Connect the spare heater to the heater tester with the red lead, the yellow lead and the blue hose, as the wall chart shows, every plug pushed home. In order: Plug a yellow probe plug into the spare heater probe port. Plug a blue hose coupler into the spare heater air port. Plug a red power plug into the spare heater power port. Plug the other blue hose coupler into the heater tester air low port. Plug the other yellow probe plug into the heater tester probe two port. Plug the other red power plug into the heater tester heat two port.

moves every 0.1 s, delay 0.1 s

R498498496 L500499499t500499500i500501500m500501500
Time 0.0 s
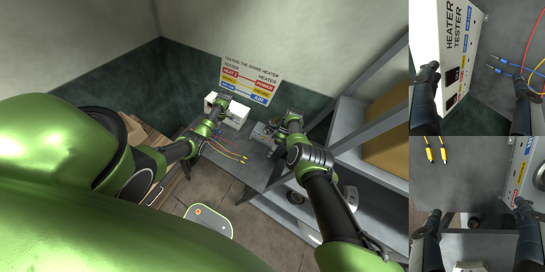C557 R604695356500600500547500588126t500425646i512574647m488574647e582608296 L530694413523588542458548423126t500575645i512426647m488426647e484635326 E528557

R493500501502498500500 L500501497502503500500t500491500i500509500m500509500
R483505509506495499500 L502504495504506501500t500488500i500512500m500512500
R471508519511490498500 L503507491507512501500t500489500i500511500m500511500
R461510527515487498500 L505510489510517502500t500489500i500511500m500511500
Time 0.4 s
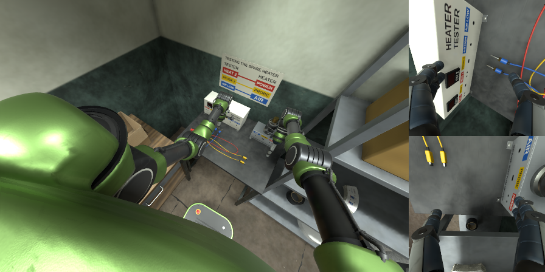C557 R602696359500600503545497589126t500425646i512574647m488574647e581609296 L531695413524587543455549425113t500566646i512436647m488436647e484635325 E528557

R457507532517484498500 L505510486512520502500t500489500i500511500m500511500
R456502536519484498500 L506510485513522503500t500489500i500511500m500511500
R459495537520483498500 L506508483512522503500t500489500i500511500m500511500
R462489537520484498500 L506507483511523504500t500489500i500511500m500511500
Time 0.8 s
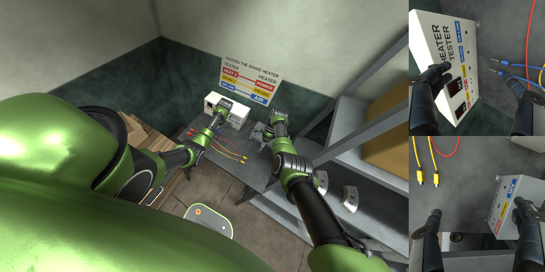C557 R589698370501598522529479593126t500425646i512574647m488574647e572618293 L533699409532582548439556444088t500553646i512448647m488448647e482641318 E528557

R467482537520484498500 L505506482511523504500t500489500i500511500m500511500
R470476537521484497500 L505505481511523504500t500489500i500512500m500512500
R473469536521484497500 L505504480510523505500t500489500i500512500m500512500
R476463535521485497500 L505503479509523505500t500488500i500512500m500512500
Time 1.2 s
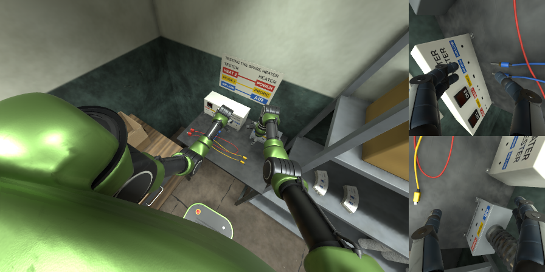C557 R578693383497590543511458590126t500425646i512574647m488574647e566624291 L535701403541578548425559468062t500540646i512461647m488461647e479647310 E528557

R479458533521485496500 L505503478509523506500t500494499i500504499m500504499
R481454531521486496500 L504503477508523506500t500479494i500516496m500516496
R482450528522486495500 L504503476508524507500t500494499i500504499m500504499
R483447525522487494500 L503503476508524507500t500482495i500515497m500515497
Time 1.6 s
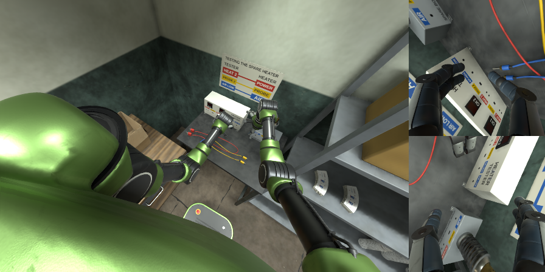C557 R571679395492579561495438579126t500425646i512574647m488574647e562627289 L537702397548576544417555494034t500525643i512474645m488474645e476651303 E528557

R483445521522487494500 L503503474507524508500t500507503i500496502m500496502
R483443517522487493500 L502504473507523508500
R483442513522487493500 L501504472507523508500i500493502m500493502
R483441510522488493500 L501505471506523509500t500505501
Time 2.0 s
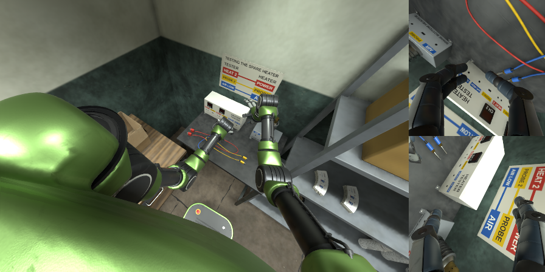C557 R565661403487563577480422560126t500425646i512574647m488574647e559630286 L538703389552578536414547521035t500526645i512474646m488474646e473654296 E528557

R483440506522489493500 L500505470506523509500
R482440504522489492500 L500505470506523509500
R482440502522489492500 L498506469506523510500
R482441500522489492500 L497506468506523510500
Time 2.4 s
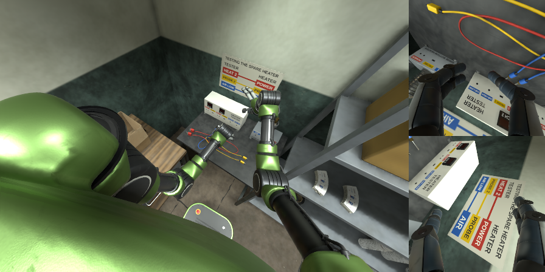C557 R559642406480544588466413536126t500425646i512574647m488574647e557634283 L538705379552581528419536546040t500529646i512472646m488472646e469656289 E528557

R482441499523489493500 L496506467506523510500
R482442499523490493500 L496506467506523510500
R483445499522490493500 L494506466506522511500
R484449500521491493500 L493505467507522511500
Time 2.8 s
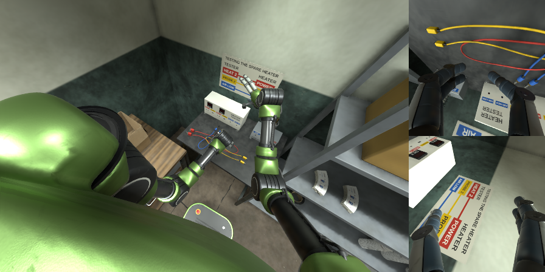C557 R553622406472523593456411509126t500425646i512574647m488574647e556636281 L537707369548585520430523568040t500529646i512472646m488472646e465658282 E528557

R486456501518492494500 L492504467507522511500
R489465501515494495500 L491504467507522511500
R492475500511496497500 L490502468508522511500
L488501468509522511500
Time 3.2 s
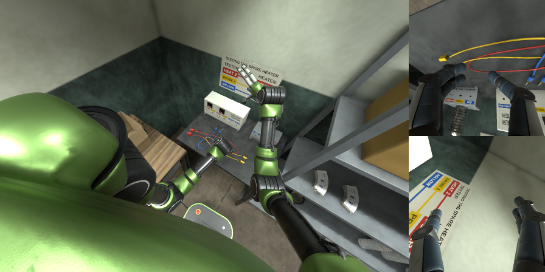C557 R549608407465507594450414488126t500425646i512574647m488574647e555636280 L534709358542589516447510584040t500529646i512472646m488472646e459659275 E528557

L487499469509522511500
L487498470509521510500
L487496471510521510500
L486494472511521510500
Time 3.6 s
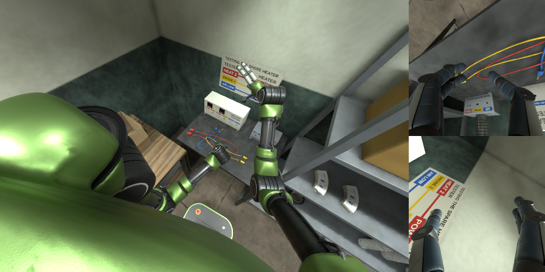C557 R548606407464504593450415484126t500425646i512574647m488574647e555637280 L530709349534593516469495595040t500529646i512472646m488472646e451659268 E528557

L485493474511520510500
L485491477511518509500
L488491480510516508500
R500499499 L490492484508513506500
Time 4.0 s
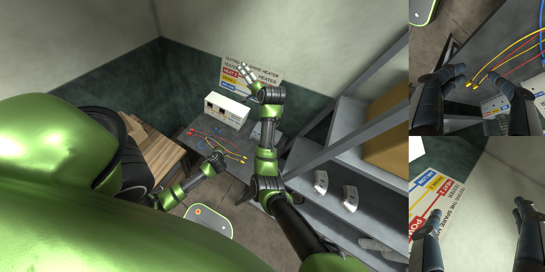C557 R548606407464504593450415484126t500425646i512574647m488574647e555637280 L525707341528594521491481598040t500529646i512472646m488472646e442658262 E528557

L494494488506509504500
L497496493503505502500
hold
hold
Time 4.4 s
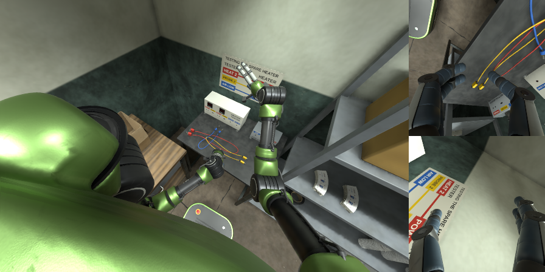C557 R548606407464504593450415484126t500425646i512574647m488574647e555637280 L523705338526594524502475597040t500529646i512472646m488472646e437657260 E528557

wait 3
R500498497 L500499498
hold
R500498497
L500499498
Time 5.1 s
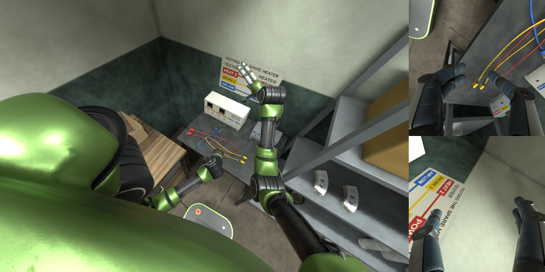C557 R548606407464504593450415484126t500425646i512574647m488574647e555637280 L523705337526594524502475597040t500529646i512472646m488472646e437657259 E528557

hold
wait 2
B502502496
B507506484
B513511468
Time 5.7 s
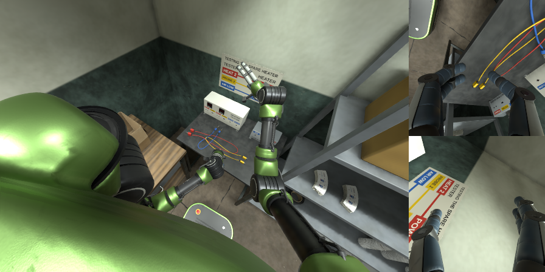C557 R548606407464504593450415484126t500425646i512574647m488574647e555637281 L523705338526594524502475597040t500529646i512472646m488472646e436657259 E528557

B519516453
B525520441
B529523432
B531525428
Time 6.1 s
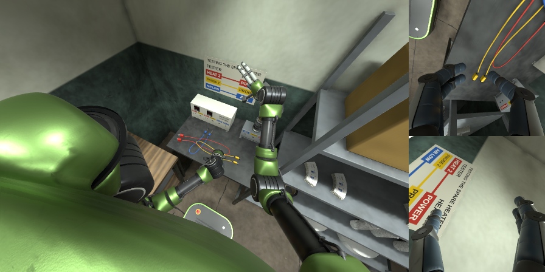C557 R549606407464504593450415484126t500425646i512574647m488574647e555637281 L524705338526594524502475597040t500529646i512472646m488472646e437657257 E528557

B531525428
B529523431
B525520439
B520516451
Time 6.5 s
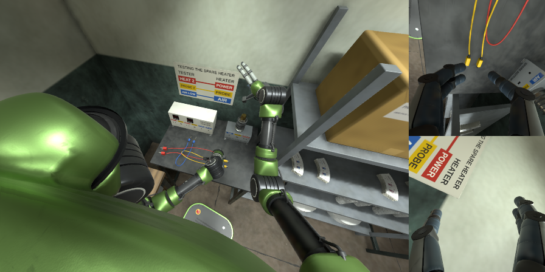C557 R548606407464504593450415485126t500425646i512574647m488574647e555637279 L524705337526594523502475597040t500529646i512472646m488472646e437657256 E528557

B514512465
B508506481
hold
hold
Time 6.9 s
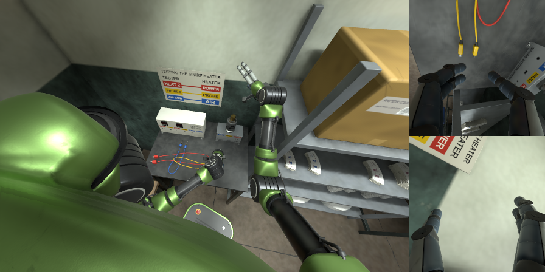C557 R548606406464504593450415484126t500425646i512574647m488574647e555637279 L523705336526594523502475597040t500529646i512472646m488472646e436657258 E528557

hold
hold
hold
hold
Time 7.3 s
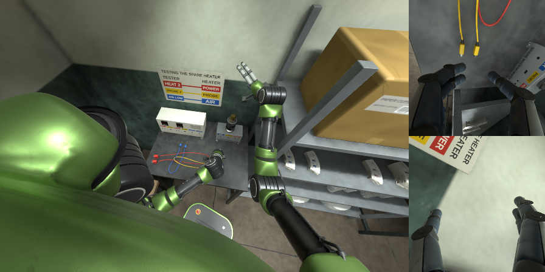C557 R548606407464504593450415484126t500425646i512574647m488574647e555637281 L523705338526594524502475597040t500529646i512472646m488472646e436657260 E528557

hold
hold
hold
hold
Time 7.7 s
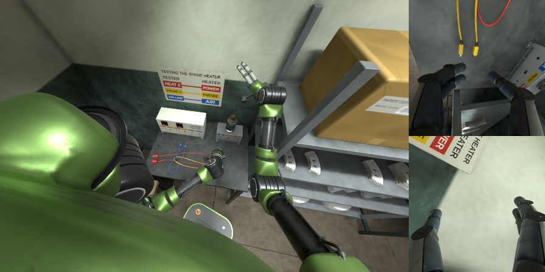C557 R548606407464504593450415484126t500425646i512574647m488574647e555637280 L523705337526594524502475597040t500529646i512472646m488472646e436657259 E528557

hold
hold
hold
hold
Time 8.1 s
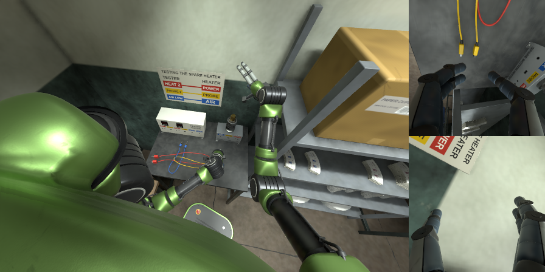C557 R548606407464504593450415484126t500425646i512574647m488574647e555637280 L523705337526594524502475597040t500529646i512472646m488472646e436657259 E528557

hold
Lt500511500i500510500m500510500
Li500524495m500524495
Li500524494m500524494
Li500522493m500522493
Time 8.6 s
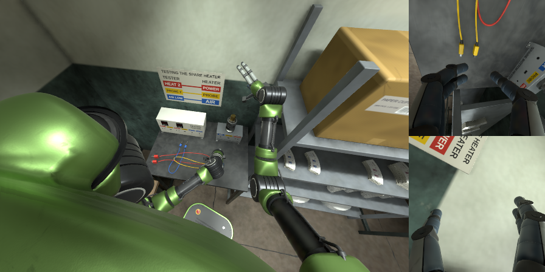C557 R548606407464504593450415484126t500425646i512574647m488574647e555637280 L523705337526594524502475597039t500536646i512480646m488480646e436657260 E528557

hold
hold
hold
hold
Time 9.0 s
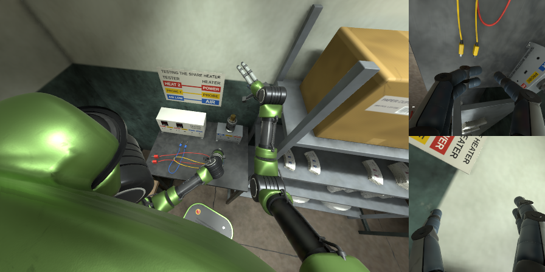C557 R548606407464504593450415484126t500425646i512574647m488574647e555637280 L523705337526594524502475597022t500540646i512501640m488501640e436657259 E528557

hold
L494510499500501500500
L489521500500502500500
L484530501500503500500
L482533501500503500500
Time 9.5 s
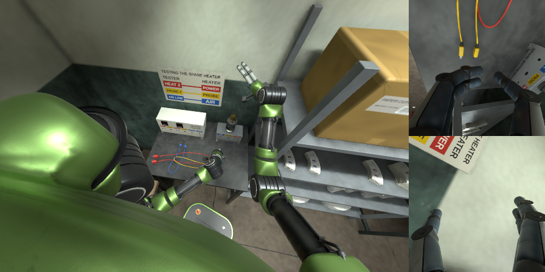C557 R548606407464504593450415484126t500425646i512574647m488574647e555637280 L522707337526594523503475597021t500540646i512502639m488502639e436656259 E528557

L482533501500504500500
L483533501
L487532501501503500500
L491530500
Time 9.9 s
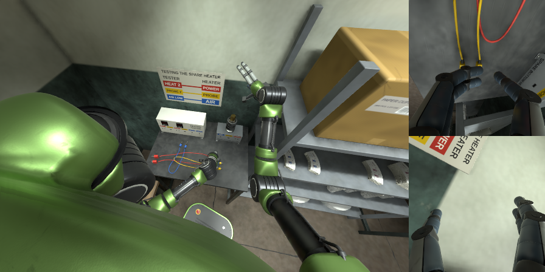C557 R548606407464504593450415484126t500425646i512574647m488574647e555637280 L517718338527594522507475597021t500540646i512502639m488502639e434656255 E528557

L495524500
L499518499
L506511498
L514505497
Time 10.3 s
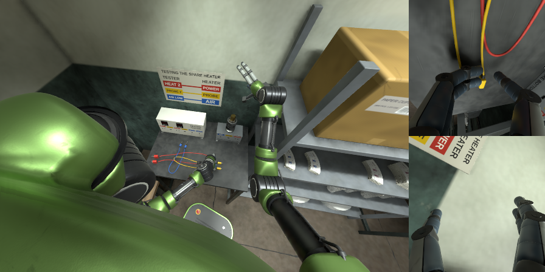C557 R548606407464504593450415484126t500425646i512574647m488574647e555637280 L514727339527594522508475596021t500540646i512502639m488502639e435656254 E528557

L517502496
L516500496
L511500497m500501500
hold
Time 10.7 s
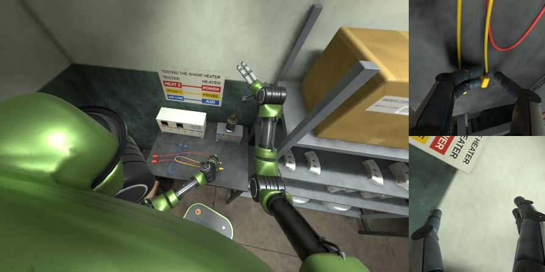C557 R548606407464504593450415484126t500425646i512574647m488574647e555637280 L519728338527594522508475596020t500540646i512502639m488503639e437656257 E528557

hold
Lm500499500
Lm500498500
Lm500497500
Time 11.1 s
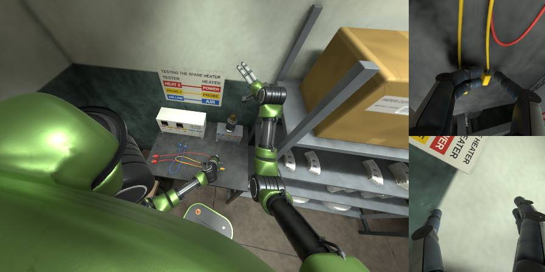C557 R548606407464504593450415484126t500425646i512574647m488574647e555637280 L520728338527594522508475596020t500540646i512502639m488503639e437657258 E528557

Lt500481500m500496501
Lt500473500
Lt500473500
Lt500477498m500498502
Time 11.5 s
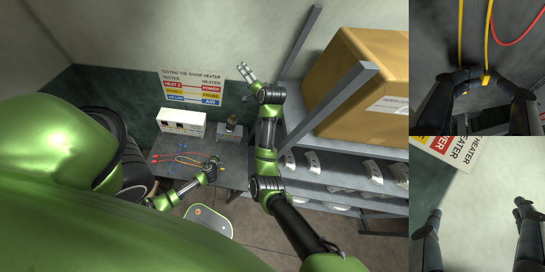C557 R548606407464504593450415484126t500425646i512574647m488574647e555637280 L520728338527594522508475596008t500527646i512502639m488502638e437657258 E528557

Lt500472494i500502499m500501502
Lt500471491i500505497m500506500
Li500509495m500511497
Li500514492m500518492
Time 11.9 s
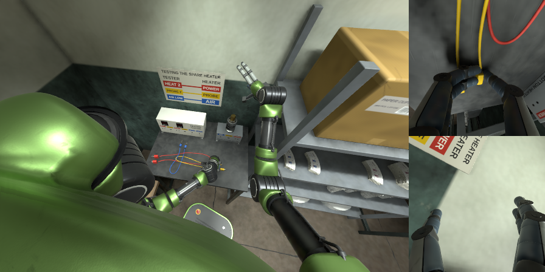C557 R548606407464504593450415484126t500425646i512574647m488574647e555637280 L520728338527593523508474596004t500517649i512497641m488496642e437657258 E528557

Li500518489m500522488
Li500521487m500524486
hold
hold
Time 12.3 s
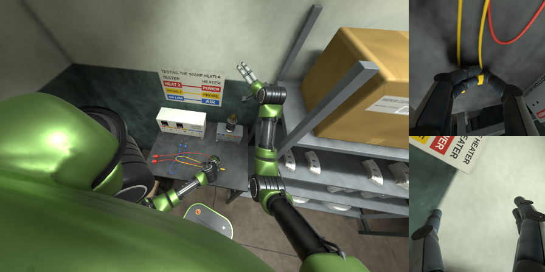C557 R548606407464504593450415484126t500425646i512574647m488574647e555637280 L520728338527593523508474596003t500518650i512499640m488497642e437657258 E528557

Li500505497m500508493
Li500507496m500511490
Li500509494m500513489
Li500513492m500519486
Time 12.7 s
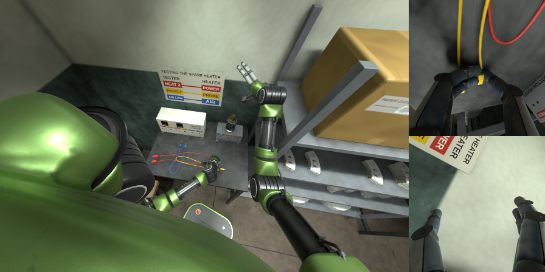C557 R548606407464504593450415484126t500425646i512574647m488574647e555637280 L520728338527593523508474596003t500518650i512499641m488496641e437657258 E528557

L500501498499500500500i500516490m500523484
L504493498497499499500i500518488m500523485
L509483499494497496500
L519477500490494492500
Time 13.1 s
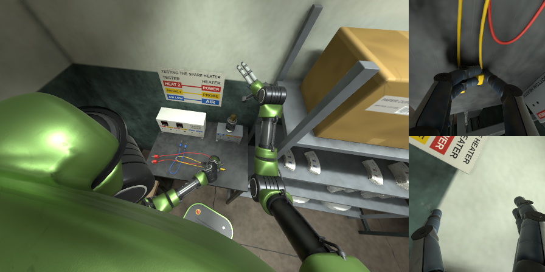C557 R548606407464504593450415484126t500425646i512574647m488574647e555637280 L520727338527594522508475596003t500518650i512499640m488496640e437657258 E528557

L528478500487492489500
L535483499484491486500
L538487498483491485500
L541488498483491485500
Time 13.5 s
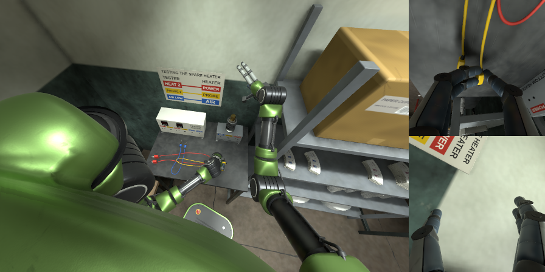C557 R548606407464504593450415484126t500425646i512574647m488574647e555637280 L528721338536592513498487599003t500518650i512499640m488497640e441658261 E528557

L542488498483491485500
L543488497483491485500
L544487496482491485500
L545485496482490485500
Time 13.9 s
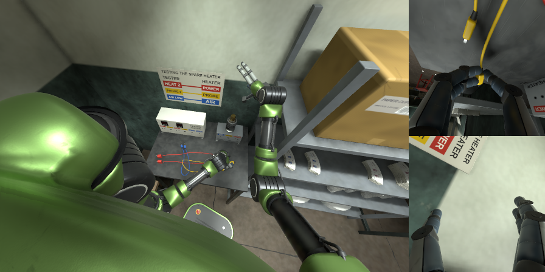C557 R548606407464504593450415484126t500425646i512574647m488574647e555637280 L542717337551586500488507599003t500518650i512499640m488497640e448659266 E528557

L544484496482490485500
L541484497483489486500
L537485498483488487500
L531487501482488488500
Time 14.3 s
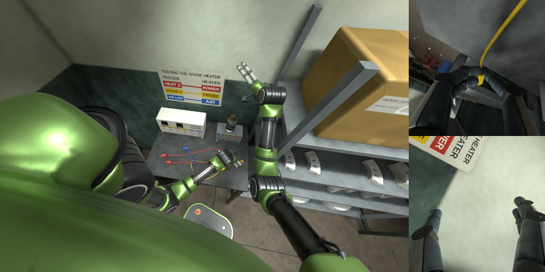C557 R548606407464504593450415484126t500425646i512574647m488574647e555637280 L556713336565576491480529593003t500518650i512500640m488497640e455659272 E528557

L525489505482487489500
L516492511482487489500
L507495517482486490500
L497498523482485490500
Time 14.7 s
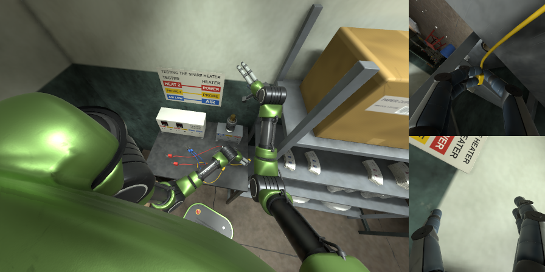C557 R548606407464504593450415484126t500425646i512574647m488574647e555637280 L565709337576564487472550582003t500518650i512500640m488497640e461659276 E528557

L489500527482485491500
L481502529483485491500
L476504531483485491500
L472504533484484491500
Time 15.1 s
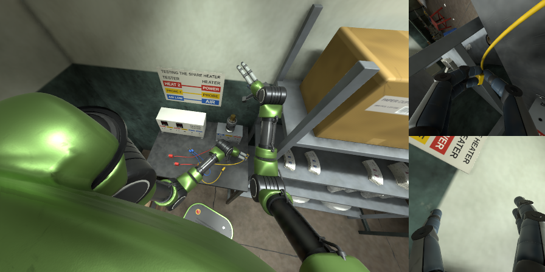C557 R548606407464504593450415484126t500425646i512574647m488574647e555637280 L563708346584553488466568565003t500518650i512500640m488497640e462659279 E528557

L470505533484484491500
L468504533484484491500
L467505532483484490500
L467505531483485490500
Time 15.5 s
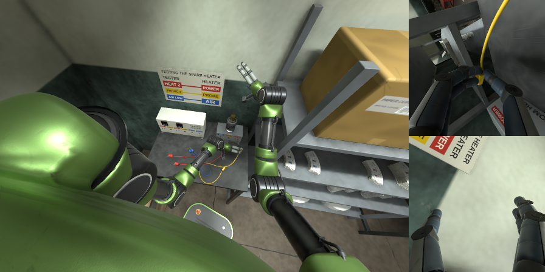C557 R548606407464504593450415484126t500425646i512574647m488574647e555637280 L554710357591542495465582545003t500518650i512500640m488497640e461658281 E528557

L467506530483485490500
L469507529484486490500
L472510529486487491500
L478514526489490493500
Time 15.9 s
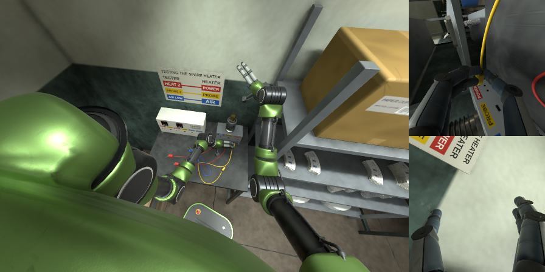C557 R548606407464504593450415484126t500425646i512574647m488574647e555637280 L544712367595531503469592522003t500518650i512500640m488497640e461658284 E528557

L485517522492493495500
L492513514
hold
hold
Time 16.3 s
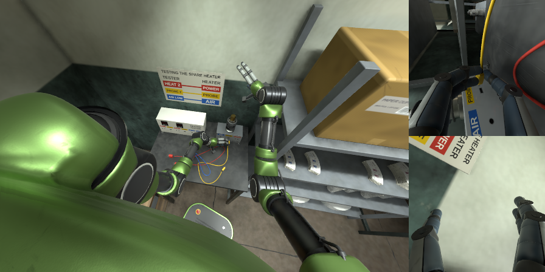C557 R548606407464504593450415484126t500425646i512574647m488574647e555637280 L538716375596525509475596509003t500518650i512500640m488497640e461657291 E528557

L499500499500500500500
hold
hold
hold
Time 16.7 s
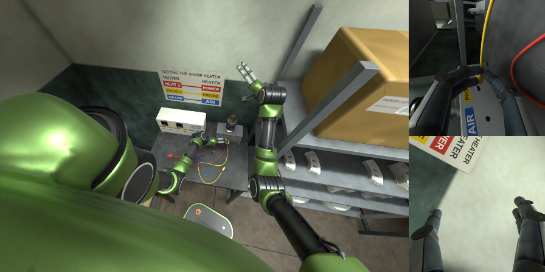C557 R548606407464504593450415484126t500425646i512574647m488574647e555637280 L538717376597524510475596509003t500519650i512500640m488497640e461657292 E528557

hold
L503498503497498504500
L505498507495496507500
L505498509495496507500
L504499510
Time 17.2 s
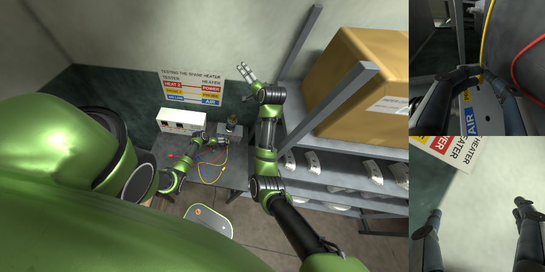C557 R548606407464504593450415484126t500425646i512574647m488574647e555637280 L538717377596527510472596506003t500519650i512500640m488497640e462656292 E528557

L502499508
L502499507
L501499507
L501499507
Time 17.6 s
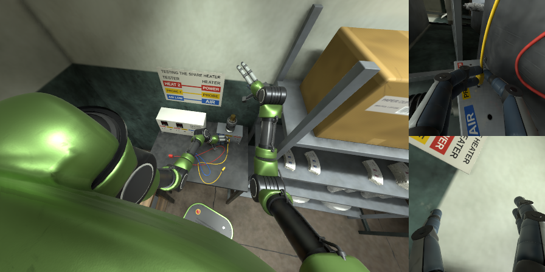C557 R548606407464504593450415484126t500425646i512574647m488574647e555637280 L539717380594531512468595503003t500519650i512500640m488497640e463656295 E528557

Li500504498m500509498
Li500506498m500513497
L502499504i500508497m500517496
Li500512495m500519494
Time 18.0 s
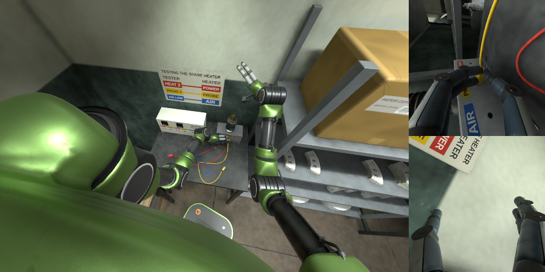C557 R548606407464504593450415484126t500425646i512574647m488574647e555637280 L539717381594532511468595502003t500518650i512499641m488496641e464655298 E528557

Li500515492m500521490
Li500517490m500524485
L503499505
L503499508
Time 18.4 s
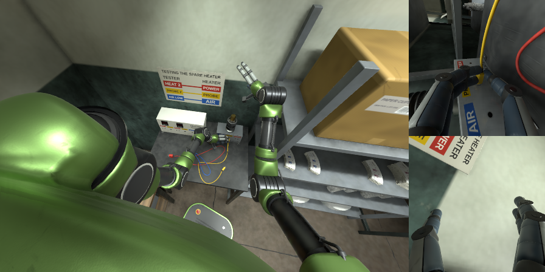C557 R548606407464504593450415484126t500425646i512574647m488574647e556637281 L539717382594531511468595502003t500519650i512500641m488497643e464655298 E528557

L503499510
L503499513
L504499514
Li500502498m500506495
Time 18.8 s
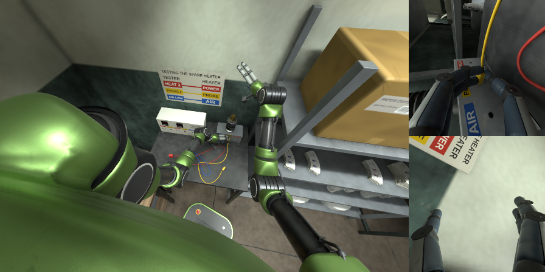C557 R548606407464504593450415484126t500425646i512574647m488574647e556637281 L540717383594531511468595503003t500519650i512501640m488498642e465655300 E528557

L502499508i500503497m500510492
L502499504i500505495m500513489
L502497500i500510493m500520486
L501497498i500514492m500524484
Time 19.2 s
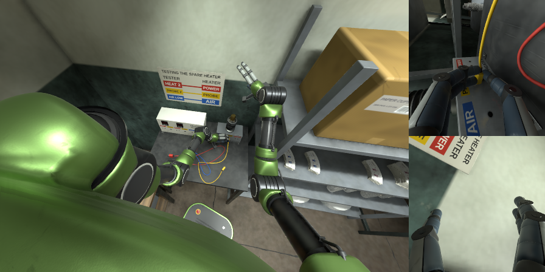C557 R548606407464504593450415484126t500425646i512574647m488574647e556637281 L540718384594532511468595502003t500516650i512498640m488495641e465654301 E528557

L500497497i500518491
L500497497
hold
hold
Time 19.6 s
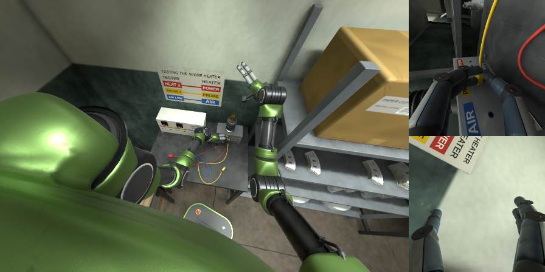C557 R548606407464504593450415484126t500425646i512574647m488574647e555637280 L539717382594532512468595502003t500518650i512499640m488496640e464655298 E528557

hold
hold
Lt500510499i500489508m500491506
Lt500522497i500486508m500488508
Lt500518496i500483509m500485508
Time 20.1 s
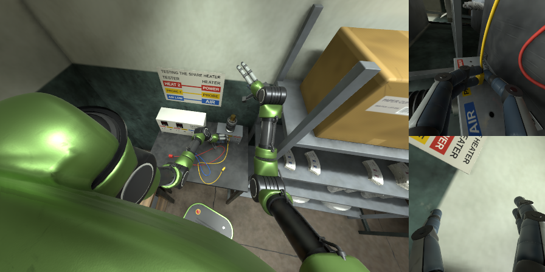C557 R548606406464504593450415484126t500425646i512574647m488574647e555637279 L539717382594531512468595503004t500519650i512500641m488497640e464655297 E528557

Lt500521495i500488505m500491505
Lt500506498i500500501m500501500
Lt500498500i500506498m500506499
Lt500492500i500507497m500507498
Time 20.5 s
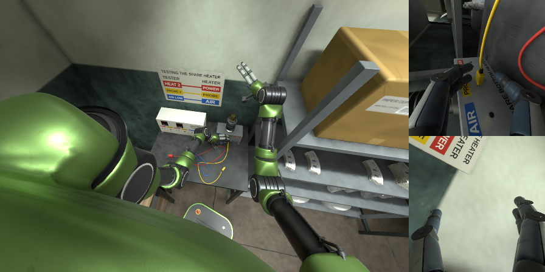C557 R548606407464504593450415484126t500425646i512574647m488574647e555637280 L539717382594531512468595503040t500542645i512484649m488485648e464655298 E528557

Lt500493500i500505498
Lt500495499
Lt500497500
hold
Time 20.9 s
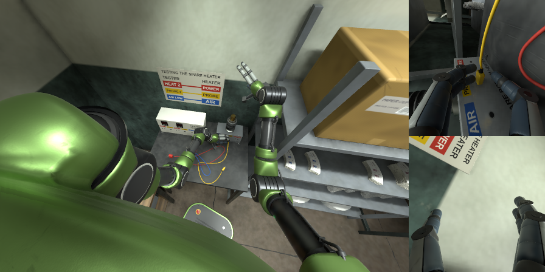C557 R548606407464504593450415484126t500425646i512574647m488574647e555637280 L539717382594531512468595503025t500533645i512492647m488491646e464655297 E528557

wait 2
R499507487498500500500 L490493495t500489500i500488500m500488500
R498515474497500500500 L479484490
R497526458494500500500 L470470482500499502500i500489500
R495532447493500500500 L468459475500498504500
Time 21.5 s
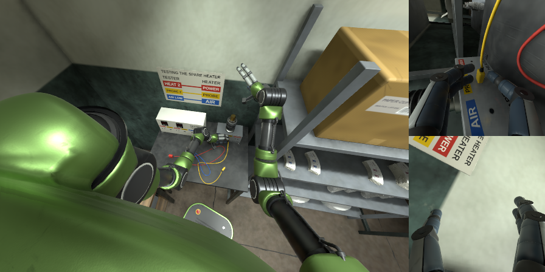C557 R548608404464505593450415486126t500425646i512574647m488574647e555638277 L537715381594531512468595503023t500525646i512485647m488485646e463656295 E528557

R495536440492500501500 L465462476500495509500t500499500
R495537437491500501500 L462473480499491514500
R495538437490500501500 L459486487499489518500
R495539438490500500500 L458493492498487520500
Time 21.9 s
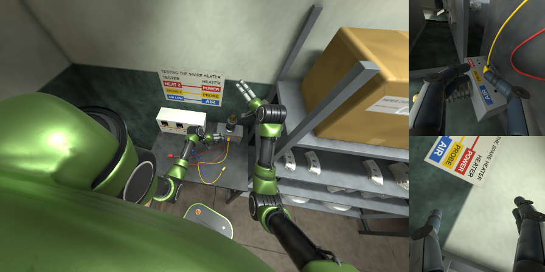C557 R546619387464513593450413493126t500425646i512574647m488574647e554648264 L526704375591539516460592501025t500522646i512480647m488480646e458659283 E528557

R495539438490500500500 L458497494498487521500
R496538437490500500500 L459497494498486521500
R496537437490500501500 L459498493498486522500
R497537436490500501500 L460498493498487522500
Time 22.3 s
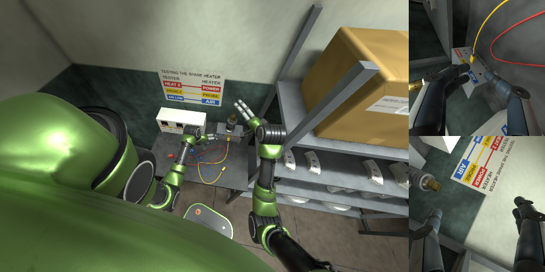C557 R545632367465523591451413503126t500425646i512574647m488574647e553655247 L512703372576559527441580492025t500522646i512480647m488479646e456659275 E528557

R497536436490499501500 L459499493498487522500
R497536436490499501500 L460500493497487521500
R497535436490499501500 L460502493497486521500
R497534435490500501500 L461503492497486521500
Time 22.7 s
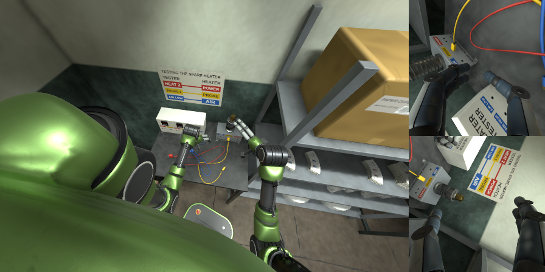C557 R544644347464533587452413512126t500425646i512574647m488574647e552659229 L498703371556575535426564480025t500522646i512480647m488479646e455659272 E528557

R497534435489500500500 L462505492497486522500
R497533435489500500500 L464507492497487521500
R497531438490499500500 L468511492496487520500
R498528443490499501500 L473516493495488518500
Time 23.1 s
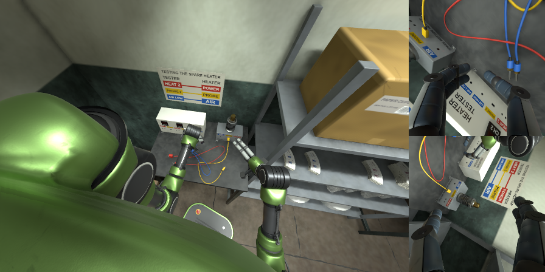C557 R543655326464542583452415522126t500425646i512574647m488574647e551659208 L485705369531587539417545466025t500522646i512480647m488479646e455659272 E528557

R498524452492499501500 L481521495494490514500
R499519462493500501500 L488523496494493510500
R499512476 L494518498495496506500
hold
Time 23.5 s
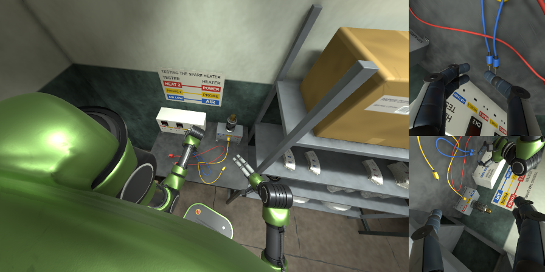C557 R543664310463550578453417530126t500425646i512574647m488574647e550655192 L477711367511593536416528454025t500522646i512480647m488479646e455659274 E528557

L499503499499499501500
hold
hold
hold
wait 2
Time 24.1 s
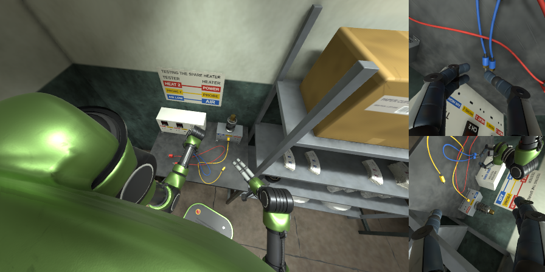C557 R543666307463551578453418532126t500425646i512574647m488574647e550654189 L477714367508594534416525452025t500522646i512480647m488479646e456659276 E528557

R499500499
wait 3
L495502506496502502500
L491505514492505505500
L487508522487507507500
L485509526485509509500
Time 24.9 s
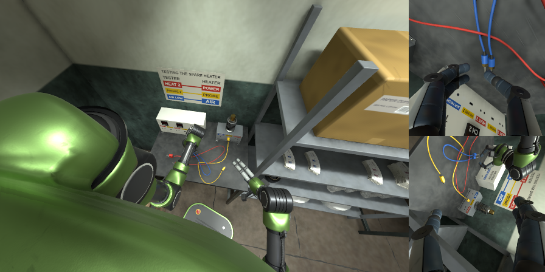C557 R542666307463551578453418532126t500425646i512574647m488574647e550654189 L475715369506595529414520453025t500522646i512480647m488479646e457659279 E528557

L484510528484509509500
L485510526485509509500
L489514519489507507500
L493519510
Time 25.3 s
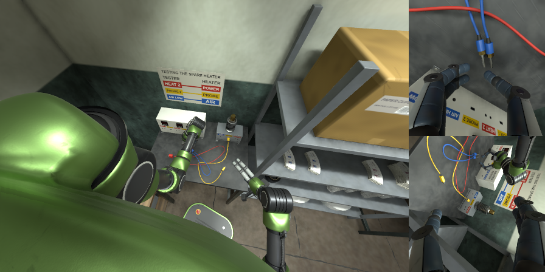C557 R542666307463551578453418532126t500425646i512574647m488574647e550654188 L470719377499599512409504460025t500522646i512480647m488479646e461656293 E528557

L498522502497502502500
L500521498
L501515495
L501509494
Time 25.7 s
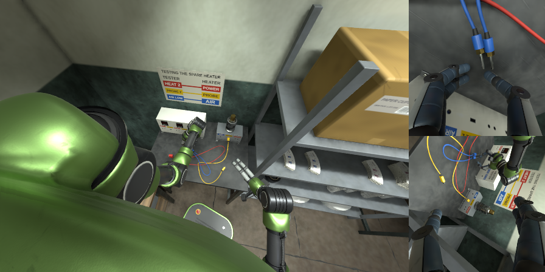C557 R542666307463551578453418532126t500425646i512574647m488574647e550654188 L469726379497600508407500462025t500522646i512480647m488479646e463655300 E528557

R500500500 L500504491
L500501489
L503500487
L506500488
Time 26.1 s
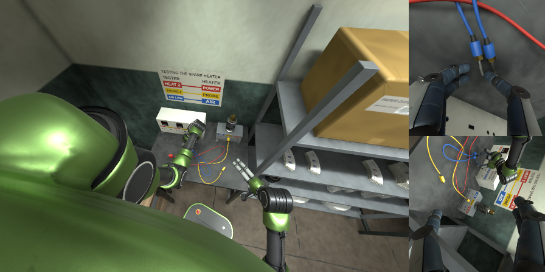C557 R542666307463551578453418532126t500425646i512574647m488574647e550654189 L469727376497600508407500462025t500522646i512480647m488479646e463655298 E528557

L510500494500502500500
L512500501500504500500
L515500508500506500500
L517500510500508500500
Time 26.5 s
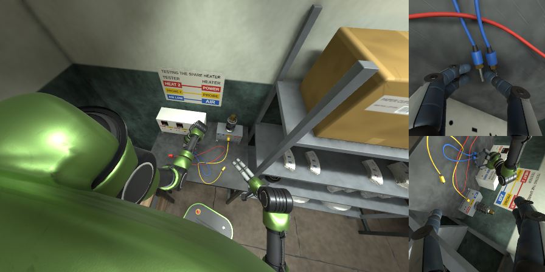C557 R542666307463551578453418532126t500425646i512574647m488574647e550654189 L472727375497600508407500465024t500522646i512481646m488479646e463656296 E528557

L519500510500509500500i500498500
L520500509500509500500
L520499507501508500500i500497501
L518499505501507500500i500497501
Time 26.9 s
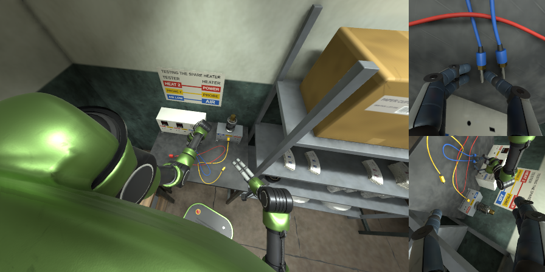C557 R542666307463551578453418532126t500425646i512574647m488574647e550654189 L479727378497600508404500474024t500522646i512480646m488479646e465654300 E528557

L510499501
L502500499
L497500497i500498501
Li500498501
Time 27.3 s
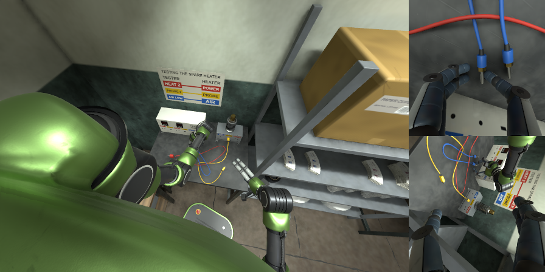C557 R542666307463551578453418532126t500425646i512574647m488574647e550654189 L482727379498600509402500478025t500522646i512479646m488479646e467654301 E528557

hold
hold
hold
Li500501500
L498499497
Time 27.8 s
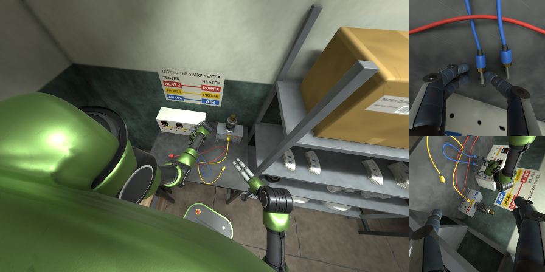C557 R542666307463551578453418532126t500425646i512574647m488574647e550654189 L481727379498600509402500478026t500522646i512478647m488479646e466654300 E528557

L495498495500499500500
L494496491500497499500i500502500
L497495487501493497500
L501496483501489496500
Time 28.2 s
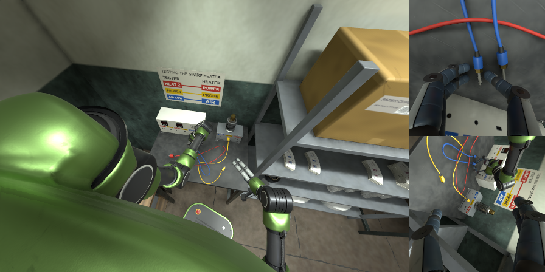C557 R542666307463551578453418532126t500425646i512574647m488574647e550654189 L480727377499600509403501477025t500522646i512479647m488479646e466655298 E528557

L505499481501487495500
L506502483501489496500
L505505488501492497500
L503505493
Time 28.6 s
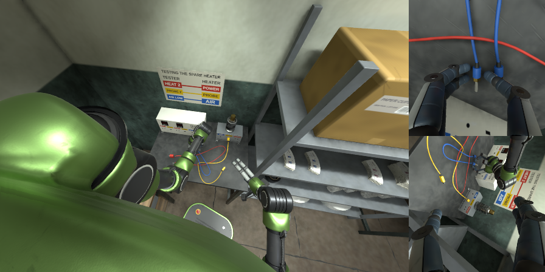C557 R542666307463551578453418532126t500425646i512574647m488574647e550654189 L482726372502599510407506465025t500522646i512480647m488479646e464656294 E528557

hold
L500502498500499499500
hold
hold
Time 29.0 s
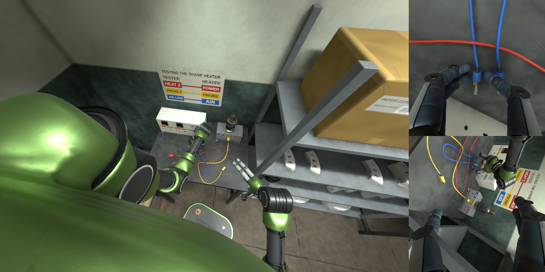C557 R542666307463551578453418532126t500425646i512574647m488574647e550654189 L482727371503599511408507462024t500521645i512480647m488479646e464656294 E528557

hold
Lt500496500i500506500m500505500
hold
Lt500496500i500506500
Lt500496500i500506499m500505500
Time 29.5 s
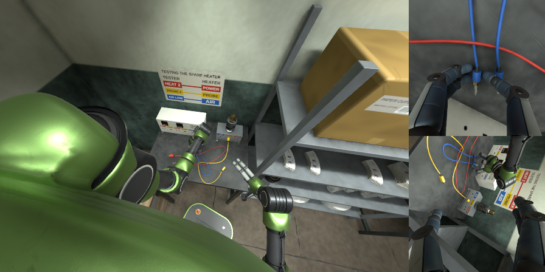C557 R543666307463551578453418532126t500425646i512574647m488574647e550654189 L482727371503599511408507462018t500519645i512484647m488483647e464656294 E528557

Lt500496500i500506499m500505500
Lt500496500i500506500m500505500
Lt500496500m500505500
Lt500499500i500501500m500501500
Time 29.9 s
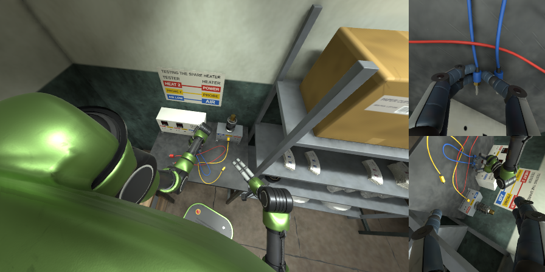C557 R542666307463551578453418532126t500425646i512574647m488574647e550654189 L482727371503599511408507462011t500516645i512490647m488487647e464656294 E528557

Lt500488495i500509496m500510496
Lt500477488i500518491m500519491
Lt500469482i500524487m500525487
hold
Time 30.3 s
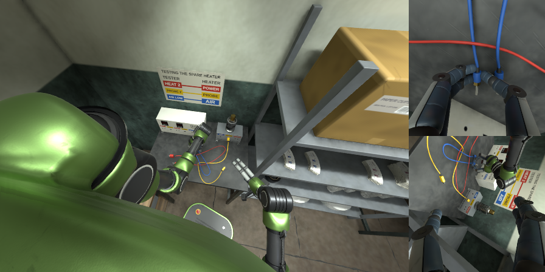C557 R542666307463551578453418532126t500425646i512574647m488574647e550654189 L482727371503599511408507462007t500514644i512491646m488488647e464656294 E528557

L501494499501501499500t500472485
L504483498501503498500
L513477498501507496500
L526478499499512493500
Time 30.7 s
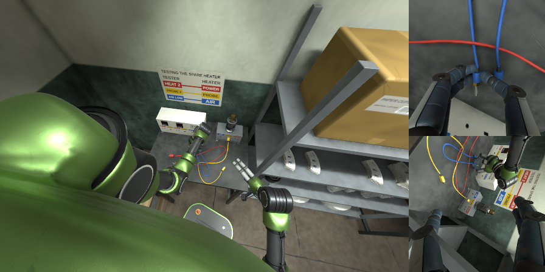C557 R542666307463551578453418532126t500425646i512574647m488574647e550654189 L483725371504599511407508463006t500513643i512491646m488488647e463656293 E528557

L538479502498516491500
L545476506497519490500
L549471509497520491500
L550469509496521491500
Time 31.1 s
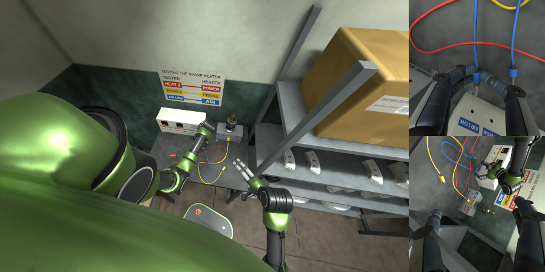C557 R542666307463551578453418532126t500425646i512574647m488574647e550654189 L495718372515599508403517480006t500513643i512491646m488488647e465656293 E528557

L551473505496521491500
L551481499496521491500
L548494495496519490500
L543506494497518491500
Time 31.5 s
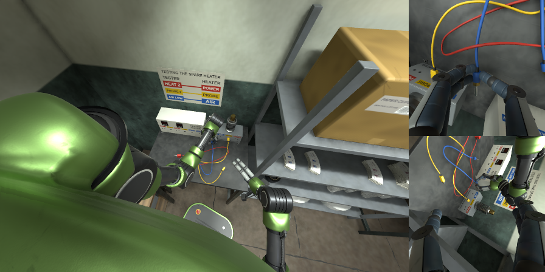C557 R542666307463551578453418532126t500425646i512574647m488574647e550654189 L512710373525597498403525502006t500513643i512491646m488488647e470654299 E528557

L534516497498514492500
L523522502499510494500
L512520505
L505513504
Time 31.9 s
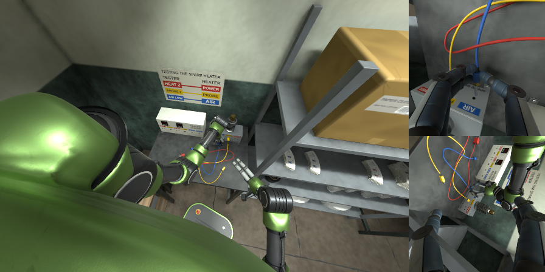C557 R542666307463551578453418532126t500425646i512574647m488574647e550654189 L523715373532594491407533515006t500512643i512491646m488488647e474652302 E528557

hold
hold
hold
hold
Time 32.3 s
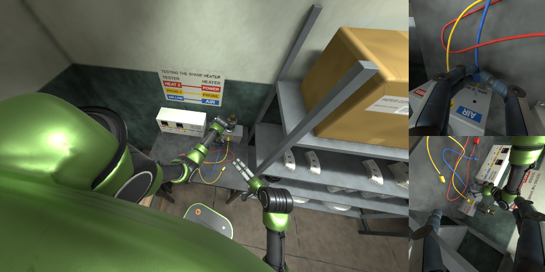C557 R542666307463551578453418532126t500425646i512574647m488574647e550654189 L524717374533594491407534516006t500512643i512491646m488488647e475651303 E528557

L500499504498503500500
L500499509497506500500
L500499512497506500500
L501499511
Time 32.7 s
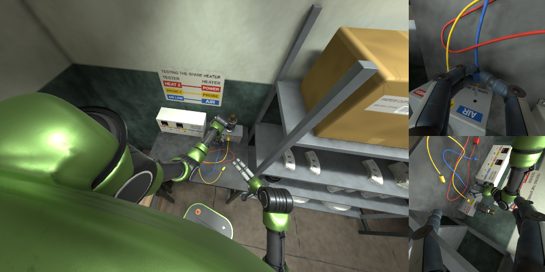C557 R542666307463551578453418532126t500425646i512574647m488574647e550654189 L524717375533594488408535519006t500512643i512491646m488488647e476650305 E528557

L501499509
L501499508
L501499507
L501499507
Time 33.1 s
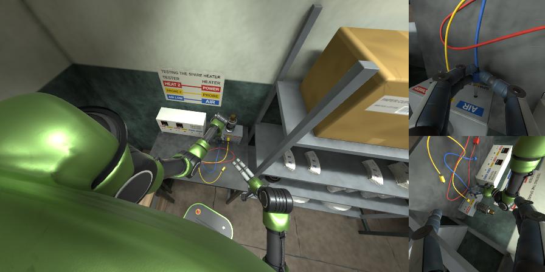C557 R542666307463551578453418532126t500425646i512574647m488574647e550654189 L524717378532594486409535521006t500512643i512491646m488488647e477648309 E528557

L501499507
hold
L500500501
hold
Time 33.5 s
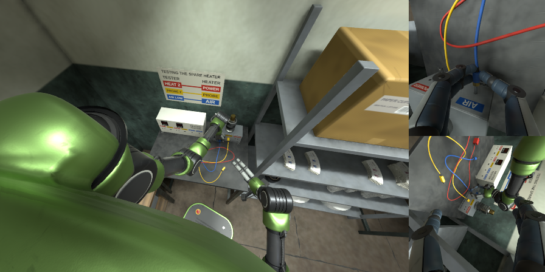C557 R542666307463551578453418532126t500425646i512574647m488574647e550654189 L524717381532594486409535521006t500512643i512491646m488487647e478647311 E528557

hold
L500499503
L501499507
L502499510
L502499512
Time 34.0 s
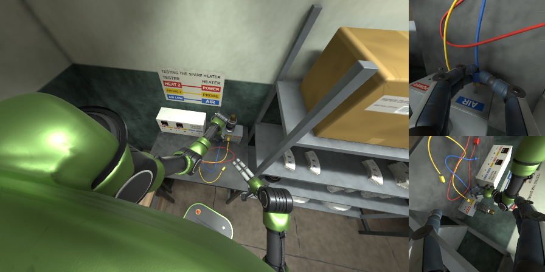C557 R542666307463551578453418532126t500425646i512574647m488574647e550654189 L524717382532594486409535521006t500512643i512491646m488487647e479647312 E528557

L502499514
L502500513
L503499516
L503499519
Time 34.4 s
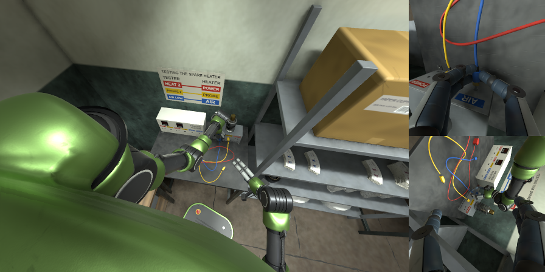C557 R543666307463551578453418532126t500425646i512574647m488574647e550654190 L525717384532594485408535521006t500512643i512491646m488487647e480645316 E528557

L504499522
L504499523
L503500520
L502499513
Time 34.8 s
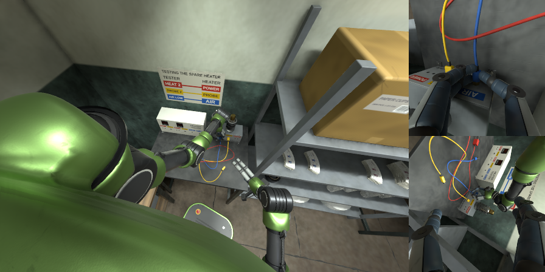C557 R543666307463551578453418532126t500425646i512574647m488574647e550654190 L526717388532593484408535521005t500512643i512491646m488487647e482642320 E528557

L502499508
L501499502
L500499498
L499500496
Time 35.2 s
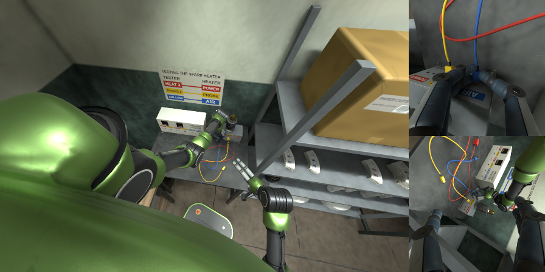C557 R543666307463551578453418532126t500425646i512574647m488574647e550654190 L525717387532594485408535521005t500512643i512491646m488487647e482642320 E528557

L499500496
hold
hold
hold
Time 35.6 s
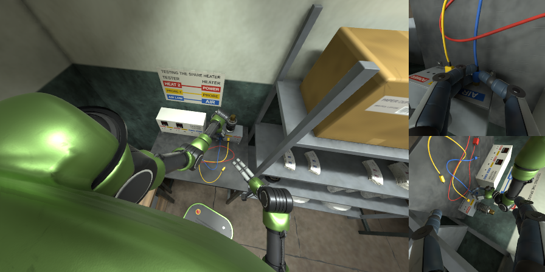C557 R542666307463551578453418532126t500425646i512574647m488574647e550654189 L525717385532594486409535521005t500512643i512491646m488487647e480644316 E528557

L500500497
hold
hold
L500499499
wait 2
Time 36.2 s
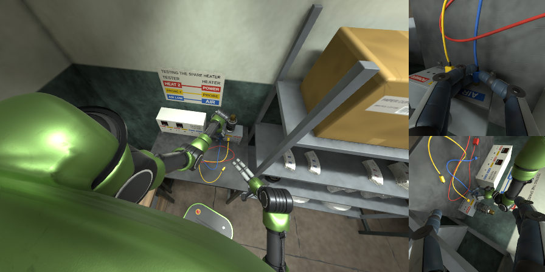C557 R542666307463551578453418532126t500425646i512574647m488574647e550654188 L525717386532594486408535521005t500512643i512492646m488487647e480644315 E528557

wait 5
Lt500475486i500522489
L500500497t500483492i500513493m500517492
Lt500499499i500498498m500503497
L499500496t500509502i500489500m500493499
Lt500510502i500488501m500492499
Lt500510502i500488502m500492500
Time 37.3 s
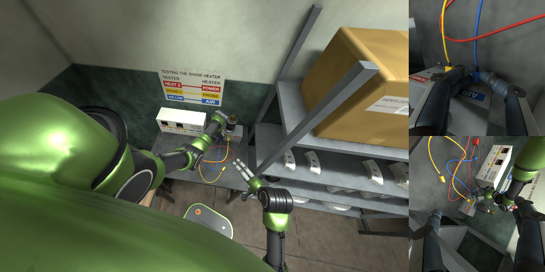C557 R542666307463551578453418532126t500425646i512574647m488574647e550654188 L525717385532594486409535521010t500514644i512489645m488485646e480644316 E528557

L500499499t500505501i500495501m500496500
L500499500t500501500
Lt500499500m500501500
hold
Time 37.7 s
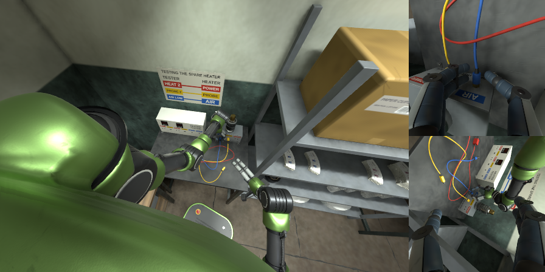C557 R542666307463551578453418532126t500425646i512574647m488574647e550654189 L525717385532594486409535521027t500523645i512479647m488479646e480644315 E528557

L499496499
L495485498
L491472496
L487456489501499500500
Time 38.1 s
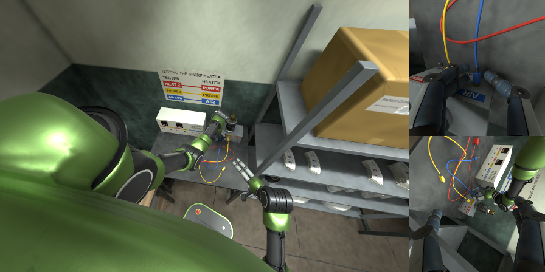C557 R542666307463551578453418532126t500425646i512574647m488574647e550654188 L525716385532594486409535521025t500522645i512479647m488480646e480645315 E528557

L483449483502497501500
L474457479504491502500
L464472480506485502500
L457489482508481503500
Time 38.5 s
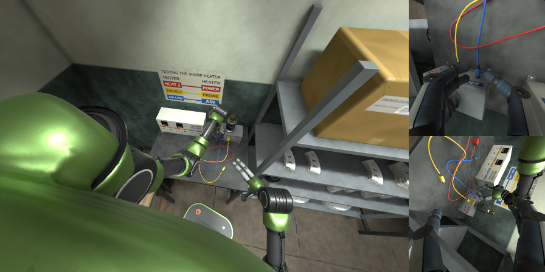C557 R542666307463551578453418532126t500425646i512574647m488574647e550654188 L520702381532594490408533518025t500522645i512479647m488480646e475649309 E528557

L453499485509479503500
L452505486510478504500
L452507486510478504500
L451508485510478504500
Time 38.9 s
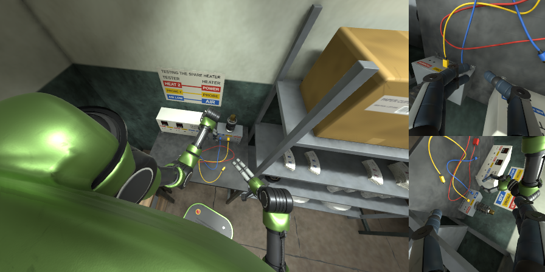C557 R542666307463551578453418532126t500425646i512574647m488574647e550654189 L506700377530595506405530500025t500522645i512479647m488480646e467655297 E528557

L451509485510478504500
L451510484510478504500
L453513483509478505500
L457517483507479505500
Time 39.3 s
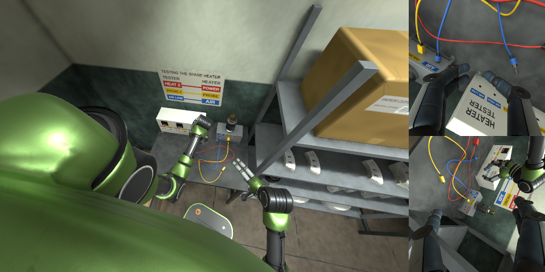C557 R542666307463551578453418532126t500425646i512574647m488574647e550654189 L490703373522595523406527480025t500522645i512479647m488480646e460658285 E528557

L464521484505481505500
L474525488501485504500
L484526492499489504500
L492519496498493502500
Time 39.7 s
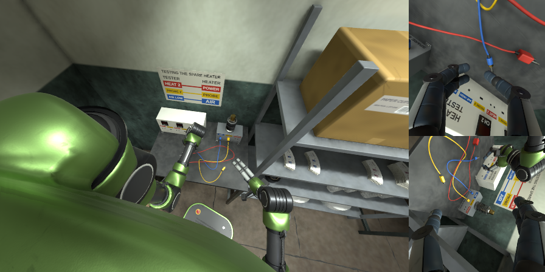C557 R543666307463551578453418532126t500425646i512574647m488574647e550654189 L477709368511594533411524461025t500522645i512479647m488480646e456659276 E528557

hold
hold
hold
hold
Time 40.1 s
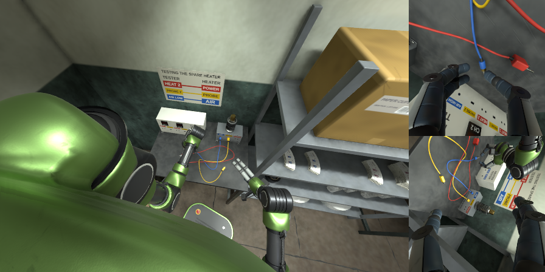C557 R542666307463551578453418532126t500425646i512574647m488574647e550654189 L475714367507595532413522456025t500522645i512479647m488480646e456659276 E528557

L499510503494499501500
L497520506488497503500
L497530508484495504500
L497532507484495504500
L498528504488495503500
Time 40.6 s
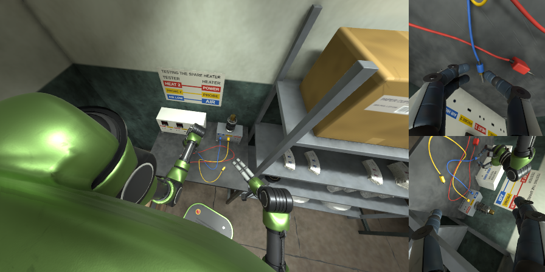C557 R543666307463551578453418532126t500425646i512574647m488574647e550654189 L475719369505597522414515452025t500522645i512479647m488480646e459658284 E528557

L498520502492497502500
L499511499496498501500
hold
hold
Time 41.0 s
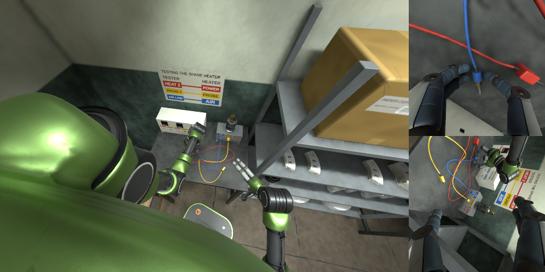C557 R542666307463551578453418532126t500425646i512574647m488574647e550654188 L474727369501599511416507447025t500521645i512479647m488480646e461657291 E528557

L500502499
hold
hold
Lt500496500i500505500m500504500
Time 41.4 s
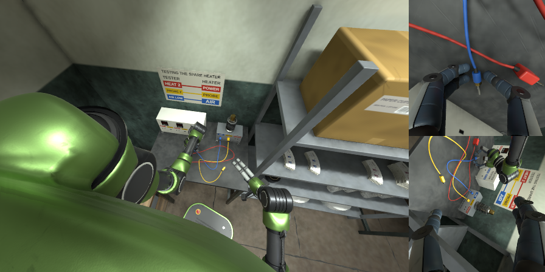C557 R542666307463551578453418532126t500425646i512574647m488574647e550654189 L474727370501599511416506446024t500521645i512479647m488480646e461657293 E528557

hold
Li500505500m500504500
Lt500496500i500505500m500504500
Li500505500m500504500
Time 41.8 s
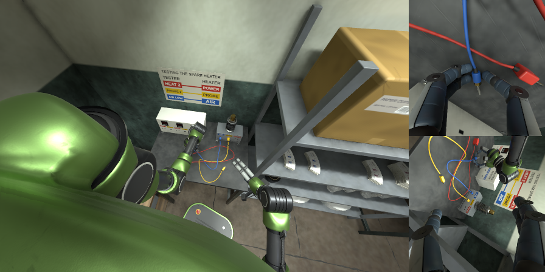C557 R543666307463551578453418532126t500425646i512574647m488574647e550654189 L474727370501599510416506446017t500518645i512484647m488483646e462657293 E528557

Lt500497500i500505500m500504500
Lt500497501i500505500m500504500
Lt500496501i500505500m500504501
Lt500501500i500506499m500504500
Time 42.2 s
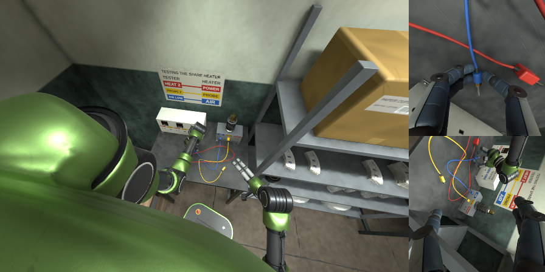C557 R542666307463551578453418532126t500425646i512574647m488574647e550654189 L474727370501599510416506446011t500516645i512488647m488487646e461657293 E528557

Li500507499m500499500
Lt500495498i500504498m500504498
Lt500487496i500509496m500510496
Lt500479492i500514493m500516494
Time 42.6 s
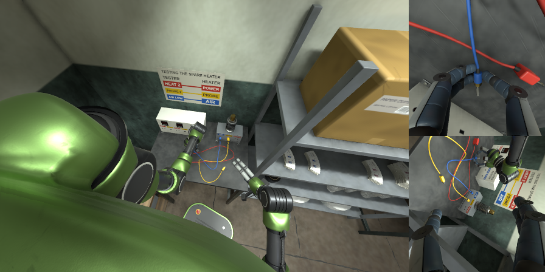C557 R542666307463551578453418532126t500425646i512574647m488574647e550654189 L474727370501599511416506446010t500517645i512491647m488488647e461657293 E528557

Lt500478490i500517492m500517493
L501497497501501499500
L504490495503503499500m500517492
L510484489505506498500
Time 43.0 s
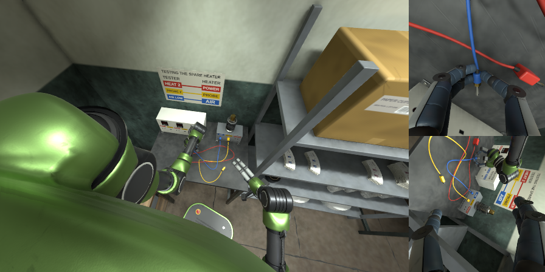C557 R542666307463551578453418532126t500425646i512574647m488574647e550654189 L474727369501599511416507447007t500514644i512491647m488489647e461657292 E528557

L518481480506508498500
L526483471506510497500
L532487466506510497500
L535491465506509496500
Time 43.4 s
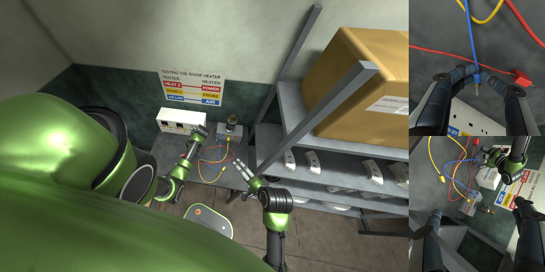C557 R542666307463551578453418532126t500425646i512574647m488574647e550654189 L480722363505598517412512455007t500514644i512491647m488489647e460658284 E528557

L538495467505509496500
L539499470503508496500
L540502473502507497500
L538506478500506498500
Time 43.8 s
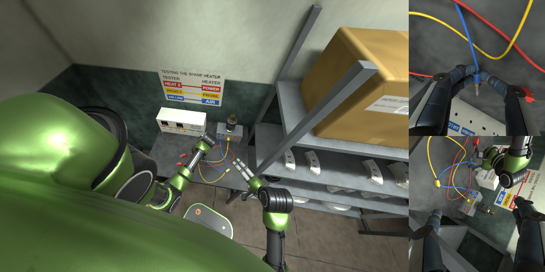C557 R542666307463551578453418532126t500425646i512574647m488574647e550654189 L493720354510597522408517464007t500514644i512491647m488489647e457659276 E528557

L536511485498505499500
L527513494497503501500
L516513503496501502500
L506511507496499502500
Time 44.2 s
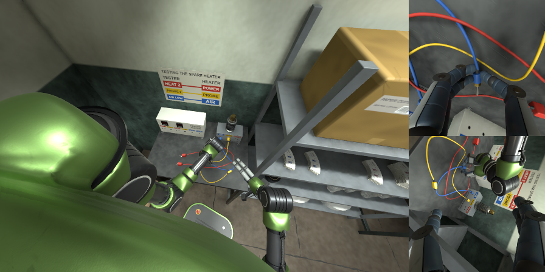C557 R542666307463551578453418532126t500425646i512574647m488574647e550654189 L504724349511597520407517469007t500514644i512491647m488489647e459659277 E528557

L500509508497498502500
L498506506
L498503503499499501500
hold
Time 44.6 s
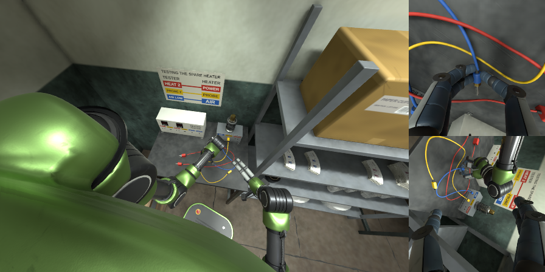C557 R542666307463551578453418532126t500425646i512574647m488574647e550654189 L504727352508598517407514467007t500514644i512491647m488489647e462658281 E528557

hold
hold
R498502502500495497500t500504500i500496500m500496500 Li500516492
R495506505501491495500t500512500i500488500m500488500 Lt500488494i500508495m500509495
R492510509502485491500 Lt500503499i500493499m500495499
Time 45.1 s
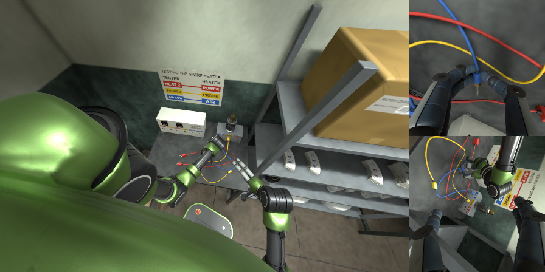C557 R542666307463551577452418531126t500426646i512573647m488573647e550654189 L504727352508598516407513466007t500514644i512491647m488489647e463658282 E528557

R490513512502482489500t500511499i500489499m500489499 L500497499t500514501i500483500m500485500
R489514514503479488500t500511499i500490499m500490499 L499488499503502498500t500516502i500482500m500484500
R489515515502479487500t500511500i500489500m500489500 L499476499507504495500t500516501i500483500m500486500
R488515515503478487500t500512500i500488500m500488500 L499460500511506492500t500506501i500493500m500494500
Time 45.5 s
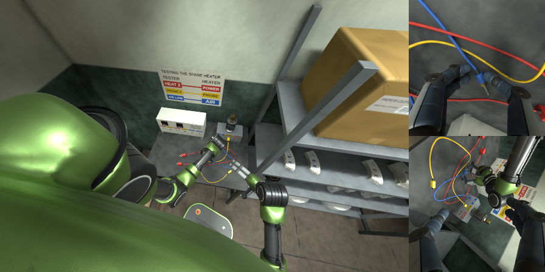C557 R539670311455554571439423520101t500440645i512558647m488558647e551656194 L504726352508598517407514467029t500524645i512478646m488478647e462658282 E528557

R488515514503478487500t500513500i500487500m500487500 L499447502514507490500t500501500i500498500
R488515514503478487500t500512500i500488500m500488500 L500440509515505488500i500501500
R488514515502479487500t500512500i500488500m500488500 L501438517515503486500
R489515515502479487500t500512500i500488500m500488500 L502439524514501485500i500501500
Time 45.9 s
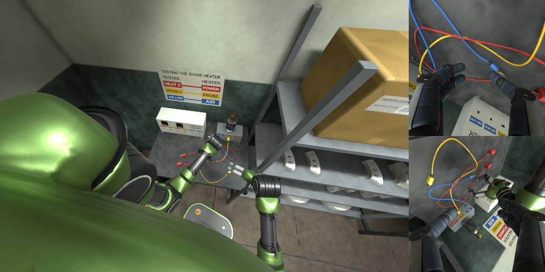C557 R536675315446559560426433500072t500455645i512544646m488544646e552657200 L504712353520594529407527476041t500530646i512471646m488472646e456659274 E528557

R489514516503478487500t500501500i500499500m500499500 L502440529514500484500
R489515515503478486500t500512498i500491499m500491499 L501441530514499484500
R488514515503478486500t500503500i500497500m500497500 L500441530514498484500
R488514514503478487500t500505500i500495500m500495500 L499441530515498484500
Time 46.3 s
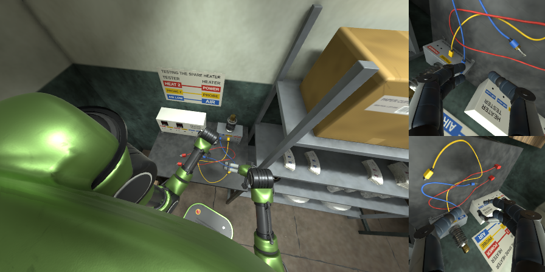C557 R532680320442566548419445479055t500464645i512536646m488536646e552658207 L506692362535584542413546482040t500529645i512472646m488472646e455659272 E528557

R488514514502478487500t500507499i500494499m500494499 L499441530515498484500
R488514515502479487500t500522493i500483496m500483496 L499441531514499483500
R488514515503479487500t500505499i500496499m500496499 L500441531514499484500
R488514515503479487500t500494502i500503501m500503501 L500441531514499484500
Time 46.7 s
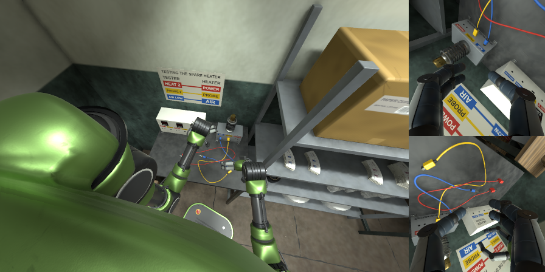C557 R528685325443574535420458458034t500475644i512527645m488527645e552659215 L506673372548568555423563489040t500529645i512472646m488472646e456659274 E528557

R488514515503478487500 L500441530514499484500
R488514514503478487500 L499441530514499484500
R488514514503478487500 L499441529514499484500
R488514514503478487500 L499444527514499485500
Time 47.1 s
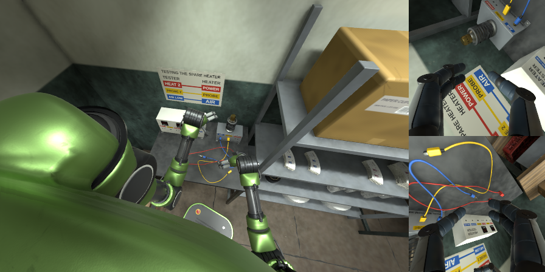C557 R524690330447581524427470438041t500470645i512529646m488529646e551659222 L506654383558550565436577499040t500529645i512472646m488472646e458659279 E528557

R488514514502478486500 L498448524513499486500
R488514514503479486500 L499456520511499489500
R488514514503479487500 L499465515508499491500
R488514513503479487500 L499477509
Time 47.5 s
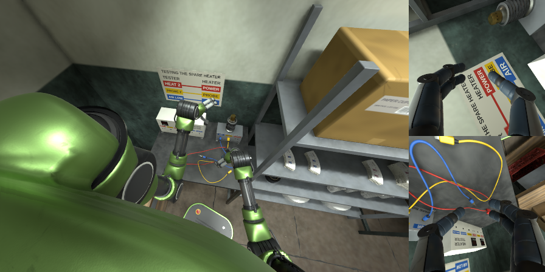C557 R521695334455588514441482421043t500469646i512529646m488529646e550659229 L506636391564531571448585510040t500529645i512472646m488472646e459658286 E528557

R487513514503478487500 L500488504503500497500
R487514513502478487500
R487513513503478487500
R488513512502480488500
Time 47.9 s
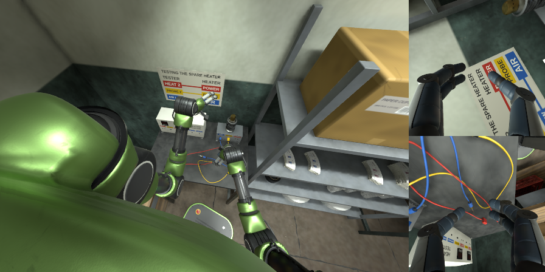C557 R517700339466594507460492409043t500469646i512529646m488529646e548658235 L506631394565524572452587513040t500529645i512472646m488472646e460658288 E528557

R489512511502481489500
R491509510502484490500
R493507507502487492500
R495504504
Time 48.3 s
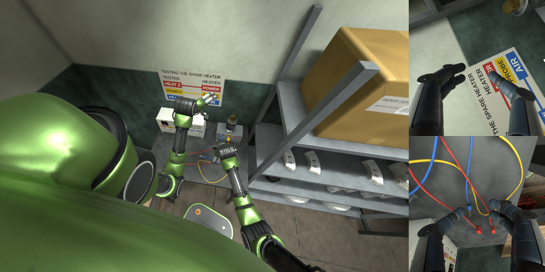C557 R513704343477597502481498402043t500469646i512529646m488529646e546656241 L506631394565524572452587513040t500529645i512472646m488472646e460658288 E528557

hold
hold
R500499499
hold
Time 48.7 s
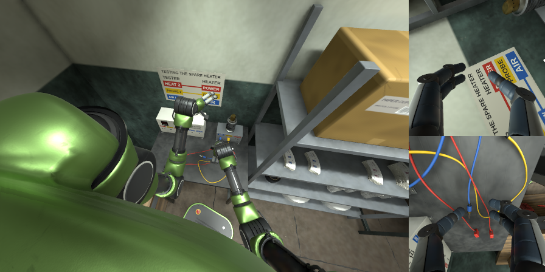C557 R512706344481598502487500401043t500469646i512529646m488529646e545656243 L506631394565524572452587514040t500529645i512472646m488472646e460658288 E528557

L500499498
hold
hold
R501499499
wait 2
B501502504
B503507517
B506513535
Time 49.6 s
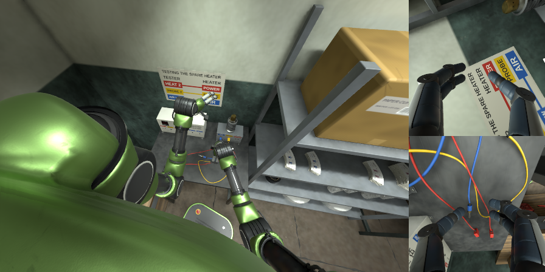C557 R512705345481598502487500401043t500469646i512529646m488529646e545656243 L505630394565524572452587514040t500529645i512472646m488472646e459658288 E528557

B509520551
B511524561
B512527566
B512526564
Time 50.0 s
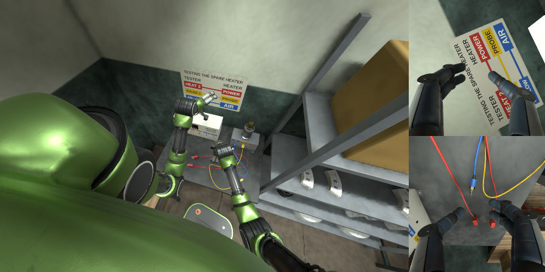C557 R512705345481598502487500401043t500469646i512529646m488529646e545656240 L505631394565524572452587513040t500529645i512472646m488472646e461658288 E528557

B510522556
B507516543
B504509526
hold
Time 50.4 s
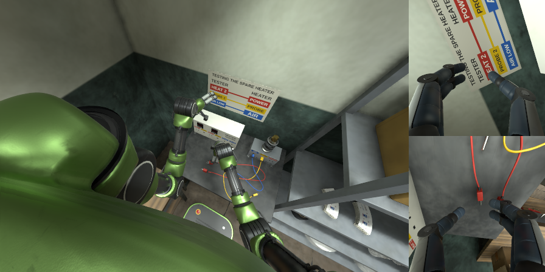C557 R513705343482598502487500401043t500469646i512529646m488529646e547656240 L506631393565524572453587513040t500529645i512472646m488472646e462658286 E528557

R503499497
hold
hold
hold
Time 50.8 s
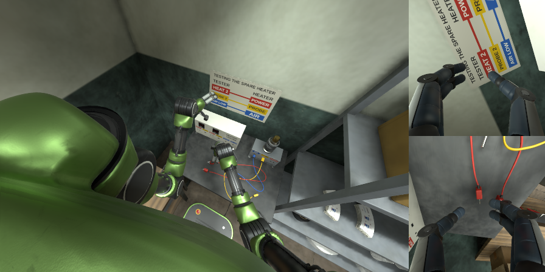C557 R512705344481598502487500401043t500469646i512529646m488529646e544656243 L506630394565524572452587514040t500529645i512472646m488472646e459658289 E528557

hold
hold
hold
hold
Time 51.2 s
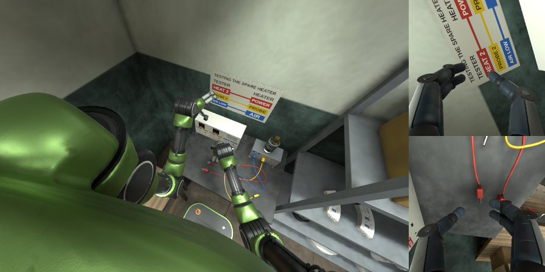C557 R512705344481598502487500401043t500469646i512529646m488529646e545656242 L506631394565524572453587513040t500529645i512472646m488472646e460658288 E528557

hold
hold
hold
E499501
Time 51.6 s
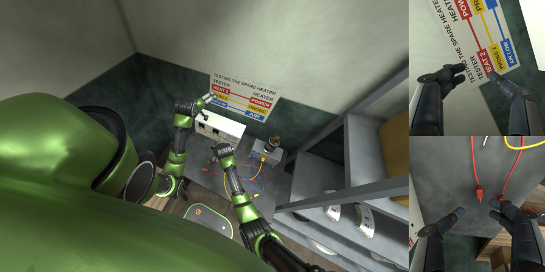C557 R512705344481598502487500401043t500469646i512529646m488529646e545656243 L506631394565524572452587514040t500529645i512472646m488472646e459658288 E528557

E485510
E464525
E446536
E448535
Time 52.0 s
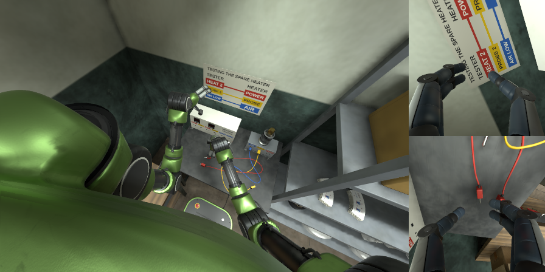C560 R504705346481598501495500400043t500469646i512529646m488529646e544655247 L493630395559524577452587510040t500529645i512472646m488472646e456657286 E524560

hold
hold
hold
hold
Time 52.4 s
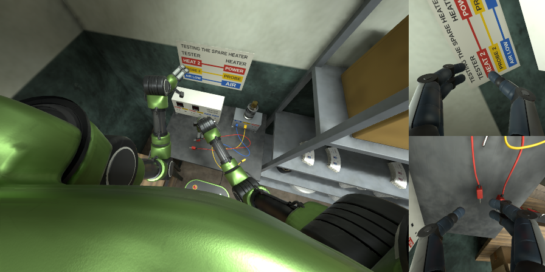C566 R487703347481598498510500400043t500469646i512529646m488529646e542654255 L469628394547524585451587502040t500529645i512472646m488472646e448655280 E515566

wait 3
R501494499
R502490500
R502490500
hold
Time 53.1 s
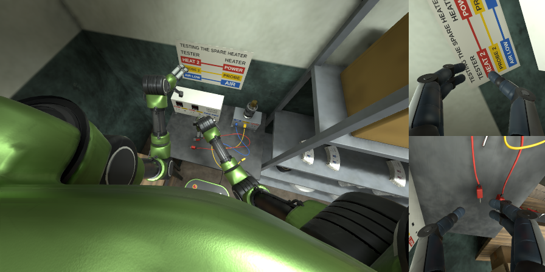C566 R487702347481598498510500401043t500469646i512529646m488529646e542654255 L469628394546524585451587502040t500529645i512472646m488472646e448655280 E515566

hold
hold
hold
R500501499 L501501498
R500508499e500509500 L501508498e500509501
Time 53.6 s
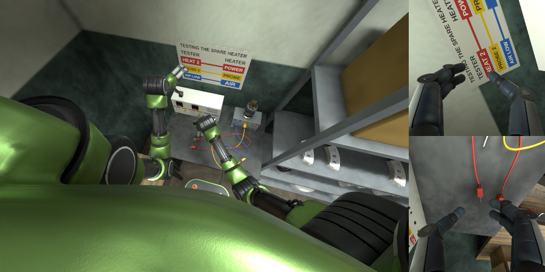C566 R487701347481598498510500401043t500469646i512529646m488529646e542654256 L469628394546524585451587502040t500529645i512472646m488472646e448655280 E515566

R500517498e500518500 L501517498e500518501
R501525498e500526500 L501525499e500526501
R501528499e500528500 L501527499e500528501
R501525499e500527500 L501524499e500526502
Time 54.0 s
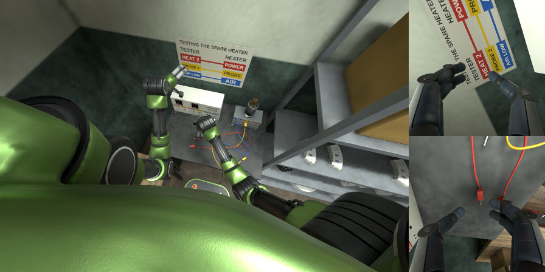C566 R487701347481598498510500401043t500469646i512529646m488529646e542653256 L469629394546524585451587502040t500529645i512472646m488472646e448654280 E515566

R501517499e500519500 L500516499e500519502
hold
hold
R500500499 L501500498
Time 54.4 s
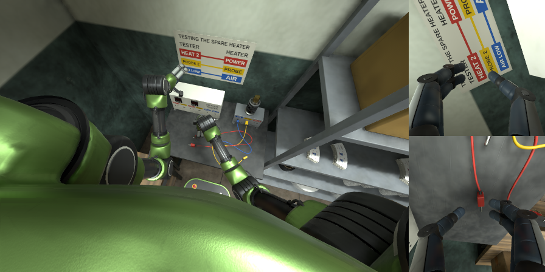C566 R487700347481598498510500401043t500469646i512529646m488529646e542654255 L469628394546524585451587502040t500529645i512472646m488472646e448655280 E515566

L501500498
hold
hold
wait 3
R502508499
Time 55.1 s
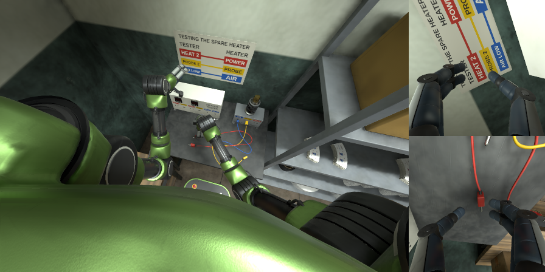C566 R487701347481598498510500401043t500469646i512529646m488529646e542654256 L469628394546524585451587502040t500529645i512472646m488472646e448655280 E515566

R503517499501501501500
R503524499
R503526499
R502521499
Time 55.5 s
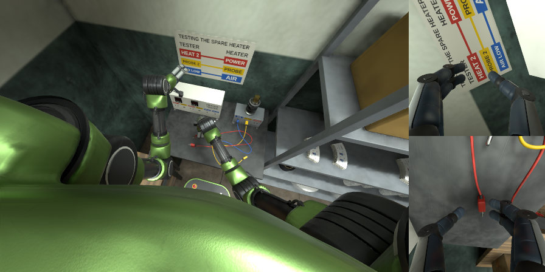C566 R488706347481598499509500400043t500469646i512529646m488529646e542654255 L469628394546524585451587502040t500529645i512472646m488472646e448655280 E515566

R501515499
R500507503500500500500
R499500507
R499496512
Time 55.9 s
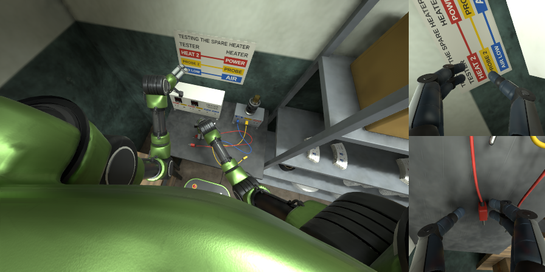C566 R488711348481598499509500400043t500469646i512529646m488529646e542654255 L469628394546524585451587502040t500529645i512472646m488472646e448655280 E515566

R499495514
R499495515
R500497514
R500498510
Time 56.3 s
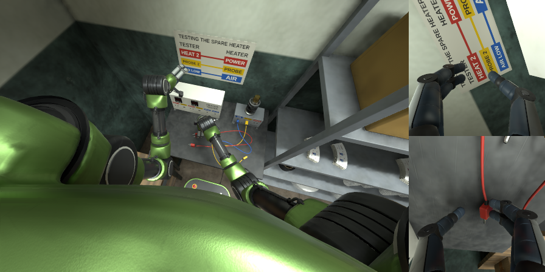C566 R487710353481598498509500400043t500469646i512529646m488530646e541653259 L469628394546524585451587502040t500529645i512472646m488472646e448655280 E515566

R500500504
R501502495
R501504489
R501507487
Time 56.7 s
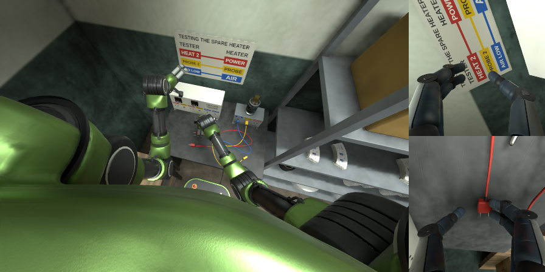C566 R487710354481598498509500400043t500469646i512529646m488530646e540652261 L469628394546524585451587502040t500529645i512472646m488472646e448655280 E515566

R502510488i500501501
R502512491
R501512496i500501502
Ri500500501
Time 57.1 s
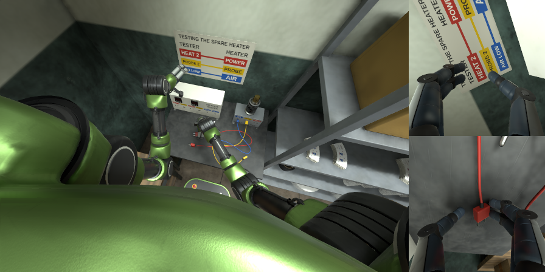C566 R488713351481598498509500400043t500469646i512530647m488530646e541653259 L469628394546524585451587502040t500529645i512472646m488472646e448655280 E515566

R500502499i500500499
Ri500499500
hold
Ri500499500
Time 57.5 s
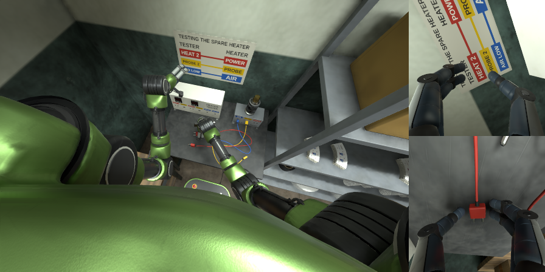C566 R487713351481598498509500400043t500469646i512530646m488530646e541653258 L469628394546524585451587502040t500529645i512472646m488472646e448655280 E515566

hold
R501501498500502500500
R503501497500504500500
R503500497500504500500
R503500497501503500500
Ri500500501
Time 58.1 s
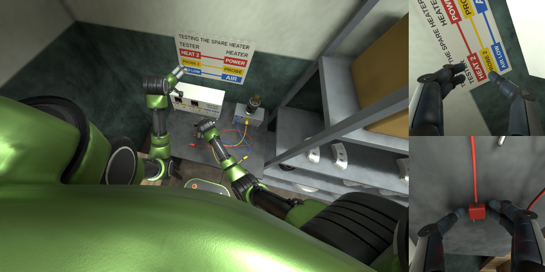C566 R488713351481598499506500400043t500469646i512529646m488530646e541653258 L469628394546524585451587502040t500529645i512472646m488472646e448655280 E515566

hold
Ri500501501
hold
Rt500504500i500497501m500496501
Rt500505500i500496500m500496500
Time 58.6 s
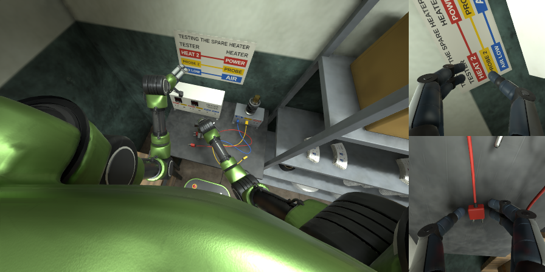C566 R488713350481598500505500400042t500469646i512528646m488530646e541653257 L469628394546524585451587502040t500529645i512472646m488472646e448655280 E515566

Rt500505500i500495500m500495500
Rt500505500i500495500m500495500
R501501500t500505500i500495500m500495500
Rt500505500i500495500m500495500
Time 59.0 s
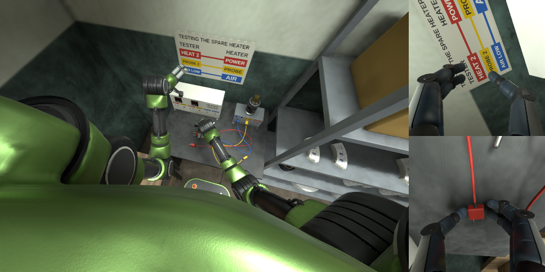C566 R488713350481598499505500400034t500475646i512526647m488525646e541653257 L469628394546524585451587502040t500529645i512472646m488472646e448655280 E515566

Rt500505500i500495500m500495500
Rt500501500i500495500m500499500
Ri500495500
Rt500499499i500495500m500500499
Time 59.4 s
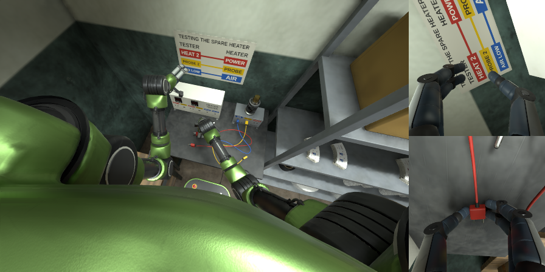C566 R488713350481598499505500400027t500478646i512523647m488522647e541653257 L469628394546524585451587502040t500529645i512472646m488472646e448655280 E515566

Ri500495500
Ri500495500
Ri500495500
Ri500495500
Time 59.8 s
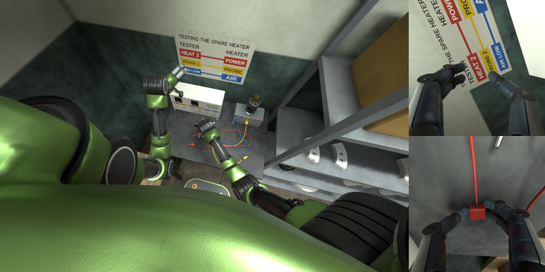C566 R488713351481598499505500400027t500477645i512519647m488523646e541653257 L469628394546524585451587502040t500529645i512472646m488472646e448655280 E515566

Rt500499500i500495500
Ri500495500m500501500
Ri500495500
Ri500495500
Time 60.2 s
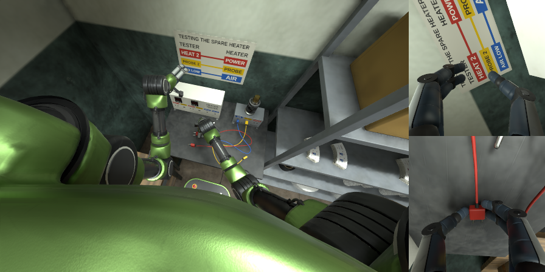C566 R488713351481598499505500400026t500476645i512516647m488523646e541653257 L469628394546524585451587502040t500529645i512472646m488472646e448655280 E515566

Ri500495500
Ri500495500
Ri500495500
Ri500495500
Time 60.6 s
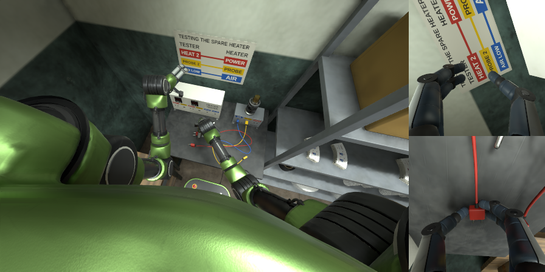C566 R488713351481598499505500400024t500476645i512511647m488523646e541653257 L469628394546524585451587502040t500529645i512472646m488472646e448655280 E515566

Ri500495500
Ri500499500
Rt500506498i500496498m500496499
Rt500513496i500492496m500491498
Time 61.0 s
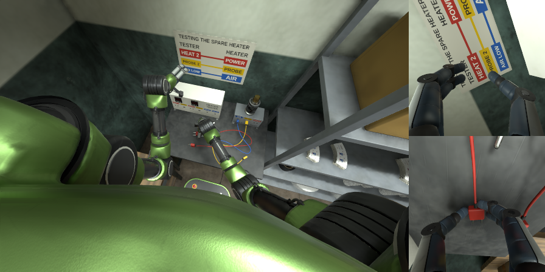C566 R488713351481598499505500400024t500475645i512509647m488523646e541653258 L469628394546524585451587502040t500529645i512472646m488472646e448655281 E515566

R501499499t500516494i500488494m500488496
R505489500499503500500
R511478502499506500500i500488495m500490497
R522471506498513500500t500509498i500491497m500494499
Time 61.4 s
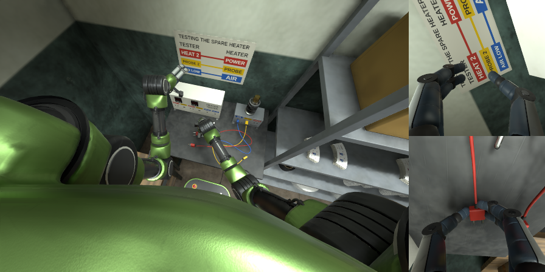C566 R489713350481598499505500400019t500479644i512509646m488521646e541653257 L469628394546524585451587502040t500529645i512472646m488472646e448655280 E515566

R531473508497518500500
R538479510496522500500
R541484511496524500500m500493498
R541487511497525500500
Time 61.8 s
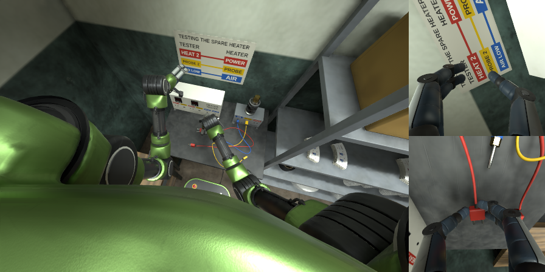C566 R497705353481598500488497401019t500479644i512509647m488521646e543653258 L469628394546524585451587502040t500529645i512472646m488472646e448655280 E515566

R542490510498525500500
R542490509498525499500
R543490508498525499500
R543490507498525499500
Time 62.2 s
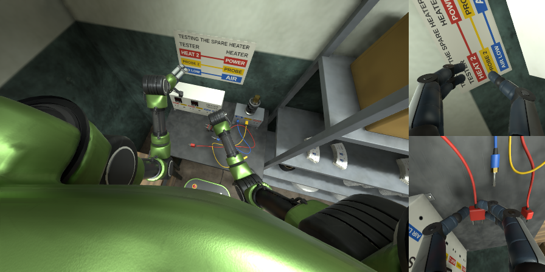C566 R510701357480598502461494408019t500479644i512509647m488521646e545653258 L469628394546524585451587502040t500529645i512472646m488472646e448655280 E515566

R544490506498525499500i500490496m500492498
R544491504498525499500
R545492502498525499500t500510497
R545494499498525498500
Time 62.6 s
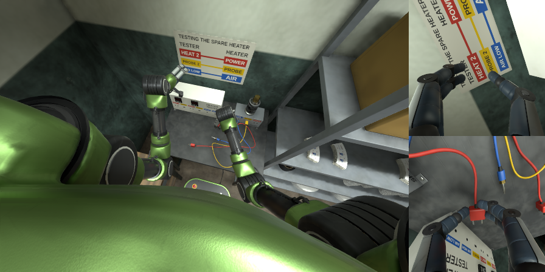C566 R524698359482598505437492423019t500479645i512509647m488521646e547653260 L469628394546524585451587502040t500529645i512472646m488472646e448655280 E515566

R545495496498525498500
R544496493498525498500
R545497491498525498500
R544498490498524498500
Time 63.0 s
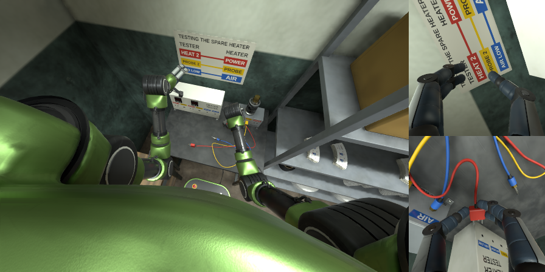C566 R539696359485599507418492444019t500479645i512509647m488521646e549653261 L469628394546524585451587502040t500529645i512472646m488472646e448655280 E515566

R543499488498524498500
R542500487499525498500
R541500487500525498500
R540501487501525497500
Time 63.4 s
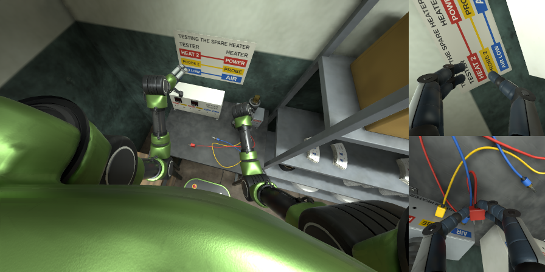C566 R553696356489599509405492469019t500479645i512509647m488521646e551653260 L469628394546524585451587502040t500529645i512472646m488472646e448655280 E515566

R539501487501525497500
R539502487502525497500
R538504488503524496500
R537507490503523496500
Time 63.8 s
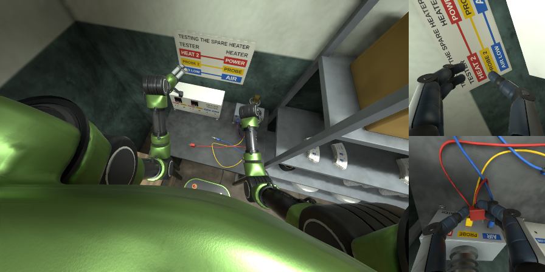C566 R566697352494599513400495496019t500479645i512509647m488521646e553654259 L469628394546524585451587502040t500529645i512472646m488472646e448655280 E515566

R534510493503521496500
R528514498503517497500
R521517502502512497500
R512514503
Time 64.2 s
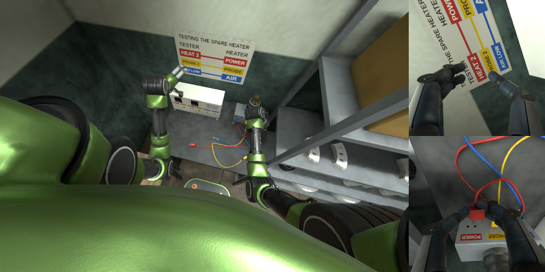C566 R577700350502599517402498520019t500479645i512509647m488521646e555654258 L469628394546524585451587502040t500529645i512472646m488472646e448655280 E515566

R506508502
hold
hold
hold
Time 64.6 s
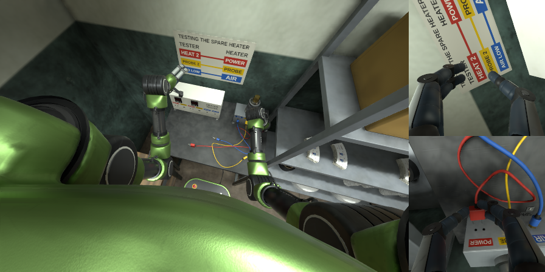C566 R580704351504598517403500526019t500479645i512509647m488521646e555654259 L469628394546524585451587502040t500529645i512472646m488472646e448655280 E515566

R502499503501500502500
R503498508501499504500
R504498511501499504500
R503499511
R502500509
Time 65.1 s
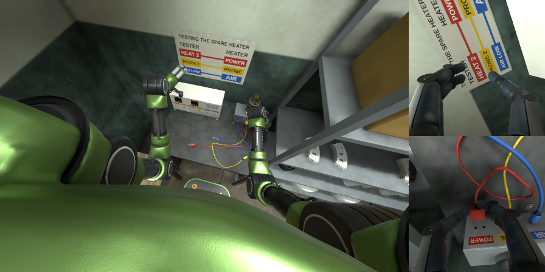C566 R581703353501598518403497525019t500479645i512509647m488521646e556653261 L469628394546524585451587502040t500529645i512472646m488472646e448655280 E515566

R502499508
R502499506
R502499505
Rt500511497i500490496
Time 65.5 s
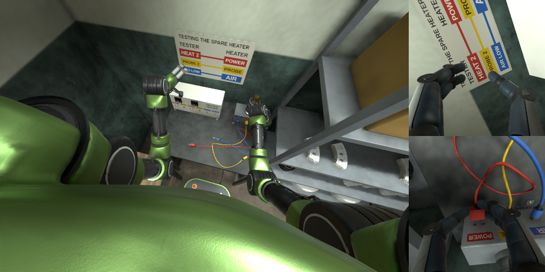C566 R581703356500598518403496525019t500479645i512509647m488521646e556652264 L469628394546524585451587502040t500529645i512472646m488472646e448655280 E515566

Rt500512496i500488495m500490497
Rt500514495i500487494m500489496
Rt500515495i500486494m500488496
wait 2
R502500504
R503500507
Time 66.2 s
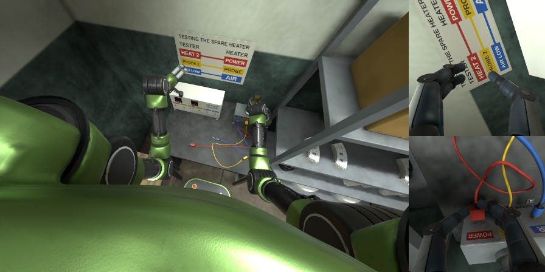C566 R582703357500598518403496524018t500479644i512509647m488521646e557652265 L469628394546524585451587502040t500529645i512472646m488472646e448655280 E515566

R504499511
R504499513
R504500513
R505499514501501500500
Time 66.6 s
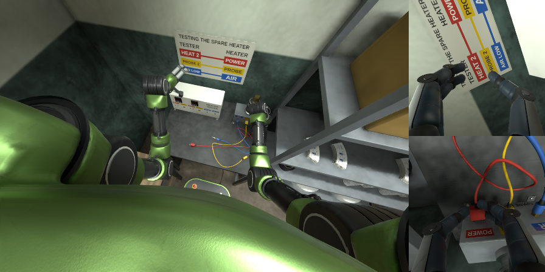C566 R582703359500598518403496524018t500479644i512509647m488521646e557651268 L469628394546524585451587502040t500529645i512472646m488472646e448655281 E515566

R506499517
R507499519
R506500517
R505500513
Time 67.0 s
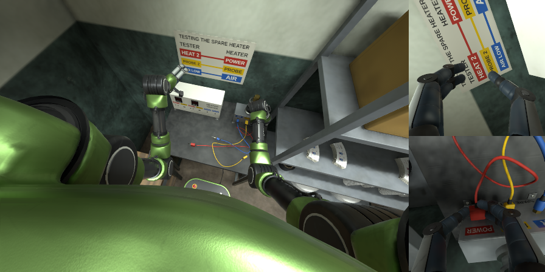C566 R583703362500599516403496525018t500479644i512509647m488521646e558650272 L469628395546524585451587502040t500529645i512472646m488472646e449655282 E515566

R503500507
R502500501
R501500497
R500500495
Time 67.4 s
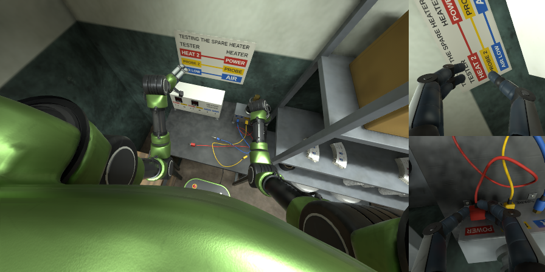C566 R583703362500599517403496525018t500479644i512509647m488521646e558650272 L469628395546524585451587502040t500529645i512472646m488472646e449655282 E515566

hold
R500500496
hold
hold
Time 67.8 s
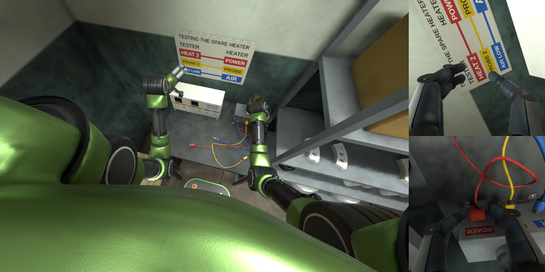C566 R583703360500598518403496525018t500479644i512509647m488521646e557651268 L469628394546524585451587502040t500529645i512472646m488472646e448655280 E515566

hold
hold
R500499498
hold
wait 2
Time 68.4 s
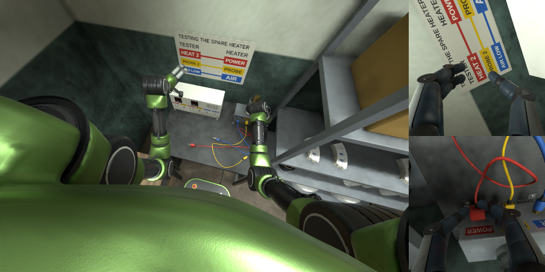C566 R582703360500598518403496525019t500479644i512509647m488521646e557651268 L469628394546524585451587502040t500529645i512472646m488472646e448655280 E515566

Rt500513496i500488495m500489497
R500500496t500506498i500499498m500496498
Rt500495500i500514500m500504500
Rt500490501i500520500m500508500
R500500496t500489501i500521500m500508500
Ri500513500
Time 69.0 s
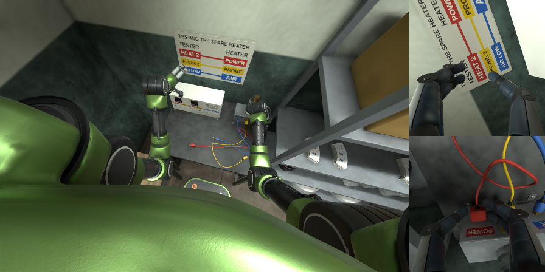C566 R582703359500598518403496525033t500474645i512522647m488526646e557651267 L469628394546524585451587502040t500529645i512472646m488472646e448655280 E515566

Rt500497500i500505500
Rm500501500
hold
hold
R500495498
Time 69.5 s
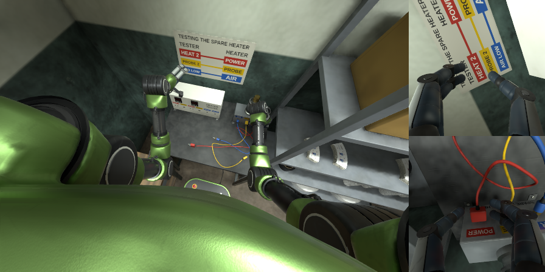C566 R583703359500598518403496525044t500469645i512530647m488530646e557651267 L469628394546524585451587502040t500529645i512472646m488472646e448655280 E515566

R499483494
R498469488500499500500
R495454482500498500500
R489450478500495500500
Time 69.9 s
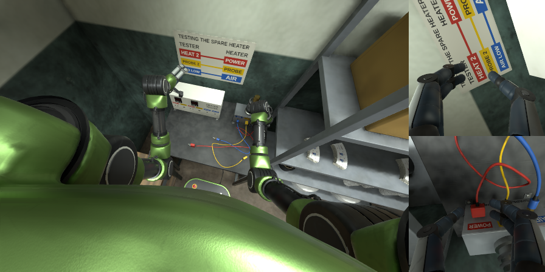C566 R582697357500598518403496525044t500469645i512530647m488530646e557651266 L469628394546524585451587502040t500529645i512472646m488472646e448655280 E515566

R481458479500489501500
R473472482499482501500
R469486487499478501500
R469494490499476501500
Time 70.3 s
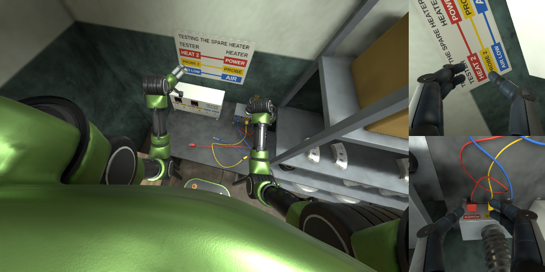C566 R576685351497598518401495512044t500469645i512530647m488530646e556653261 L469628394546524585451587502040t500529645i512472646m488472646e448655280 E515566

R469499492499476501500
R469501493499476501500
R468501493499475501500
R467501493499475501500
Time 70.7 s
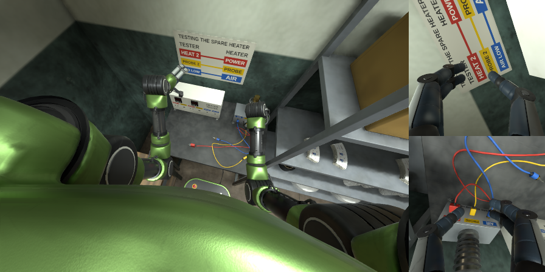C566 R566684349492599515401495485044t500469645i512530647m488530646e554655256 L469628394546524585451587502040t500529645i512472646m488472646e448655280 E515566

R466502493500475501500
R466502494500476501500
R466503493500476501500
R466504493499476501500
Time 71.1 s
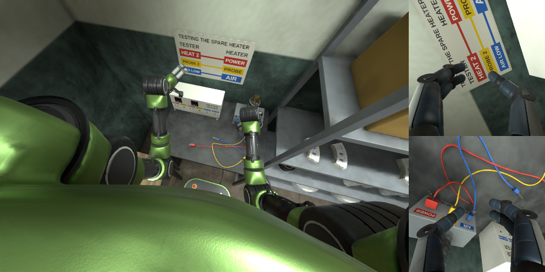C566 R555685347488599512409494459044t500469645i512530647m488530646e553655251 L469628394546524585451587502040t500529645i512472646m488472646e448655280 E515566

R466504493500476501500
R466505493500476501500
R466506492500476501500
R467507493500476501500
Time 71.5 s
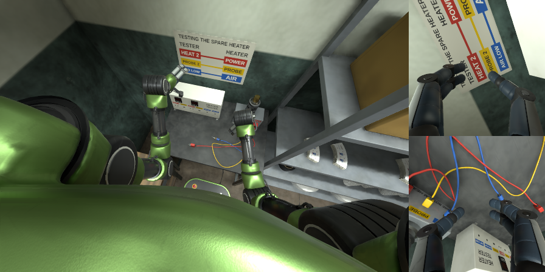C566 R544687345485599507423493436044t500469645i512530647m488530646e552656248 L469628394546524585451587502040t500529645i512472646m488472646e448655280 E515566

R468508492500476501500
R468509492500476501500
R468510492499475501500
R469512492500476501500
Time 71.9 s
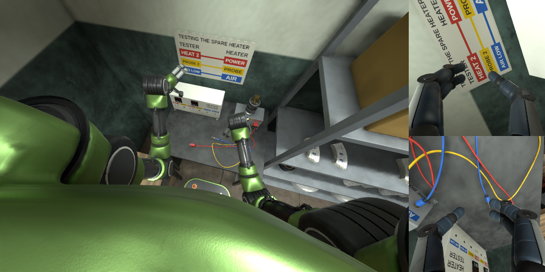C566 R533689343483598503443492418044t500469645i512530647m488530646e551656246 L469628394546524585451587502040t500529645i512472646m488472646e448655280 E515566

R472516493500477501500
R476521493500481501500
R482525494500486501500
R489524495500491501500
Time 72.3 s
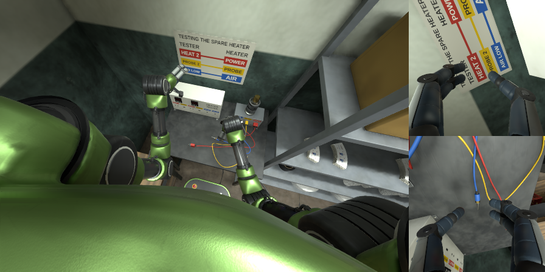C566 R524695340482598497465491407044t500469645i512530647m488530646e551656244 L469628394546524585451587502040t500529645i512472646m488472646e448655280 E515566

R495517497
R498508498
hold
hold
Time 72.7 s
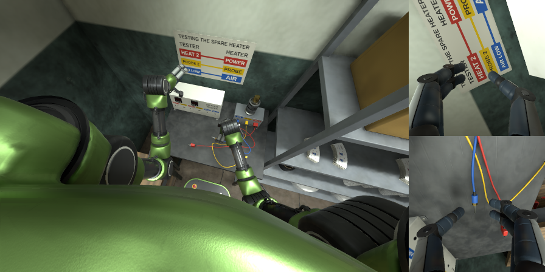C566 R522700340482598496471491405044t500469645i512530647m488530646e551657243 L469628394546524585451587502040t500529645i512472646m488472646e448655280 E515566

hold
Rt500506500i500495500m500494500
Rt500510500m500490500
Rt500505500i500495500m500496500
Rt500505500i500495500m500496500
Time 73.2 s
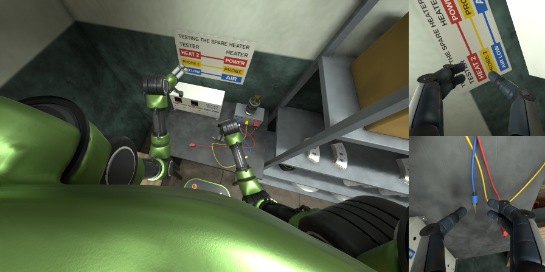C566 R522701340482598496471491405033t500475645i512526647m488524646e551657243 L469628394546524585451587502040t500529645i512472646m488472646e448655280 E515566

Ri500495500m500497500
Rt500501500i500499500m500499500
Rt500506498i500496499m500495499
Rt500501500i500499500m500499500
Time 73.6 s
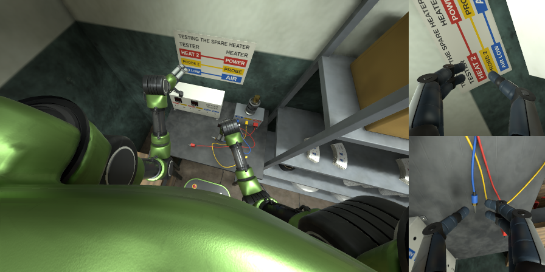C566 R522700340482598496471491405028t500477645i512522647m488522646e551657243 L469628394546524585451587502040t500529645i512472646m488472646e448655280 E515566

R500504499500501499500t500507498i500494499m500495499
R500514499500503496500t500498501i500500501m500500501
R499525499500505494500
R498532499500506493500i500501501
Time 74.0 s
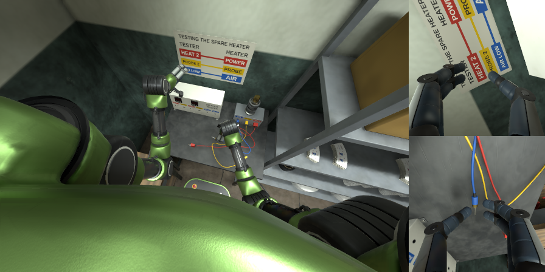C566 R522703340484599497469492405021t500481644i512519646m488519646e551657243 L469628394546524585451587502040t500529645i512472646m488472646e448655280 E515566

R499532498500505495500
R499526498
R500517499
R501509499
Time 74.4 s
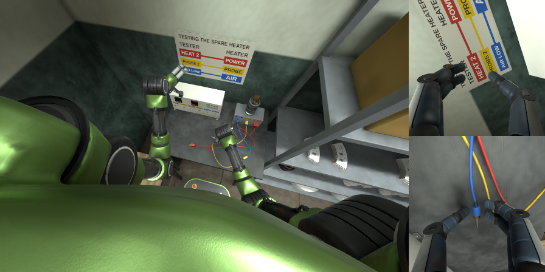C566 R522713339489599497464493407025t500478645i512520647m488520647e551657243 L469628394546524585451587502040t500529645i512472646m488472646e448655280 E515566

hold
hold
R500502498
R500502498499500500500
hold
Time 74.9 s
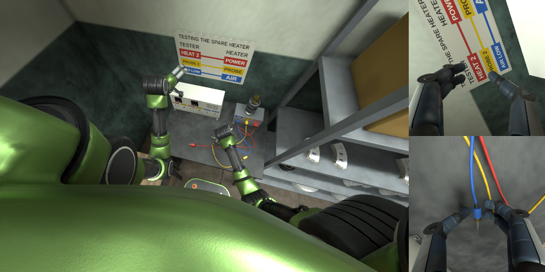C566 R522714340489599498464494407023t500479645i512520647m488520647e551657244 L469628394546524585451587502040t500529645i512472646m488472646e448655280 E515566

Rt500500501i500497500m500497500
Rt500503501i500494500m500494500
hold
Rt500504501i500494500m500494500
Rt500505500i500494500m500494500
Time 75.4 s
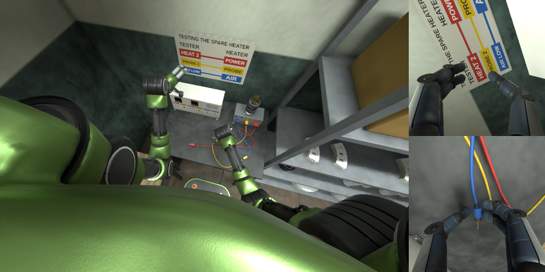C566 R522714340490599498464494407018t500481645i512516647m488516647e550657244 L469628394546524585451587502040t500529645i512472646m488472646e448655280 E515566

Rt500505500i500494500m500494500
Rt500506500i500494500m500494500
Rt500500499i500494499m500499499
Rt500504498i500496498m500495498
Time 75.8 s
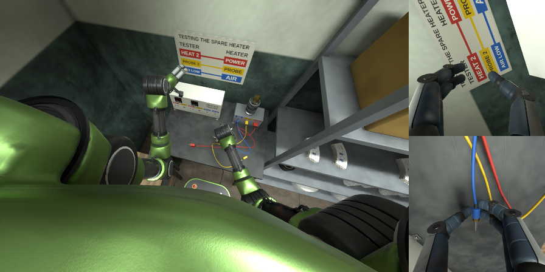C566 R522713340490599498464494407010t500483646i512510647m488512648e550657244 L469628394546524585451587502040t500529645i512472646m488472646e448655280 E515566

Rt500517493i500487494m500485494
Rt500528486i500479489m500477489
Rt500532483i500476487m500474487
R501501498
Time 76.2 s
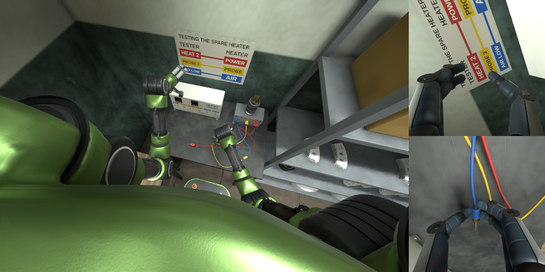C566 R521714340489599497464494407007t500485645i512508646m488510647e551657244 L469628394546524585451587502040t500529645i512472646m488472646e448655280 E515566

R500491500499502501500
R500478502498505502500
R498469507497510505500
R496467512496515507500
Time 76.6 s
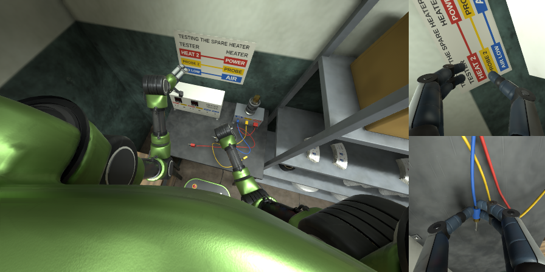C566 R521712340489599497462492408006t500486644i512508647m488511647e550656244 L469628394546524585451587502040t500529645i512472646m488472646e448655280 E515566

R495472515495520509500
R494478516494522510500
R494484517494523511500
R494487517494522511500
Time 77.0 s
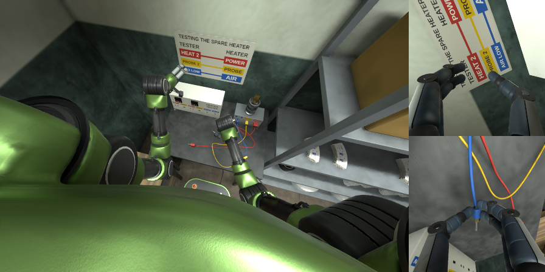C566 R520702344479598495446484417006t500486644i512508647m488511648e549655251 L469628394546524585451587502040t500529645i512472646m488472646e448655280 E515566

R495489516494522510500
R495490515494522510500
R495491514494523510500
R495492514495523510500
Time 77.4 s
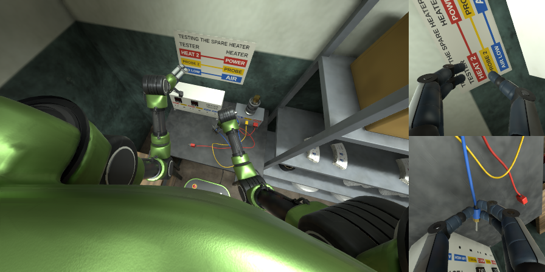C566 R517699350466594495430471434006t500486644i512508647m488511648e547654258 L469628394546524585451587502040t500529645i512472646m488472646e448655280 E515566

R494494513494523509500
R495495512494523508500
R495497511493524507500
R495498511493524507500
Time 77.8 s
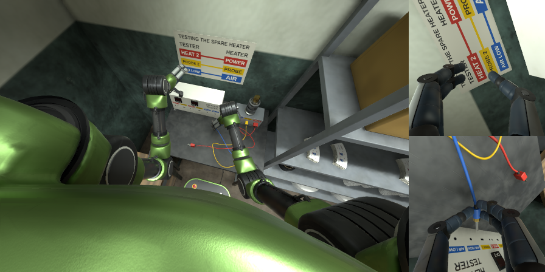C566 R515697355456590499419460456006t500486644i512508647m488511648e546652264 L469628394546524585451587502040t500529645i512472646m488472646e448655280 E515566

R495499510492524507500
R495500510492523507500
R495501510492523507500
R496504510492523506500
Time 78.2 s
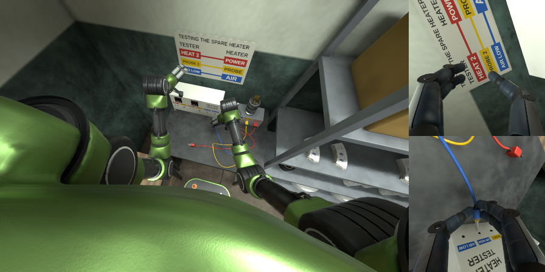C566 R513696358449586505415451483006t500486644i512508647m488511648e546650269 L469628394546524585451587502040t500529645i512472646m488472646e448655280 E515566

R497507511492522506500
R498511511492521505500
R499516513493517504500
R500520513495512503500
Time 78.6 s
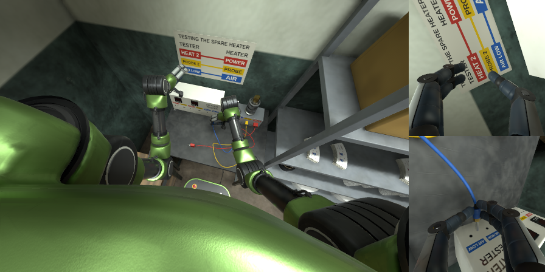C566 R512698362445583510417444509006t500487644i512508647m488511648e546648273 L469628394546524585451587502040t500529645i512472646m488472646e448655280 E515566

R501517510497507502500
hold
hold
R501500500
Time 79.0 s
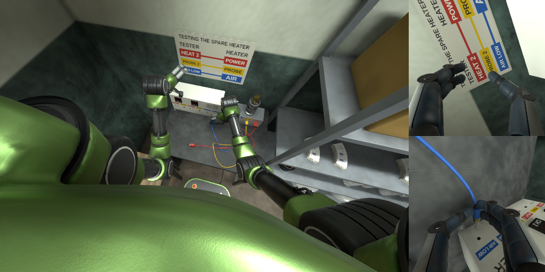C566 R512704366444582512420443520006t500487644i512508647m488511648e545646277 L469628394546524585451587502040t500529645i512472646m488472646e448655280 E515566

hold
hold
hold
hold
hold
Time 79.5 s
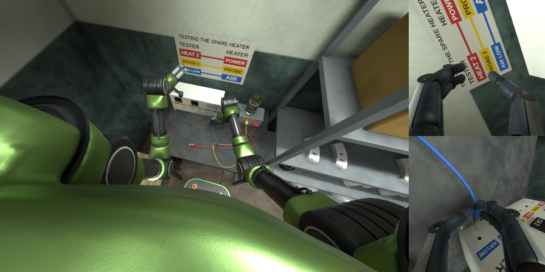C566 R512704366444582512420443521006t500487644i512508647m488511648e545646278 L469628394546524585451587502040t500529645i512472646m488472646e448655280 E515566

hold
R500500499
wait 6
R502497503503499500500
R504496507505498499500
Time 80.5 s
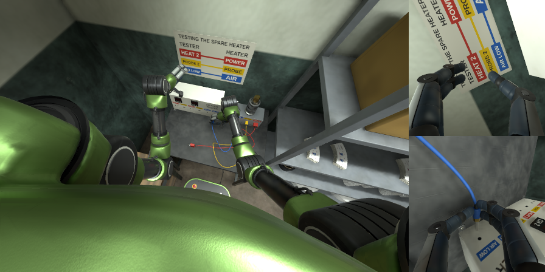C566 R512704366444582513420443520006t500487644i512508647m488511648e545646278 L469628394546524585451587502040t500529645i512472646m488472646e448655280 E515566

R505496509505498499500
R504498509
R503499508
R502499508501500500500
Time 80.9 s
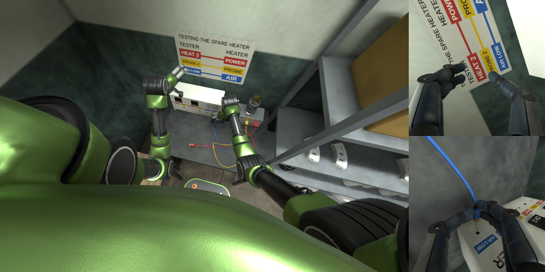C566 R513704370445582515420443516006t500487644i512508647m488511648e546645278 L469628394546524585451587502040t500529645i512472646m488472646e448655280 E515566

R503499507
R503499507
R502499505
hold
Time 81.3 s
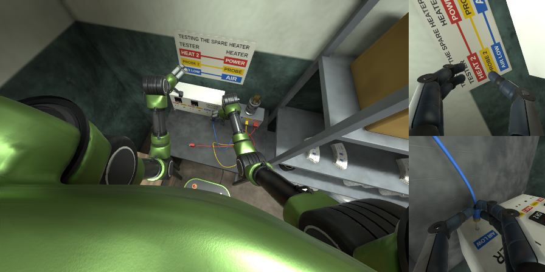C566 R514703372445582516420443516005t500487644i512508647m488511648e546644281 L469628394546524585451587502040t500529645i512472646m488472646e448655280 E515566

hold
Rt500521488i500485491m500477487
Rt500511494i500490495m500484491
R501503499t500505498i500493497m500488494
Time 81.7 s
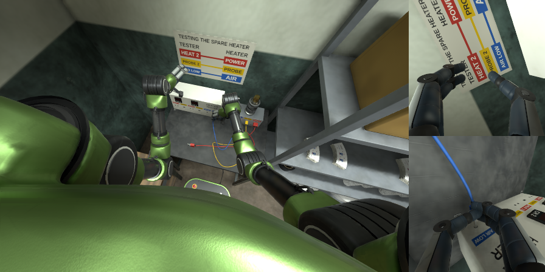C566 R514703374444582516420442515000t500500638i512498642m488503644e546644282 L469628394546524585451587502040t500529645i512472646m488472646e448655281 E515566

R502503501t500502500i500496499m500492497
R503503504t500501500i500497499m500494497
Rm500493496
R503502503t500499501i500497499m500494498
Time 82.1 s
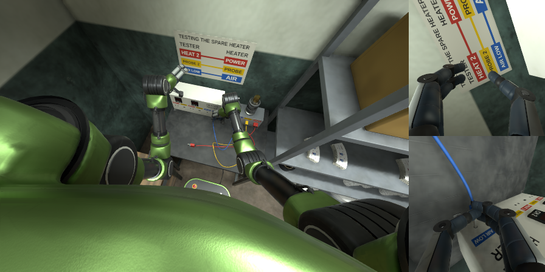C566 R514703374444582516420442516000t500499639i512499643m488504645e546643283 L469628394546524585451587502040t500529645i512472646m488472646e448655281 E515566

R500500499500500500500t500495503i500500501m500497499
Rt500493504i500502501m500499500
R500500499i500502501
Rm500498500
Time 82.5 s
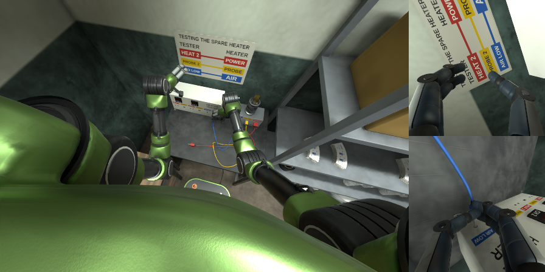C566 R514703374444582515420442515000t500499640i512500644m488504645e546643283 L469628394546524585451587502040t500529645i512472646m488472646e448655281 E515566

hold
R501499499
R504496497
R506493495t500495503i500500501
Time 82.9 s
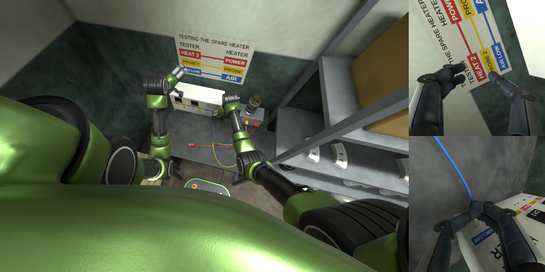C566 R514702374444582516420442515000t500498641i512501644m488504646e546643283 L469628394546524585451587502040t500529645i512472646m488472646e448655280 E515566

hold
Rt500497502m500498499
R501497497t500499502i500499500m500497499
Rt500500501i500499499m500496498
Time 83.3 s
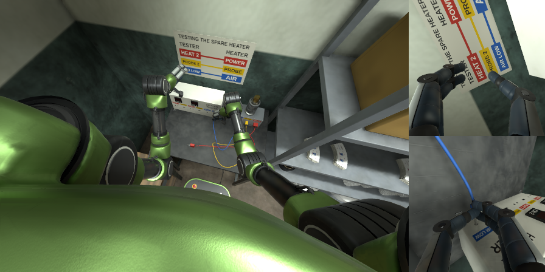C566 R515701372444582515420442516000t500497642i512500645m488503646e546644281 L469628394546524585451587502040t500529645i512472646m488472646e448655280 E515566

Rt500501500i500498499m500495498
Rt500501500i500497499m500494498
Rt500498501i500501500m500497499
Rt500489503i500511501m500508500
Rt500481504i500520502m500517501
Rt500479503i500522502m500518500
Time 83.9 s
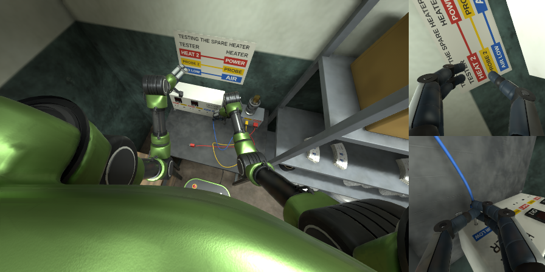C566 R515701372444582515420442516000t500497642i512501645m488503646e546644281 L469628394546524585451587502040t500529645i512472646m488472646e448655280 E515566

Rt500486502m500514501
hold
Rt500499500i500502500m500503500
hold
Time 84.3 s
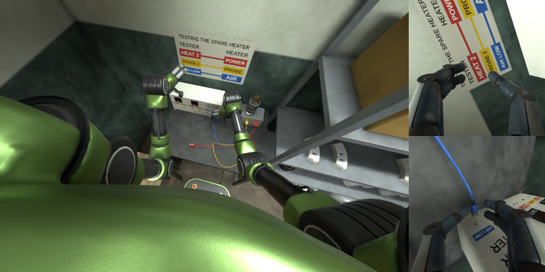C566 R515701372444582515420442516027t500477645i512521647m488521647e546644281 L469628394546524585451587502040t500529645i512472646m488472646e448655280 E515566

hold
R499504499502501500500
R497508500503502499500
R496511500504503499500
R496512500505503498500
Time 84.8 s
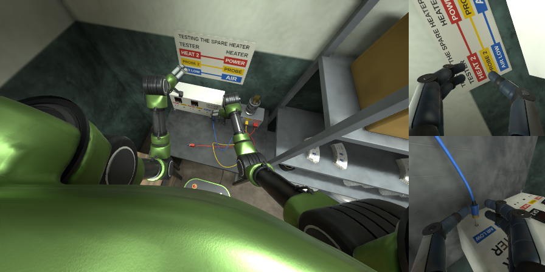C566 R514702373445582518420443515027t500477645i512522647m488522646e546645280 L469628394546524585451587502040t500529645i512472646m488472646e448655280 E515566

R497511500
R498509499504502499500
hold
hold
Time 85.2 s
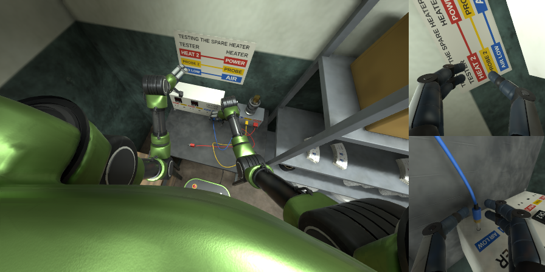C566 R513706373447582522419443515027t500477645i512522647m488522646e545646278 L469628394546524585451587502040t500529645i512472646m488472646e448655280 E515566

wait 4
R500499498
hold
hold
hold
Rt500504500i500496500m500496500
Ri500495500m500495500
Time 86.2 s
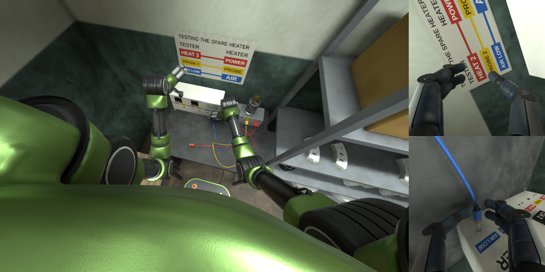C566 R513706373447581524419443515027t500477645i512522647m488522646e545646277 L469628394546524585451587502040t500529645i512472646m488472646e448655280 E515566

Rt500504500i500495500
Rt500504500i500495500m500495500
Rt500504500i500495500m500495500
Rt500504500i500495500m500495500
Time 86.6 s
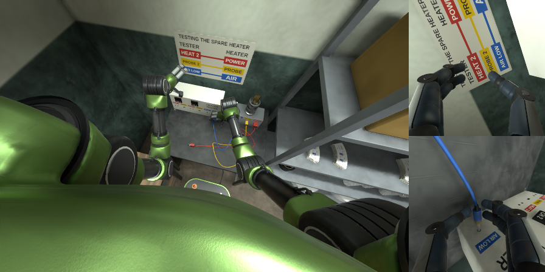C566 R513706373447581524419443515016t500482645i512516647m488516647e545646277 L469628394546524585451587502040t500529645i512472646m488472646e448655280 E515566

Rt500504500i500495500m500495500
Rt500499500i500495500m500499500
Ri500495500
Ri500495500m500500499
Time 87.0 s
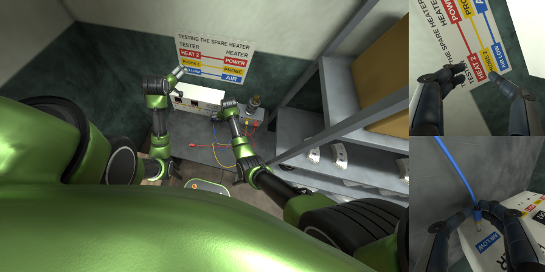C566 R513706373447581524419443515011t500484646i512510647m488514647e545646277 L469628394546524585451587502040t500529645i512472646m488472646e448655280 E515566

Ri500494500
Rt500512495i500492496m500491496
Rt500523489i500485491m500482492
Rt500531483i500478487m500476489
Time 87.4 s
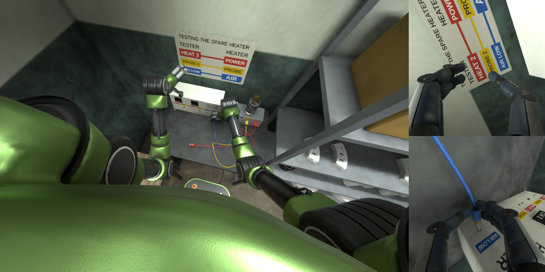C566 R513706373447581524419443515008t500484645i512506646m488512646e545646277 L469628394546524585451587502040t500529645i512472646m488472646e448655280 E515566

R501499499499500500500t500526485i500481489
R502495501493499501500t500516491i500488494m500484493
R504490501488499503500t500517490i500486493m500483492
R504490501489499503500
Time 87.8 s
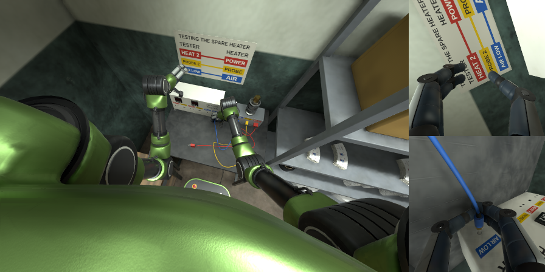C566 R513707372446582520419443517000t500495640i512499642m488505644e546645278 L469628394546524585451587502040t500529645i512472646m488472646e449655280 E515566

R504491501t500519489i500485492m500483491
Rt500520488m500482491
hold
Rt500521487
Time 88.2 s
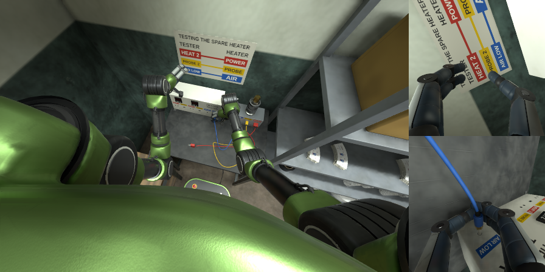C566 R513706372444582512421443521000t500494641i512498643m488504644e545642283 L469628393546524585451587502040t500529645i512472646m488472646e449655279 E515566

Ri500485491m500482490
R501499498500500500500t500522487
hold
Rt500521487
Rt500520488m500482490
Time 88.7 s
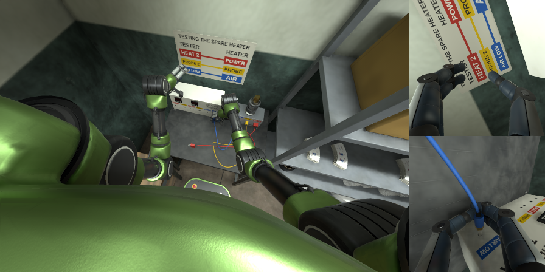C566 R513707372444582512421443521000t500496641i512498643m488504644e545642284 L469628393546524585451587502040t500529645i512472646m488472646e448655279 E515566

hold
R501499498
hold
Rt500519488
R501498499t500518488i500485491
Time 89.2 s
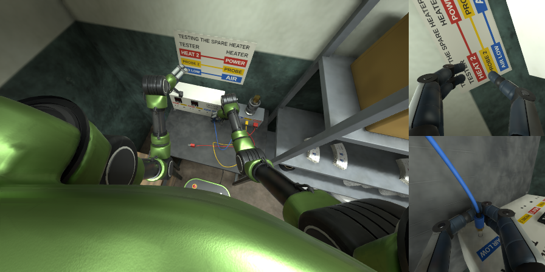C566 R512707372444582512420443521000t500497641i512498643m488503644e545642284 L469628394546524585451587502040t500529645i512472646m488472646e448655280 E515566

Rt500514491i500489493m500486493
Rt500503498i500500499m500497499
Rt500489503i500513503m500508502
Rt500479503i500522503m500517502
Rt500482503i500521503m500517502
Rt500488502m500513501
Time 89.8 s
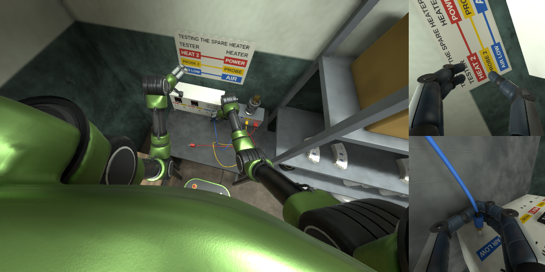C566 R512707372444582512420443521002t500488643i512507645m488508645e545642284 L469628394546524585451587502040t500529645i512472646m488472646e448655280 E515566

hold
Rt500499501m500502500
hold
Rt500501500
Rt500501500i500499500
hold
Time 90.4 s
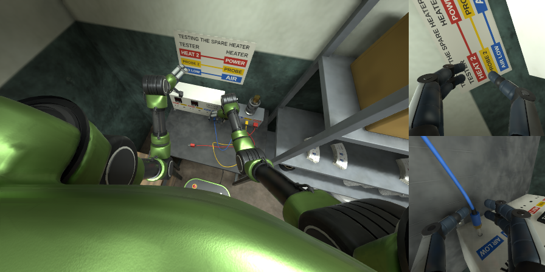C566 R512707372444582512420443521026t500477645i512521647m488521646e545642284 L469628394546524585451587502040t500529645i512472646m488472646e448655280 E515566

Rt500501501
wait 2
R505493500503497500500
R508487501505495499500
R510486501507493499500
R509488500506493499500
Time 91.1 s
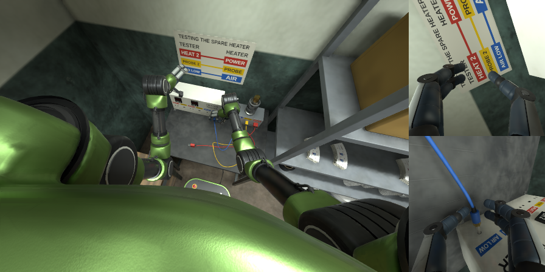C566 R513705373444582513420443518026t500478646i512521647m488521646e545642283 L469628394546524585451587502040t500529645i512472646m488472646e448655280 E515566

R506493500505495499500
hold
hold
R501499499
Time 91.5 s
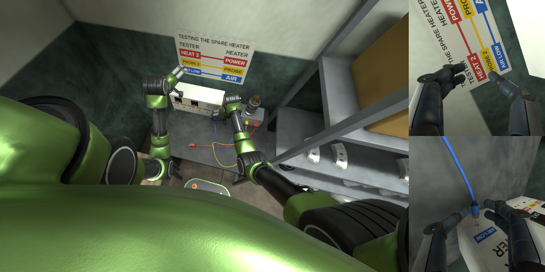C566 R515703373444582514418443509026t500478646i512521647m488521646e546644282 L469628394546524585451587502040t500529645i512472646m488472646e448655280 E515566

hold
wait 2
R499503498
R498506497
R497507497
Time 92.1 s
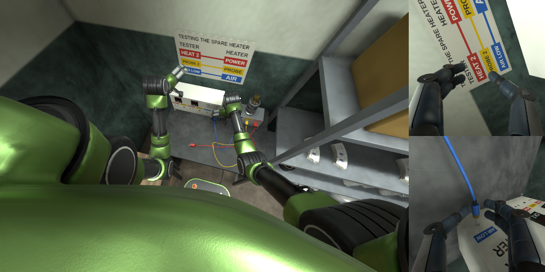C566 R516703373445582514418443509026t500478646i512521647m488521646e546644281 L469628394546524585451587502040t500529645i512472646m488472646e448655280 E515566

R498505497
hold
hold
R500500499
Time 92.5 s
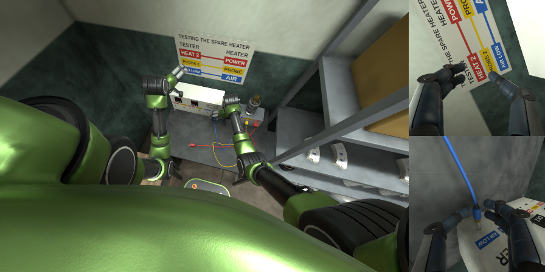C566 R515705373445582514418443509026t500478646i512521647m488521646e546644281 L469628394546524585451587502040t500529645i512472646m488472646e448655280 E515566

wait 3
Rt500506500i500495500m500495500
hold
Rt500506500i500495500
Rt500506500i500495500m500495500
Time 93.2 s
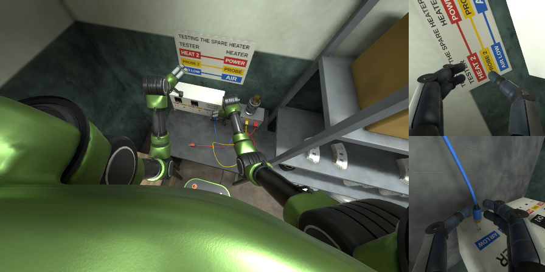C566 R515705373445582514418443509019t500482646i512518647m488518646e546644281 L469628394546524585451587502040t500529645i512472646m488472646e448655280 E515566

Rt500506500i500495500m500495500
Rt500501499i500495500m500495500
Rt500500499i500495500m500500499
Ri500494500m500500499
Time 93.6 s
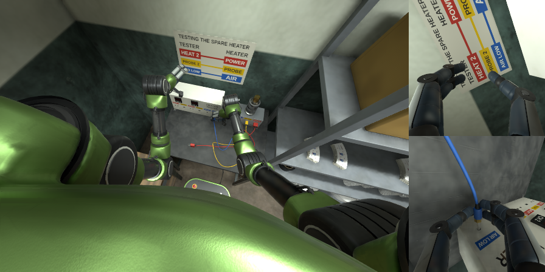C566 R515705373445582514418443509011t500486646i512513647m488515647e546644281 L469628394546524585451587502040t500529645i512472646m488472646e448655280 E515566

Ri500494500
Rt500504499i500498499m500496499
Rt500509497i500495497m500492498
Rt500514494i500491495m500489497
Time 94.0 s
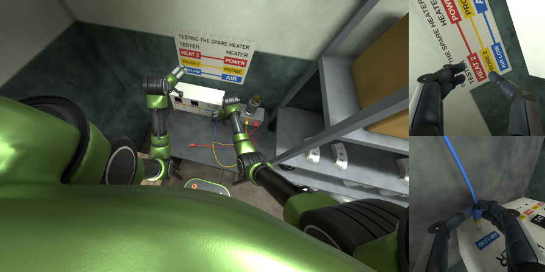C566 R515705373445582514418443509011t500484646i512510648m488515646e546644281 L469628394546524585451587502040t500529645i512472646m488472646e448655280 E515566

R500498499498502501500t500514494i500490495m500489496
R498495501494507502500
R498494503492509503500
R499496506
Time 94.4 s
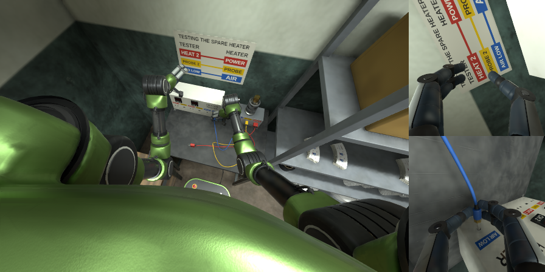C566 R515705373444582514419443512008t500486645i512509646m488514646e546644282 L469628394546524585451587502040t500529645i512472646m488472646e448655280 E515566

R501497507
R502498508499501500500
R503498507
hold
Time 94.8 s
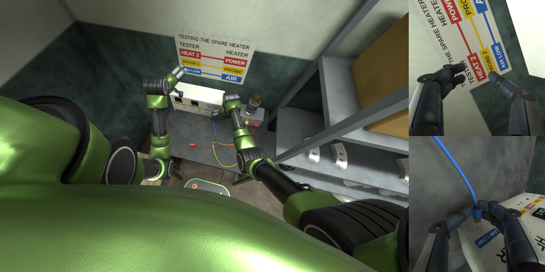C566 R514704374443582512421442520008t500486645i512510646m488513646e546641286 L469628394546524585451587502040t500529645i512472646m488472646e448655280 E515566

R502498505
hold
hold
hold
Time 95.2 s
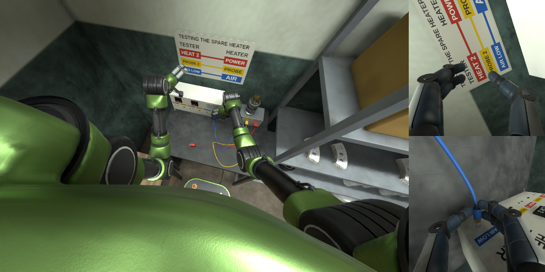C566 R514704375444582512421442520008t500486645i512510646m488513646e545640287 L469628394546524585451587502040t500529645i512472646m488472646e448655280 E515566

R502498504502501500500t500516493i500489495m500488495
R503498507503502500500t500523488i500483491m500482492
R504498510t500524487i500481491m500481492
R504497513t500524487
R505497515
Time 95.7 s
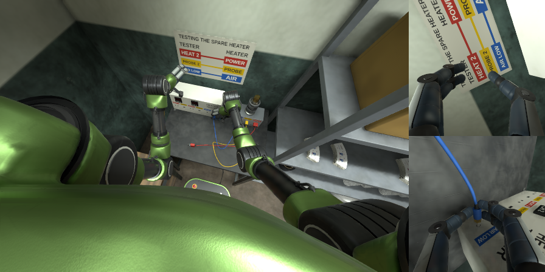C566 R515704376444582513421442520007t500487645i512509646m488513646e546640288 L469628394546524585451587502040t500529645i512472646m488472646e448655281 E515566

R505497517
R506497518
R505497516
R505496513502501499500
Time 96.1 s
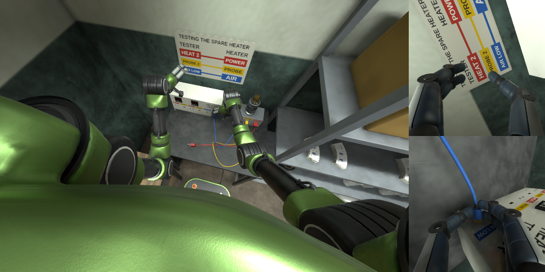C566 R515705379444582513421442520007t500487644i512509646m488513646e546638291 L469628394546524585451587502040t500529645i512472646m488472646e448655281 E515566

R504496512
R503496507
R501496501
R500496497
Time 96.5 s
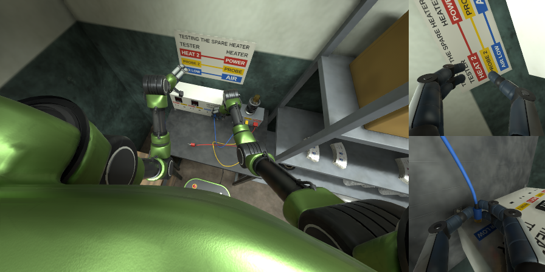C566 R516705380444582515421442520007t500487644i512510646m488514646e546638292 L469628395546524585451587502040t500529645i512472646m488472646e449655282 E515566

R500496495
R500496495
hold
hold
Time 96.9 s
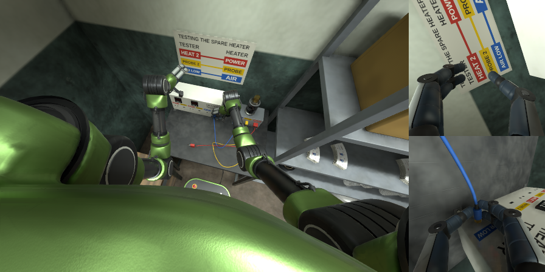C566 R515705378445582515421443520007t500487644i512509646m488514646e545640287 L469629394546524585451587502040t500529645i512472646m488472646e448655280 E515566

hold
hold
hold
R500499498
hold
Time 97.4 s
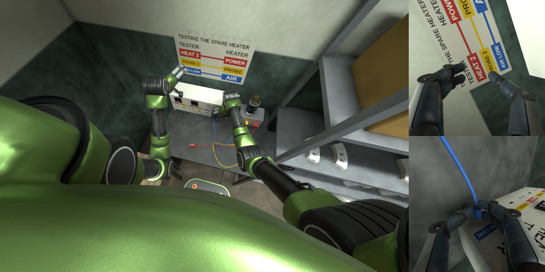C566 R515704377445582515421443520007t500487644i512509646m488513646e545640287 L469628393546524585451587502040t500529645i512472646m488472646e448655279 E515566

hold
hold
R500499498
hold
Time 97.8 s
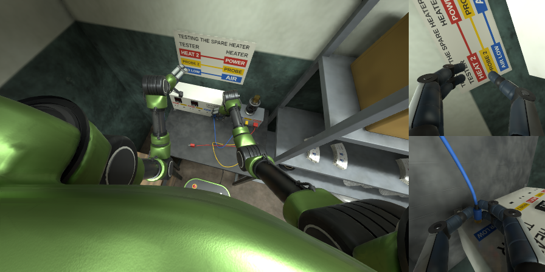C566 R515705378445582515421443520007t500487644i512509646m488514646e545640287 L469628393546524585451587502040t500529645i512472646m488472646e448655279 E515566

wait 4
R500499498
hold
Rt500523488 L501500498
R500498497t500517492i500487494m500486494 L504505494499502504500
R500497496t500504498i500500498m500497498 L508511489498504508500
R500496496t500493501i500510500m500506500 L514519482496506513500
R501495495t500491501i500511500m500507500 L519526476495508517500
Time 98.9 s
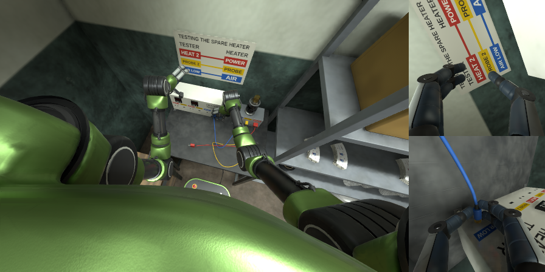C566 R515704378445582515421443520008t500486644i512510646m488514646e545640287 L470630392547527584448585502040t500529645i512472646m488472646e448656279 E515566

R506487493t500491501i500511501m500507500 L522530472495509520500
R511477489i500505500m500504500 L523532471494510521500
R510465479500500501500t500499500i500502500m500501500 L523532471494510521500
R505458468t500501500 L522532472494510521500
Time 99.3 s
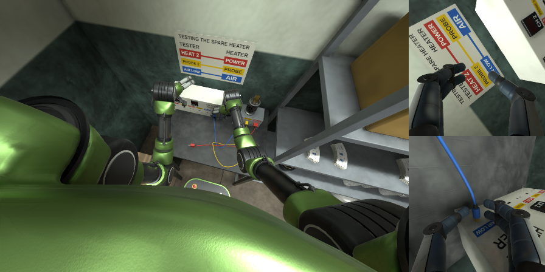C566 R516701376445582515421443520026t500477646i512521646m488521646e546641286 L476639385548541578432573503040t500529645i512472646m488472646e449656273 E515566

R496468453498499503500 L522532472494510521500
R488485441497498504500 L521531471494510521500
R485501433497497505500 L521531470494510521500
R484510429497497505500 L521532470494511521500
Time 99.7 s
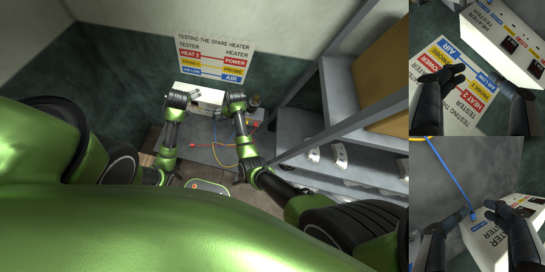C566 R516691364443581515422441521025t500478646i512521646m488521646e547648275 L483650376544557569417556507040t500529645i512472646m488472646e449657268 E515566

R487512428496497505500 L521531471494511521500
R490512428496497505500 L520531471494511521500
R494510428496498506500 L520531470494511521500
R498508427496499506500 L519531470494511521500
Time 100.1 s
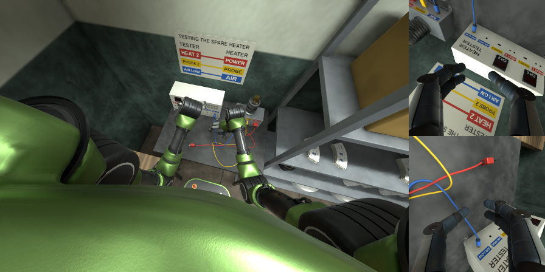C566 R512694342439578510424438520025t500478646i512521646m488521646e549654256 L490661367537571560408536515040t500529645i512472646m488472646e448657265 E515566

R505505427495500507500 L519532469494511521500
R512502429495502508500 L519531469494511521500
R526500434495507508500 L519531469494511521500
R537499439495512508500 L519531469495511521500
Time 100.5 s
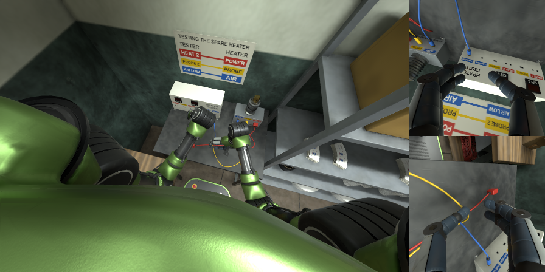C566 R512696319433574507429434523025t500478646i512521646m488521646e554657235 L495672357525582551404515524040t500529645i512472646m488472646e447657263 E515566

R542499441495515506500 L518531469495511521500
R540500440495516503500 L518531468495511521500
R534500436495515499500 L517529470495511520500
R528499433496514496500 L515527471495510518500
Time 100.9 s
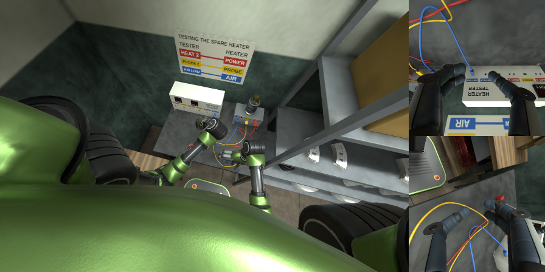C566 R525696300429569513438430537025t500478646i512521646m488521646e554655213 L501682347511589544407493536040t500529645i512472646m488472646e448657264 E515566

R523498430497513494500 L513523476496508515500
R520496430499513493500 L511518480497506512500
R516493432500512492500 L507511487498504507500
R514491437501512492500
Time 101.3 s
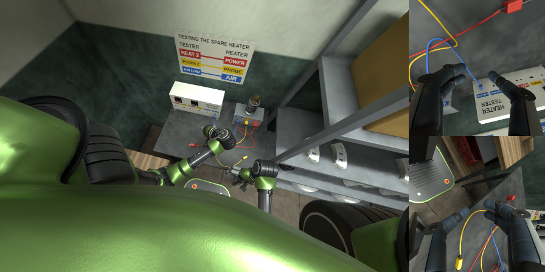C566 R534696278435573521442435548025t500478646i512521646m488521646e547645189 L506690339498592539414478545040t500529645i512472646m488472646e450657265 E515566

R510490447501510492500 L500502497499501501500
R507490458501508494500 L500500499
R504492473501505495500
hold
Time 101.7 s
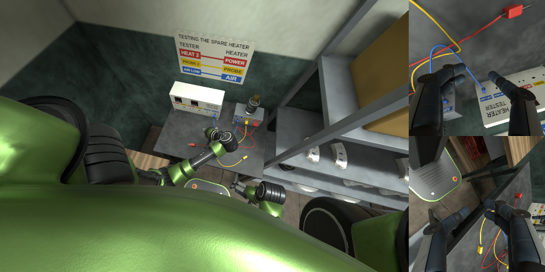C566 R538693260445578529443439555025t500478646i512521646m488521646e537630171 L507692338496592539415476547040t500529645i512472646m488472646e450657266 E515566

hold
R500499499500500500500 L500500500
R500500500
hold
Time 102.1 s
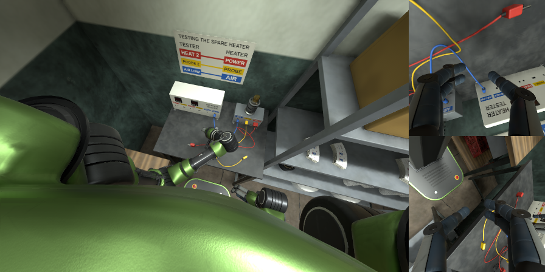C566 R539692257447579531442440556025t500478646i512521646m488521646e534625167 L507692338496592538415476547040t500529645i512472646m488472646e450657265 E515566

hold
hold
hold
hold
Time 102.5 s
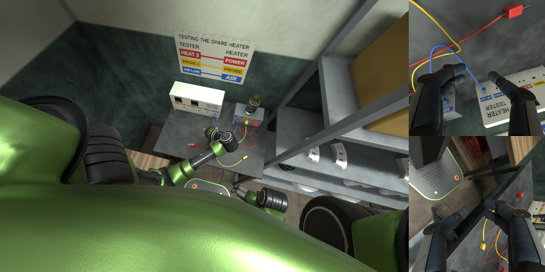C566 R539692257447579531443440556025t500478646i512521646m488521646e534626168 L507692338496592538415476547040t500529645i512472646m488472646e450657265 E515566

R500501500 L499500501
hold
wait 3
B499499497
B498497487
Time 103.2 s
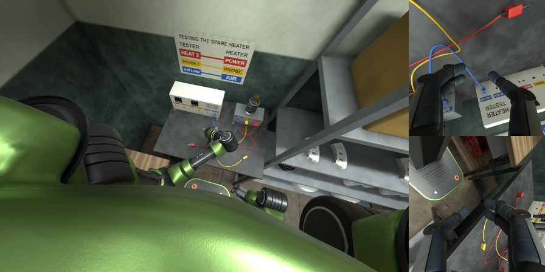C566 R539692257447579531443440556025t500478646i512521646m488521646e534626168 L506692338496592538415476547040t500529645i512472646m488472646e450657265 E515566

B496493472
B493489457
R501500499 B491486444
B489484435
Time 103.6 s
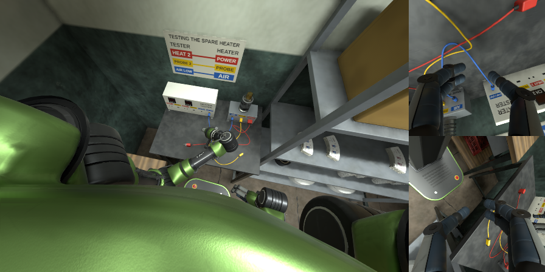C566 R539692256447579531442440556025t500478646i512521646m488521646e535626167 L507692338496592538415477547040t500529645i512472646m488472646e451657264 E515566

B488482429
B488482427
B488483428
B489484434
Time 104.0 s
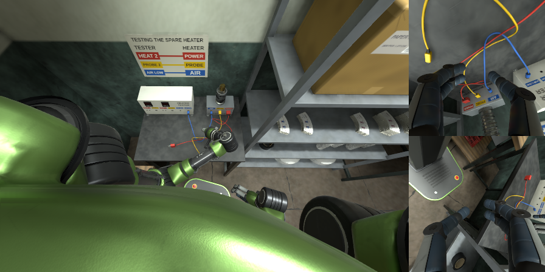C566 R538692257447579531443440556025t500478646i512521646m488521646e534626168 L506692338496592538415476547040t500529645i512472646m488472646e450657265 E515566

B491486443
B493489456
B496493471
B498497487
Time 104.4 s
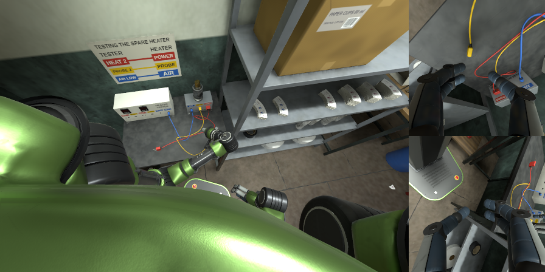C566 R538692257447579531443440555025t500478646i512521646m488521646e533626168 L506692338495592539415476547040t500529645i512472646m488472646e450657266 E515566

hold
hold
hold
hold
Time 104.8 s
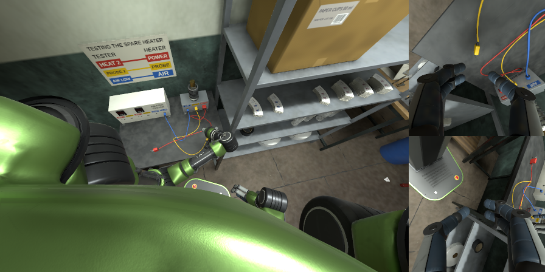C566 R539692257447579531443440555025t500478646i512521646m488521646e534626167 L506692338496592538415476547040t500529645i512472646m488472646e450657265 E515566

hold
E501499
E516494
E540486
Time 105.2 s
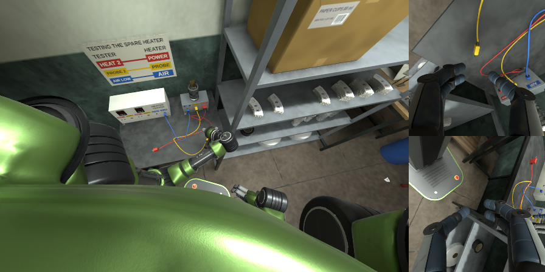C566 R539692257447579531443440556025t500478646i512521646m488521646e534626168 L506692338496592538415476547040t500529645i512472646m488472646e450657265 E515566

E562478
E565477
E547483
hold
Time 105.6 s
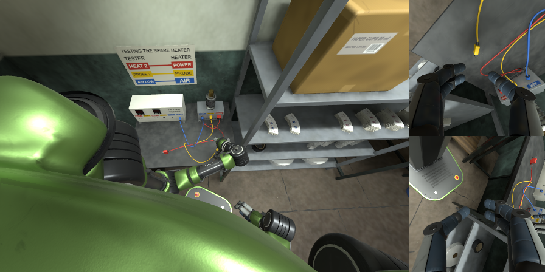C562 R542693247454579541455440566025t500478646i512521646m488521646e520627161 L526693333503592538426476563040t500529645i512472646m488472646e457658273 E527562

hold
hold
hold
hold
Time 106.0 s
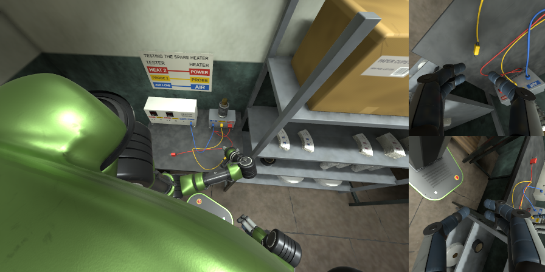C560 R543694243458579545461440570025t500478646i512521646m488521646e513627159 L535693330507592538432476569040t500529645i512472646m488472646e460658276 E532560

hold
Lt500511500i500509500m500508500
Li500512498m500512498
Li500513497m500513497
Li500513496m500513496
Li500512497m500512497
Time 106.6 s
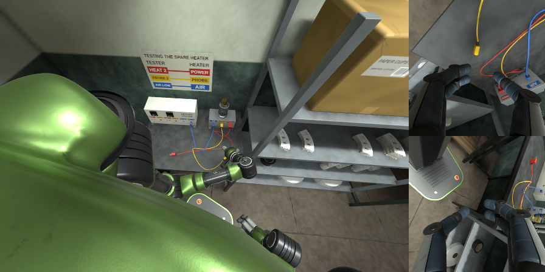C560 R543694243458579545461440570025t500478646i512521646m488521646e513627159 L535693330507592538432476569039t500539645i512483644m488483645e460658276 E532560

Li500511497m500511497
Li500510497m500510497
Li500510497m500510497
Lm500508497
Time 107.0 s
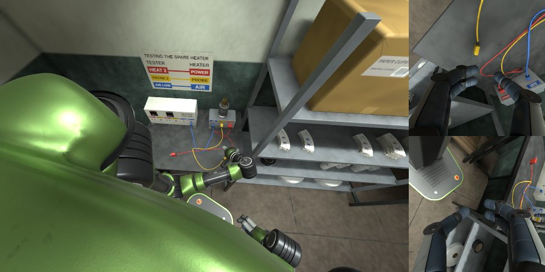C560 R543694243458579545461440570025t500478646i512521646m488521646e513627159 L535693330507592538432476569027t500540645i512496641m488496641e460658276 E532560

Li500505498
hold
Lm500501500
Li500501500
hold
L499506500
L498516499499500501500
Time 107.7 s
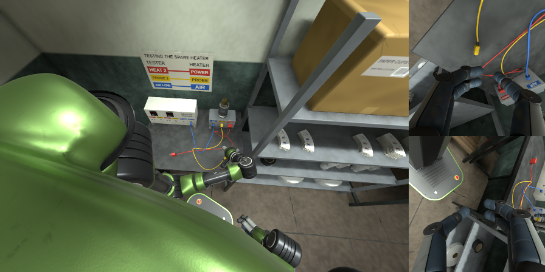C560 R543694243458579545461440570025t500478646i512521646m488521646e513627159 L535693330507592538432476569021t500540645i512502639m488502639e460658276 E532560

L497526498498500503500
L496532498498501503500
L496534498498501503500
L496535498498501503500
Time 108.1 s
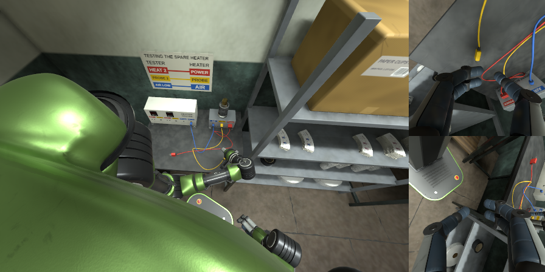C560 R543694243458579545461440570025t500478646i512521646m488521646e513627159 L534700329505593537433476570021t500540645i512502639m488502639e460658276 E532560

L497533498
L498530498499500502500
L499526499
L499520499
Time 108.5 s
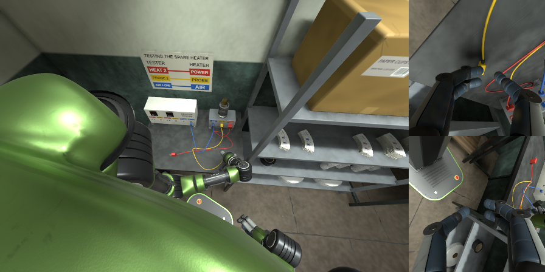C560 R543694243458579545461440570025t500478646i512521646m488521646e513627159 L533711329502594535434475571021t500540645i512502639m488502639e460658276 E532560

L499514500
hold
hold
hold
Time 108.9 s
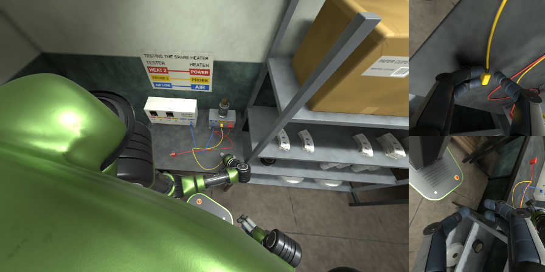C560 R543694243458579545461440570025t500478646i512521646m488521646e513627159 L533716329502594535434475571021t500540645i512502639m488502639e461658276 E532560

L500500500
hold
Lt500490500
Lt500489502
Lt500489502
Lt500489501
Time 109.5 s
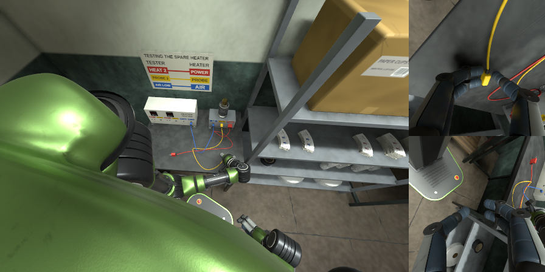C560 R543694243458579545461440570025t500478646i512521646m488521646e513627159 L533717329502594535434475571014t500534646i512502639m488502639e461658276 E532560

Lt500487500
Lt500486499
Lt500486498m500501499
Lt500485497m500503498
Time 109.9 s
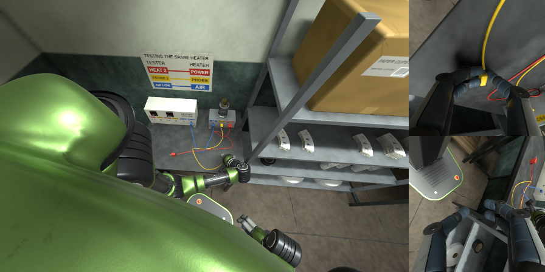C560 R543694243458579545461440570025t500478646i512521646m488521646e513627159 L533716329502594535434475571006t500524648i512502639m488501640e461658276 E532560

Li500503499m500506497
Li500505498m500509496
Li500507497m500511495
Li500508496m500511494
hold
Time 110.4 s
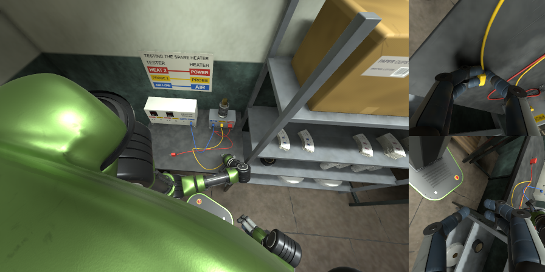C560 R543694243458579545461440570025t500478646i512521646m488521646e513627159 L533716329502594535434475571004t500522648i512501640m488500640e461658276 E532560

hold
hold
hold
L499491506497499499500
L498482514493498498500
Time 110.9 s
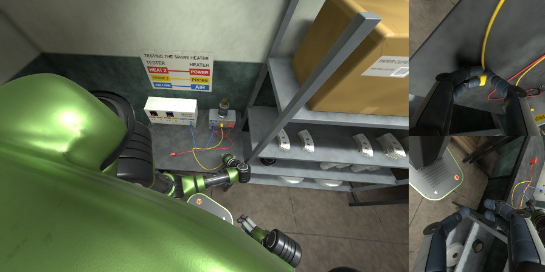C560 R543694243458579545461440570025t500478646i512521646m488521646e513627159 L533716329502594535434475571004t500522649i512502640m488500640e461658276 E532560

L496477527488496496500
L494478538483494494500
L491483546481493491500
L489486550480493489500
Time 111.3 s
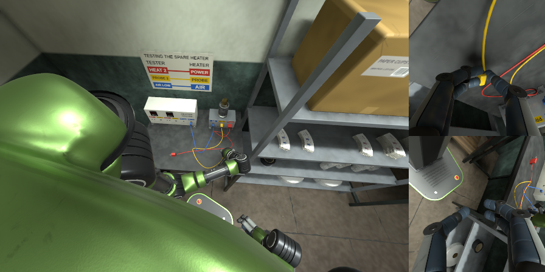C560 R543694243458579545461440570025t500478646i512521646m488521646e513627159 L532711335504597524431485571004t500522649i512502640m488500640e462658277 E532560

L485489550481492487500
L482488550482492486500
L478487548483492485500
L475486546484493484500
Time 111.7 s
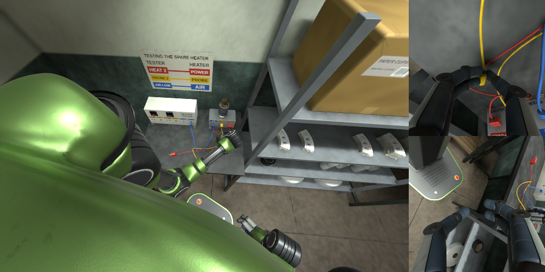C560 R543694243458579545461440570025t500478646i512521646m488521646e513627158 L528707350516599503425510565004t500522649i512502640m488500640e466658283 E532560

L471485543484493483500
L468484540485493482500
L464483536486492482500
L460483533486492482500
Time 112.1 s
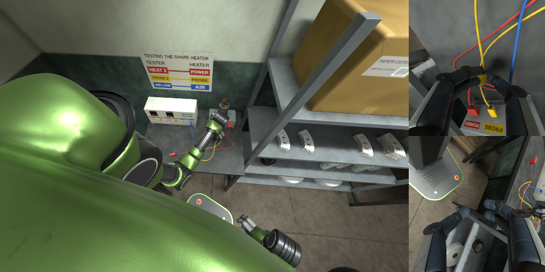C560 R543694243458579545461440570025t500478646i512521646m488521646e513627158 L520702364534593487424536554004t500522649i512502639m488500640e467657291 E532560

L455483529487492481500
L450485526488492481500
L444488522489491480500
L438492518490490480500
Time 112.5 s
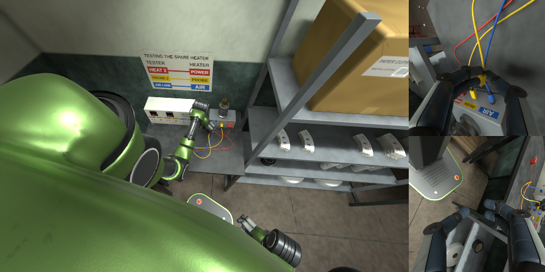C560 R543694243458579545461440570025t500478646i512521646m488521646e513627158 L507697374555581478430559540004t500522649i512502639m488500640e464655298 E532560

L433497514491488480500
L430501510493487481500
L431505507494485482500
L432507505495484483500
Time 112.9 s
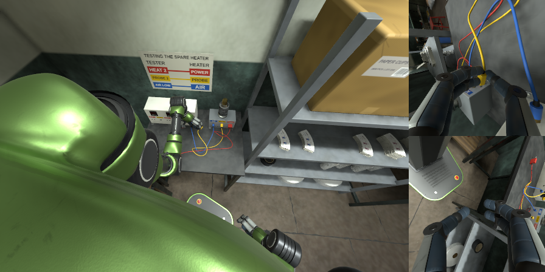C560 R543694243458579545461440570025t500478646i512521646m488521646e513627158 L487695380574564478441577525004t500522649i512502639m488500640e457655302 E532560

L436508504496482484500
L439508505497482484500
L442508506498481484500
L445508509499481485500
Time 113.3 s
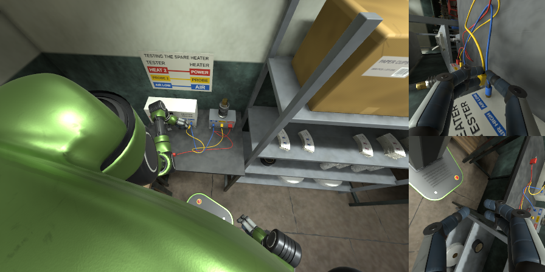C560 R543694243458579545461440570025t500478646i512521646m488521646e513627158 L466697382588547490454588511004t500522649i512502639m488500640e449654302 E532560

L449509511499482486500
L454511512499483488500
L464514514500486490500
L474516513500490493500
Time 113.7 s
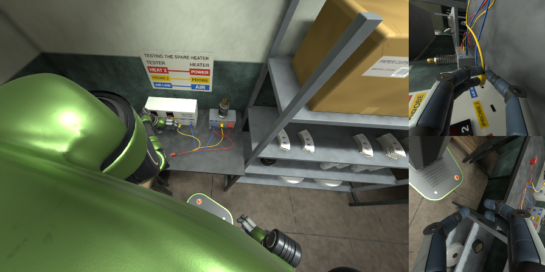C560 R543694243458579545461440570025t500478646i512521646m488521646e513627158 L449700386595531508468595502004t500522649i512502639m488500640e441652305 E532560

L486513509
L493507505
hold
hold
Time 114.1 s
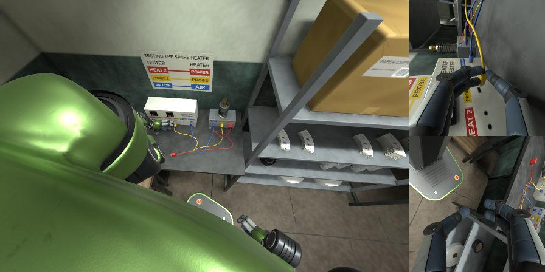C560 R543694243458579545461440570025t500478646i512521646m488521646e513627158 L443704389595525516475597499004t500522649i512502639m488500640e437650309 E532560

L501499499
hold
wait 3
L502499499
hold
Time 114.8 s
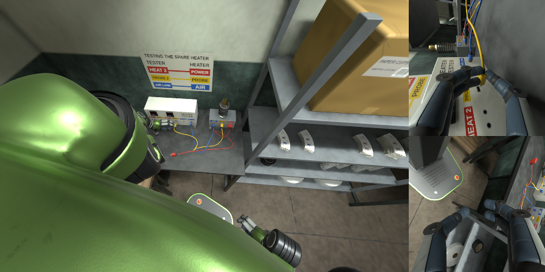C560 R543694243458579545461440570025t500478646i512521646m488521646e513627158 L442704390595526517474597499004t500522649i512502639m488500640e436650309 E532560

hold
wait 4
L501499503502499501500
L502498506503498501500
L502498508
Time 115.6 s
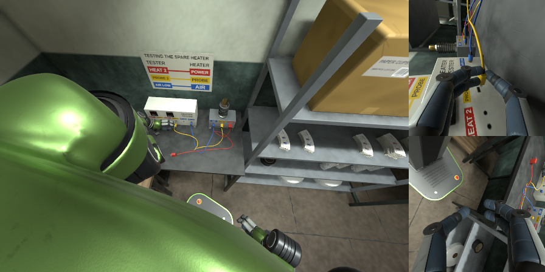C560 R543694243458579545461440570025t500478646i512521646m488521646e513627158 L443704390595526517474597499004t500522649i512502639m488500640e437650309 E532560

L502499509
L502499509
L502499508
L502500507
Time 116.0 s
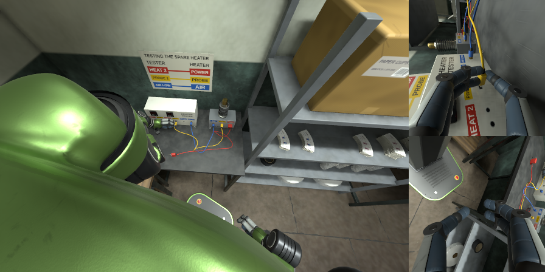C560 R543694243458579545461440570025t500478646i512521646m488521646e513627158 L443704393595526519473596501004t500522649i512502639m488500640e436649310 E532560

L501499507
hold
hold
hold
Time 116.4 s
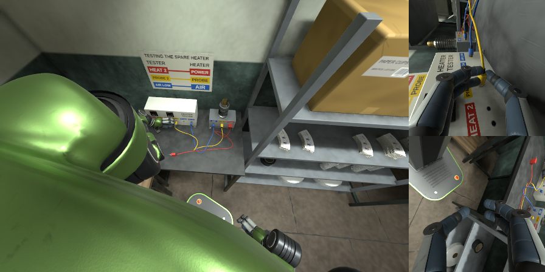C560 R543694243458579545461440570025t500478646i512521646m488521646e513627158 L443704395595526518474596501004t500523649i512502639m488501640e436648313 E532560

hold
L501499506
L501499509
L501499512
L502499513
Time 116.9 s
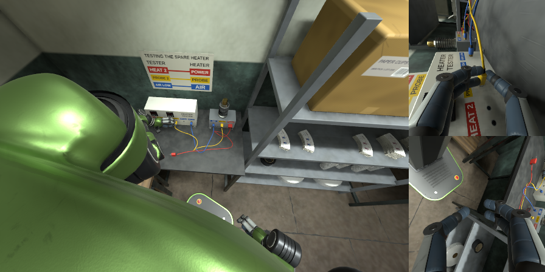C560 R543694243458579545461440570025t500478646i512521646m488521646e513627159 L443704396595526518474596500004t500523649i512503639m488501640e436648314 E532560

L501499513i500499500m500503498
L501499509m500505497
L501499505m500506497
L501498501m500509496
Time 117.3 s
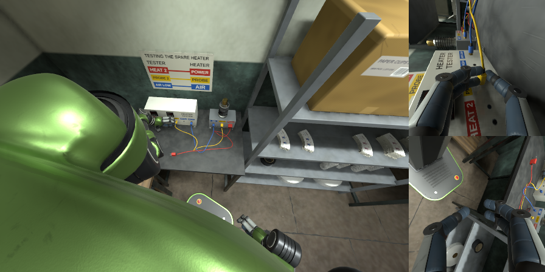C560 R543694243458579545461440569025t500478646i512521646m488521646e513627159 L443704397595526518474596500004t500522649i512502639m488500640e435647316 E532560

L500498498m500510495
L500498496m500511495
hold
L501498497501500500500m500505498
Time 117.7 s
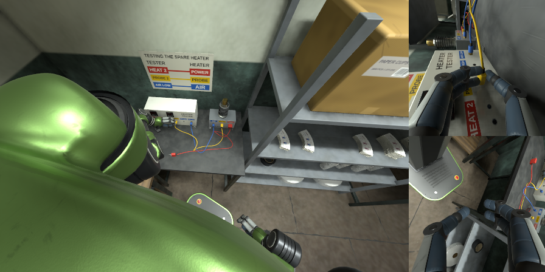C560 R543694243458579545461440570025t500478646i512521646m488521646e513627158 L443704396595526519473596501004t500522649i512501639m488500640e436647313 E532560

Lm500507496
Lm500508495
L501499498m500511493
Lm500512492
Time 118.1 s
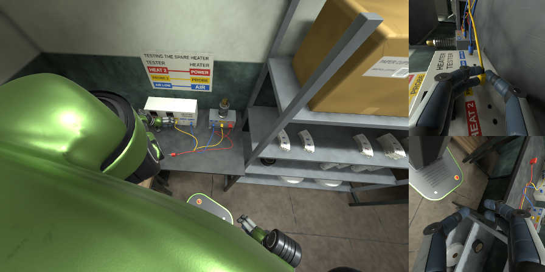C560 R543694243458579545461440570025t500478646i512521646m488521646e513627158 L443704396595526519473596502004t500522649i512501639m488500640e436648313 E532560

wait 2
Lt500512499i500492505m500493505
Lt500510498i500489505m500491505
Lt500508498i500487506m500488506
Lt500511498i500494504m500491504
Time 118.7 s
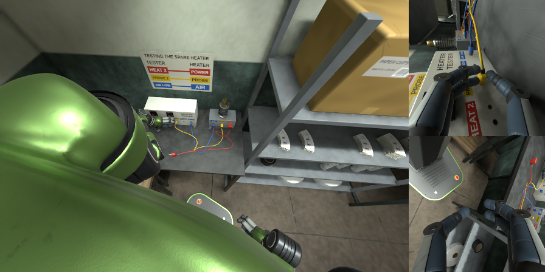C560 R543694243458579545461440570025t500478646i512521646m488521646e513627158 L443704396595526519473596502015t500528648i512495643m488497643e436648313 E532560

Lt500506499i500499502m500497502
Lt500502499i500502501m500501501
Lt500497499i500503500m500503500
hold
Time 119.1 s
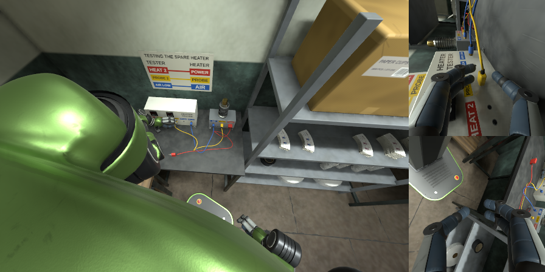C560 R543694243458579545461440570025t500478646i512521646m488521646e513627158 L443704396595526519473596501029t500536646i512490646m488489647e436648313 E532560

hold
hold
L490493494t500493500i500485500m500485500
L480486488t500498500i500478500m500478500
L472472480499498501500
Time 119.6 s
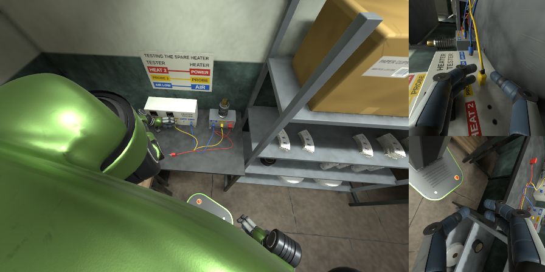C560 R543694243458579545461440570025t500478646i512521646m488521646e513627158 L443704395595526519473596501025t500532645i512490646m488490646e436648313 E532560

L472462475497495503500
L472464476494490505500
L473474480492485507500
L474486484490482508500
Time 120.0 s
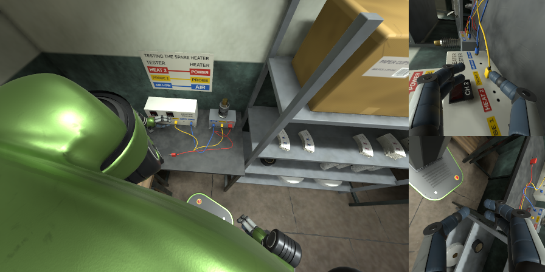C560 R543694243458579545461440570025t500478646i512521646m488521646e513627158 L434694389593529523471596497043t500531645i512470646m488470646e436651306 E532560

L474494488490481509500
L474498489490480509500
L475500490491480510500
L475501489492480510500
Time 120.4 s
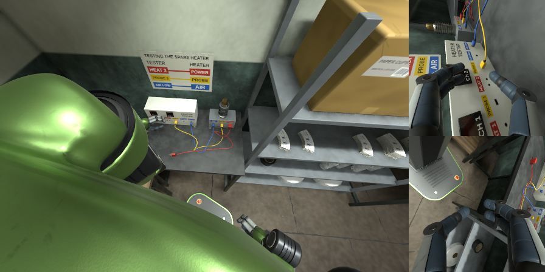C560 R543694243458579545461440570025t500478646i512521646m488521646e513627158 L424691385583541538464591480044t500531645i512470646m488470646e438653300 E532560

L477502488492480510500
L478502486493479511500
L480502485493479512500
L483502484493480513500
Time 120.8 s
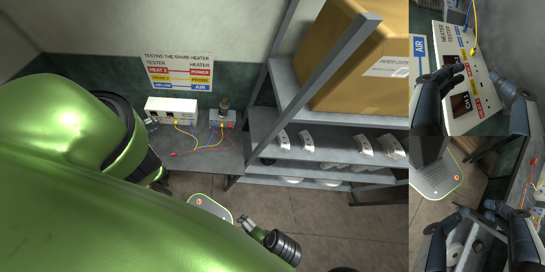C560 R543694243458579545461440570025t500478646i512521646m488521646e513627158 L416692382567554551460584463044t500531645i512470646m488470646e441655294 E532560

L486503482493481513500
L489503479493481514500
L491502476492482514500
L494501473492483515500
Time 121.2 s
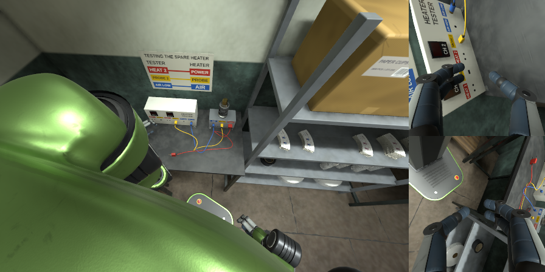C560 R543694243458579545461440570025t500478646i512521646m488521646e513627158 L410694376546566559459575448044t500531645i512470646m488470646e446657288 E532560

L496500471491483516500
L499499469491484516500
L501498467491484517500
L503497464491484517500
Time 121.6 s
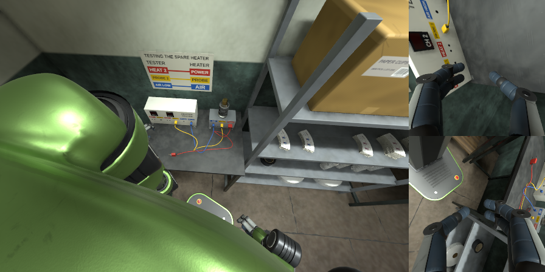C560 R543694243458579545461440570025t500478646i512521646m488521646e513627158 L408694367522578558459562433044t500531645i512470646m488470646e454658280 E532560

L504497462491484517500
L505497461492484517500
L507497461492485517500
L508498461493486517500
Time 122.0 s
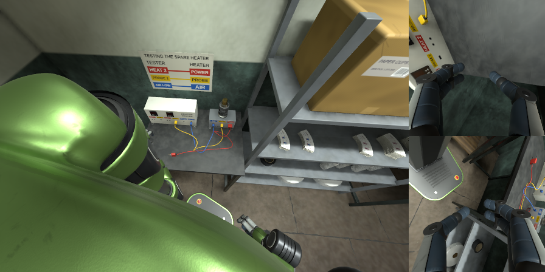C560 R543694243458579545461440570025t500478646i512521646m488521646e513627158 L408694355497585552462547420044t500531645i512470646m488470646e461658269 E532560

L508498463494487516500
L506499468495489514500
L505499475497492511500
L503499484498495507500
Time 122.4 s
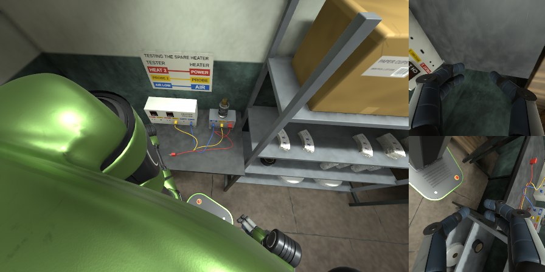C560 R543694243458579545461440570025t500478646i512521646m488521646e513627159 L410693343474586543467534412044t500531645i512470646m488470646e465657258 E532560

hold
hold
hold
hold
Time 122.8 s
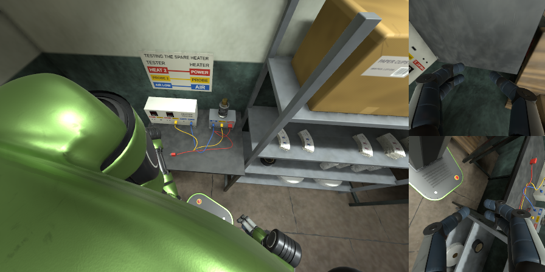C560 R543694243458579545461440570025t500478646i512521646m488521646e513627159 L410693339467585541469531410044t500531645i512470646m488470646e465656254 E532560

hold
L500500500
L500501500
hold
L500501501
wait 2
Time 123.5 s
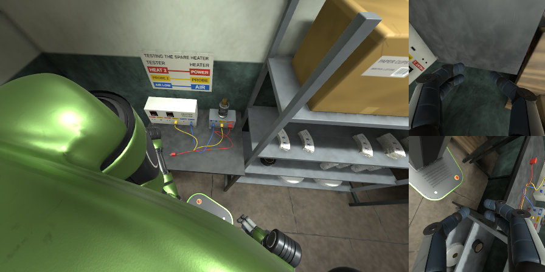C560 R543694243458579545461440570025t500478646i512521646m488521646e513627159 L410693339467585541469531410044t500531645i512470646m488470646e465656254 E532560

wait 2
R500496500e500496500 L500496500e500496500
R500488500e500489500 L500488500e500489500
R500479500e500480500 L500479500e500481500
R500471500e500475500 L500471500e500475501
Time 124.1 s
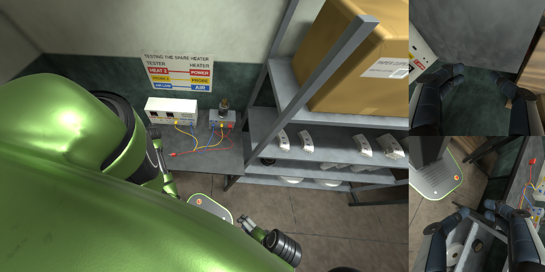C560 R543693243458579545461440570025t500478646i512521646m488521646e513628158 L410693339467585541469531410044t500531645i512470646m488470646e465656254 E532560

R500468500e500472500 L500467500e499473501
R500469500e500472500 L500468500e500472501
R500470500e500472500 L501470500e500472500
R500472500e500472500 L501473500e500472500
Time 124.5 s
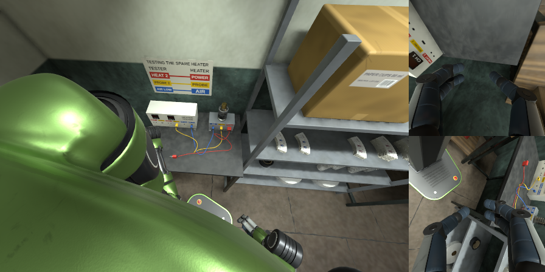C560 R543692243458579545461440570025t500478646i512521646m488521646e513628158 L410691339467585541469531410044t500531645i512470646m488470646e465657254 E532560

R500472500e499472500 L501472500e500472500
R500472500e499472500 L500472500e500472500
R501473500e499472500 L500472500e500472500
R501477500e500473501 L500477500e500472499
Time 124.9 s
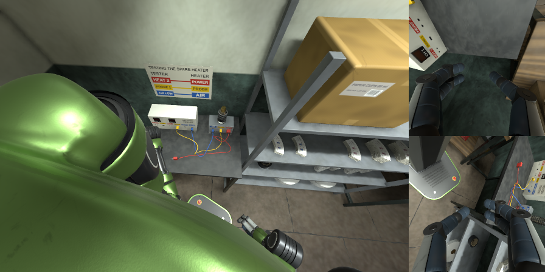C560 R543692243458579545461440570025t500478646i512521646m488521646e513628158 L410691339467585541469531410044t500531645i512470646m488470646e465657254 E532560

R500484500e500478501 L500484500e500477499
R500492500
hold
hold
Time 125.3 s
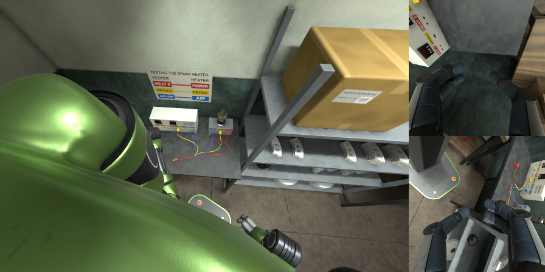C560 R543694243458579545461440570025t500478646i512521646m488521646e513627159 L410693339467585541469531410044t500531645i512470646m488470646e465656254 E532560

hold
B501499500
B504491500
B510478500
B517465500
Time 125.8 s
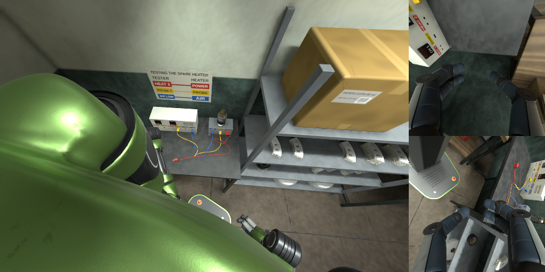C560 R543693243458579545461440570025t500478646i512521646m488521646e515627158 L411693339467585541469531410044t500531645i512470646m488470646e467656254 E532560

B523455500
B525449500
B525449500
B523454500
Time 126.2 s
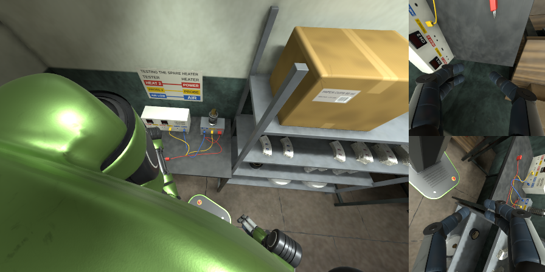C560 R544694243458579545461440570025t500478646i512521646m488521646e513628160 L411693339467585541469531410044t500531645i512470646m488470646e466656253 E532560

B518464500
B511478500
hold
hold
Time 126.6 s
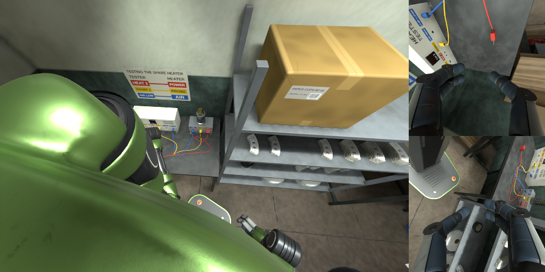C560 R541694243457579545461440570025t500478646i512521646m488521646e510627158 L408692340466585541469531410044t500531645i512470646m488470646e462656254 E532560

hold
hold
hold
hold
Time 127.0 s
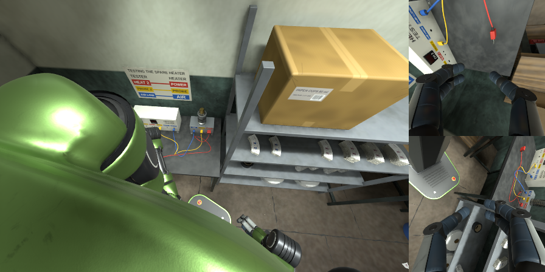C560 R543693243458579545460440570025t500478646i512521646m488521646e515627158 L411694339467585541469531410044t500531645i512470646m488470646e467656254 E532560

hold
hold
hold
hold
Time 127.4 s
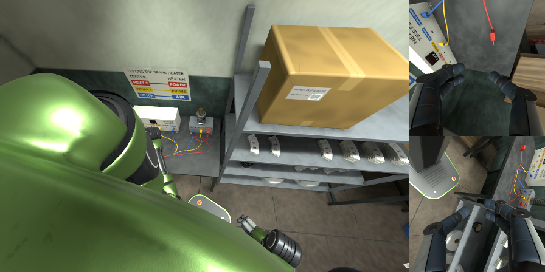C560 R542694243458579545461440570025t500478646i512521646m488521646e512627159 L410693339467585541469531410044t500531645i512470646m488470646e464656254 E532560

E504500
E522501
E545502
E559503
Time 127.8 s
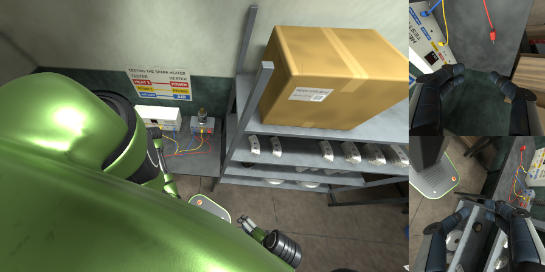C560 R543693242459579546462440570025t500478646i512521646m488521646e512627158 L413693341468585541467531411044t500531645i512470646m488470646e466656254 E533560

E553502
hold
hold
hold
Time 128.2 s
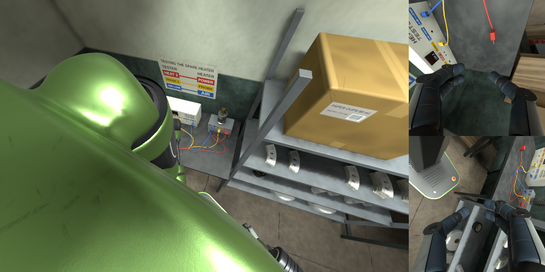C560 R543693232470579553478440577025t500478646i512521646m488521646e494627157 L437693357477585547449531420044t500531645i512470646m488470646e470656261 E545561

hold
hold
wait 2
L500511506497498499500
L500523513493496498500
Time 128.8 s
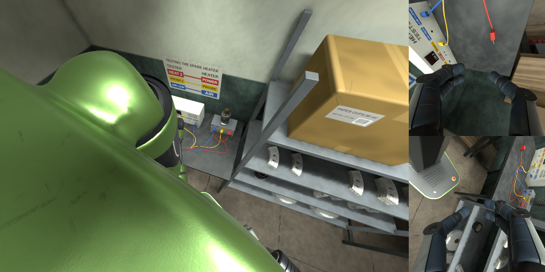C560 R543693231471579554480440577025t500478646i512521646m488521646e493627157 L439693358478585548447531421044t500531645i512470646m488470646e471656262 E546561

L499539522490494497500
L498549528488494497500
L497555524488493496500
L497556514488493496500
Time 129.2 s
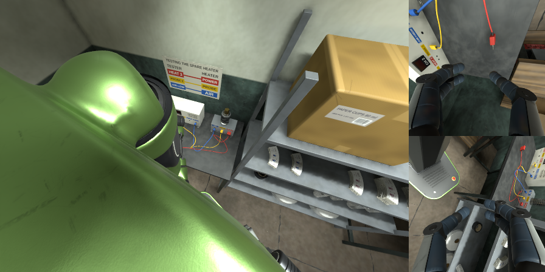C560 R543693231471579554480440577025t500478646i512521646m488521646e493627157 L439703364478590539452525416044t500531645i512470646m488470646e470658272 E546561

L499550494490493496500
L502542477493494496500
L503534473494495497500
L502528478495496497500
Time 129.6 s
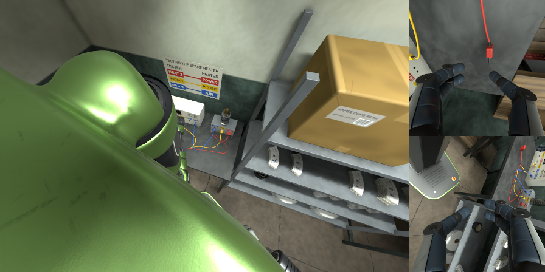C560 R543693231471579554480440577025t500478646i512521646m488521646e493627156 L438720364480594526460516410044t500531645i512470646m488470646e469658280 E546561

L501519488
L501510495498499499500
L500504499
hold
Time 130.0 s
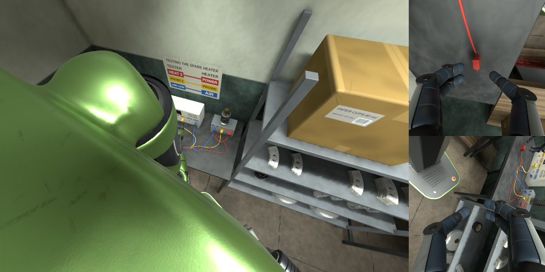C560 R543693231471579554480440577025t500478646i512521646m488521646e493627157 L439728359481596521463513408044t500531645i512470646m488470646e469658279 E546561

hold
hold
hold
hold
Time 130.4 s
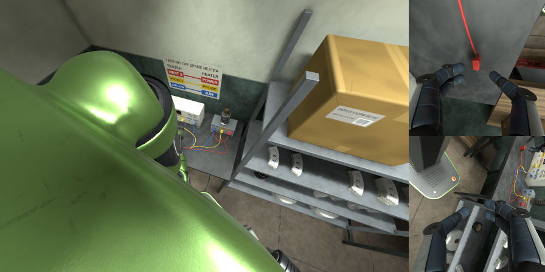C560 R543693231471579554480440577025t500478646i512521646m488521646e493627157 L439728359481596521463513408044t500531645i512470646m488470646e469658279 E546561

L500499499
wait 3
L498495505500500501500
L495491512501500502500
L494490519502497502500
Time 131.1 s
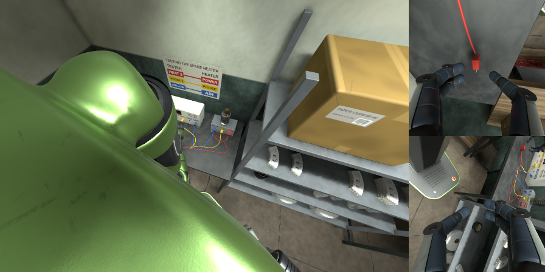C560 R543693231471579554480440577025t500478646i512521646m488521646e493627157 L439728359481596521463513408044t500531645i512470646m488470646e469658279 E546561

L496495521504494500500
L500502514503493499500
L504509505502494498500
L504508499500497498500
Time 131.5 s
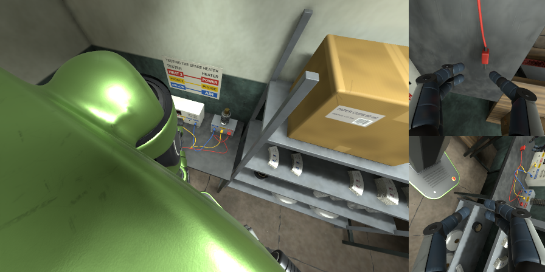C560 R543693231471579554480440577025t500478646i512521646m488521646e493627157 L437726365479595523467515407044t500531645i512470646m488470646e468658284 E546561

hold
hold
hold
hold
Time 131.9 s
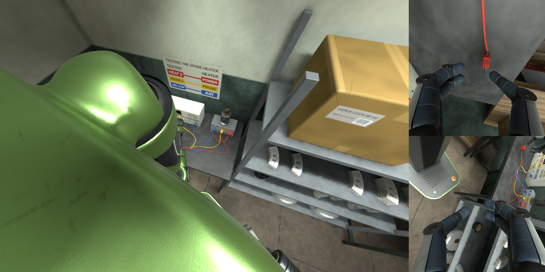C560 R543693231471579554480440577025t500478646i512521646m488521646e493627157 L438728365480595522470516406044t500531645i512470646m488470646e468658285 E546561

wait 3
L500494504502500500500
L500488510504501500500
L506483514507502500500
L512481516508503499500
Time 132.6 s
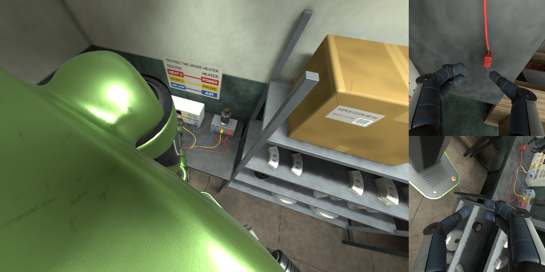C560 R543693231471579554480440577025t500478646i512521646m488521646e493627157 L438727366480595524470517406044t500531645i512470646m488470646e468658285 E546561

L512482514508503500500
L506483511506502501500
L502488507
hold
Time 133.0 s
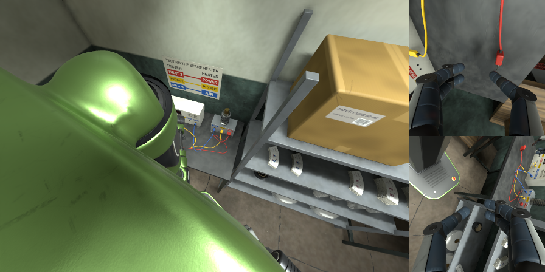C560 R543693231471579554480440577025t500478646i512521646m488521646e493627157 L441721371481593532467525409044t500531645i512470646m488470646e468658283 E546561

hold
hold
hold
B497498500
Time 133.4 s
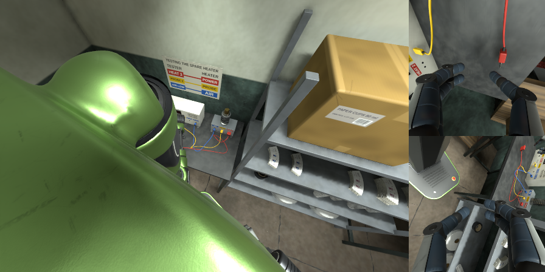C560 R543693231471579554480440577025t500478646i512521646m488521646e493627157 L441719372481592533467526409044t500531645i512470646m488470646e468658284 E546561

B488493500
B480489500
B480490500
L498497494
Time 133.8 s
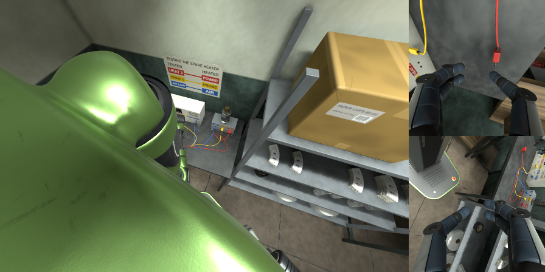C561 R543693230470579553480440577025t500478646i512521646m488521646e493627156 L440720370480592533467525409044t500531645i512470646m488470646e468658283 E546561

hold
hold
hold
hold
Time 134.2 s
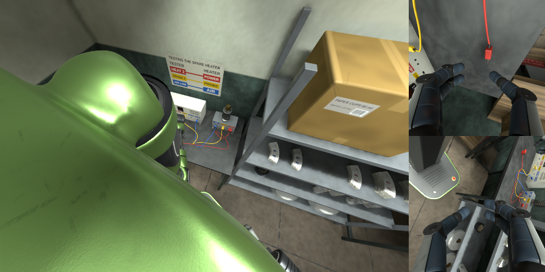C560 R544693232471579554480440577025t500478646i512521646m488521646e494627158 L441719372481592534467526409044t500531645i512470646m488470646e469658285 E546561

hold
hold
hold
hold
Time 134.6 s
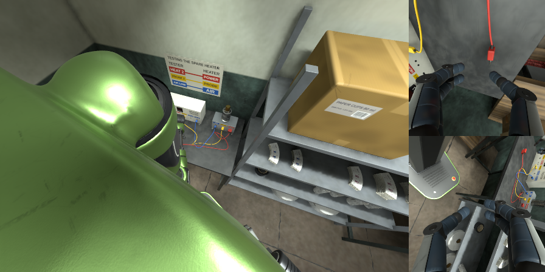C560 R543693231471579554480440577025t500478646i512521646m488521646e493627157 L441719371481592533467526409044t500531645i512470646m488470646e468658284 E546561

hold
hold
hold
hold
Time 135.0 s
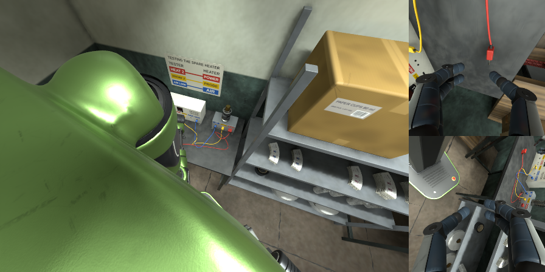C560 R543693231471579554480440577025t500478646i512521646m488521646e493627157 L441719371481592533467526409044t500531645i512470646m488470646e468658283 E546561

hold
hold
hold
L501512500495498499500
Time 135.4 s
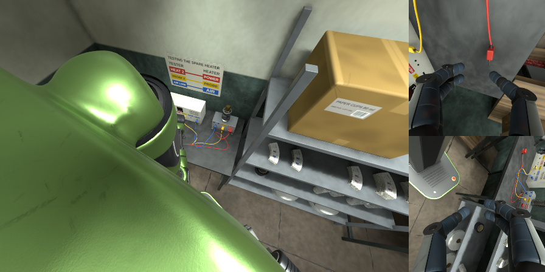C560 R543693231471579554480440577025t500478646i512521646m488521646e493627157 L441719372481592533467526409044t500531645i512470646m488470646e468658284 E546561

L501524500490496499500
L501533501486495498500
L501536500485494498500
L501533500485494498500
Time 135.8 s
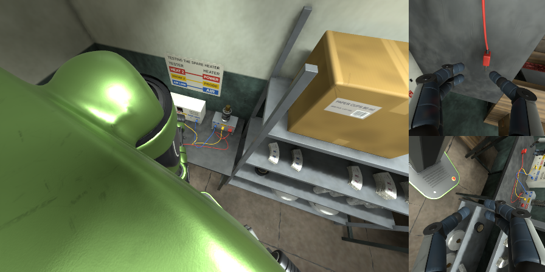C560 R543693231471579554480440577025t500478646i512521646m488521646e493627157 L441727371481595523471517406044t500531645i512470646m488470646e468658289 E546561

L501530500486494499500
L501523500489496499500
L501517500492497500500
L501508503495498500500
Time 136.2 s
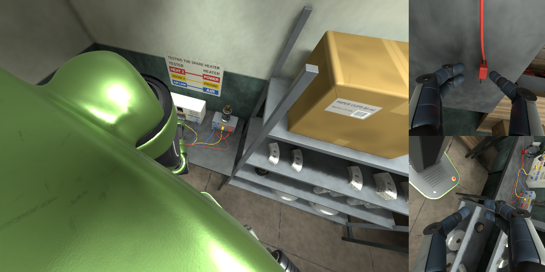C560 R543693231471579554480440577025t500478646i512521646m488521646e493627157 L441736371481598507477503403044t500531645i512470646m488470646e466657301 E546561

L502501508
L503496512
L504495514
L504496515
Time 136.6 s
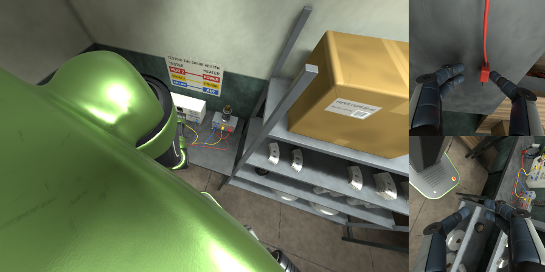C560 R543693231471579554480440577025t500478646i512521646m488521646e493627157 L442737374481598504478500402044t500531645i512470646m488470646e466656307 E546561

L504497514
L503498510
L501500504
L499502496
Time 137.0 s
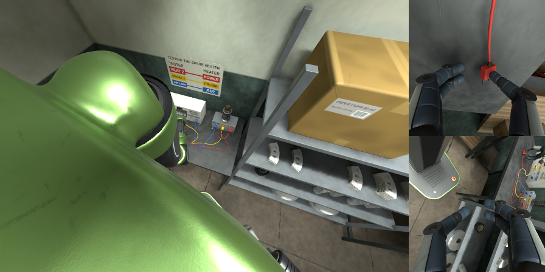C560 R543693231471579554480440577025t500478646i512521646m488521646e493627157 L443737378481598504478500402044t500531645i512470646m488470646e466654311 E546561

L499504490
L501508487
L504511487
L504511491
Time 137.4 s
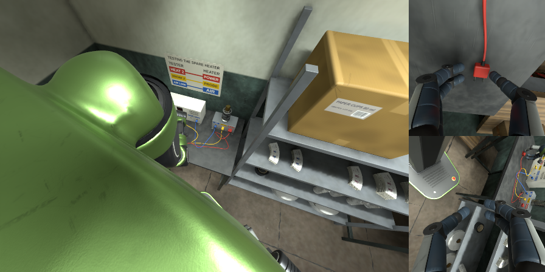C560 R543693231471579554480440577025t500478646i512521646m488521646e493627157 L443738375481598504478500402044t500531645i512470646m488470646e466655310 E546561

L503508495
L502505498
hold
hold
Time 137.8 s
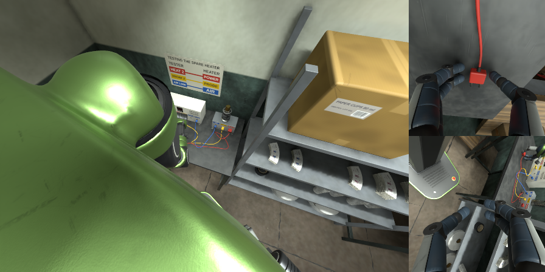C560 R543693231471579554480440577025t500478646i512521646m488521646e493627157 L444741374481598504478500402044t500531645i512470646m488470646e466655309 E546561

Li500500501
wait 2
Lt500495500i500504500m500505500
hold
Li500505500
Lt500495500m500505500
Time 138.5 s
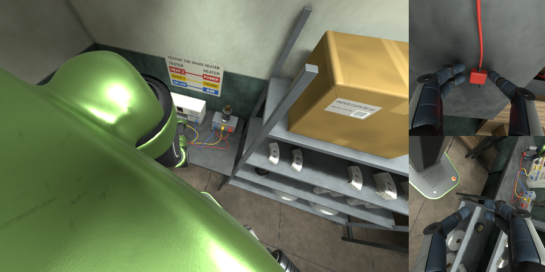C560 R543693231471579554480440577025t500478646i512521646m488521646e493627157 L444741374481598505478500402039t500528645i512471646m488473646e466655309 E546561

Lt500495500m500505500
Li500504500
Lt500495500i500504500m500505500
Lt500501500i500504500m500499500
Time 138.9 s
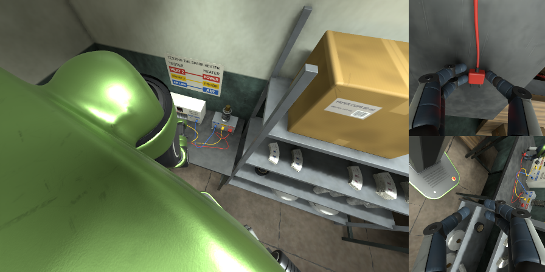C560 R543693231471579554480440577025t500478646i512521646m488521646e493627157 L444741374481598505478500402030t500523645i512474646m488477647e466655309 E546561

Lt500501500i500504500
Li500504501
Li500504500
Lt500496499i500502500m500503499
Lt500490497i500506498m500508498
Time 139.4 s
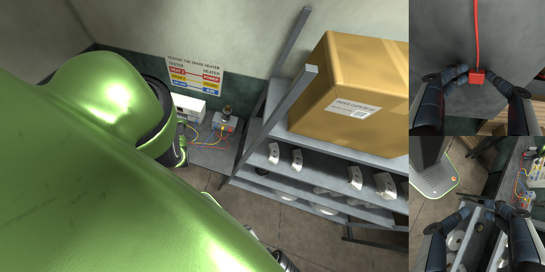C560 R543693231471579554480440577025t500478646i512521646m488521646e493627157 L444741374481598505478500402030t500524646i512477647m488477647e466655309 E546561

Lt500484495i500510497m500512497
L500496500502502500500t500485494i500511496m500513496
L500487502505504500500t500489496i500506498
L499481506508509499500t500493498i500501500m500514496
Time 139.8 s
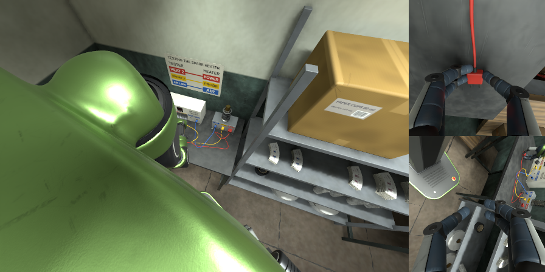C560 R543693231471579554480440577025t500478646i512521646m488521646e493627157 L444741374481598505477501403019t500517644i512485644m488476647e466655308 E546561

L497479510509514498500t500492498m500512497
L495482516508519498500
L494487521507522498500
L494491524505524498500
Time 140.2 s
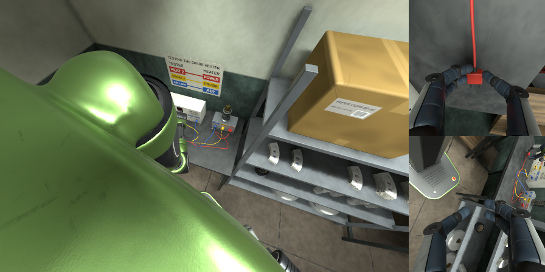C560 R543693231471579554480440577025t500478646i512521646m488521646e493627157 L443735378485597517462510408020t500517644i512485644m488476647e466657302 E546561

L494493527503524499500
L493492529502524499500
L493490530502524500500
L493487530502524500500
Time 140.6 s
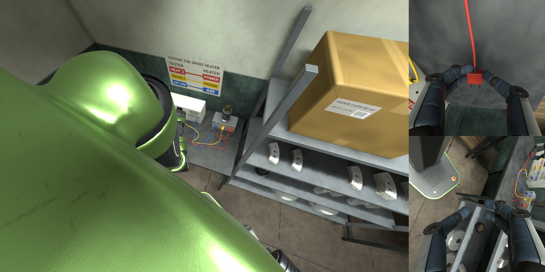C560 R543693231471579554480440577025t500478646i512521646m488521646e493627157 L441732387493597523440514422020t500517644i512485644m488476647e466656304 E546561

L493484529502524501500
L493483529501524501500
L492483528501524502500
L493486526500524502500
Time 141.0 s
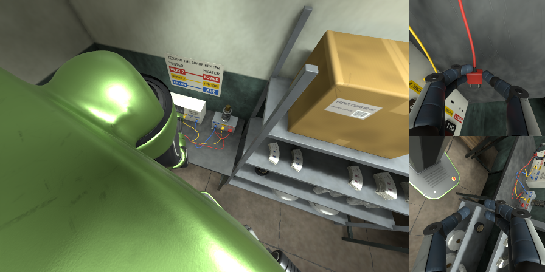C560 R543693231471579554480440577025t500478646i512521646m488521646e493627157 L439728397499597526421515441020t500517644i512485644m488476647e465655308 E546561

L494488524500524503500
L496491521500524503500
L497494519500524503500
L497496517500524503500
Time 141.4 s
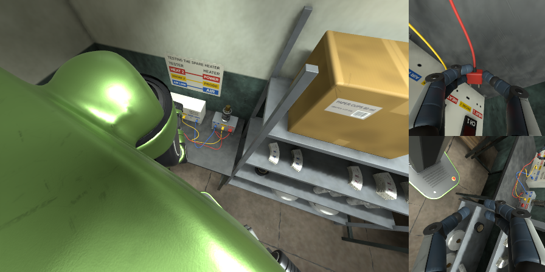C560 R543693231471579554480440577025t500478646i512521646m488521646e493627157 L437724405503597525407513464020t500517644i512485644m488476647e464654313 E546561

L498498515499524503500
L499499513499524504500
L500500513499524504500
L500501513499524505500
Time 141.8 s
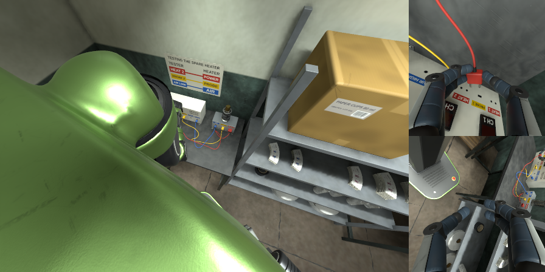C560 R543693231471579554480440577025t500478646i512521646m488521646e493627157 L436724410506597522401509490020t500517644i512485644m488476647e463653315 E546561

L500502513499524505500
L500505513499523505500
L500507514499521505500
L501511515499518504500
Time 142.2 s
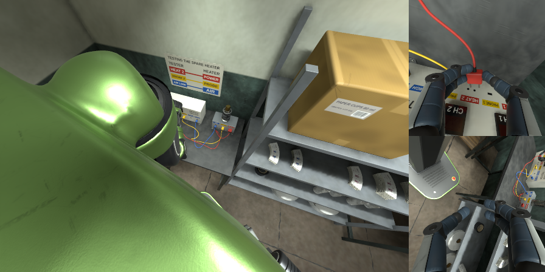C560 R543693231471579554480440577025t500478646i512521646m488521646e493627157 L436725414507598519402504517020t500517644i512485644m488476647e463652317 E546561

L502515516499514503500
L503515513500509502500
L502510508t500491496i500502499m500514496
Lt500489496i500504499m500515496
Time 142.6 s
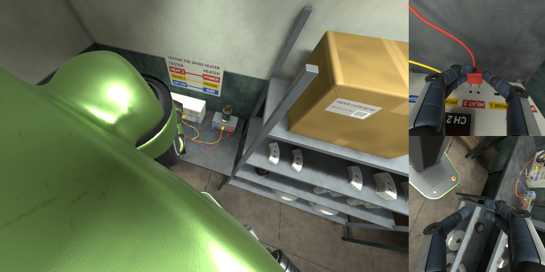C560 R543693231471579554480440577025t500478646i512521646m488521646e493627157 L436730419506598516405501532020t500517644i512485644m488476647e462650322 E546561

Lt500492497i500501500m500512497
Lm500513497
Li500501500
hold
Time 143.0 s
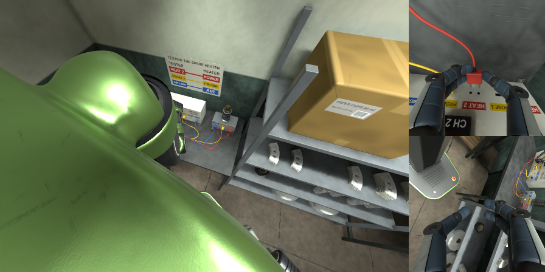C560 R543693231471579554480440577025t500478646i512521646m488521646e493627157 L437731420506598517405500532019t500517644i512485644m488476647e462650323 E546561

hold
L499499505500505498500
L498499511500508496500
L498499513500508495500
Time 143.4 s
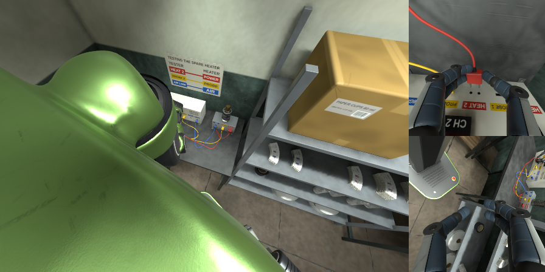C560 R543693231471579554480440577025t500478646i512521646m488521646e493627157 L437731421507598517406501534020t500517644i512485645m488476647e462649323 E546561

L500499511
L502499509
L503499507
L504499506
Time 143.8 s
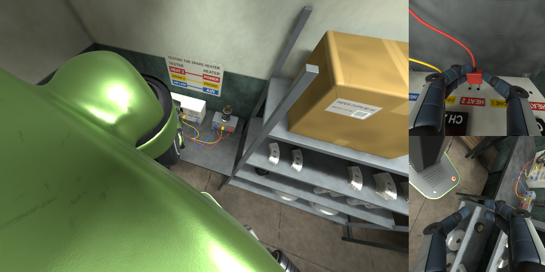C560 R543693231471579554480440577025t500478646i512521646m488521646e493627157 L437731424512598516408505540020t500517644i512485645m488476647e461647328 E546561

L503498505
L502499504
hold
Lt500491497i500502499m500514496
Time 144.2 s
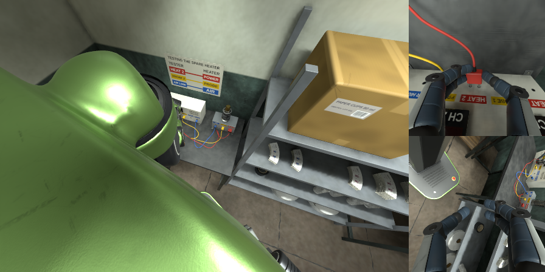C560 R543693231471579554480440577025t500478646i512521646m488521646e493627157 L437731426512598516408505540020t500517644i512485645m488476647e460646330 E546561

Lt500490497i500504499m500515496
Lt500488496i500505499m500517495
Lt500487495i500506498m500518495
L501499502
L502499506
L504498509
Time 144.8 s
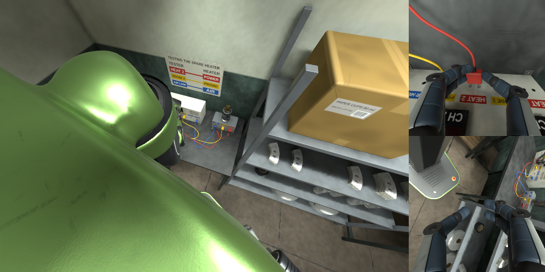C560 R543693231471579554480440577025t500478646i512521646m488521646e493627157 L437731427512598516408505540019t500516644i512485645m488476647e460646331 E546561

L504498512
L505498514
L505500513
L506498515
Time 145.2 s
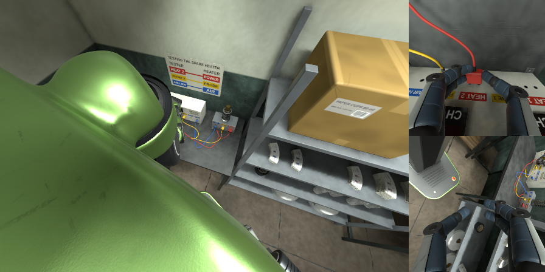C560 R543693231471579554480440577025t500478646i512521646m488521646e493627157 L438731429512598515408505540018t500516644i512485644m488475647e460644334 E546561

L506499517
L506498518
hold
L504499510
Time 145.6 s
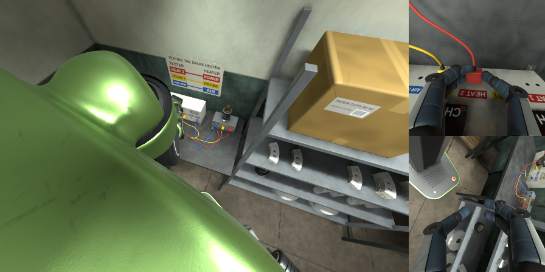C560 R543693232471579554480440577025t500478646i512521646m488521646e494627158 L439731432512598514409505540019t500516644i512485644m488475648e461641340 E546561

L501499503
L500499499502499500500
L499499495
L499499495
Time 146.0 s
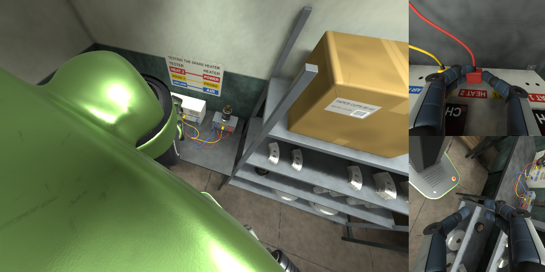C560 R543693231471579554480440577025t500478646i512521646m488521646e494627157 L439731431512598515409505540018t500516644i512485644m488475648e461642337 E546561

hold
L500499496
hold
hold
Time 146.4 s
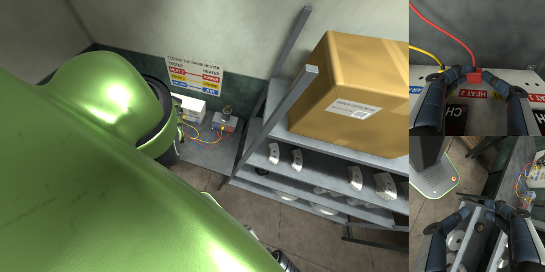C560 R543693231471579554480440577025t500478646i512521646m488521646e493627156 L438731429512598516408505540019t500516644i512486644m488476648e460643334 E546561

hold
L500499498
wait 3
Lt500488496i500505499m500517495
L498499496t500497499i500498501m500510497
L498500495t500509501i500489502m500500498
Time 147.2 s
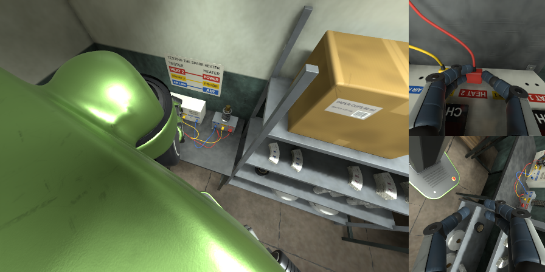C560 R543693231471579554480440577025t500478646i512521646m488521646e493627157 L438731429512598516408505540019t500516644i512485644m488476648e460643334 E546561

Lt500514501i500485502m500495499
Lt500515501i500486502m500494499
L498498498t500509501i500492501
hold
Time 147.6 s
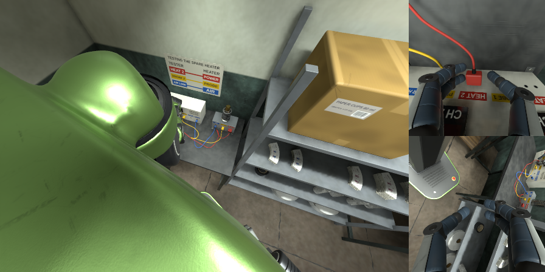C560 R543693231471579554480440577025t500478646i512521646m488521646e493627157 L438731429512598516408505540041t500530645i512472647m488471647e460644333 E546561

Lm500499500
L501499499
Lm500501500
L500495497
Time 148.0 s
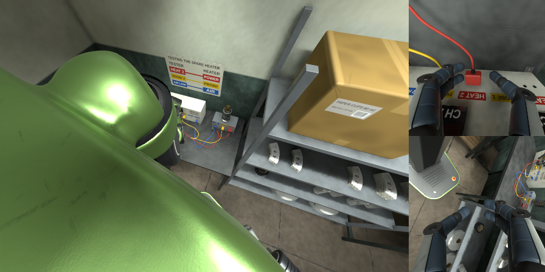C560 R543693231471579554480440577025t500478646i512521646m488521646e493627157 L438731429512598516408505540045t500532646i512470647m488469647e460644333 E546561

L499484491
L501478479498501500500
L507482461495502499500
L513487452493503499500
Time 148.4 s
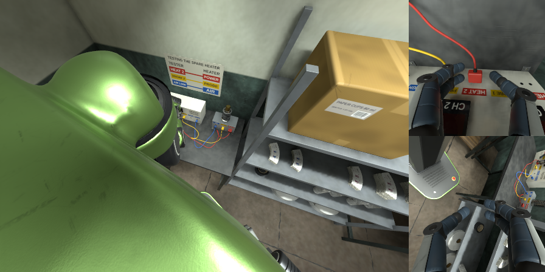C560 R543693231471579554480440577025t500478646i512521646m488521646e493627156 L438726425512598515408505540044t500532646i512470647m488470647e461646329 E546561

L515483460494503499500
L511472480497501499500
L501458504501499499500
L491449515504498499500
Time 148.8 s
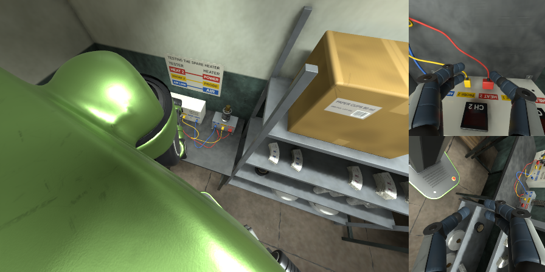C560 R543693231471579554480440577025t500478646i512521646m488521646e493627157 L442720415513599510409508542044t500532646i512470647m488470647e463652318 E546561

L481447508505498500500
L477452495504499501500
L477462486503499501500
L481471486502499501500
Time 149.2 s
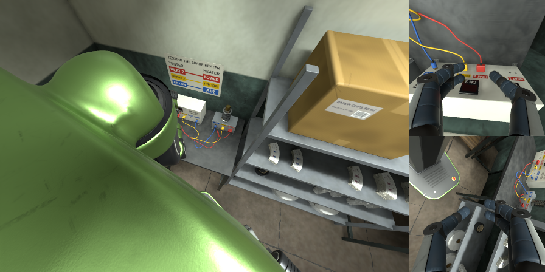C560 R543693231471579554480440577025t500478646i512521646m488521646e493627156 L436704416513598515409506540044t500532646i512470647m488470647e462652317 E546561

L488483490
L495492495
hold
hold
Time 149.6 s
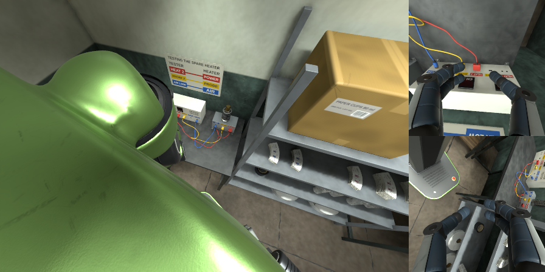C560 R543693231471579554480440577025t500478646i512521646m488521646e493627157 L432699414512598516408505540044t500532646i512470647m488470647e461653315 E546561

hold
hold
hold
hold
L501498499
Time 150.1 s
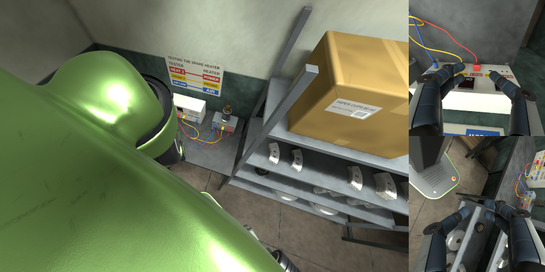C560 R543693231471579554480440577025t500478646i512521646m488521646e493627157 L432699414512598516408505539044t500532646i512470647m488470647e461653314 E546561

hold
hold
hold
hold
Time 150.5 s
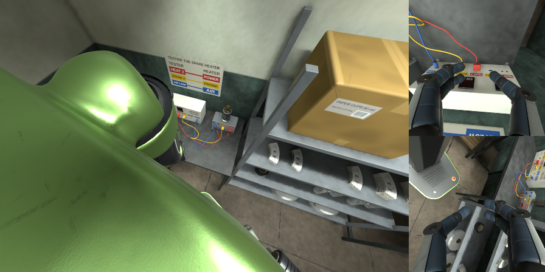C560 R543693231471579554480440577025t500478646i512521646m488521646e493627157 L432698414512598516408505539044t500532646i512470647m488470647e461653314 E546561

hold
hold
hold
hold
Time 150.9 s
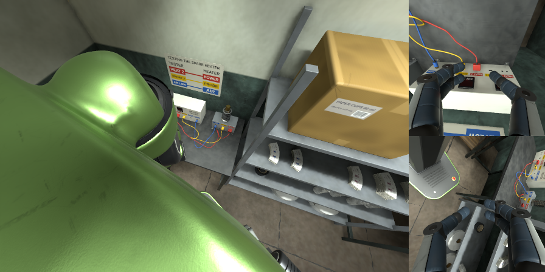C560 R543693231471579554480440577025t500478646i512521646m488521646e493627157 L432698414512598516408505539044t500532646i512470647m488470647e461653314 E546561

done
